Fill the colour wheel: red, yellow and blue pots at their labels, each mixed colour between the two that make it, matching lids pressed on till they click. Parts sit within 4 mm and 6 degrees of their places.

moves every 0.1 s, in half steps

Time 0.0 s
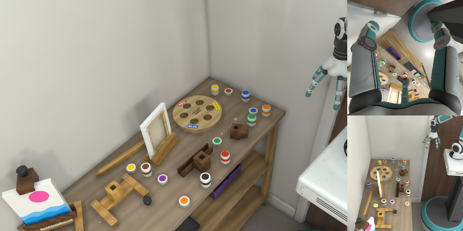C543 R622708484500600500426500433158t500410647i585472647m553573647r447573647l415472647e621587400

hold
R492504500500498500500t500504500i496501500m498497500r502497500l504501500
R480512497500496500500t500507500i493502500m496494500r504494500l507502500
R460522494500490500500t500510500i491503500m494492500r506492500l509503500
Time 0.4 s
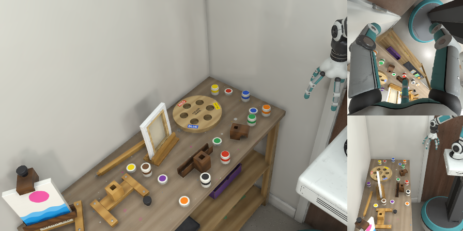C543 R619709483500600500427500431153t500415647i580474647m550568647r450568647l420474647e622587401

R440532493500486500500t500510500i490503500m494491500r506491500l510503500
R423542493500484500500t500509500i490504500m494491500r506491500l510504500
R413548493500480502500t500507500i490504500m494491500r506491500l510504500
R407552491500478502500t500505500i490504500m493491500r507491500l510504500
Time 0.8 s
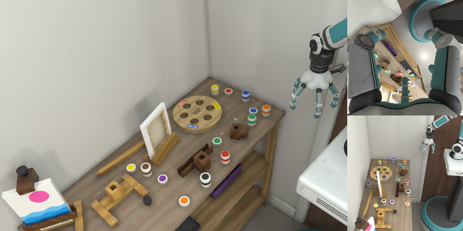C543 R602719482501600500438500422129t500426647i568478647m542558647r458558647l432478647e621587408

R408552489500480502500t500505500i490503500m493491500r507491500l510503500
R406552489501480502500t500506500i489503500m493491500r507491500l510503500
R405552491501478502500t500507500i489503500m493491500r507491500l511503500
R405552491500478502500t500508500i489503500m493491500r507491500l511503500
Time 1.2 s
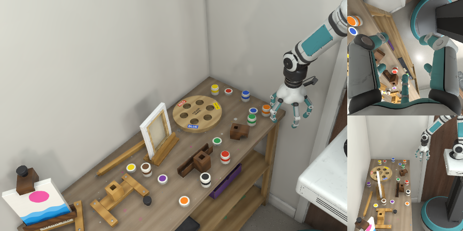C543 R581730479501600500451500413106t500434647i556482647m534547647r466547647l444482647e614589421

R408552489500478502500t500509500i489504500m493491500r507491500l511503500
R407550491500480502500t500509500i489504500m493490500r507490500l511504500
R405550491500480502500t500509500i489504500m493490500r507490500l511504500
R405552491501478502500t500509500i489504500m493490500r507490500l511504500
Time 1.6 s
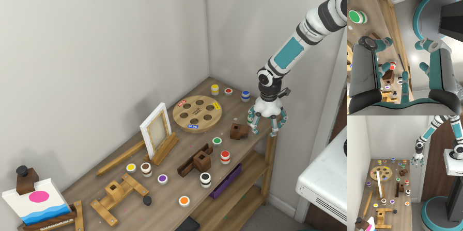C543 R561742477501600500465500406081t500445647i544486647m526536647r474536647l456486647e600594432

R408552489501478502500t500510500i488504500m493490500r507490500l512504500
R408550489500478502500t500510500i494502500m497495500r503495500l506502500
R407550491500478502500t500511500i494502500m497495500r503495500l506502500
R409550492500480502500t500511499l504501499
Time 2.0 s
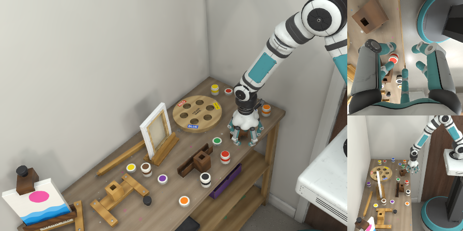C543 R540753475501600500481500402061t500457647i535489647m521529647r479529647l465489647e583603439

R416548491500482502500i498500499m499499499r501499499l502500499
R432542493501484502500t500509497i486504495m492489495r508489495l514504495
R450536494501488504500t500501500i499500500m499500500r501500500l501500500
R468526496500492502500t500503501r500501501
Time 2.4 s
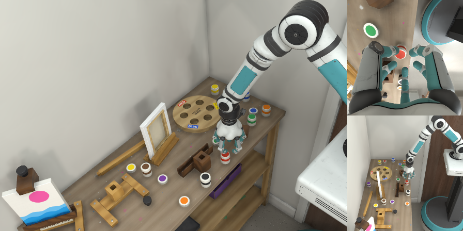C543 R526763473500600500491500400047t500465645i528491645m517524645r483524645l472491645e571612442

R480518499500494502500t500505499i495502498m497496498r503496498l505502498
R488512499t500514495i483506492m489485492r511485492l517506492
R492508498t500500501i502499501m502502501r498502501l498500501
R496504499500498500500t500496502i508497503m505507503r495507503
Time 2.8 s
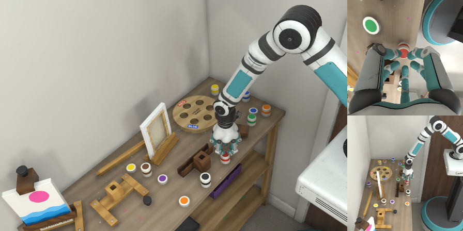C543 R523765473500600500494500400035t500471645i523493643m514519644r486519644l477493643e568616443

hold
Rl494498502
hold
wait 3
R504496499
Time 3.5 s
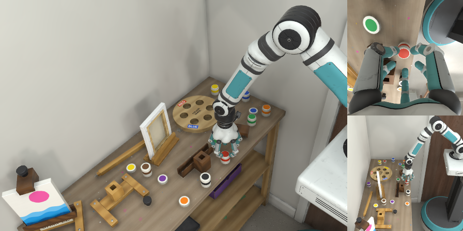C543 R523766473500600500494500400051t500466646i532489646m520527646r480527646l468490647e567616443

R506496500
hold
hold
R502498500
R501500502
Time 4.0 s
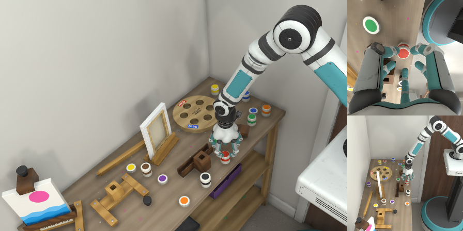C543 R523765473500600500494500400051t500466646i532489646m520527646r480527646l468490647e568616443

R501504504
R501512504
R501522504
R501534502
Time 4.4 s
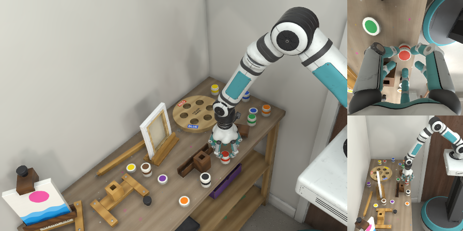C543 R523768474500600500494500400051t500466646i532489646m520527646r480527646l468490647e566618444

R502542500
R502538499
R502528500t500501500i499501500m499499500r501499500l502500500
R502514500t500505500i495502500m497496500r503496500l505501500
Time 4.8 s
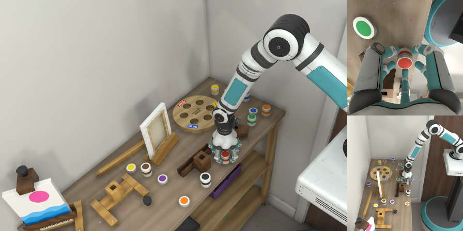C543 R523776474500600500494500400051t500466646i532489646m520527646r480527646l468490647e562624447

R504506499t500508500i492503500m495493500r505493500
Rt500505500i495501500m497496500r503496500l505502500
Rt500505500i495501500m497496500r503496500l505502500
R502498500t500502500i496501500m498497500r500499500l505502500
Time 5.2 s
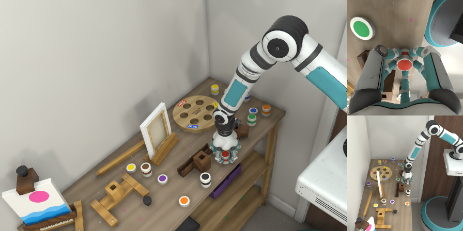C543 R523777474500600500494500400039t500473647i526492647m516522647r484523647l473491647e562624447

Rt500508497i489504495m493490495r507490495l511504495
R502496500t500514493i480507489m488483489r512482489l519506489
R501482504t500515492i480507488m487482488r513481488l520506488
R501466513500502502500t500513493i483506490m489485490r511484490l518506490
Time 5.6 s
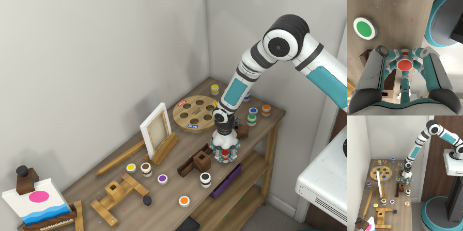C543 R522775475500600500494500400034t500475646i523492646m514520646r485521646l476492646e563624447

R502448532500504502500t500512494i483506491m490486491l517505491
R501436554500506500500
R497438578500512500500m489485490
R495448594500518500500i483506490r511484490l518506490
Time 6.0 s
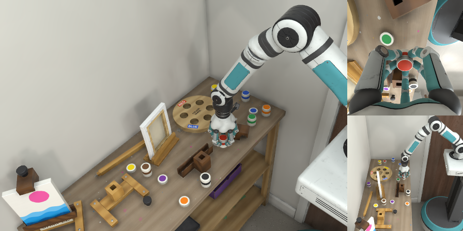C543 R522764485500600500489500401034t500475646i523492646m514520646r485521646l476492646e569619448

R495458604500518500500t500514492i480507488m487483488r513481488l521507488
R498468600500514500500t500517491i477507486m486481486r514479486l523507486
R500482564500508500500t500515492i479507488m487482488r513481487l522507487
R501492521t500513493i481506490m489484490r512483489l519506489
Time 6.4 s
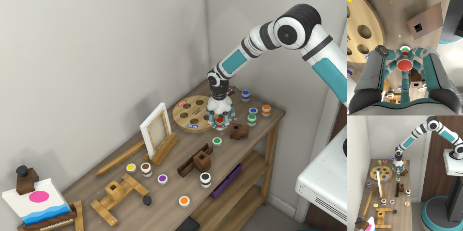C543 R521758505500600499478499402034t500475645i523492645m514520645r485521646l476492646e572621455

Rt500514493m488484489r512482489l520506489
Ri481506489
R502498499502500500500t500515493i480507489m488483489
hold
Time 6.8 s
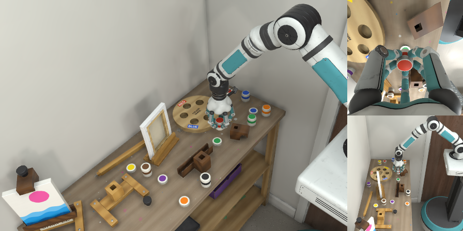C543 R521758504500600500478500402034t500475646i523492646m514520645r485520646l476492646e572621455

B502500500
B509502500
B519504500
B528506500
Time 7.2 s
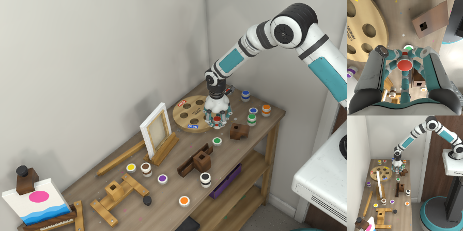C543 R518757506499600500478500402034t500475646i523492646m514520645r485520646l476492646e569621457

B535507500
B540508500
Rt500514493i481506489m488484490l520507489 B543508500
B544508500
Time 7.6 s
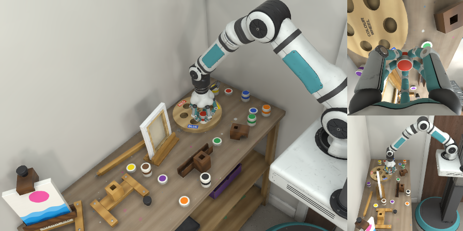C543 R504758517500600500478500402034t500475646i523492646m514520645r485520646l476492646e555621467

B542508500
B538508500
R504496499500500500500 B532507500
B524505500
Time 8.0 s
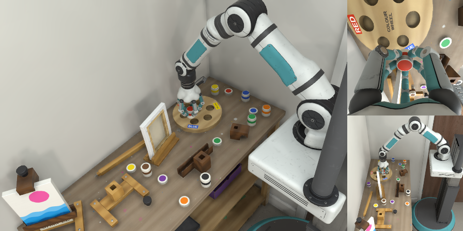C543 R489758528500600500478500402034t500475646i523492646m514520646r485520646l476492646e541621477

B515503500
hold
hold
R504498501 B500500500
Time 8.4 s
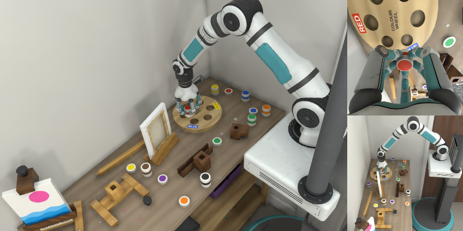C543 R487757529500600500478500402034t500475646i523492646m514520646r485520646l476492646e538621480

R500502516
R497510536500502500500
R498514557500508500500
R500516574500512500500
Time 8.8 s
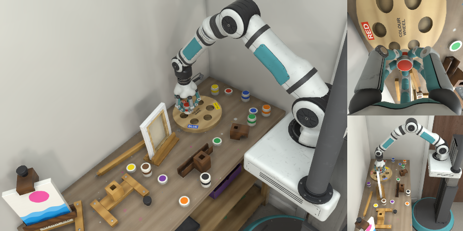C543 R486760539500600500475500403034t500475646i523492646m514520646r485520646l476492646e537625484

R497522586500516500500
R497528588500518500500
R499530572500514500500
R499528551502508500500t500517491i478507487m486482487r514480487l523507486
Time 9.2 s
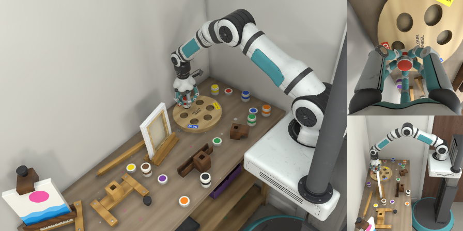C543 R485765554500600499465499406034t500475646i523492646m514520646r485520646l476492646e536639493

R500520531t500515492i480506488m487483489r513482488l521507488
R501514519t500514493i481506489m488484490r512483489l520506489
R501510513r512482489
R502508507t500515493i480506489m488484489
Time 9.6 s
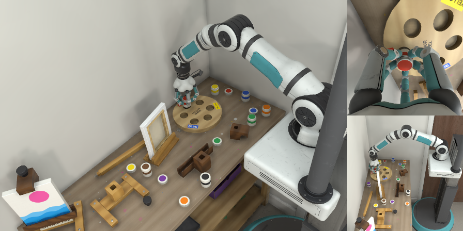C543 R485770560500600500464500407034t500475646i523492646m514520646r485521646l476492646e536645496

R501502504
hold
R502498499
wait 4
R502500499
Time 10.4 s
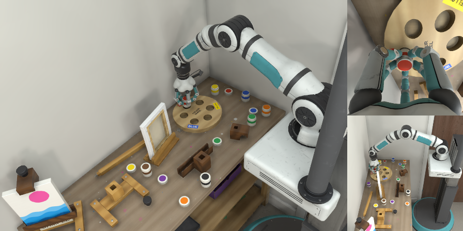C543 R485770560500600500464500407034t500475646i523492646m514520645r485520646l476492646e536646496

R502504499
R502506499
R502508499
R502508499
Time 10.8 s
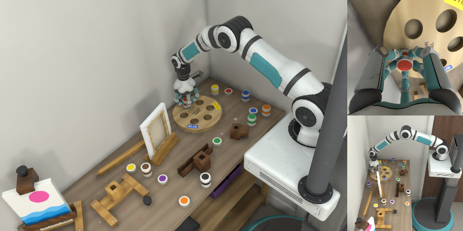C543 R485772560500600500464500407034t500475646i523492646m514520645r485520646l476492646e536647496

R502506499
R502506499
R502506500
R502508500
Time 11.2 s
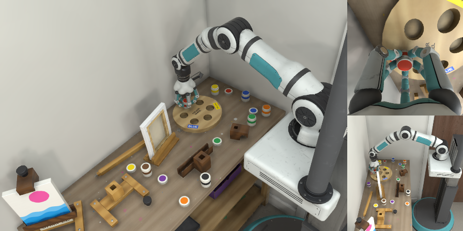C543 R485774560500600500464500407034t500475646i523492646m514520645r485520646l476492646e535648497

R502508499
R502508499
R502506499t500507496i490503495m494492495r506491495l511503495
Rt500501500i499500500m500499500r500499500l501500500
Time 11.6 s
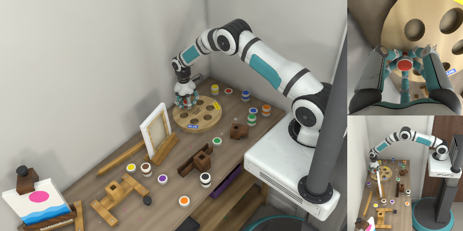C543 R485776560500600500464500407034t500475646i523492646m514520645r485520646l475492646e535650497

R502500500t500499500i501500500m500501500r500501500l499500500
R502498500
Rt500499500m500500499r500500499
R502498499i501500500m500500499r499500500l499500500
Rt500495500i505498500m503504500r497504500l496498500
Rt500493500i508498500m505506500r496505500l494498500
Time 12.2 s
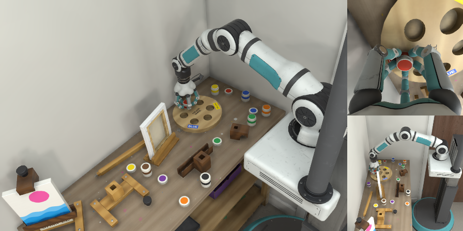C543 R485776560500600500464500407040t500472646i526491646m516522645r483523646l473491646e535650497

Rt500494500i506498500m504505501
Rt500497500
R502488500l499500500
R504474501
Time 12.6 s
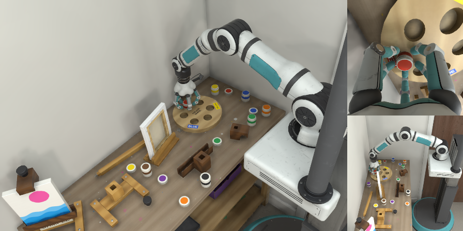C543 R485776560500600500464500407051t500466646i532490646m519527646r480527646l468489646e535649497

R508458502
R515448506
R527448517500506502500
R543462527501512502500
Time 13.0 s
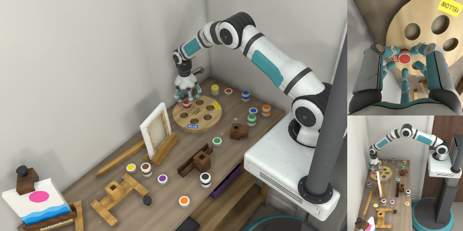C543 R488766562500600501462500407052t500466646i532489646m520527646r480527646l468489646e538642496

R555476536503518503500
R562488540505526503500
R564494541505532503500
R560496540503534503500
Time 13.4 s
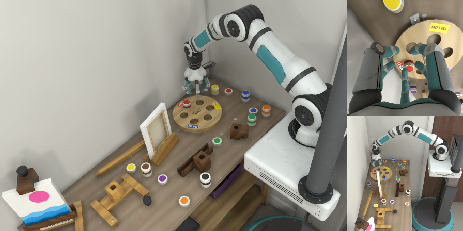C543 R498763569498600503449502414052t500466646i532489646m520527646r480527646l468489646e545638499

R556498539500536502500
R557502537498536500500
R560502540496532499500
R562504542494528499500
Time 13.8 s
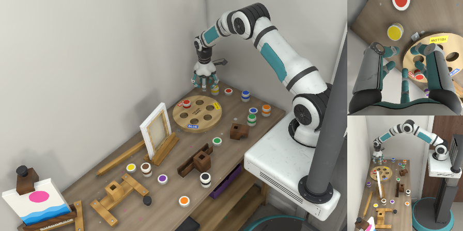C543 R512763579498600503426501433052t500466646i532489646m520527646r480527646l468489646e551640503

R555510536495522497500
R541514527497514497500
R527516517
R518514509500502500500
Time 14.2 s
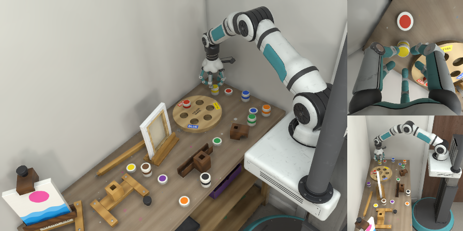C543 R521766586500600500419500442052t500466646i532489646m520527646r480527646l468489646e555646508

R511512505
R507508504500500500500
hold
R502500499
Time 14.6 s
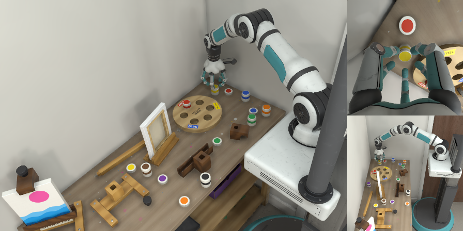C543 R523768587500600500419500442052t500466646i532489646m520527646r480527646l468489646e556648509

hold
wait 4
R499498496
hold
R500498498
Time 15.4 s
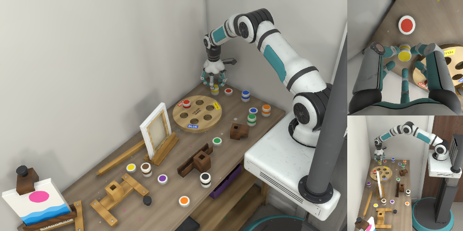C543 R523769587500600500419500442052t500466646i532489646m520527646r480527646l468489646e556648509

hold
hold
R500504498
R500514498
R500524498
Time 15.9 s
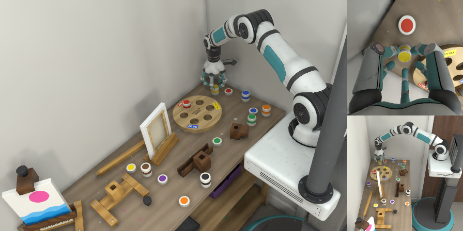C543 R523770587500600500419500442052t500466646i532489646m520527646r480527646l468489646e555649509

R500530500
R500530498
R500524498i501500500r499501500
R500514498t500503500i497501500m498497500r501498500l503501500
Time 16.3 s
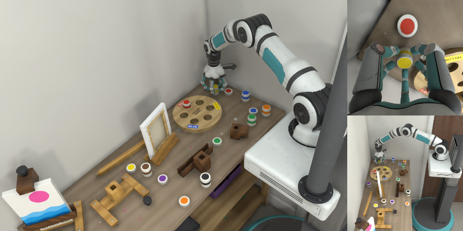C543 R523776587500600500419500442052t500466646i532489646m520527646r480527646l468489646e555654510

R502506499t500507500i494502500m496494500r504495500l506502500
R502500499t500510500i491503500m497496500r506492500l509503500
Rt500504500i496501500m497496500l504502500
R500498498t500504500i496501500m497496500r502497500l504502500
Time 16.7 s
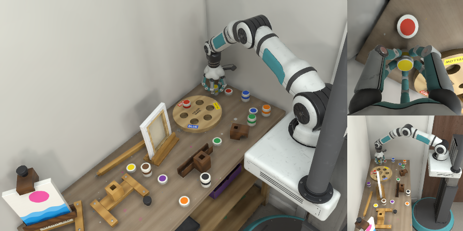C543 R523778587500600500419500442038t500474646i525492646m516523646r484522646l474492647e555655510

Rt500504499i495502498m496495498r503496498l505502498
Rt500512494i484506492m490487492r509487492l517505492
R501490496t500517491i478508487m487482487r513481487l523507487
R498474491t500514492i481506489m489484489r512484489l520506489
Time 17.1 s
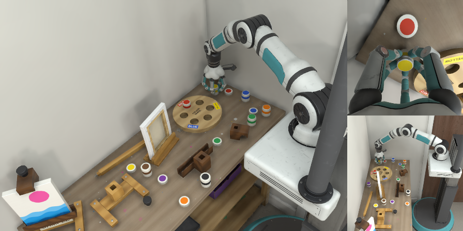C543 R522776587500600500419500442034t500476646i523492645m515520646r485521645l476492646e555654510

R496454476t500513494i483506491m490485491r511485491l519506490
R490440458m489485491
R485438438t500514493i481506490m489484490r512484490l520506489
R479448419
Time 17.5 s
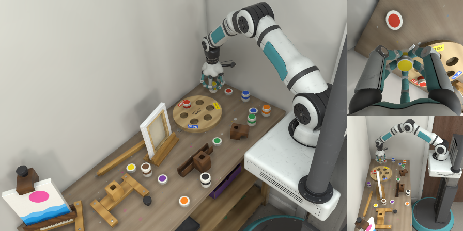C543 R520765576500600500419500442034t500475646i523492645m515520645r485521645l476492646e554641505

R476472407
R476498407t500515492i480507489m488483489r512483489l521506488
R479518420t500514493i482506490m489484490r511484490l520506489
R484526440
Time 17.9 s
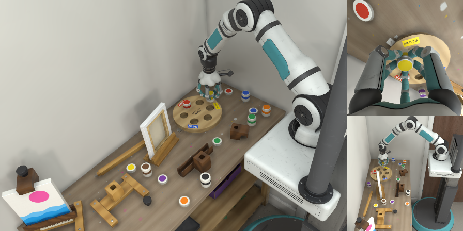C543 R515766558500600500419500442034t500476646i523492645m515520645r485521645l476492646e551630497

R491526461498500500500
R496520476
R500514485
R499508489
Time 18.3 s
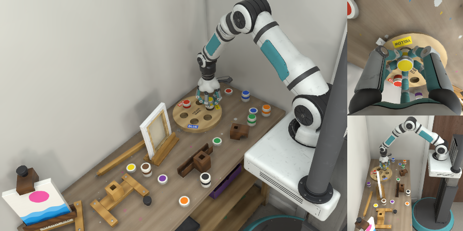C543 R513770553500600500419500442034t500476646i523492645m515520645r485521645l476492646e548630496

R500504492
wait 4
R502498500
hold
R504498501
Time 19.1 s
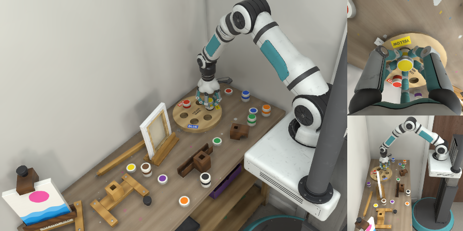C543 R513770553500600500419500442034t500476646i523492645m515520645r485521645l476492646e548631496

hold
R502498499
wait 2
R502500500
R504502501
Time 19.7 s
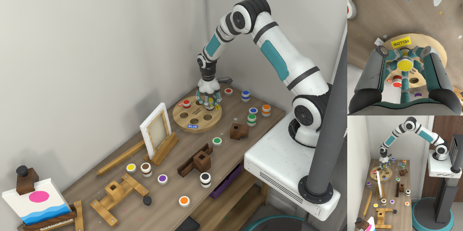C543 R513771553500600500419500442034t500476646i523492645m515520645r485521645l476492646e548631496

R504506499
R502506499
R500506498
R500506500
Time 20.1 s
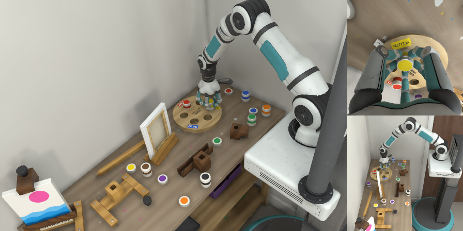C543 R514772553500600499419500442034t500476646i523492645m515520645r485521645l476492646e548632497

R502508500
R502508499
R502508499
R502508499
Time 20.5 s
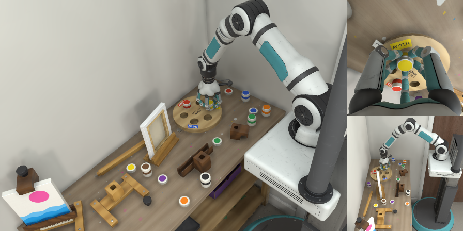C543 R514774553500600500419500442034t500476646i523492645m515520645r485521645l476492646e548633497

R502508499
R502506499t500510495i487504494m492488494r508488494l515504493
R500504498t500503498i496501498m498496498r502496498l504501498
Rt500499500i501500500m500501500r500501500l499500500
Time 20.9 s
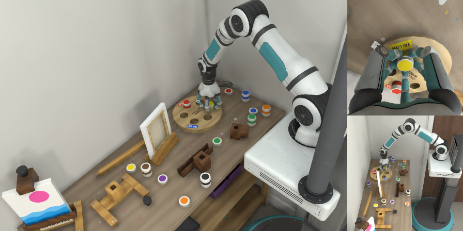C543 R513776553500600500419500442035t500475646i524492646m515521646r485521646l476492646e547634498

hold
Rm500501500r500501500
Rt500499500i501500500r499500500l499500500
Rt500497500i503499500m502502500r498502500l497499500
Rt500493500i506498500m504505500r496505500l494498500
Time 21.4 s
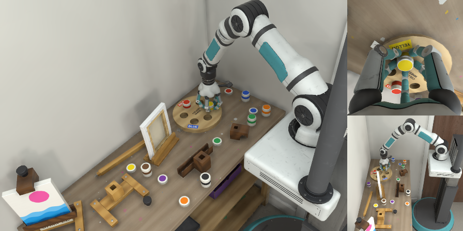C543 R513776553500600500419500442041t500472646i527491646m517523646r483523646l473491646e547634498

Rm504505500l494498500
hold
R504494501i502499501r499501501
R506482501
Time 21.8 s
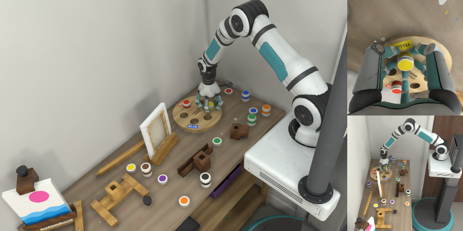C543 R514776553500600500419500442052t500467646i531490646m520527646r480527646l468490646e547634498

R510468500
R520456503502502500500
R533454508502504500500
R554462516504510499500
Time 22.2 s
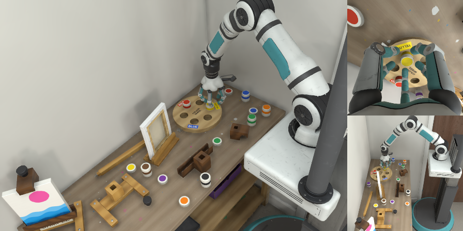C543 R519767555500600501417500444052t500467646i532489647m520528646r480527647l468490646e551628496

R571474522509518498500t500497501i503499500m501502501r498502500l498499501
R581484524511526499500r498503500l497499501
R581492524511532499500m502502500l497499500
R581498524507534496500m501501500
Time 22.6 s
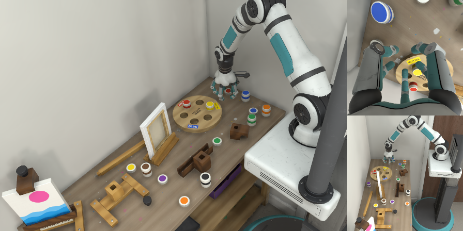C543 R536764560502600508408505462057t500464647i534489647m521529647r478530647l465489647e559623496

R579500524506534493500t500499500
R579502524503530495500
R575504521503526495500
R562506517501518496500
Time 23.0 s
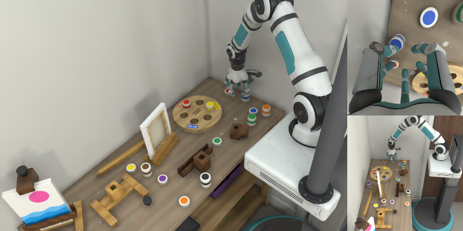C543 R552765565508599509402509483058t500463647i535488647m522530647r478530647l465489646e566623499

R544508513500510498500
R529508507
R520508503
R514504503
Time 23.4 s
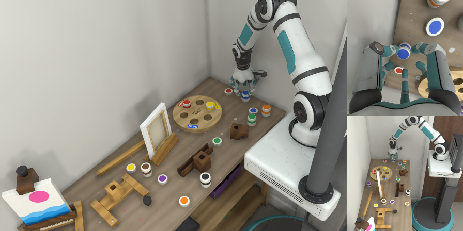C543 R558767567508599509402509485058t500463647i535488647m522530647r478530647l465489646e569625501

R510502502
hold
hold
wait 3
R499498498
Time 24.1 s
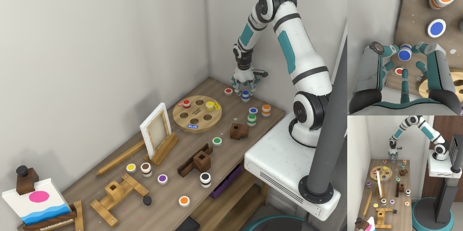C543 R559768568508599509402510485058t500463647i535488647m522530647r478530647l465489646e570625501

hold
hold
R501500496
R501508496
R500520498
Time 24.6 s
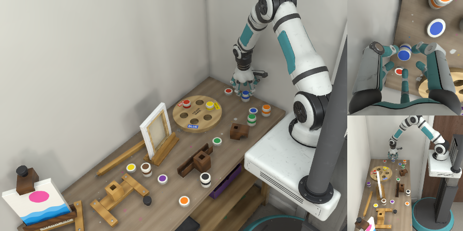C543 R558768568508599509402510485058t500463647i535488647m522530647r478530647l465489646e569625501

R500530498
R500536498
R500530498500502500500
R500522498t500503500i498501500m499498500r502498500l501500500
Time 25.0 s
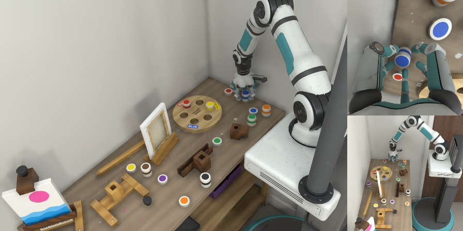C543 R558776567508599509402510486058t500463647i535488647m522530647r478530647l465489646e568630504

R500512498500500500500t500505500i495502500m497496500r503496500l504501500
R500506498
Ri497501500l504501500
Rt500504499i496501499m497496499r503496499l503501499
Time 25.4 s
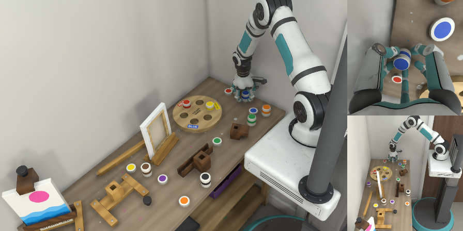C543 R558778567509599509402510486049t500468647i530490647m519526647r481526647l468490646e568632505

Rt500502500i498501500m499498500r501498500l501500500
Rt500505500i495502500m497496500r503496500l504501500
Rt500499500m497496500r503496500l507502500
Rt500499500i495501500r503496500l504501500
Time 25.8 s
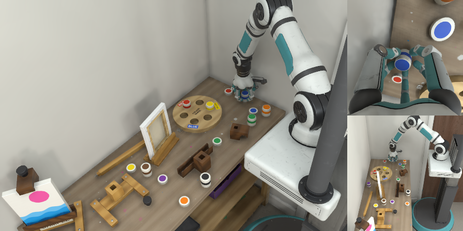C543 R558778567509599509402510486041t500471647i527492647m516523647r483523647l470491647e568632505

Rt500502499i499500499m499499499r501499499l501500499
Rt500515495i484505492m490487492r510487492l515505493
Rt500526487i470510480m482475481r518475480l529510482
Rt500530482i462512471m477469472r523468471l537512473
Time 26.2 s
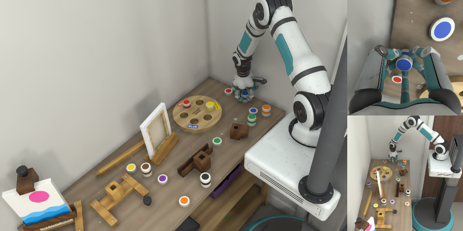C543 R558778567509599509402510486034t500474646i523493645m514519645r486520645l475492645e568632505

Ri464511473m479470474r522469473l535511475
Rt500526484i466511475m480471475r521470475l533510477
Ri467510476m480472476r521471476
Rr520471476l532510478
Rt500525485
R500496498i468510477m481473477
R499484496r520472477l532510479
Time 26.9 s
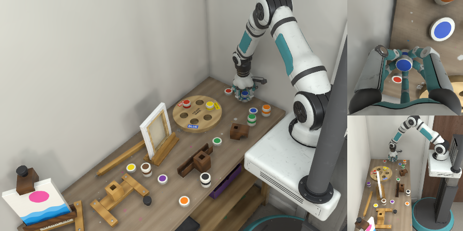C543 R558778567509599509402510486033t500475645i523493645m513519645r486520645l475492645e568632505

R493468494
R481452487
R464440479
R446438470
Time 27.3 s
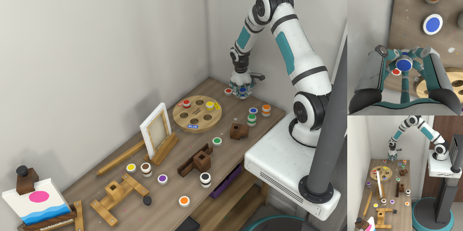C543 R555770566509599509402510486033t500475645i523493645m513519645r486520645l475492645e567625500

R430444460
R419458453498500500500
R414474450
R409486450498500501500
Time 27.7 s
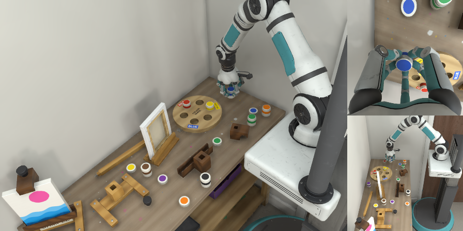C543 R537759556509599508402510486033t500475645i523493645m513519645r486520645l475492645e559618492

R409494450
R409498450
R410500449498500501500
R412506449
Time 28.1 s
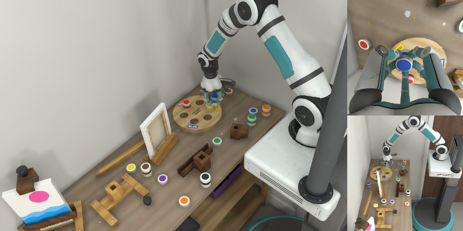C543 R517759545509599507402510486033t500475645i523493645m513519645r486520645l475492645e549619486

R413512451
R419522455
R429530462
R450532471498500501500
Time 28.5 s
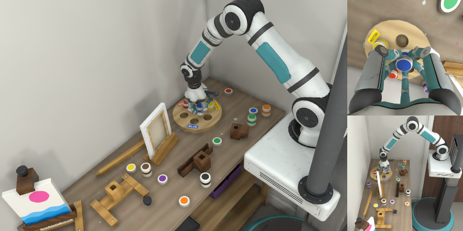C543 R499764535509599507402510486033t500475645i523493645m513519645r486520645l475492645e539624483

R466528479
R481522487
R489516493
R495510497
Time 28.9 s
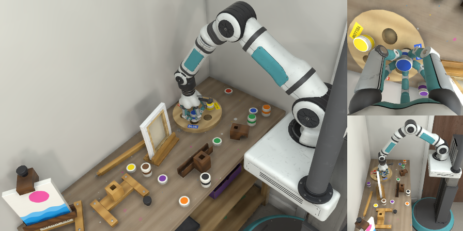C543 R493769532508599506401509486033t500475645i523493645m513519645r486520645l475492645e534628483

R497506497
R499502498
hold
hold
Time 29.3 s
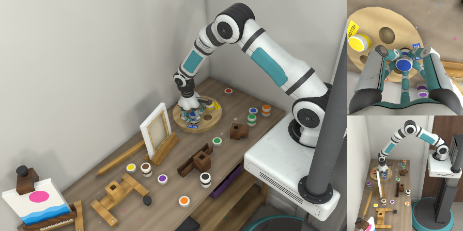C543 R492771531508599506401509485033t500475645i523493645m513519645r486520645l475492645e534629483

hold
hold
R504498501
R505498503
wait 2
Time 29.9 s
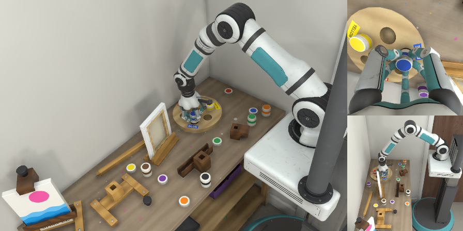C543 R492771532508600506401509486033t500475645i523493645m513519645r486520645l475492645e534629483

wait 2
R504500499
R504502499501500502500
R504506501
R502506500
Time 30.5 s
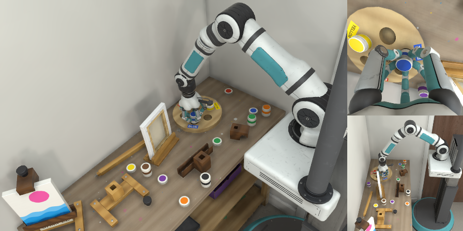C543 R493772532507600506401508486033t500475645i523493645m513519645r486520645l475492645e534629484

R502508499
R502506499
R504508501
R502508500
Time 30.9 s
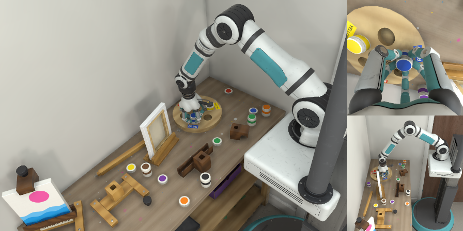C543 R492774532507600506401508486033t500475645i523493645m513519645r486520645l475493645e533631484

R502508500
R504508501
R504506501
R504506501t500514493i482506490m489485490r511485490l517505491
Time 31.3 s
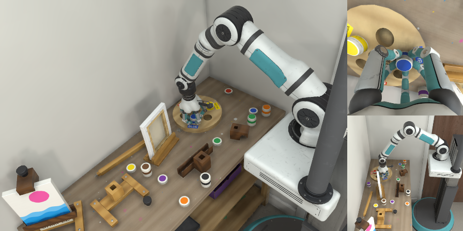C543 R492776532507600506401508486033t500475645i523493645m513519645r486520645l475493645e533632485

R504504501t500499500i499500500m500499500r500499500l501500500
Ri501500500m500501500r499500500l499500500
Rt500499500
Rm500500499r500500499
R502498499t500499500i500500499l499500500
Rt500496500i503498500m502502500r498503500l496498500
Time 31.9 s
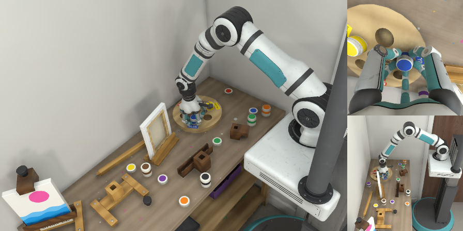C543 R492776532507600506401508486038t500472646i525493646m515521645r485522645l473492645e532632485

Rt500495500i504498500m502503500r497503500l496498500
Rt500497500
Rt500498500i503499500m502503500r498502500
R504488501i503499501m502503501r498502501l499499501
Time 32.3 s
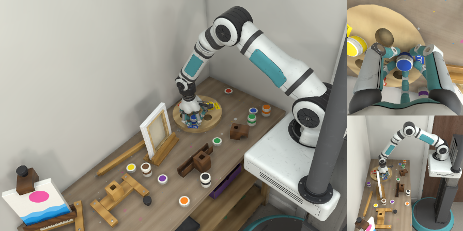C543 R492776532507600506401508486046t500468646i529491646m517524645r482525645l469491645e532632485

R508474500t500498501m502503501
R518458500i502499501l499499501
R528448503
R549454504501502502500i501499500
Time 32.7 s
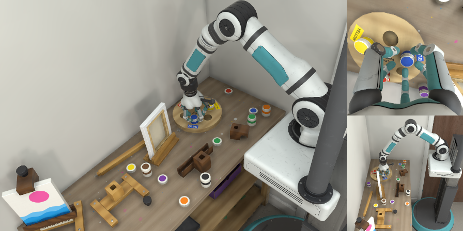C543 R495770532507600507401508486050t500466647i531490646m519527646r481527646l469490646e536626483

R571468505505504505500
R591480506508506508500r499501500
R601488507510508511500
R608494506512510511500
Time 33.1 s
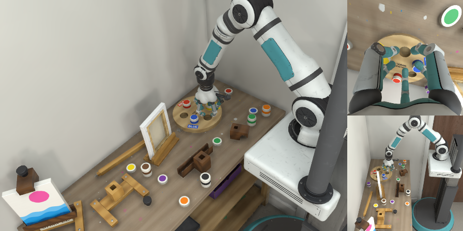C543 R513764534501599512401503490051t500466647i532490646m519527646r480527646l468490646e547616482

R607496508512514511500
R607498508506516508500
R607498508501516504500
R605500508496514501500
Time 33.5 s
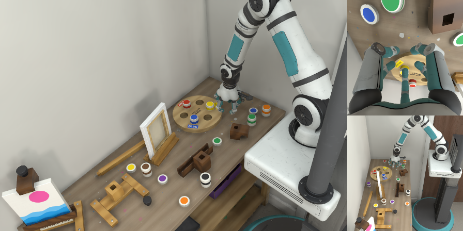C543 R533764535497599517400497499051t500466647i532489646m519527646r480528646l468490646e560611484

R605502508488514497500
R605502510484514496500
R604502512482514498500
R601506509484512498500
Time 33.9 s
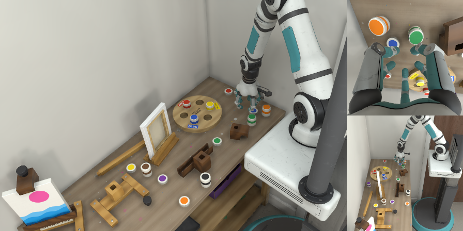C543 R559764538499600507401498512051t500466647i532489646m519527646r480528646l468490646e572611489

R593508507488508497500
R575510504494504499500
R555510503496502499500
R536510503
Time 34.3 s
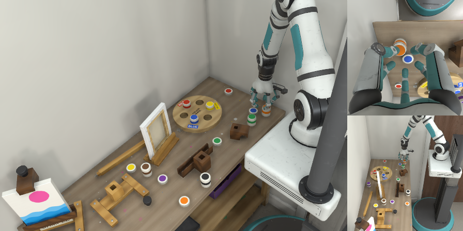C543 R575767539499600500401499516051t500466647i532489646m519527646r480528646l468490646e581613493

R524510502
R516506500
R513502499
R507500498
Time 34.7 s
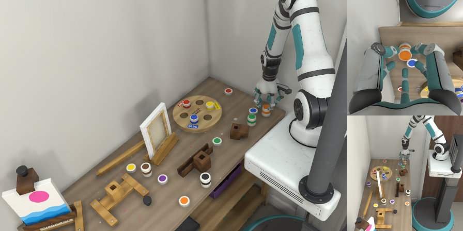C543 R579768540500600500401500516051t500466647i532489646m519527646r480528646l468490646e583614495

R503500497
hold
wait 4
R499498498
hold
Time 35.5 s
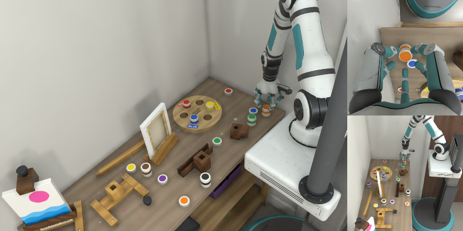C543 R579769539500600500401500516051t500466647i532489646m519527646r480528646l468490646e583614495

hold
hold
R501508496500502500500
R499520496
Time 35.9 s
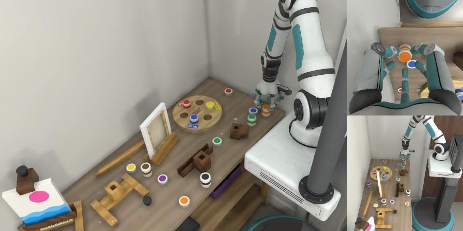C543 R579770539500600500401500517051t500466647i532489646m519527646r480528646l468490646e583615495

R499528496
R500532498
R502528499
R502520499t500502500i499501500m500499500r500499500l501500500
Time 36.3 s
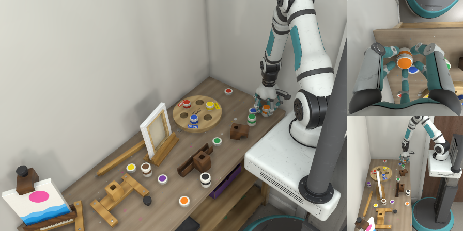C543 R579777539500600500401500517051t500466647i532489646m519527646r480528646l468490646e582620499

R500510498t500505500i495502500m498496500r502496500l504502500
R500504498t500505500i492503500m496494500r505494500l507503500
Rt500505500i495501500m498497500r506492500l504501500
Rt500505500i495501500m497497500r503497500l504501500
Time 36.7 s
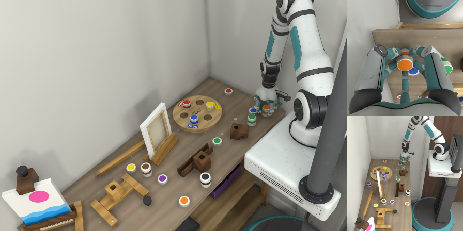C543 R579778539500600500401500517039t500472647i526491647m517522646r484522647l473491646e582621500

Rt500505500i496501500m497497500r503496500l504501500
Rt500505498i492503497m496494498r504494497l507502498
R500496498t500514493i480507489m489484490r512483489l519506490
R496484499t500520488i472509482m484477483r517476482l527509483
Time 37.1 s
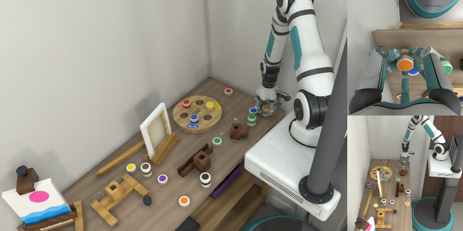C543 R579777539500600500401500517034t500475646i524492646m515520646r485520646l476492646e582621500

R489468501t500517490i475508485m486480486r515479485l523508486
R476450506500502500500t500516491i477508486m487482487r514480486
R462440511500504500500t500517491i475508485m486481486r515479485l523507486
R439438520500512500500t500519490i473509483m484479484r516477483l526508484
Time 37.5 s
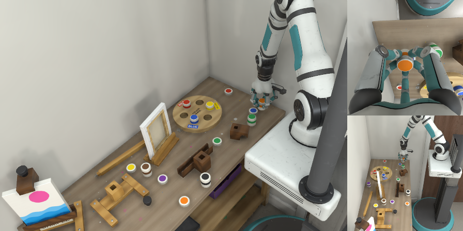C543 R573767541500600500402500519034t500475646i523492646m515520645r486520646l476492645e580615495

R421446526500520500500t500520489i472510482m483478483r517476482l527509483
R415460526500526500500
R418476525500532502500
R424488524500536502500
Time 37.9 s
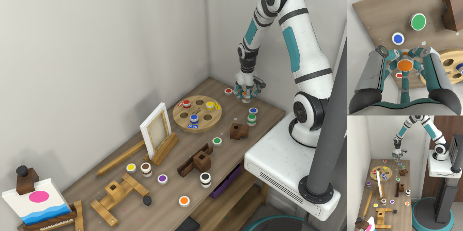C543 R554759547500600500408500540034t500475646i523492646m514520645r486520645l476492645e571613491

R428496523500536500500
R431498522500536500500
R433498522501536502500
R435498521501536502500
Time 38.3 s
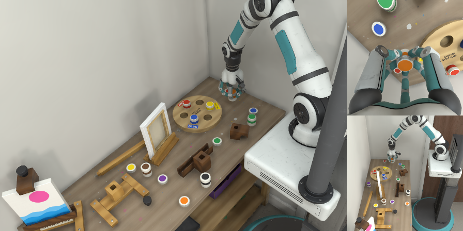C543 R539759552500600500422500563034t500475646i523492646m514520645r486520645l476492645e564617492

R435498523500538500500
R433498522500538500500
R428498523501536502500
R421500526501536502500
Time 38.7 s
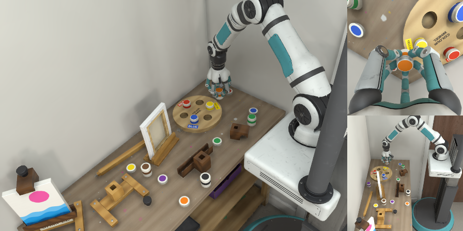C543 R523759557500600500443500582034t500475646i523492646m514520645r486520645l476492645e557622494

R415504528500534500500
R415514528500528500500
R424524524500520502500
R446532517501510502500
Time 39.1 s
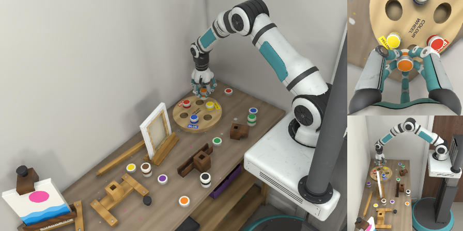C543 R507763563500600499458501591034t500475646i523492646m514520645r486520645l476492645e547633497

R467532510502504500500
R482526506
R491520504
R496514501
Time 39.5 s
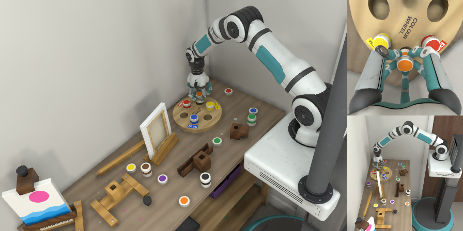C543 R502769565501600500460500592034t500475646i523492646m514520645r486520645l476492645e544640499

R498508500
R500504500
hold
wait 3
Rt500519489r516475482
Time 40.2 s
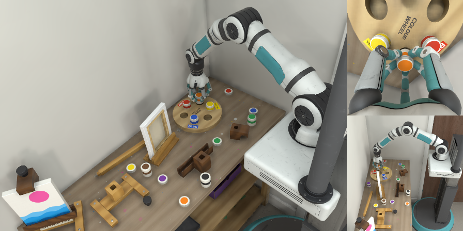C543 R501770565500600500460500592034t500475646i523492646m514520645r486520645l476492645e543641499

hold
R502496500
hold
Rt500520489i471510481
R502498499
hold
R502500499
R500504500
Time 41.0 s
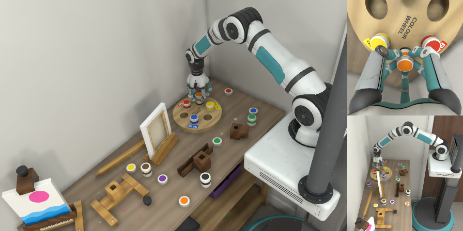C543 R501770565500600500460500592034t500475646i523493646m514520645r485520645l476492645e543641499

R500506500
R502506499
R502508499
R502508499
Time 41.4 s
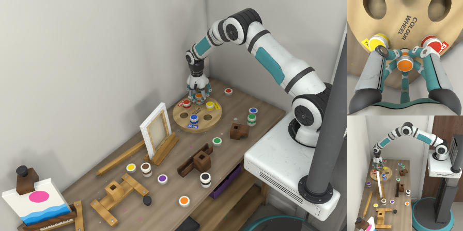C543 R501772565500600500460500592034t500475646i523493646m514520645r485520645l476492645e543643500

R502508499
R502508499
R502508499
R502506499
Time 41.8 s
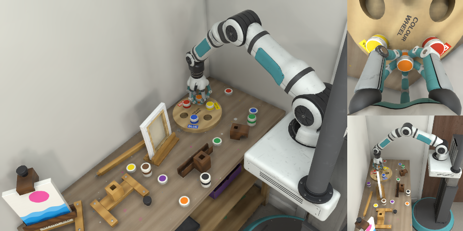C543 R501774565500600500460500592034t500475646i523493646m514520645r485520645l476492645e543644500

R502506499
R500506500t500515492i478508487m487483488r513481487l521507488
R500504500t500505498i492503497m495494497r505493497l508503497
R502502499t500499500i500500501m500500501r500500501l500500501
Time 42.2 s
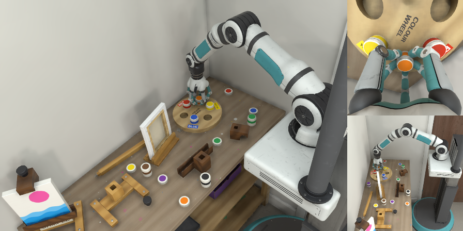C543 R501776565500600500460500592034t500475646i524493646m514520645r485520646l476492646e543646501

Ri501500500m500501500r500501500l499500500
R502498499t500500499m500500499r500500499
Rt500500499i500500499m500500499r500500499l500500499
Rt500498499i502499499m501502499r499502499l498499499
Rt500494500i506498500m504505500r496505500l494498500
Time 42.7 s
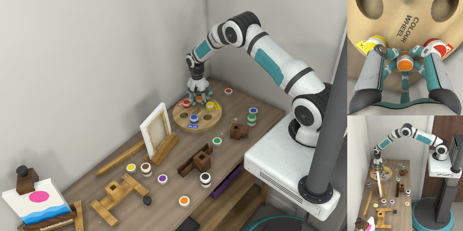C543 R501776565500600500460500592039t500473645i526492646m516522646r484522646l474492646e543646501

Rt500493501i508497500m505506501r496506500l493498500
Rt500495501i505498501m503504501r497504501l495498501
R502494499l498499501
R505482497
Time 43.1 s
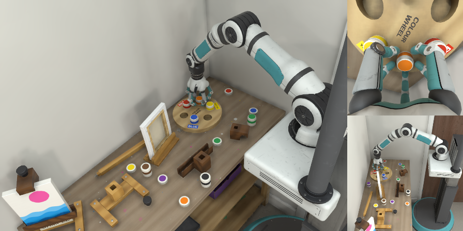C543 R501776565500600500460500592051t500466646i532490646m519527646r480527646l468490646e543645501

R508466494
R519454488501500502500
R532450479
R554460464505502503500
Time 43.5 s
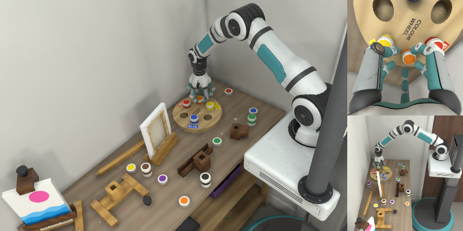C543 R505768563499600501460499592052t500466646i532489647m519527646r480528647l468489647e546636498

R572474450509502506500
R587486441513500507500
R592492438513500505500
R594496437
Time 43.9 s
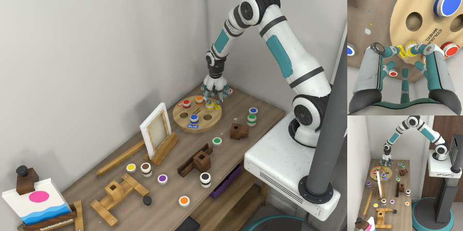C543 R522764551494599510461489591052t500466646i532489647m519527646r480528647l468489647e555620491

R592498436500500498500
R592502438493500494500
R592504438487500493500
R587506441487500495500
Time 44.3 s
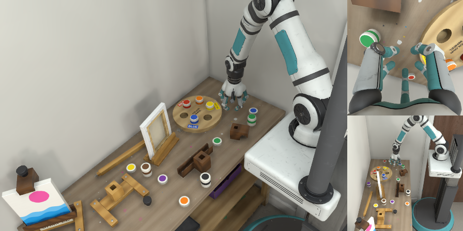C543 R542765538497600506461493592052t500466646i532489647m519527646r480528647l468489647e563613488

R582508446489500495500
R566510457493500496500
R548512467
R533510477498500500500
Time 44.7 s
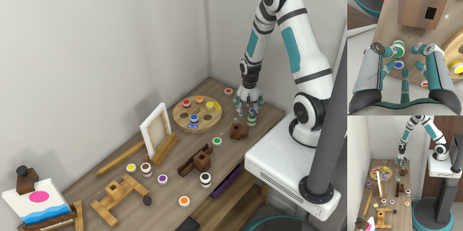C543 R555767529499600501460499592052t500466646i532489647m519527646r480528647l468489647e569611488

R522508485
R515506489
R510504492
R505502495
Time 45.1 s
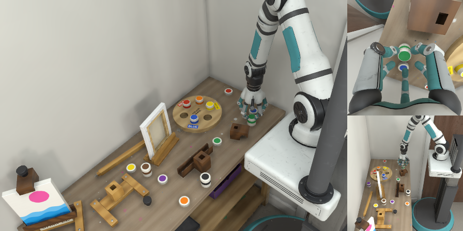C543 R559768526499600500460499592052t500466646i532489647m519527646r480528647l468489647e571611489

hold
hold
hold
R502508499
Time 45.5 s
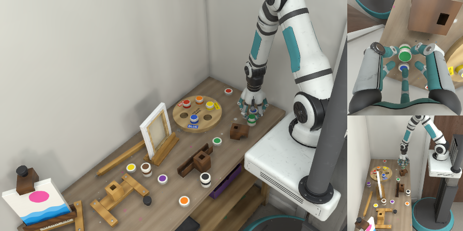C543 R560769526499600500460499592052t500466646i532489647m519527646r480528647l468489647e571611489

R502518499499500498500
R502528499
R500532498
R500528498
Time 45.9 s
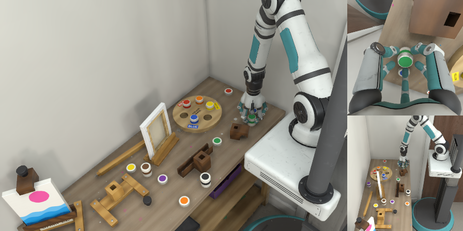C543 R560775526500600499460501592052t500466646i532489647m519527646r480528647l468489647e569616493

R502520499t500501500i498501500m500499500r501498500l502501500
R502510499t500504500i495502500m498496500r503496500l505502500
R500504498t500508500m496494500r505493500
R500500498i495502500m495493500r503496500l505502500
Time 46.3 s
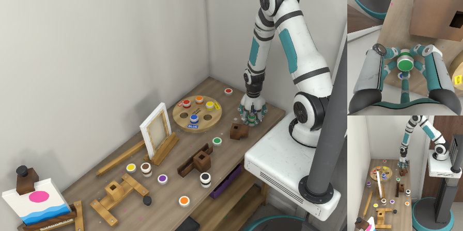C543 R560778526500600500460500592042t500471646i528491647m517524646r483523647l472491647e569618495

Ri495502500m497497500r503496500l505502500
Rt500504500i495502500m497497500r502496500l505502500
Rt500508496i487504494m493490494r508489494l513504494
Rt500516491i477507486m486480486r515480486l522507486
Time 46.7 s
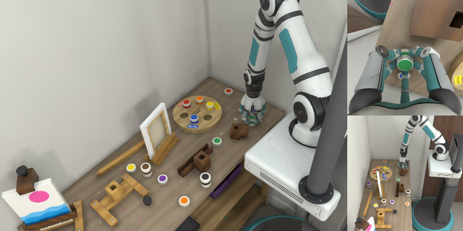C543 R560778525500600500460500592035t500475646i524492647m515521646r485521647l476492647e569618495

R498486500t500518490i476507485m485479485r516478484l524508485
R491470502t500516492i479507487m487482488r514481487l521507487
R479452503502498500500t500517491i477507486m486480486r515480485l523507486
R461442507500496500500m485480486r516479485l523508486
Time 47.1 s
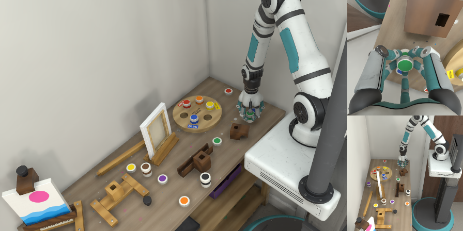C543 R556770526500600500459500591034t500475645i524492646m515520645r485520646l476492646e568614491

R441440512500490500500t500518490i475508484m484478484r517478483l525508484
R421446517500484500500t500520488i473509482m483477482r518476481l527509482
R411460519500478502500
R404474519500474502500i472509481m483476482
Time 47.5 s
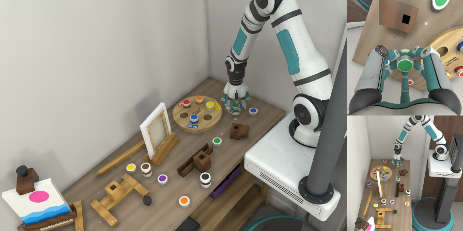C543 R539760530500600500448500585033t500476645i523493645m515520645r485520646l477492645e563610484

R404492519500472500500t500521488i471509481m482475481r519475480l528509481
R404508521500472500500t500522488i470509480m482474480r519474479l529509481
R413522519500476502500r520474479
R424528516500482502500
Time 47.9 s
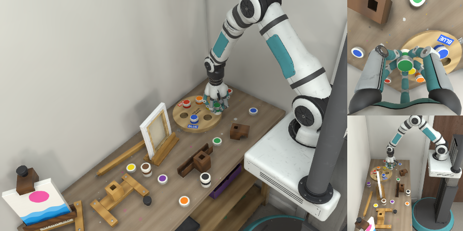C543 R518763534501600500432501574033t500476645i523493645m515520645r486520646l477492645e552616485

R443530513
R463526509501496502500
R478520505
R487514503
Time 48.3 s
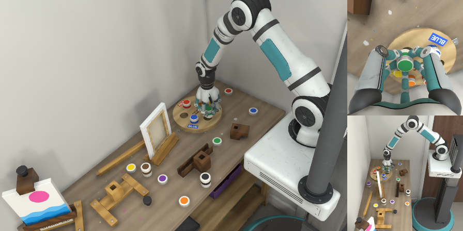C543 R511768536500600500430500572033t500476645i523492645m515520645r486520646l477492645e546623488

R491510502500500500500
R496508501
hold
hold
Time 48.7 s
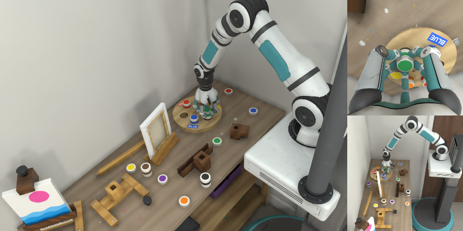C543 R509771536500600500430500571033t500476645i523492645m515520645r486520646l477492645e545625489

hold
hold
R500500498
R500502500
R500504500
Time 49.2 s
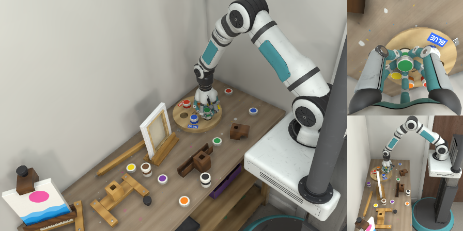C543 R509771537500600500430500572033t500476645i523492645m515520645r486520646l477492645e544625489

R502506500
R502508499
R502508499
R502508499
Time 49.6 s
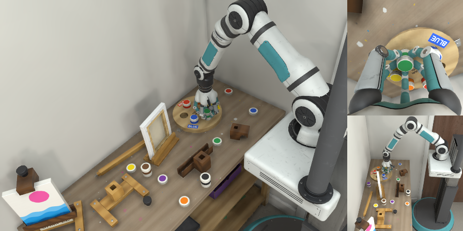C543 R509773536500600500430500572033t500476645i523492645m515520645r486520646l477492645e544626490

R502508499
R502506499i471510481m482475481
R502506500
R502508500
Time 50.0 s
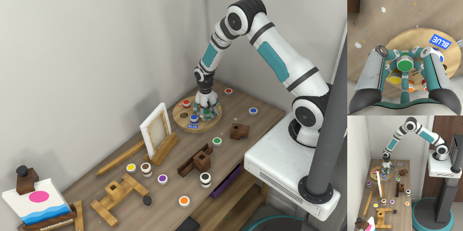C543 R509775537500600500430500572033t500476645i523493645m515520645r486520646l477492645e543628490

R502508499
R502506499t500511495i484505492m490486492r511486492l515505493
R502504500t500499500i499500500m500499500r500499500l501500500
R502500500i501500500m500501500r500501500l499500500
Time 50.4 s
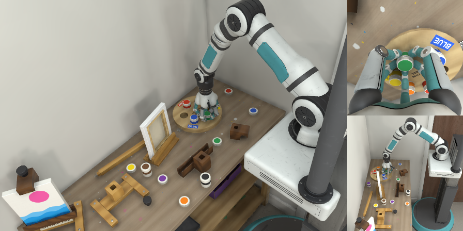C543 R509777537500600500430500572036t500474646i525492646m515520646r485521646l476492646e543629491

Rm500501500r500501500
Rt500500499i500500499m500500499r500500499l500500499
Ri500500499m500500499r500500499l500500499
Rt500495500i504499500m503504500r497504500l496499500
Rt500493500i507498500m504506500r496506500l493498500
Rt500493501m504505501
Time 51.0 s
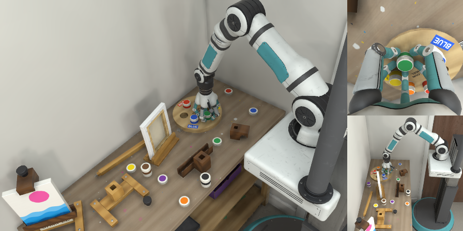C543 R509777537500600500430500572047t500468645i530491646m519525646r482525646l470491646e543629491

Rt500497501i504499501m502503501l496499501
R500488498
R498474500
R488460499500498500500
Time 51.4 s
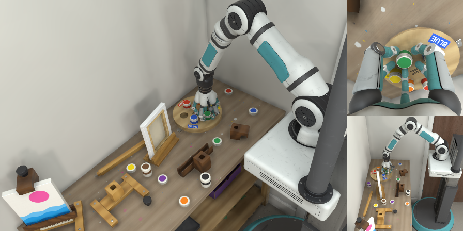C543 R508774537500600500430500572052t500466646i533490647m520527646r480528646l468490647e543627490

R476452498501496502500
R461454499503490503500
R451466496505482503500
R443480496507474506500t500499500
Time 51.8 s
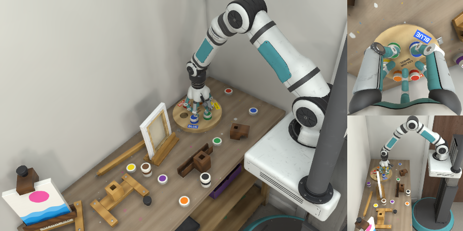C543 R500765536498600502425497566052t500466646i532490647m520527647r480528646l468490647e542623486

R445490499509468506500
R449494498511466507500
R453494497511466507500
R457494498509464506500
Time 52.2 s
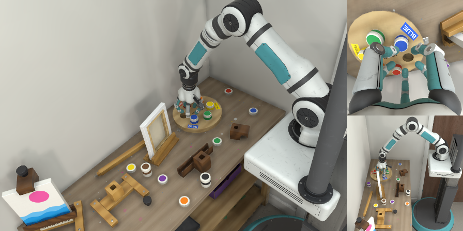C543 R487764536492599509410489542053t500466646i532490647m520527647r480528646l468490647e539623483

R459496498509464504500
R459498498510464502500
R461498499508464502500
R461496499508464502500
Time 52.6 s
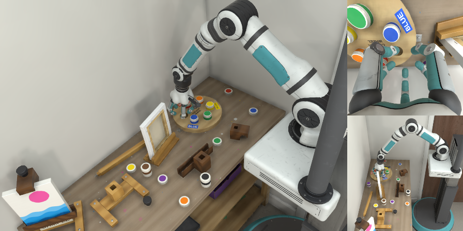C543 R478764536487598512402486515053t500465646i532490647m520527647r480528646l468490647e535625481

R461496499508464500500
R459498498507464498500
R457500498505464495500
R455498499503464495500
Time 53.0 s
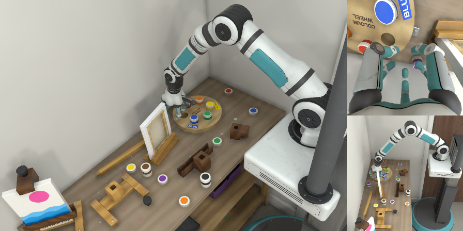C543 R468764535486598513402488487053t500465646i532490647m520527647r480528646l468490647e531628480

R453500499501464494500
R449502498501466494500
R447504499500468492500
R447506499498472491500
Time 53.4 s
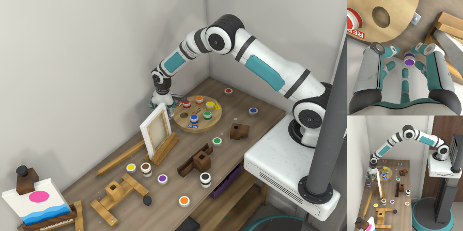C543 R456765535489599510407494463053t500465646i532490647m520527647r480528646l468490647e526636480

R451508498500480494500
R461510499499488498500
R474508498500494500500
R485506500500498500500
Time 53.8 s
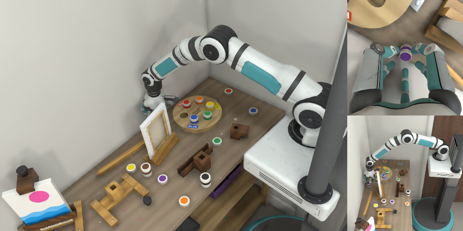C543 R448767534491599509411496455053t500465646i532490647m520527647r480528646l468490647e521644480

R490502500
R494502500
hold
hold
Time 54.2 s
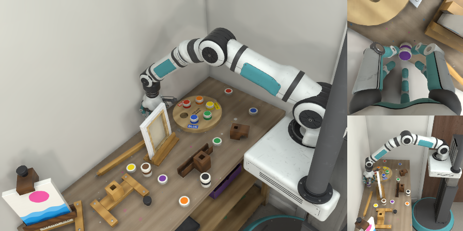C543 R447768534491599509411496455053t500465646i532490647m520527647r480528646l468490647e520647480

hold
hold
R502508499
R502520499
R502530500
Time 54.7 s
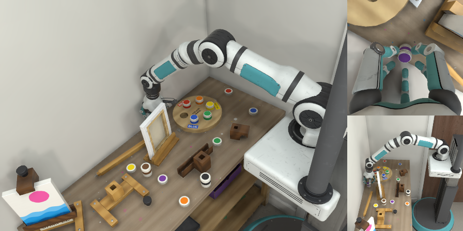C543 R446771534491599509411496455053t500465646i532490647m520527647r480528646l468490647e520648480

R502534500
R504530499
R504520499t500501500i498500500m499499500l502500500
R502510500t500505500i494501500m497496500r502497500l505501500
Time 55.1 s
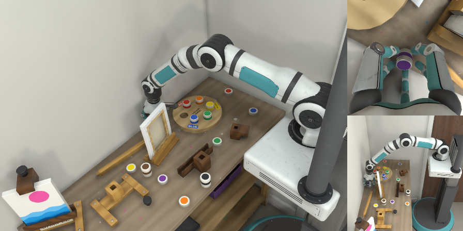C543 R447777534491599509411496455052t500466646i532490647m520527647r480528646l468490647e518653481

R502504500t500508500i495501500m495493500r504494500l508502500
Rt500510500i495502500m497496500r506492501l505502500
R504500499t500504500i495502500m497496500r502497500l505502500
Rt500504500i495502500m497497500r503496500l504501500
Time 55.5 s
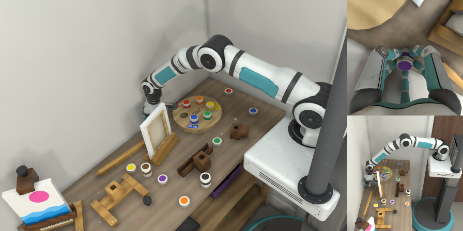C543 R446777535491599509411496455039t500474647i526491647m516522647r484523647l474491647e518653481

Rt500506497i489503495m493491495r506491495l511504495
R504496499t500514493i481506489m487482489r513482489l521507489
R508484500t500515492i479507488m486481487r514480487l523508487
R514466503500498500500t500511494i485505492m489486491r511485491l518506491
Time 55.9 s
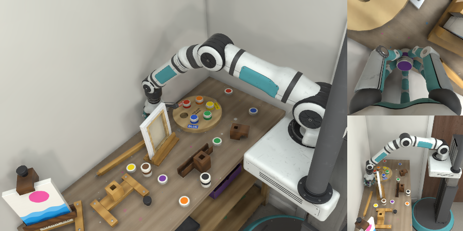C543 R447776535491599509411496455035t500476646i523492646m515520646r485521646l476492646e519652481

R527448509500494500500r510485491l517506491
R545440511500490500500
R560444515500482500500t500512494i484506491m488485490r511484490l519507489
R568456517498472500500t500515493i480507489m486482488r513481488l522508487
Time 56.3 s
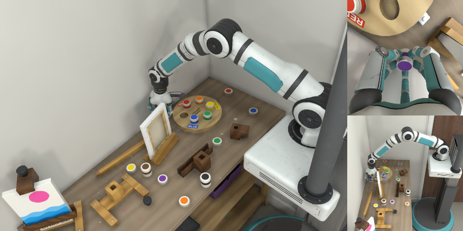C543 R455766537491599508415496448035t500475646i523492646m515520646r485521646l476492646e524640482

R570472517498466500500t500517491i477508486m484480485r515478485l525509484
R568486517500464498500t500518490i476508485m483479484r516477484l526509484
R566504517500466498500
R566516517500468500500
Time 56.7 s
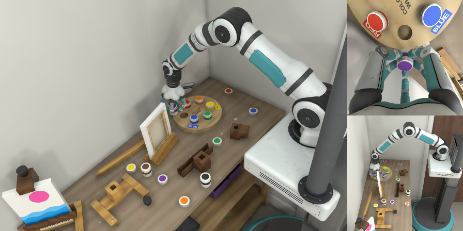C543 R471763541490599505433497426034t500476645i523492646m515520646r485521646l476492646e532633484

R558524515500476500500i476509485m482479484l527509483
R547524512500486498500
R532520506500494498500t500516492i479508487m484481486r514479486l524508486
R522516503500498500500t500512494i483506491m487485490r511483490l519507490
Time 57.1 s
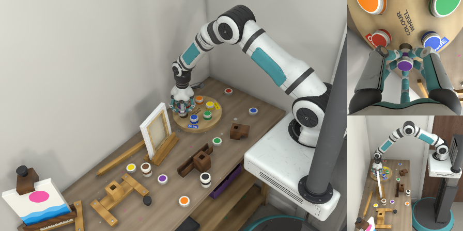C543 R479768543490599504440497420034t500476645i523493646m515520646r485521646l476492646e535633488

R514510503
R510506502
Rl520507489
R504498499500498500500
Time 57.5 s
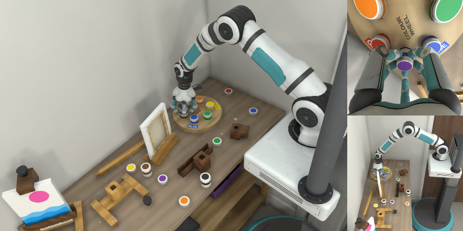C543 R481770544489599504440497420035t500476645i523492646m515520646r485521646l476492646e535634489

R502498499
hold
hold
R500500500
R500504502498502500500
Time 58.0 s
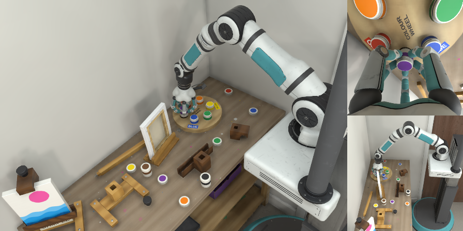C543 R481770544489599504441497419035t500476645i523492646m515520646r485521646l476492646e535634489

R500506502
R502506500500500500500
R502508499
R502508499m486485490
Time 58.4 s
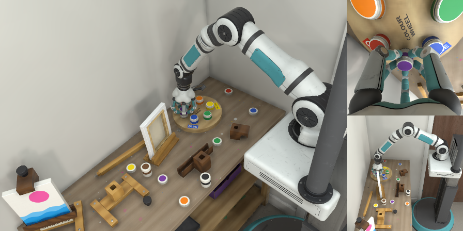C543 R481772544490599503441496420035t500476645i523492646m515520646r485521646l476492646e535636490

R502508499
R502506500
R502506500
R504506499
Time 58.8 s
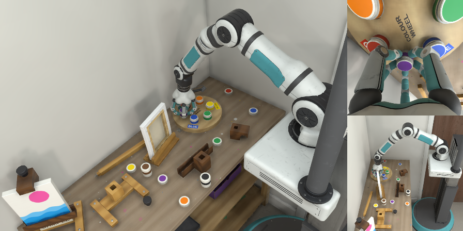C543 R481774544490599503441497420035t500476645i523492646m515520646r485521646l476492646e534637490

R504508499
R502508499t500510495i488504493m489488492r509487492l515506492
R502504500t500503499i496502498m496496498r503495498l505502498
R502502500t500499500i501500500m500501500r500500501l500500501
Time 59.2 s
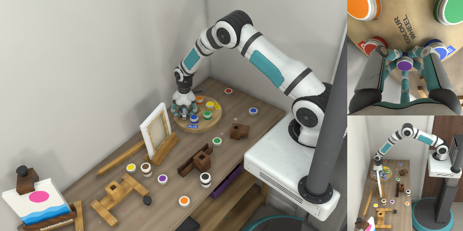C543 R481776544490599503441496420035t500476645i523492646m515520646r484521646l476492646e534639491

Rr500501500l499500500
R502498499t500499500m500501500
Ri501500500r500500499l499500499
Rt500497500i503499500m502502500r498502500l498499500
Rt500493500i507498500m504505500r496505500l494498500
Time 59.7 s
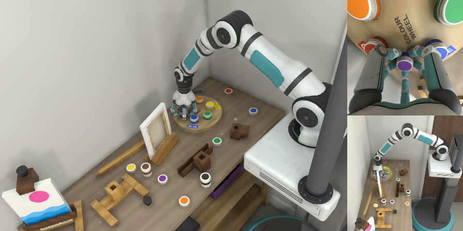C543 R481776544490599503441496420041t500472646i526491646m517523646r483524646l473491646e534639491

Rt500493500m504506500r496505500l494498500
Rm503504500r498503500
R504496501i503499501m501502500l498500500
R506484501
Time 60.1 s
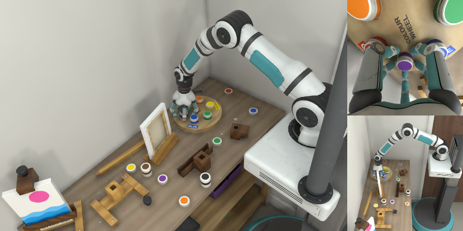C543 R481776544490599503441497420052t500466646i532490646m520527646r480527646l468489646e534639491

R509468504
R520456511
R532450520502504500500t500500501
R551458533505510503500
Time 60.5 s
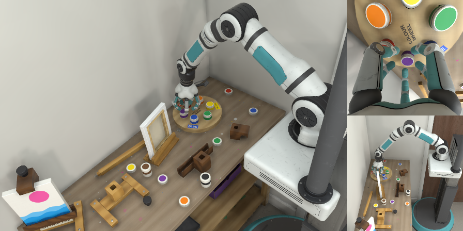C543 R484768546490599504440497420052t500466646i533490647m520527646r480528646l468490646e538632490

R567470544509518506500t500498500i502499500m501502500r499502500l498499500
R575482548511524507500t500498500
R573488547511530507500
R569494544509532504500
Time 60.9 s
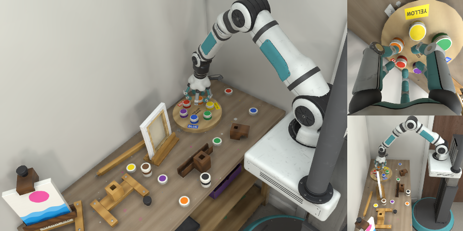C543 R501763558486598514425499434056t500464647i534489647m521529646r479529646l466489646e546626492

R565496543507534504500
R564498541504536501500
R562498540500536498500
R562502542495534495500
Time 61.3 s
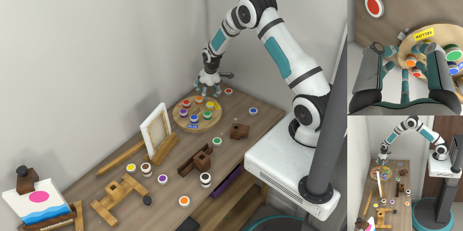C543 R514763567491598519410500456056t500464647i534489647m521529647r479529646l466489646e552626495

R562504542491534494500
R565512545488532491500
R567518546486530490500
R565530545486524490500
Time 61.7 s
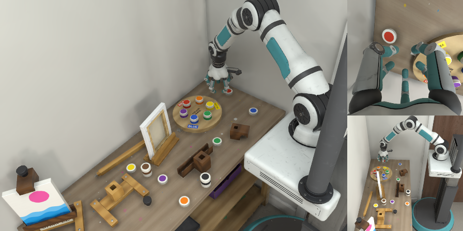C543 R527766576499599512403502475056t500464647i534489647m521529647r479529646l466489646e557632502

R562536542488518491500
R549534533493512494500
R536528521497506497500
R522520512
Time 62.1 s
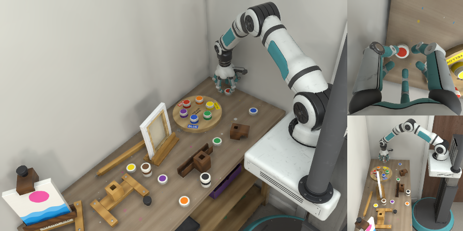C543 R538774584505600505401505485056t500464647i534489647m521529647r479529646l466489646e560643508

R515516508
R509510504502502500500
R506506501
R504502501500500500500
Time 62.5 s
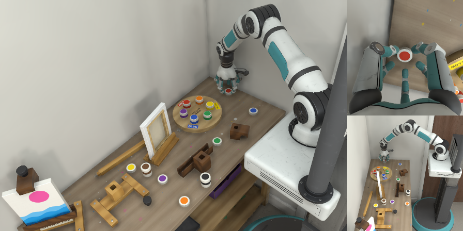C543 R540777585505600505401505486056t500464647i534489647m521529647r479529646l466489646e561645510

hold
R500498498
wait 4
R499498498
hold
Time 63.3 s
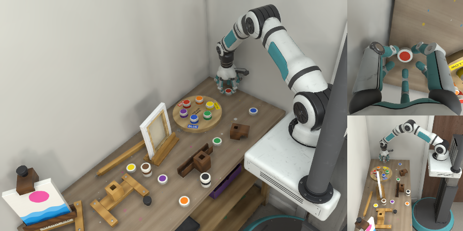C543 R540777585505600505401505485056t500464647i534489647m521529647r479529646l466489646e561646510

hold
hold
R500506498
R501516496
R501522496
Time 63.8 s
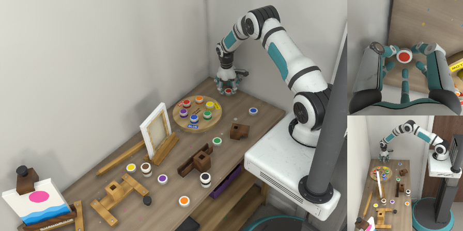C543 R540779585505600505401505485056t500464647i534489647m521529647r479529646l466489646e561647510

R500522498t500502500i498501500m499499500r501499500l501501500
R500514500t500505500i494502500m497496500r503496500l505502500
R500506498t500509500i491503500m495493500r505493500l508503500
R500500498t500510500m494491500r506491500l510503500
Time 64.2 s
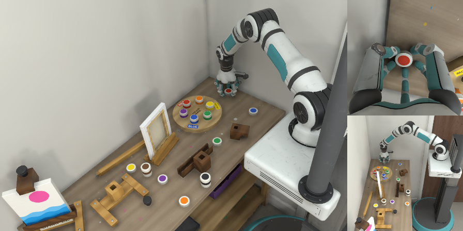C543 R539782585505600505401505485048t500469647i530490647m519526647r481526647l469490647e561650511

Rt500505500i494502500m497496500r503496500l505501500
Rt500501500i495502500m497496500r503496500l505501500
Rt500507497i491503496m495493496r505493496l508502496
R500496498t500517491i479507488m487482488r513481488l522507488
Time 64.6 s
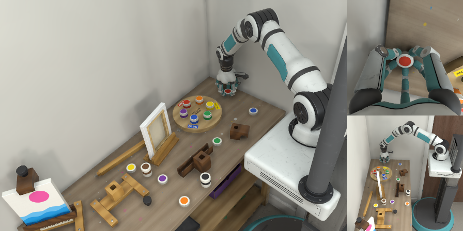C543 R539782585505600505401505485039t500473647i525492647m516522647r484523647l473491647e561650511

R497484497t500521489i474508484m484478484r516477484l527509484
R491468494t500515493i481506490m488484490r512483490l520507490
R475450485502502500500l520506490
R458438477506502501500
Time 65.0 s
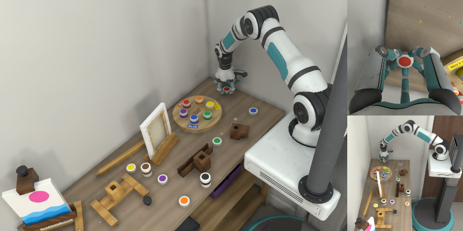C543 R538778584505600505401505486036t500474646i524492646m515521646r485522646l474492646e560645509

R436438467509506504500
R419446459511510507500
R410462457511514507500
R404478455508518508500
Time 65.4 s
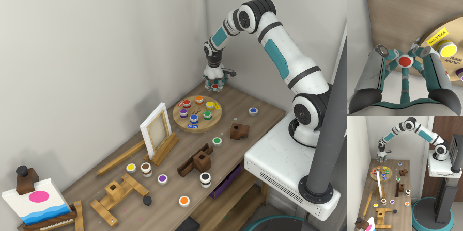C543 R523766577502599512400503492036t500474646i524492646m515521646r485522646l474492646e553634501

R402490455501518504500
R402498455494518500500t500515493i481506490m488484490r512482489l521507489
R405502458488516497500t500517492i478507488m486482488r513479487l524507487
R413504462486514497500t500519490i476508486m484480486r515477485l526508485
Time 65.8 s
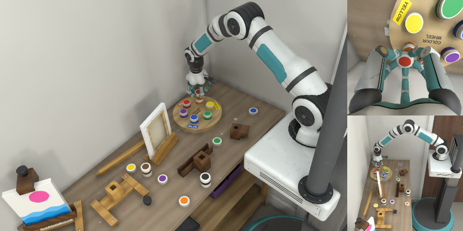C543 R501764567502599511400501505036t500474646i524492646m515521646r485522646l474492646e542636496

R432506468489510495500t500520489i474508484m484479484r516476483l527509483
R452508476493504496500m484479485r516477484
R469508484496502499500t500514493i482505490m489485490r512483489l520507489
R480506489
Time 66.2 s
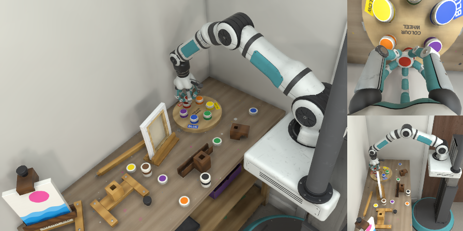C543 R487766561506600504401505511036t500475646i524492646m515521646r484522646l475492646e535643495

R487506493t500515493i481505490m488485490r512482489
R491504496m487484490l521506489
hold
hold
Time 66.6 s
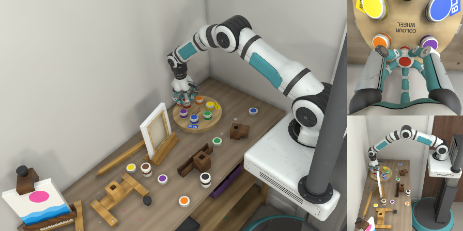C543 R484768560506600504401505512036t500474646i524492646m515521646r485522646l475492646e534645494

hold
hold
hold
R504498501
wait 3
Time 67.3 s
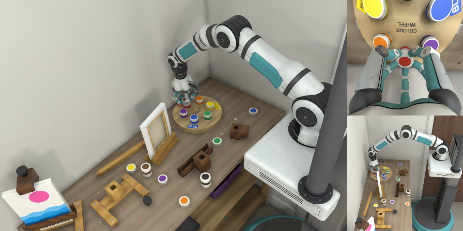C543 R484768560506600504401505511036t500474646i524492646m515521646r485522646l475492646e534645494

R506500500501500502500
R508502500503500505500
R506506500m487485491r511481489l520506489
R502506500
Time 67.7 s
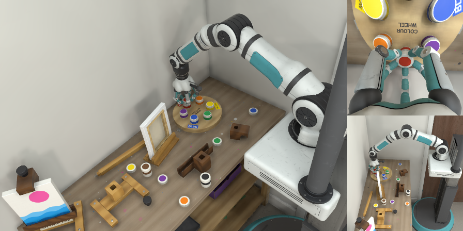C543 R485769560503600505401503512036t500474646i524492646m515521646r484522646l475492646e535644494

R502508500
R502508500
R502508499
R502506499
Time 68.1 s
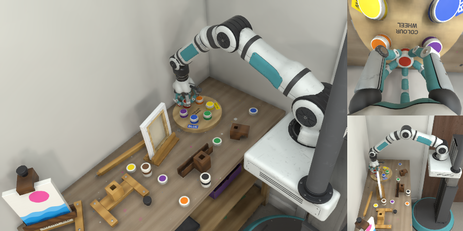C543 R485771560504600505401503512036t500474646i524492646m515521646r484521646l475492646e535645495

R502508499
R502510500
R502514499t500516492i480505489m487484490r513481488l522507488
R504520499t500518491i477506487m485482488r514479486l524508486
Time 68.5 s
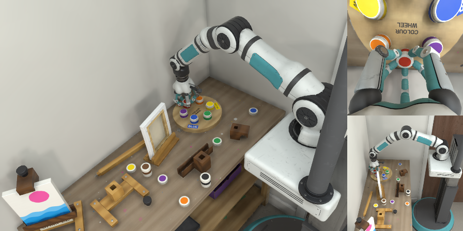C543 R485772560503600505401503512036t500474646i524492646m515521646r484521646l475492646e534646495

R504526499500500500500t500520489i474507485m483480486r516477484l527509484
R504530499t500522488i472509482m483476483r518476483l529510482
R505532497i471510482r518476483
R504532499t500518491i477508487m486481487r515480487l524508487
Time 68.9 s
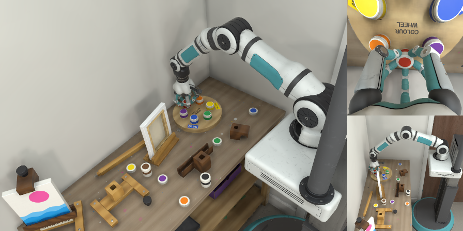C543 R485772560503600506401502512035t500474646i524492646m515520645r485521645l475492646e534647495

R504526499t500506498i491503497m494493497r505493497l509503497
R504516499t500499500i500500501m500501500r499499500l500500501
R505510497r499500500l499500500
R505504497t500499500i501500500m500501500r499500500
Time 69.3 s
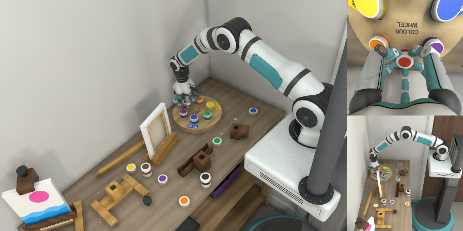C543 R485772560503600505401503512039t500472646i525491647m516522645r484523646l473491646e534647495

Rl499500499
Rt500497500i503499500m501502501r498501500l498499500
Rt500493500i508498500m504506501r495505500l493498501
R504502499t500492500i509497500m505508501r494507500l492498501
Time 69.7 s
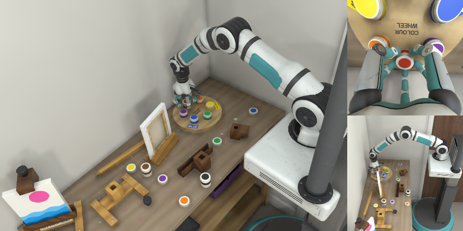C543 R485773560503600505401503511044t500469646i528490646m517523646r482524646l471490646e534647495

Rt500495500i506498500m504506500r496506500l495499500
R502492499m502502500r499502500l498500500
R501478494
R500462490
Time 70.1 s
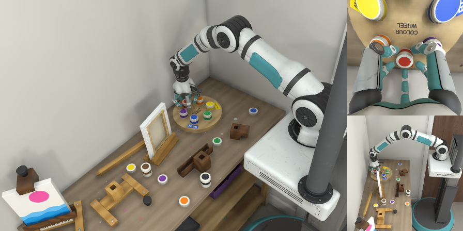C543 R485770560503600505401503512055t500464646i534489646m521528646r479529646l466489646e535645495

R497440481
R492422467501500502500
R483412452505500505500
R475410442507498506500
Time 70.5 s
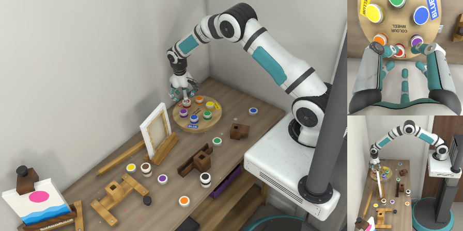C543 R482754552501600508401500511055t500464646i534489646m521528646r479528646l466489646e536632488

R468410440508498508500
R463410443509498513500
R460410447511498515500
R455412450512498517500
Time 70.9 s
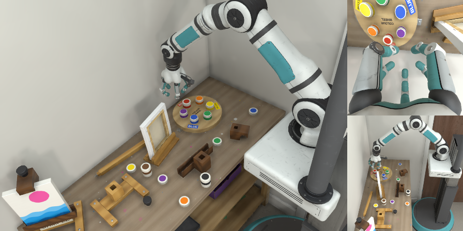C543 R474737541493599515401491510055t500464646i534489646m521528646r479528646l466489646e540616475

R447418450512496519500
R438430450513496522500
R429452447513494524500
R419474445512492526500
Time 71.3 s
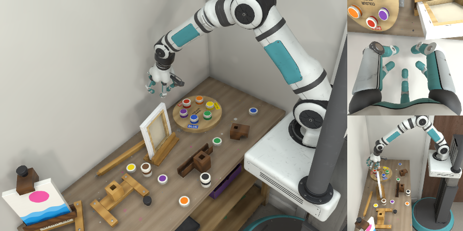C543 R460722530477594524403475505055t500464646i534489646m521528646r479528646l466489646e543607464

R413498443509492523500i500501500
R411510443502492517500
R414522439496492507500
R417530436490492500500
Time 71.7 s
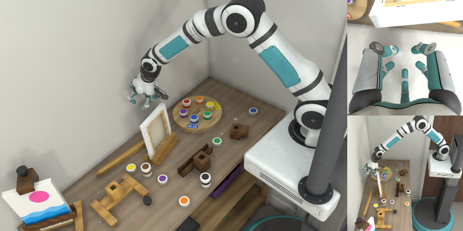C543 R440724517464590525407464499055t500464646i534489646m521528646r479528646l466489646e536610460

R424540434486492490500
R433548432484492482500
R444556426484494475500
R455562423482494473500
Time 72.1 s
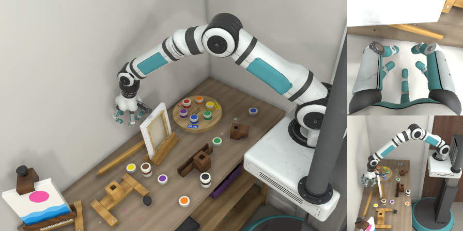C543 R423737500478597511402479497055t500464646i534489646m521528646r479528646l466489646e522624459

R466566421484496473500
R478572424487498476500
R489580429490498481500
R497588437493498486500
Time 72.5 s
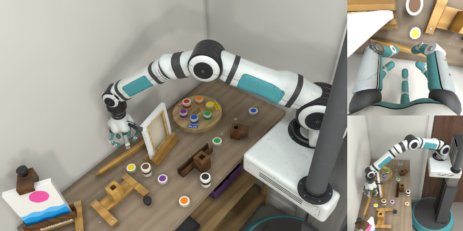C543 R419754483495600502400495496055t500464646i534489646m521528646r479528646l466489646e510642456

R503592447494498490500
R505588456498500493500
R506572468499500498500
R506554477
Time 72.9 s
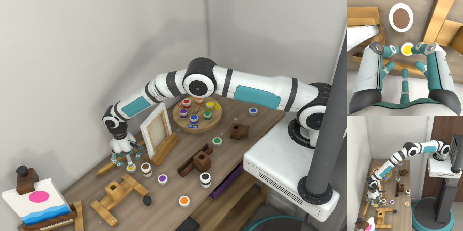C543 R419772475500600500400500496055t500464646i534489646m521528646r479528646l466489646e504655453

R505534487
R504522491
R504514493500500500500
R503510495
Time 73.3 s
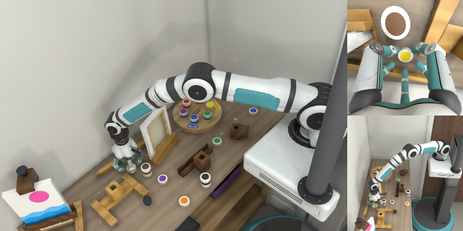C543 R420777473500600500400500496055t500464646i534489646m521528646r479528646l466489646e503658452

hold
hold
R504498501
R502506500
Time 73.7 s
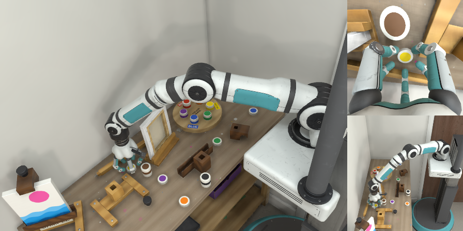C543 R420778473500600500400500496055t500464646i534489646m521528646r479528646l466489646e503659452

R502514500
R502520499
R502520499t500501500i499500500m499500500l501500500
R502514499t500504500i495501500m497497500r502497500l505501500
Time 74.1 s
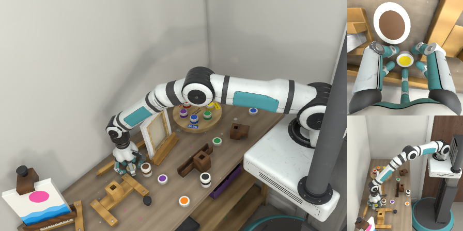C543 R420782472500600500400500496055t500465646i533490646m521528646r479528646l466489646e503662452

R502506500t500508500i492502500m495494500r504495500l508502500
R502500500t500510500i490503500m494492500r506492500l510503500
Rt500502499i496501499m498497499r502498499l504501499
Rt500512495i483506492m490486492r511486493l518506492
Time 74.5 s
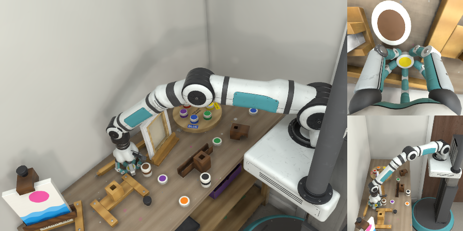C543 R420783473500600500400500496041t500472646i526491646m517523646r483523646l473491646e503663452

Rt500522488i470510481m481474481r518475482l530510481
R502494500t500528483i462512472m477468473r523469474l538513472
R503480503l537512472
R503462505
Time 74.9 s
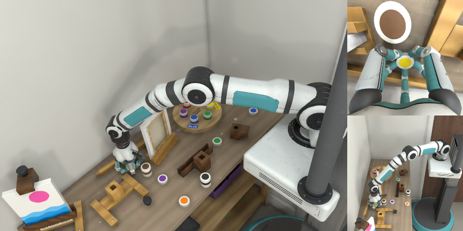C543 R419780473500600500400500496036t500475645i524492645m515521645r484521644l476492645e503662452

R505438512
R508420518
R507404529501500502500
R509396539501500504500
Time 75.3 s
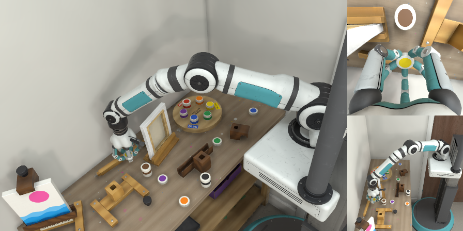C543 R420763478498600501400498496036t500475644i524492645m515521645r484521644l476492645e506650453

R511394546502498507500
R516400551503498511500
R522406561506498516500
R526412568510498519500
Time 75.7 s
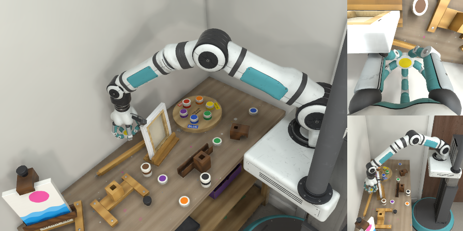C543 R423744488490599503401491494036t500475644i524492645m515521645r484521644l476492645e514634457

R533422574513498524500
R540434580514498526500
R551446583518496527500
R561458585522496526500
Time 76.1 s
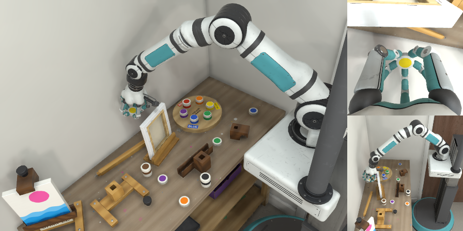C543 R432729508469594515405471489036t500475644i524492645m515521645r484521644l476492645e527618460

R570464583522496520500
R575468579518496511500m477470473r524471474l536513472
R581474572512496501500
R586482567510496492500
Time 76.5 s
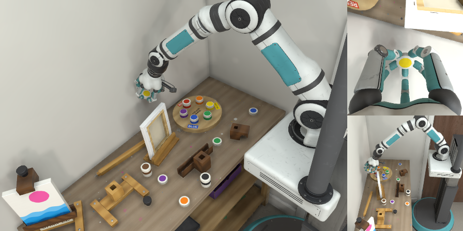C543 R445723523462589524408466483036t500476644i524492645m516521645r484521645l476493645e539609463

R592500562507496489500
R593518556505496487500
R591540548500496484500t500525485i464512473m476470474r523470474l536511473
R586554542494494482500
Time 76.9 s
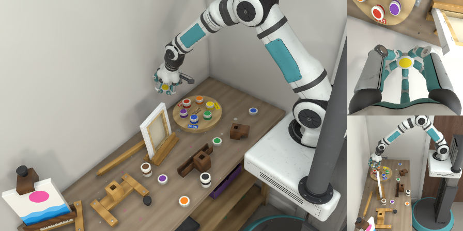C543 R467729537471593525405477478036t500476644i524492645m516521645r484521645l476493645e545607467

R585562538491496479500
R586564536487496478500
R585566532485496478500
R585566530483496477500
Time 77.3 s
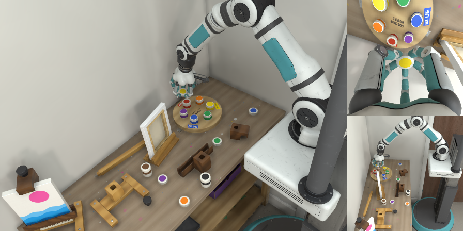C543 R485744544486598514403490476036t500476644i524493645m515521645r484521645l476492645e545613477

R585566530483498479500
R586566528484498484500
R582564527487498486500
R577560523490498491500
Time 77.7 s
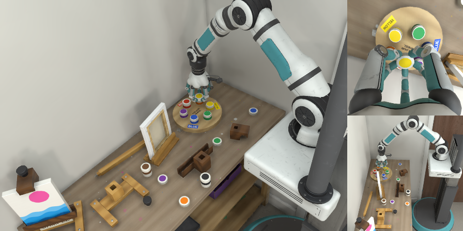C543 R501756549497600504403498476036t500476644i524493645m515521645r484521645l476492645e546622488

R562552517493498494500
R544542513
R529530507499500498500
R520522503
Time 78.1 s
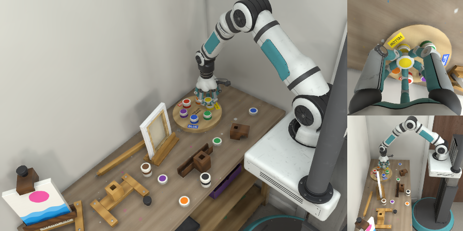C543 R512766552500600500403500475036t500476644i524493645m515521645r484521645l476492645e548628494

R512514503
R508508502
R504502501
R502500499
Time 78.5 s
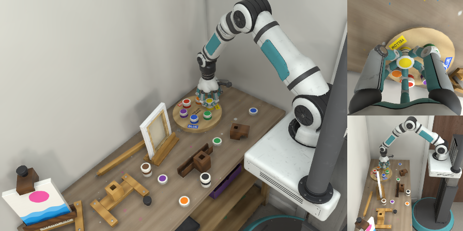C543 R513769553500600500403500475036t500476644i524493645m515521645r484521645l476492645e549630495

Rm475470473r524471473l536513473
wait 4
R500498498
hold
hold
hold
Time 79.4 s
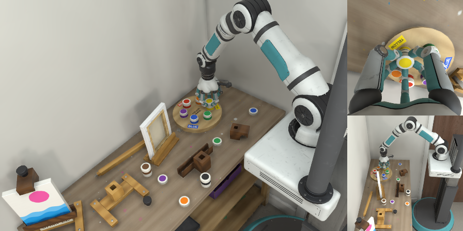C543 R513769553500600500403500475036t500476644i524493645m515521645r484521644l476493645e548630495

R504500499501500504500
R506504500500500508500
R506506500
R502506500
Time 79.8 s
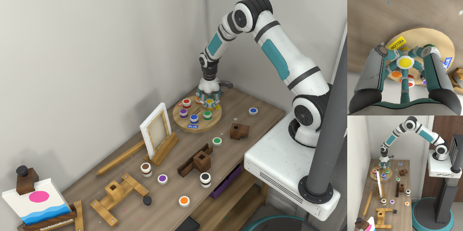C543 R514770553497600500403497475036t500476644i524493645m515521645r484521644l476493645e549629496

R500506500
R500508498
R502508499
R502510499500500502500
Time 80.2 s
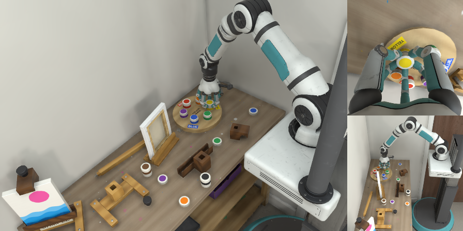C543 R513772553497600500403497475036t500476644i524493645m515521645r484521645l476493645e549631497

R502512499
R502512499
R502516499
R502522499
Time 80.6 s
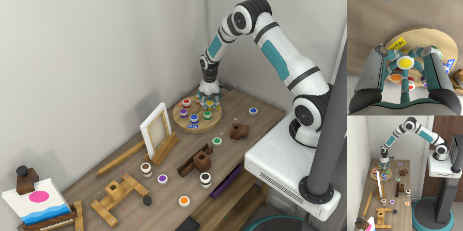C543 R513773553496600500403496475036t500476644i524493645m515521645r484521644l476493645e549632497

R502528499t500525484m478469473r522470474l536511473
R502534499
R503536497
Rt500519489i471509482m482475482r517476483l528509482
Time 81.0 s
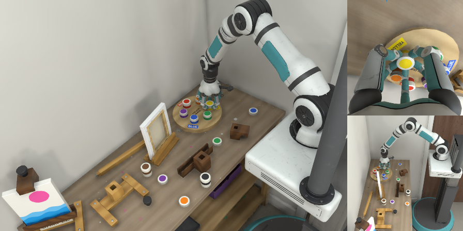C543 R513773553496600500403496475035t500476644i524493644m516521644r485522644l476492644e549633498

R500528498t500507498i489503496m493491496r506491496l511503496
R500522498t500499500i500500501m500499500r500499500l500500501
R503514497m500499500r499500500
R503506497t500499500i499500500m500499500l499500500
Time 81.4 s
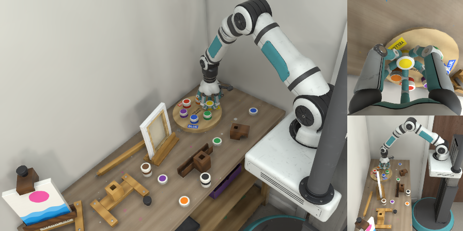C543 R513773553496600500403496475039t500474644i525492645m517523645r484523645l475492645e549632497

Ri500500499m500500499r500500499
Rt500498500i502499500m501502500r499501500l498499500
R502506499t500496500i504499500m502503500r498503500l497499500
Rt500496500m502503500l497499500
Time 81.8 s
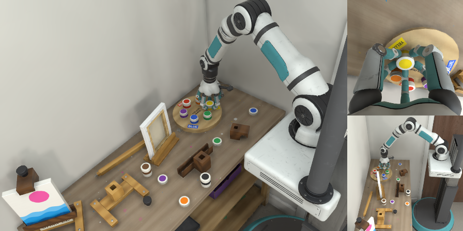C543 R513774553496600499403496475043t500472644i527492645m517524645r483524644l473491645e549632498

R502498499t500498500m502502500
R505482497t500497501i503499501m502502501r499501501l497499501
R507466498t500497502i503498501r499502501l496499501
R517454496t500496502i504498501m501502501r498502501
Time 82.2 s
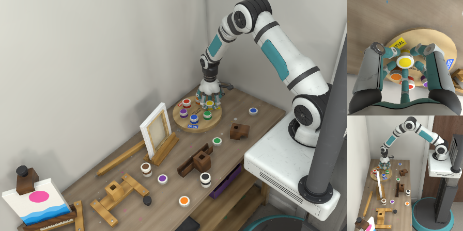C543 R514771553496600500403496475049t500468645i531491645m520527645r481527645l470490645e550630496

R531452493m501502501r499502501l497499501
R554464489504500501500t500498501i502499501r499501501
R578478486506500501500r499501501
R597490483506500500500
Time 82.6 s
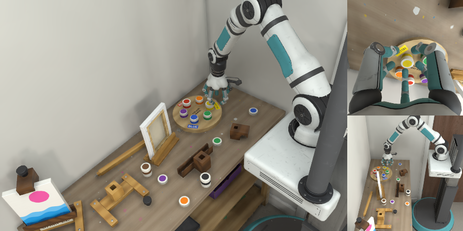C543 R525763551495600502403496475054t500465647i534489646m521528646r480528646l467490646e557621493

R606498481
R608508480501500496500
R606516481498500493500
R599530482495500495500
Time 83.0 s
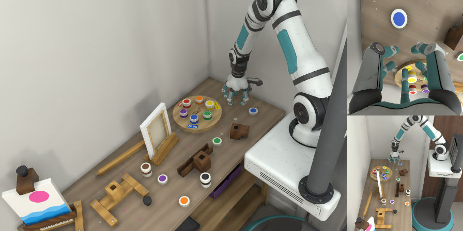C543 R548765547497600503403498475054t500465647i534489647m521528646r479529647l467489646e567616493

R588540485495500495500
R567542488
R546536491499500498500
R529528493
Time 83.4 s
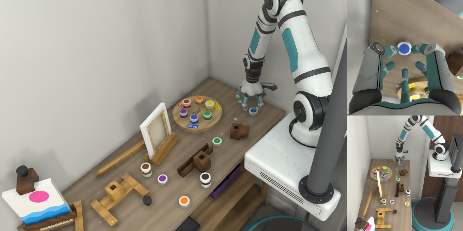C543 R563774545499600500403500475054t500465647i534489647m521528646r479529647l467489646e573620498

R516522496
R509516496
R505510497
R502502499500500500500
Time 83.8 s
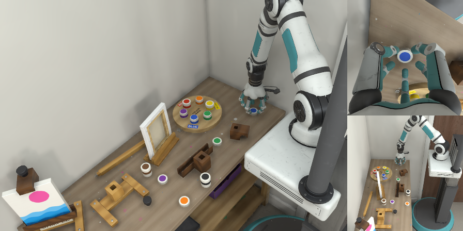C543 R565778544500600500403500475054t500465647i534489647m521528646r479529647l467489646e574623501

hold
hold
R502508499
R502516499
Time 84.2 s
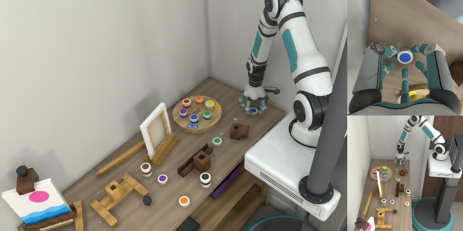C543 R565779544500600500403500475054t500465647i534489647m521528646r479529647l467489646e574623501

R502522499
R500522498t500502500i498501500m499499500r501499500l501500500
R500516498t500506500i495502500m497496500r503496500l504501500
Rt500509500i492503500m495493500r505493500l508502500
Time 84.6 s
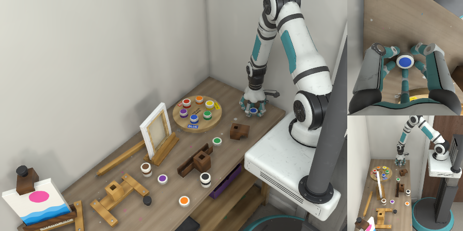C543 R565783544500600500403500475049t500468647i531490647m519526646r481527647l469490646e574627503

R500500498t500505500i495502500m494492500r506492500l510503500
Rt500505500i495502500m497496500r503496500l504501500
Rt500501500i495502500m500499500r500499500
Rt500512495i486505493m491488493r509488493l514505493
R500500498t500521489i474508484m483477484r517477484l527509484
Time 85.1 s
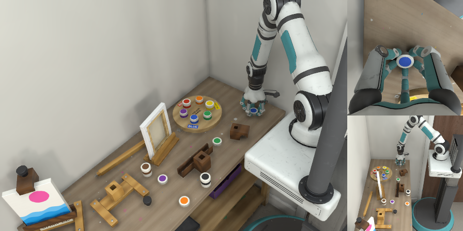C543 R565783544500600500403500475040t500472647i526492647m517523647r483523647l473491647e574627503

R496486499t500524486i470509480m480473479r520473479l532511479
R488468497t500521488i472509483m481475481r519474481l529510482
R471448493i473509484r518475482
R453438488502498500500i473509483r518475481
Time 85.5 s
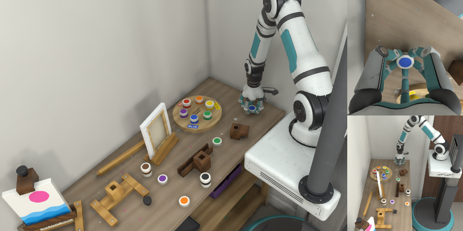C543 R562777544500600500403500475036t500475646i524492646m515522646r484522646l476492645e572622500

R429438486506492501500t500521488m481474481r518474481
R412446482507488504500
R400462481511482505500
R396478480513478505500
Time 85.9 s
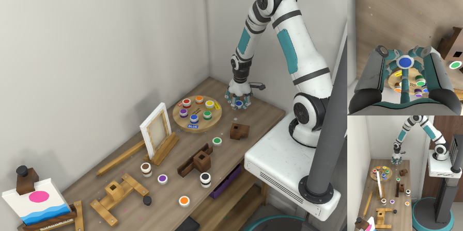C543 R547766541498600505405500469036t500475646i524492646m515522646r484521646l476492645e564614490

R393490482509476504500
R393494482503474503500
R393498482498474500500
R393502482493476496500
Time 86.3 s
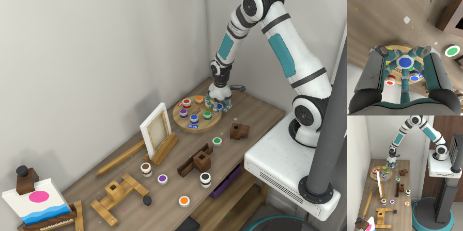C543 R520764537495599509414501449036t500475646i524492646m515522646r484521646l476492645e553616486

R395504482489480495500
R403504484487484495500
R422508489491488496500
R444512492495494497500
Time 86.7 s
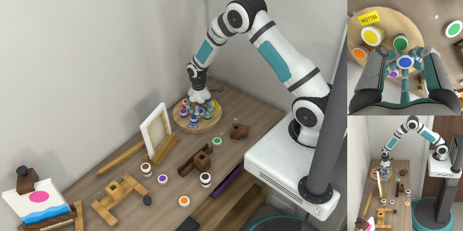C543 R501766533499600501420500440036t500475646i524492646m515522646r484521646l476492645e541623485

R465510493498498500500
R479510495
R488508497
R492504498
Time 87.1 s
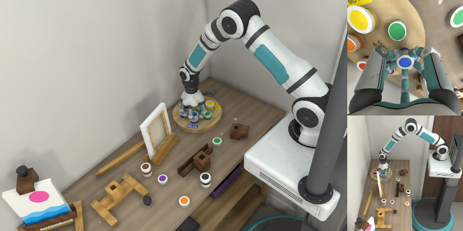C543 R493769532500600500421500438036t500475646i524492646m515522646r484521646l476492645e537627485

R496500499
hold
Ri473510483r519475481l528510482
R504498501
hold
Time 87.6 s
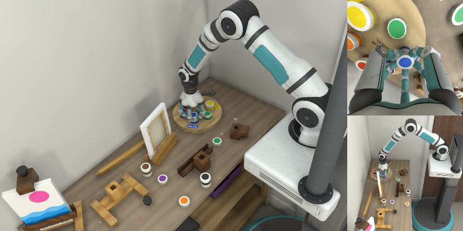C543 R492769532500600500421500438036t500475646i524492646m515522646r485522646l476492645e537627485

hold
hold
R504498501
Rm481473480r519474480
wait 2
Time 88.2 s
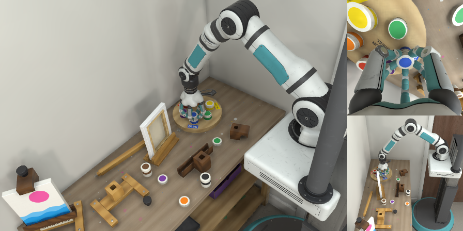C543 R492769532500600500421500438036t500475646i524492646m515522646r485522646l476492645e537627485

R504500499499500498500
R504502499497498497500
R502504500497498497500
R502506500498500500500
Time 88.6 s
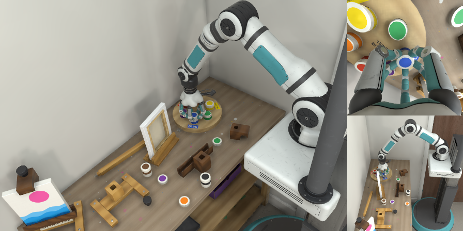C543 R493770532502600498422500438036t500475646i524492646m515522646r485522646l476492645e536628486

R502508499
R504508499
R504508499i472511482m481473479l528510482
R502510500
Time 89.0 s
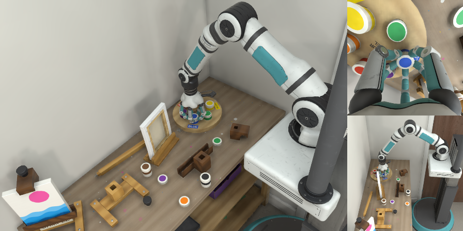C543 R493772532502600498422500438036t500475646i524492646m515522646r485522646l476492645e536630486

R502510500
R502512500
R502516499
R502522499t500522488i471511481m480473479r519473480l529511482
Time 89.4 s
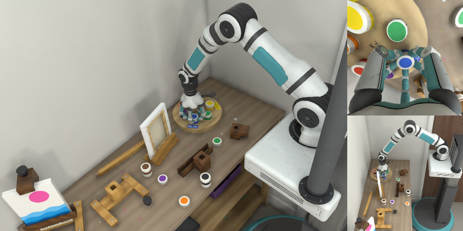C543 R493773532501600498422500438036t500475645i525492645m515521646r485521645l476492645e536631487

R502528499t500523487i469510480l530510481
R504534499
R504536499t500523486i469510479m480472479r519472479l531510480
R502536499t500518491i475508486m484478486r515478486l524508487
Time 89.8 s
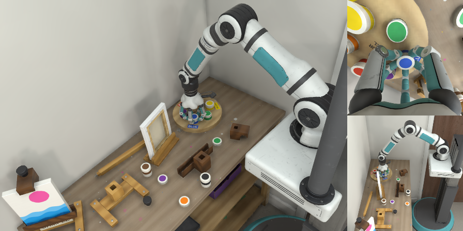C543 R493773532501600498422500438035t500476645i525492645m516522645r486521645l477492644e535632487

R502530499t500506497i491503496m494492496r505492496l509503496
R502522499t500500501i500500501m499500500r500500501l500500501
R504514499t500499500m499500500l499500500
R504506499i500500501m499500500r499500500
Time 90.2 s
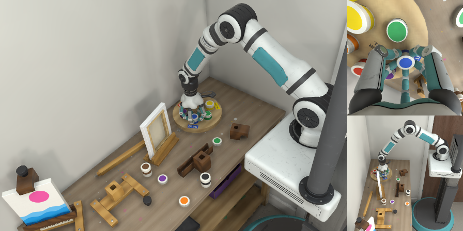C543 R493773532501600498422500438039t500474646i527491646m517523646r485523646l475492645e535631487

Rt500499500i500500499m499500500r499500500l499500500
R502506499t500497500i502499499m501502500r498502500l497499500
Rt500492500i506498500m503506500r495506500l493498501
Rt500491501i508498501m504507501r494507501l491497502
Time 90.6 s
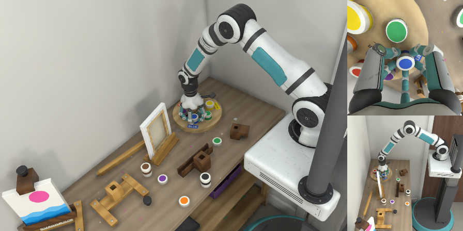C543 R493774532502600498422500438044t500470646i529490645m518525646r483525646l473491645e535632487

Rt500494501i506498501m503505501r496504501l494498502
Ri503499501m502501501l497499501
R504496499
hold
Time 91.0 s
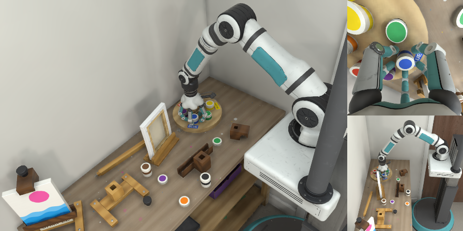C543 R493774532502600498422500438056t500464647i534489647m521529647r479529646l467489646e535631487

R502498499i499500500
hold
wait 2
R503482497
R500466490
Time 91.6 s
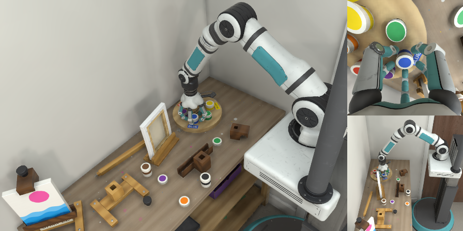C543 R493772532502600498422500438055t500464647i534489647m521528647r479529646l467489646e536630486

R499454473
R495452453501500502500
R491462428505500505500
R488474406508500508500
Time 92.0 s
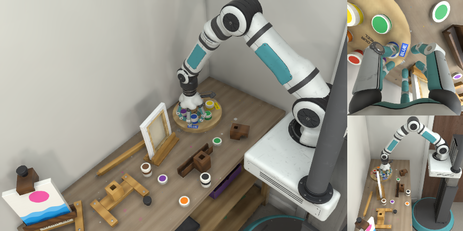C543 R491763519499600501422500438055t500464647i534489647m521528647r479529646l467489646e537621479

R487480394509500513500
R488482392509500515500
R488486390506500516500
R486488389504500516500
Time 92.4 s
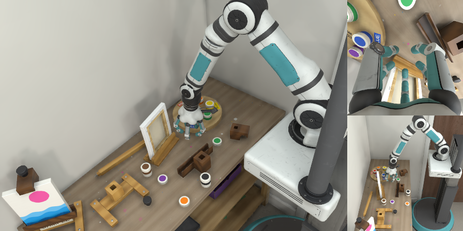C543 R487760496488599507422495438055t500464647i534489647m521528647r479529646l467489646e538611465

R486490389501500511500
R486492389498500508500
R486496391496498501500
R486500391491498494500
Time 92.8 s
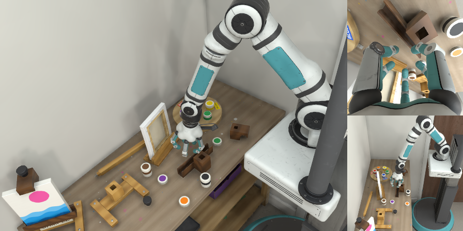C543 R483759472485599506423492437055t500464647i534489647m521528647r479529646l467489646e537606452

R484504391490500489500
R484510391491500487500
R485522393493500486500
R485534397495500488500
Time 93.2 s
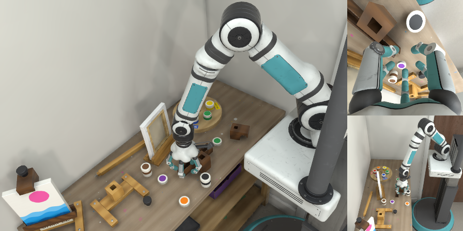C543 R480763448495600501422497438055t500464647i534489647m521528647r479529646l467489646e531608441

R487544404496500491500
R489548413498500493500
R492544432499500496500
R496536451499500498500
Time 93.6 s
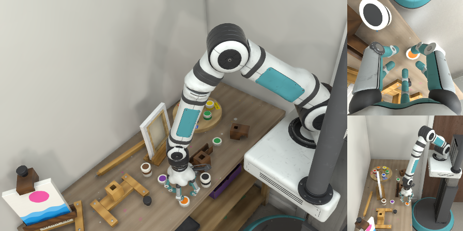C543 R477773431500600501422500438055t500464647i534489647m521528647r479529646l467489646e522617432

R498526468
R499518479
R501512488
R500506492
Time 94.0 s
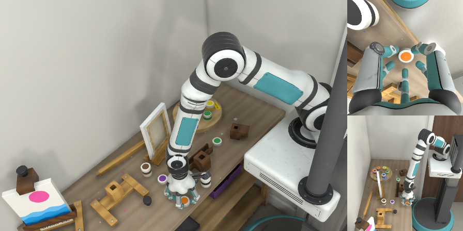C543 R477777427500600500422500438055t500464647i534489647m521528647r479529646l467489646e518621429

R501502496
hold
hold
hold
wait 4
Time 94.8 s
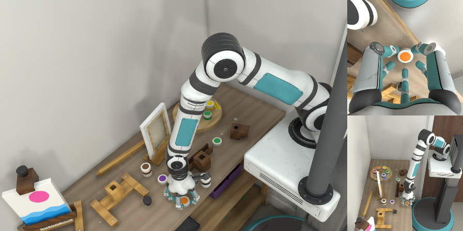C543 R477777427500600500422500438055t500464647i534489647m521528647r479529646l467489646e518621428

R502508500
R502518500
R502522499
R502522499t500502500i498501500m498499500r501499500l501501500
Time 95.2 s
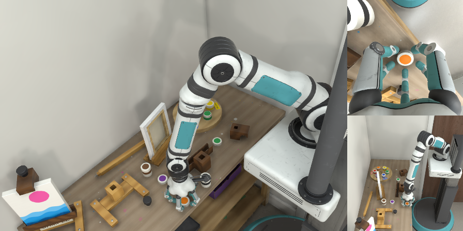C543 R477780426500600500422500438055t500464647i534489647m521528647r479529646l467489646e516624428

R502516500t500505500i495502500m496496500r503496500l505502500
R502506500t500509500i492503500m494493500r505493500l508503500
R502500500i495502500m497496500r506492500l510503500
Rt500505500i495502500m497495500r503496500l505501500
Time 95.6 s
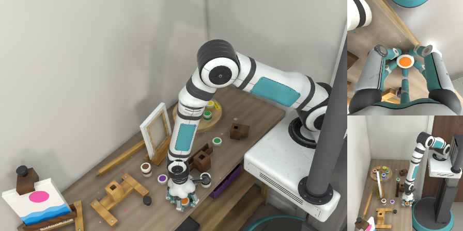C543 R476783426500600500422500438041t500472647i528491647m517524647r484523647l474492647e515625428

Ri495502500m497496500r503496500l504501500
Rt500511495i484505493m490486493r509488493l514505493
R504498501t500521489i472509483m482476483r517476483l527509483
R503484505t500523486i469510479m481473479r519474479l531510479
R503466511t500521488i472509482m482476482r517477482l528509482
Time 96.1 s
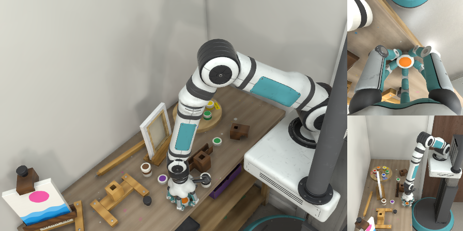C543 R477782427500600500422500438036t500474646i525492646m516521646r485521646l476492646e515624428

R507448529t500520489i473509483m482477483r516477483l527508483
R513436549500504502500t500520489i472509482m481476482r517476482l528509482
R515432570501510504500t500521489i471509482m481476481l529509482
R518436585502514507500t500521488i471509481r518475481l529509481
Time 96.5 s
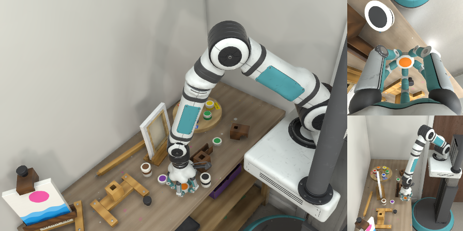C543 R478771434499600500420499440036t500475646i525492646m516521646r485521646l476492646e524614435

R520448594502522509500
R522458594501528511500
R520472592503532511500
R519484589503534511500m480475481r519475481l530510481
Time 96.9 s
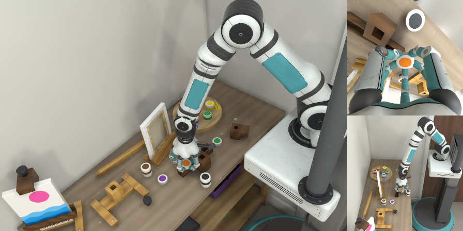C543 R482760457491600502410492457036t500475646i525492646m516521646r484521646l476492646e533607445

R518492583503536511500
R517496579501538511500
R518498575501538511500
R517498572502538509500
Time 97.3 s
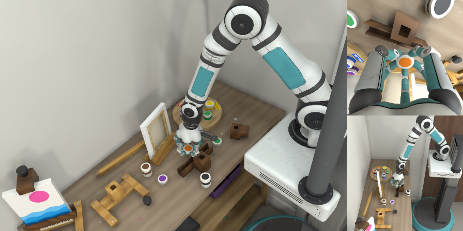C543 R485759475484598507402485484036t500475646i525492646m516521646r485521646l476492646e537606453

R515498570500538508500
R515500570499538506500
R515502570499538506500
R516502568499538506500
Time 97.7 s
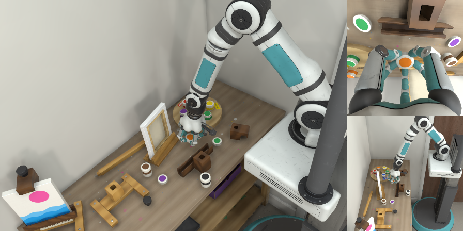C543 R488760490482598511403480512036t500475646i525492646m516521646r485521646l476492646e539608460

R514502567499538506500
R514502567499538506500
R516502568499538506500
R516504568499538506500
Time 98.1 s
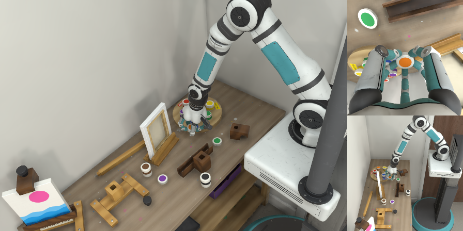C543 R490761505481597514411477540036t500475646i525492646m516521646r485521646l476492646e541610467

R515504570499538506500
R517502572497538505500i470508481m479476480
R516502576495538503500
R515504578492536498500
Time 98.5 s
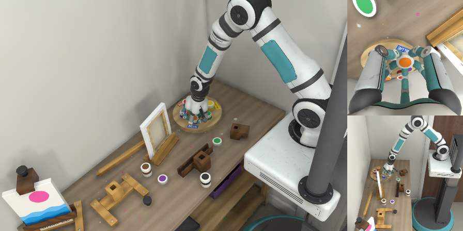C543 R493762521482597517427476564036t500475646i524492646m515521646r484521646l476492646e542613474

R517504581489536495500
R516504584487536495500
R517504589485532492500
R518504591486528490500
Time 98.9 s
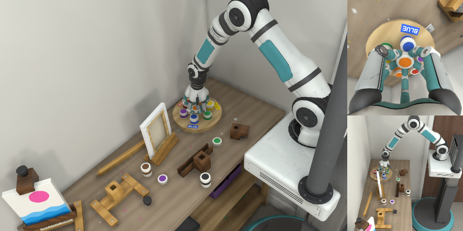C543 R496763539491599510445486583036t500475646i524492646m515521646r484521646l476492646e543621484

R518506593486526488500
R518508593486522488500
R515512578489514493500
R512514559495508497500
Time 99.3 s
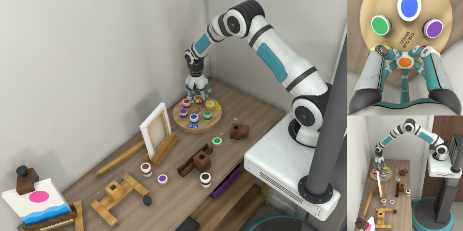C543 R500765558499600501459499591036t500475646i524492646m515521646r484521646l476492646e544634495

R509514537
R507512522
R503508513
R502504509
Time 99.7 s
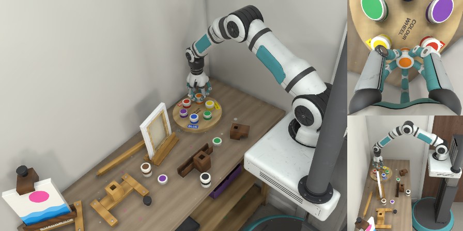C543 R501769564500600500460500592036t500475646i524492646m515521646r484521646l476492646e544640499

R501502504500500500500
R502500500
hold
Ri470507481r520476480l530510480
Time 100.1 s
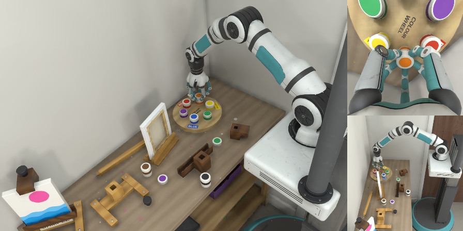C543 R501769565500600500460500592036t500475646i524492646m515521646r484521646l476492646e544641499

hold
hold
hold
R500498498
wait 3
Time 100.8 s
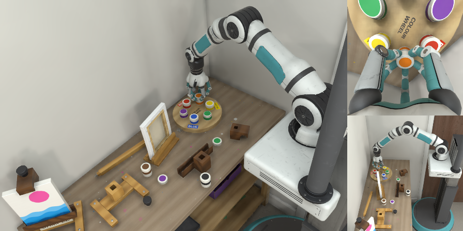C543 R501769565500600500460500592036t500475646i524492646m515521646r485521646l476493646e544640499

R504500499501500502500
R505502497503500503500
R505506497
R502506499502500500500
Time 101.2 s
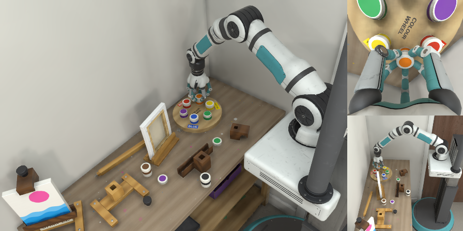C543 R501770565499600502460498592036t500475646i524492646m515521646r485521646l476493646e544640499

R502508500
R502508499
R502508499
R502506499i470508481m478476479r519474480l531509480
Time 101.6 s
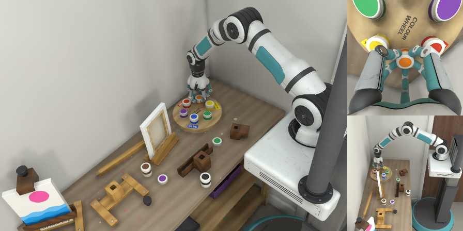C543 R501772565499600502460498592036t500475646i524492646m515521646r485521646l476493646e544641499

R500508500
R500512500
R502518499
R503522497t500522488l531511479
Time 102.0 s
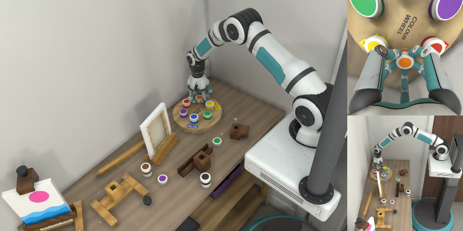C543 R501773565499600502460497592035t500474645i524492645m514521645r484520645l476491646e543642500

R503528497t500524486i469511479m481473479r520474479l532511478
R503534497t500525486i468511478m481472478r521473478l533512477
R503538497t500525485i467511477m481471477r521473477
Rt500519490i474509484m483478484r517478484l527509484
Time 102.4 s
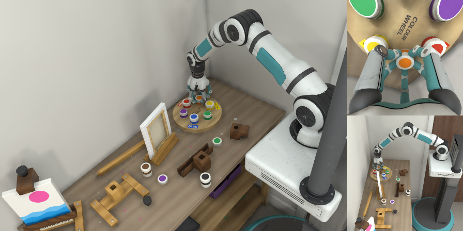C543 R501773565499600503460497592035t500475645i524492645m515521645r484520645l476492645e543643500

R502530499t500507497i490503496m493492496r506492496l510503496
R502522499t500499500i500500501m499500500r500500501l500500501
R503514497m500501500
R503508497t500499500i501500500r500501500l499500500
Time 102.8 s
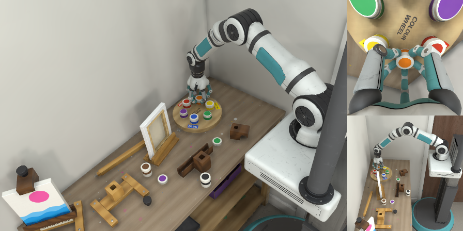C543 R501773565499600502460497592039t500472645i526491646m516522646r483521646l474491646e543643500

R503506497m500501500
Rt500498500i502499499m501502500r499502499l498499499
Rt500493500i507498500m504506500r496506500l494498500
Rt500492501i508498501m505507501r496508501l492498501
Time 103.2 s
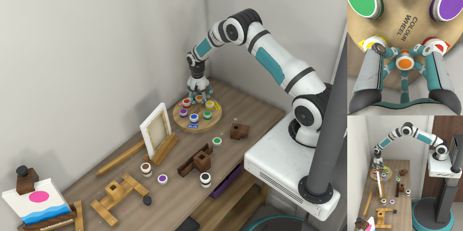C543 R501774565499600502460498592043t500470645i528491645m517524646r482523645l472490645e543643500

Rt500494501m504505501
Rt500498501i503499501m502502501r499503501l497500501
hold
R502498499
R502498499
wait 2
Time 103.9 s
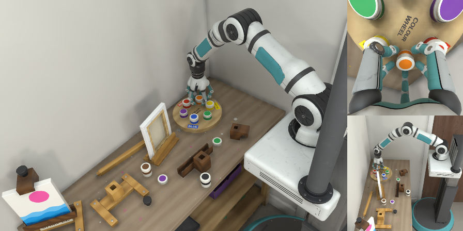C543 R501774565499600502460498592055t500464646i534489646m521529647r479529647l466489647e543642500

R503484495
R505468489
R508458475502498500500
R513458458501494502500
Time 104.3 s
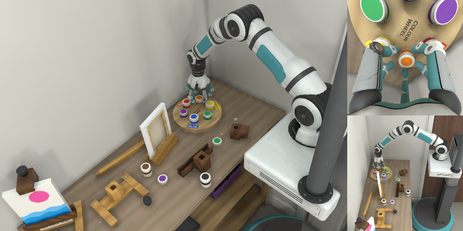C543 R502769562499600503460497591055t500464646i534489647m521529647r479529647l466489647e544637497

R516466436505488503500
R520480419509480504500
R522492411509472504500
R524496413507466504500
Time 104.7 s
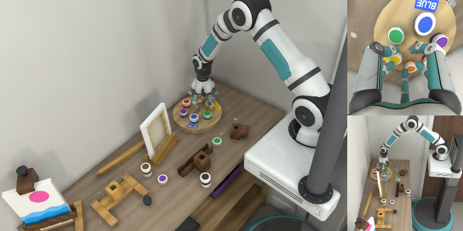C543 R505764549495600507450491586055t500464646i534489647m521529647r479529647l466489647e547623489

R522500419504464501500
R521500425501464496500
R518502426498464493500
R519504424496466493500
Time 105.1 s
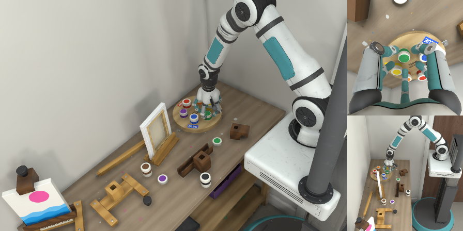C543 R510764529494600508426490567055t500464646i534489647m521529647r479529647l466489647e547615482

R519508422493466494500
R520516420491468494500
R519528422492472492500
R520536427493478494500
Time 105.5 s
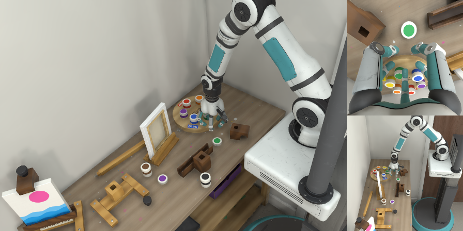C543 R514768512498600502412498548055t500464646i534489647m521529647r479529647l466489647e545614478

R517536440497486497500
R513530458499494498500
R509522471498498500500
R506516483
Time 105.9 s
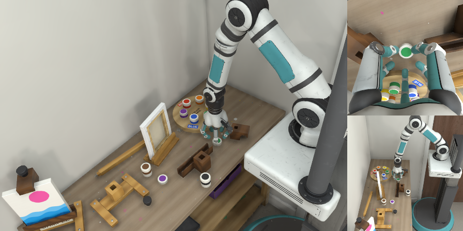C543 R516775502500600500409500542055t500464646i534489647m521529647r479529647l466489647e541617477

R505510489
R504506493500500500500
R503502497
hold
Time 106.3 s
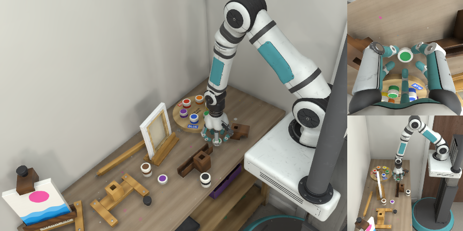C543 R517777501500600500409500542055t500464646i534489647m521529647r479529647l466489647e540618478

R502500499
hold
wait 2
R504498501
R503498503
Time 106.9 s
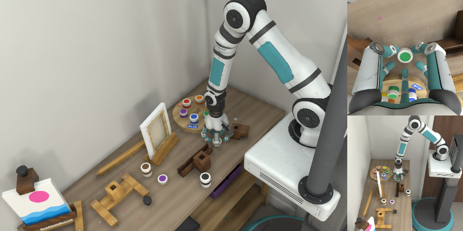C543 R517777500500600500409500541055t500464646i534489647m521529647r479529647l466489647e540618478

hold
hold
hold
R502508500
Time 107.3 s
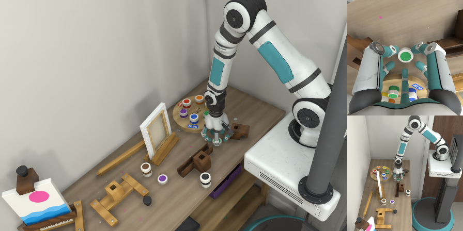C543 R517777501500600500409500542055t500464646i534489647m521529647r479529647l466489647e540618478

R502518500
R500522500
R502522500t500501500i499501500m499498500r501499500l502500500
R502516499t500505500i495502500m497496500r503496500l505502500
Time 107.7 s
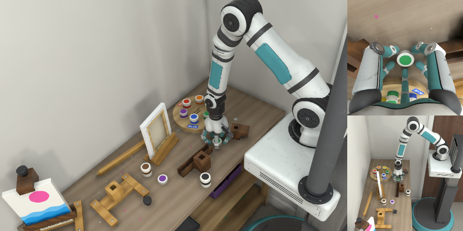C543 R517782501500600500409500542054t500465646i534489647m520528647r479528647l467489647e538621480

R502508499t500508500i492503500m495493500r505493500l508503500
Rt500510500i490503500m497496500r506491500l510503500
Rt500505500i495501500m497496500r503496500l505502500
Rt500505500i495502500m497496500r503496500l505501500
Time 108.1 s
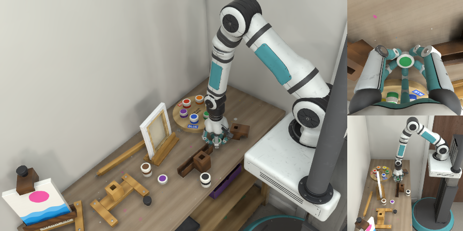C543 R516783501500600500409500542041t500473647i527491647m517524647r484523647l474492647e537622480

Rt500510495i485505493m490487493r509487493l515505493
R504498501t500520489i472509483m483476483r517476483l527509483
R503484505t500521487i470509480m481474480r519474480l530510480
R499466512t500518490i474508484m484477484r517477483l526509483
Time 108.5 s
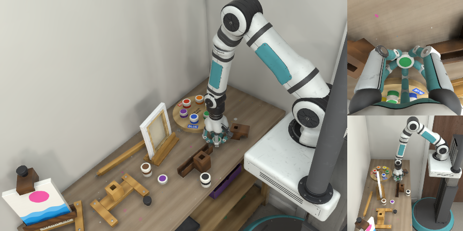C543 R516782501500600500409500541036t500475646i525492646m515522646r484521646l476492646e538621480

R497450530500504500500i475508485m484478485r516478484l525509484
R494440550500510500500t500519490i473508484m484477484r517476483l527510483
R488442571501522502500t500520489i472509483m483476482r518475481l528510482
R483454584501532502500
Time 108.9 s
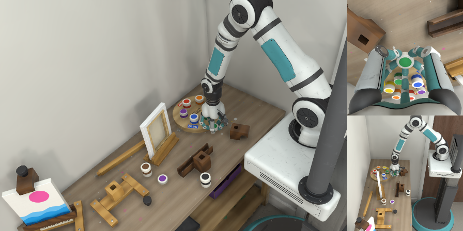C543 R514769514499600501415499552036t500475646i525492646m515521646r485521646l476492646e544615479

R483470591500534500500
R485484585498534500500
R486498571500526500500i472509482l528511481
R490506557500516500500
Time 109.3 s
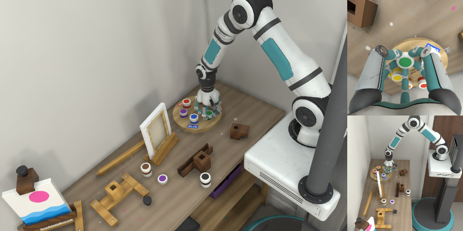C543 R510767531500600500428500569036t500475646i525492646m515521646r485521646l476492646e546619485

R494508540500508500500
R498508524500504500500m483475482r518474481
R500508515
R500504510
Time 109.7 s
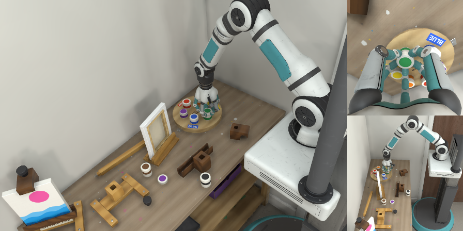C543 R509769536500600499430500571036t500475646i525492646m515521646r485521646l476492646e545623488

hold
hold
hold
R500500498503500495500
R500502498504500491500
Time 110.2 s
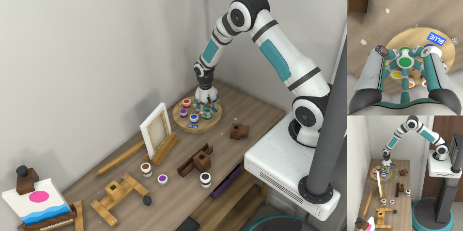C543 R509769537500600500430500571036t500475646i525492646m515521646r485521646l476492646e545624488

R500504498
R502506500
R502508500500500498500
R502508500
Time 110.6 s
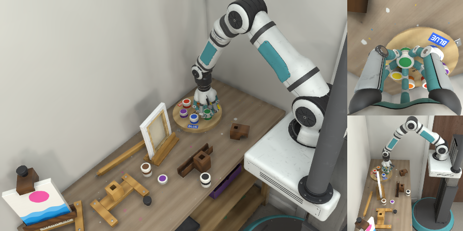C543 R509771537505600502430502571036t500475646i525492646m515521646r485521646l476492646e543625488

R502508499m482476482r517474480l528512481
R502508499
R502510499
R502512500
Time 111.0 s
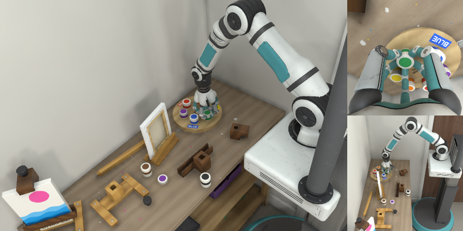C543 R509772536505600502430502571036t500475646i524492646m515521646r485521646l476492646e542626489

R502516499
R502522499t500521488i471509482m482475482r518473480l530513480
R502528499t500522487i470510480m481474480r519473479l532511479
R504534499t500524486i469510479m481473480r520473479l533511478
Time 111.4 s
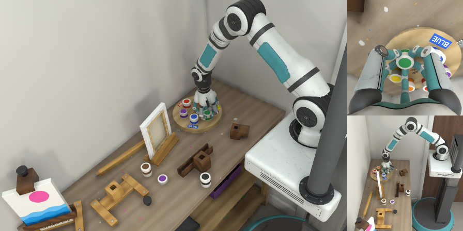C543 R509773537505600502430502571035t500474645i524492645m515521645r485521645l476491646e542627489

R504534499i468511479m480473479r521472478l534512477
R504534499t500520490i474509485m484478485r517478484l527510483
R504528499t500507497i490503496m494492496r506492496l510504496
R504520499t500499500i500500501m500500501r500500501l500500501
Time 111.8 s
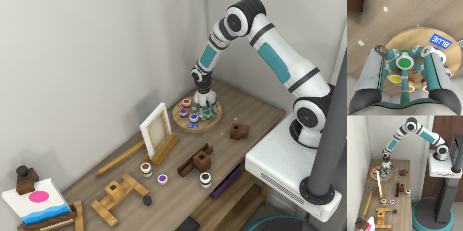C543 R509773537505600502430502571036t500474645i524491645m515520645r485521645l475490646e542628490

R504512499
R505506497i500501500m500501500r500501500l499500500
R505506497t500500499i500501500m500501500r500501500
Rt500498499i502500499m501502499r499502499l498500499
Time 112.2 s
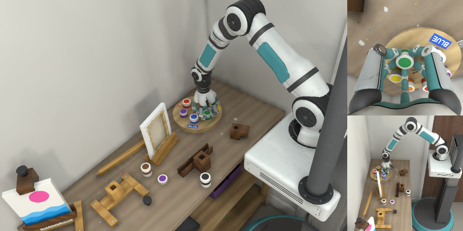C543 R509773537505600502430502571039t500472646i526491645m516522645r483522646l473490646e542627489

Rt500494501i506498501m504506501r496506500l493499500
Rt500492501i508498501m505507501r495507500l492499500
R504496499t500495501r496506501
R501480494i504499501m502503501r498503501l497500501
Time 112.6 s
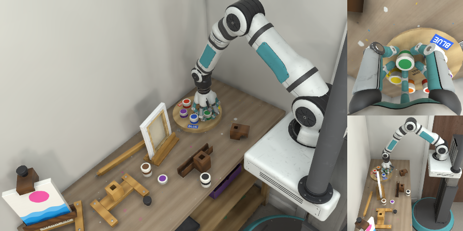C543 R509774537505600502430502571054t500465646i532489646m520528646r479528646l467489646e542627489

R495468488
R484460473501500502500
R474458456
R460468436505498505500
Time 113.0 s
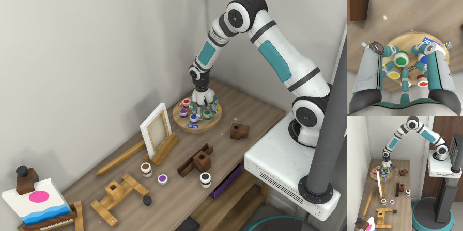C543 R505766531504600502430501571056t500465646i534489646m521529646r479529646l466489647e542621484

R450484419508496510500
R445492408511494515500
R441496405510492517500
R441498405508490518500
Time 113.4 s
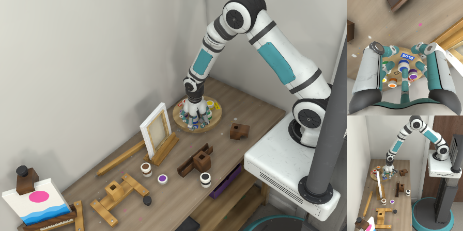C543 R493764512494599510427489568056t500465646i534489646m521529646r479529646l466489647e538615472

R443498405506490518500
R443496407501490513500
R441498407497490505500
R439500406492490498500
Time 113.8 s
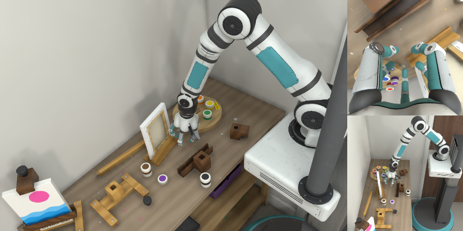C543 R479764492485598511424482562056t500465646i534489646m521529646r479529646l466489647e533613461

R439504406490488491500
R439508406489490487500
R440512409489492485500
R445524414491494487500
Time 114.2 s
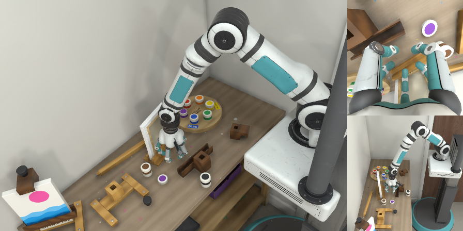C543 R466766471494600503418493557056t500465646i534489646m521529646r479529646l466489647e524618452

R449536423494496490500
R461540441498496493500
R474534456
R484526473498500500500
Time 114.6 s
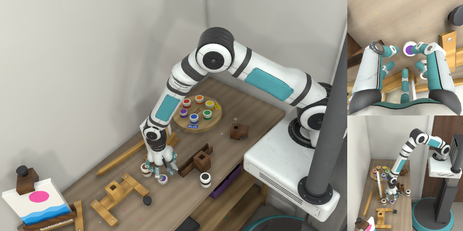C543 R457774458500600501417499555056t500465646i534489646m521529646r479529646l466489647e515627446

R490518483
R496512491
R498506493
hold
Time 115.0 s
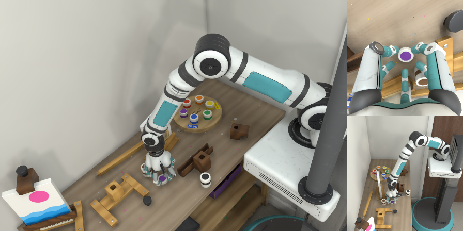C543 R455777455500600500417500555056t500465646i534489646m521529646r479529646l466489647e513631445

R502500499
hold
hold
R502506499
R502514499
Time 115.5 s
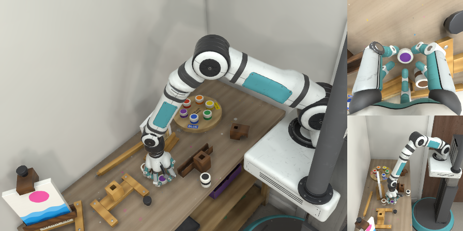C543 R455779455500600500417500555056t500465646i534489646m521529646r479529646l466489647e512631444

R502520499
R502520500i499501500m500499500r501499500l503501499
R502516500t500504500i495502500m498496500r503496500l506502499
Rt500508500i492503500m496493500r505494500l509503499
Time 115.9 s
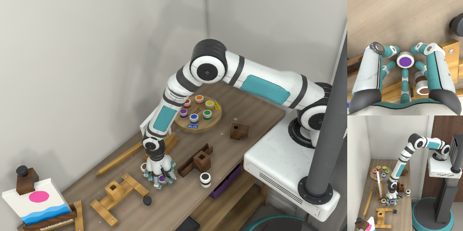C543 R455783455500600500417500555052t500467646i532490647m520527646r480527646l469490646e510635445

R502500500t500510500i490503500m494491500r506492500l510503500
Rt500503499i494502498m496496498r504495498l505502498
Rt500512495i481506491m488485491r511484491l518506491
Rt500522487i469510479m481474479r519474480l531510479
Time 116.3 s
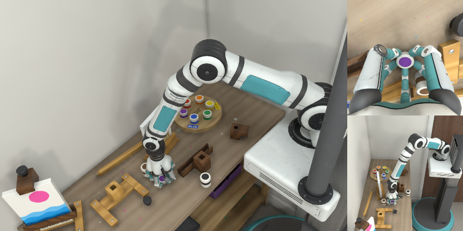C543 R455783455500600500417500555037t500473645i525492646m516521645r484522645l475492645e510635445

R502496500t500528483i462512472m477469473r523469473l538512472
R503482503m478470474
R506468508i464512474m479470476
R511450521i465512474r521469474
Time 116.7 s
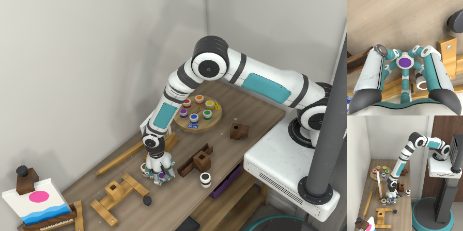C543 R455779456500600500417500555036t500475645i524492645m516520644r486521645l476492645e512632445

R520440536500498502500
R532438555501498504500
R544444571504498509500
R556458580507496512500
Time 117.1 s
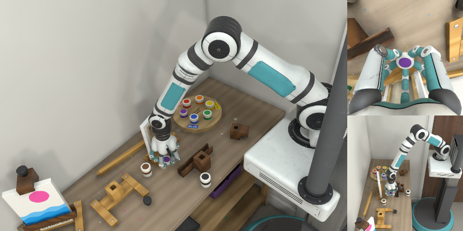C543 R462766469494600502416494554035t500475645i524492645m516520644r485521645l476492645e520621450

R564474582509494515500
R566486582509494515500
R566492582511492513500m478471476r520468475l537512472
R566494582512492511500
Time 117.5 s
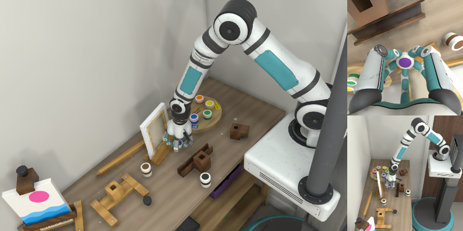C543 R476764487484598508414482548035t500475645i524492645m515520644r485521645l476492645e530614458

R566496582511492507500
R560498589509492498500
R551500593504492493500
R537500598499492487500
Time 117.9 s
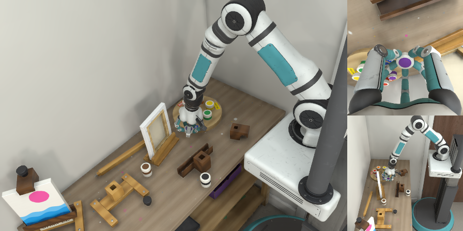C543 R487764507484598511411481542035t500474645i524492645m515521644r485521645l476492645e537613468

R524500603496492484500
R507500605494492484500
R493500603491494485500
R479502594491496487500
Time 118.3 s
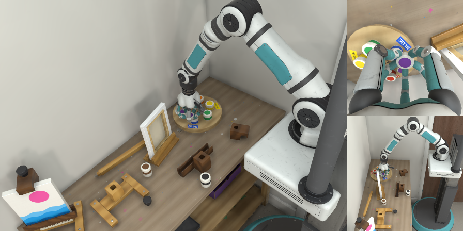C543 R487764529495600504408494538035t500474645i524492645m515521644r485521645l476492645e537621479

R471504583492496490500
R472510563494498492500
R479512542
R485512525500500500500
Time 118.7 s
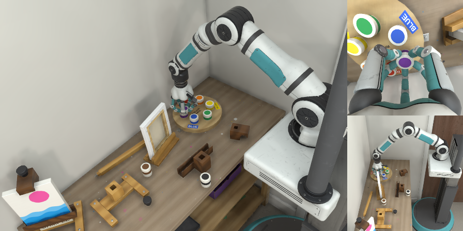C543 R482767542500600500407500537035t500474645i524492645m515521644r485521645l476492645e534634487

R492510516
R495508511
R498506508
R499502504i465511475m480470477
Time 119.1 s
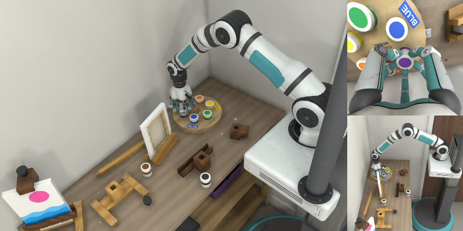C543 R480769544500600500407500537035t500474645i524492645m515521644r485521645l476492645e533637489

hold
hold
hold
R502500499503500495500r519468474l537513471
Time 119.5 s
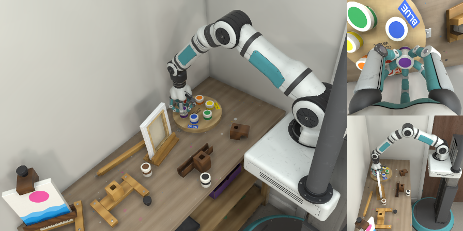C543 R480769544500600501407500537035t500474645i524492645m515520644r485521645l476492645e533637489

R500504498504500491500
R500506498504500493500
R502506500
R504506501
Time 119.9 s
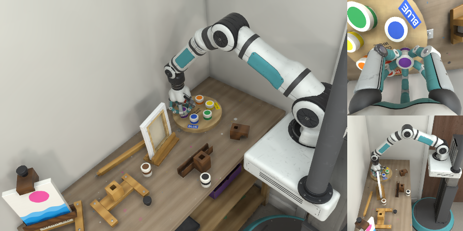C543 R480771544505600503407503537035t500474645i524492645m515520644r485521645l476492645e531639488

R504508501
R502508499
R502508499
R502510499
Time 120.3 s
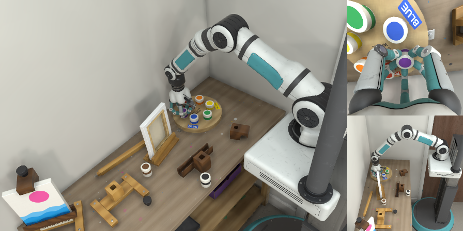C543 R480773544505600503407503537035t500475645i524492645m516520645r484520645l476492645e530641489

R504512501
R504516499
R504522499m478472477r520470476
R504528499
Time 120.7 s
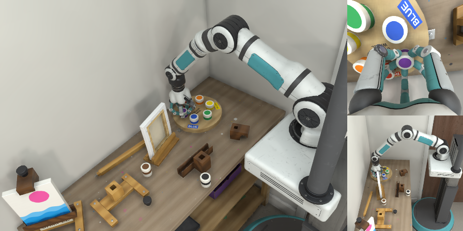C543 R480773544504600503407503537035t500474645i524491645m516520644r484520644l476492644e530641489

R504534499t500526484i464513474m477471475r523471475l536512474
R504536499
R504536499t500520489i472510482m482477483r518477483l529510482
R504530499t500507497i489504496m493492496r506491496l511504496
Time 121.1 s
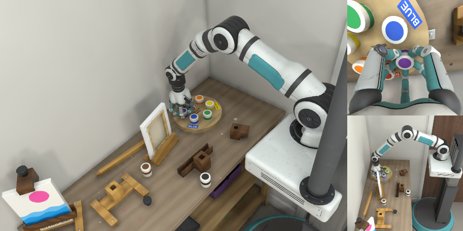C543 R480773544504600503407502537035t500474645i524491644m516519644r486521644l476491645e530642489

R504522499t500500499i500500501m500500501r498499500l500501500
R505514497t500500499m500501501l500501500
R505506497t500500499i500501500m501501501r499500500l500501500
Ri501501500m501501500r499500500
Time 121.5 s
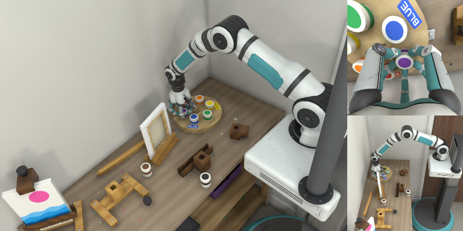C543 R480773544504600503407503537039t500471645i525490645m517521645r484522644l473491645e530642489

R504506499t500498500i503500500m502502500r498502500l499500499
Rt500497500i504500500m502504500r497503500l497500499
Rm502504500
R504498499t500499500m501502500
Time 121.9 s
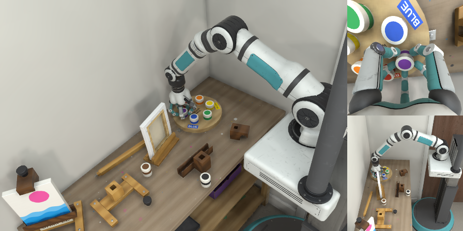C543 R480774544505600503407503537046t500469644i529490645m519524644r481524644l471491644e530642489

R505484497t500499501i503499501m501502501r499502501l497499501
R508470494t500498502m501503502r499503502l497499502
R514458487t500497502i503499502r499503502l497499502
R522448479t500497501i503499501m501503501r499503501l497499501
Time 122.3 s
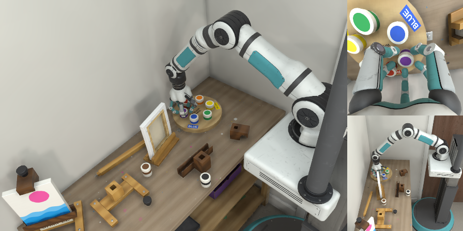C543 R481769542505600503407503537050t500467646i531489646m520526646r480527646l468490646e532637487

R538444464503500503500
R549446451507500506500
R558452442508498508500i501500500
R561456439508500508500
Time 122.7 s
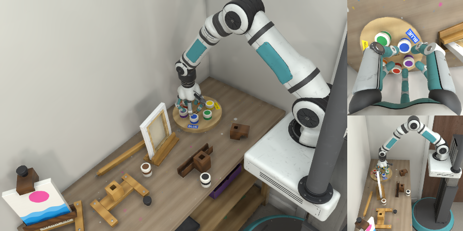C543 R492757531500600508407496536054t500465646i533489647m520528646r479528646l466489646e539620479

R563456437508500508500
R561456437508500508500
R561456437506500508500
R558460440505500505500
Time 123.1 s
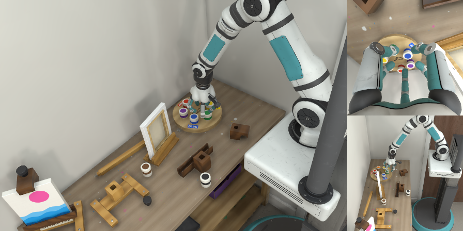C543 R505747518493599515407488536054t500465646i534489647m520528646r479528646l466489646e550604468

R538474464
hold
R502500500
hold
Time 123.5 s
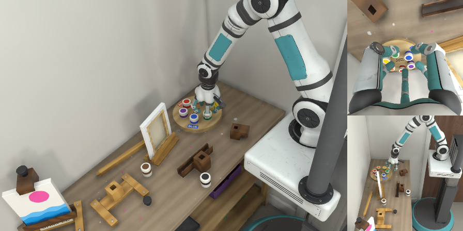C543 R508745515493599515407488536054t500465646i534489647m520528646r479528646l466489646e554601464

hold
hold
hold
hold
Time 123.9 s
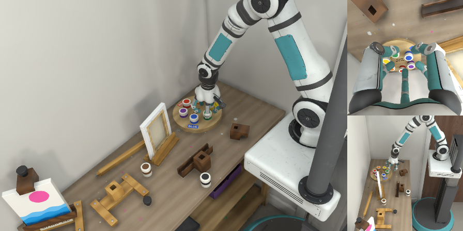C543 R508745515493599515407488536054t500465646i534489647m520528646r479528646l466489646e554600464

hold
hold
hold
hold
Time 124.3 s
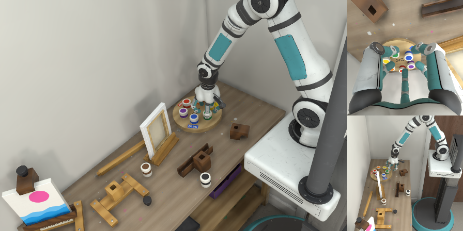C543 R508745515493599515407488536054t500465646i534489647m520528646r479528646l466489646e554601464

hold
hold
hold
hold
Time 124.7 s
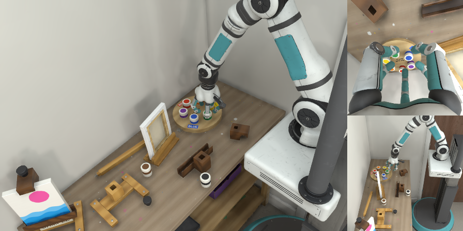C543 R508745515493599515407488536054t500465646i534489647m520528646r479528646l466489646e554601464

done
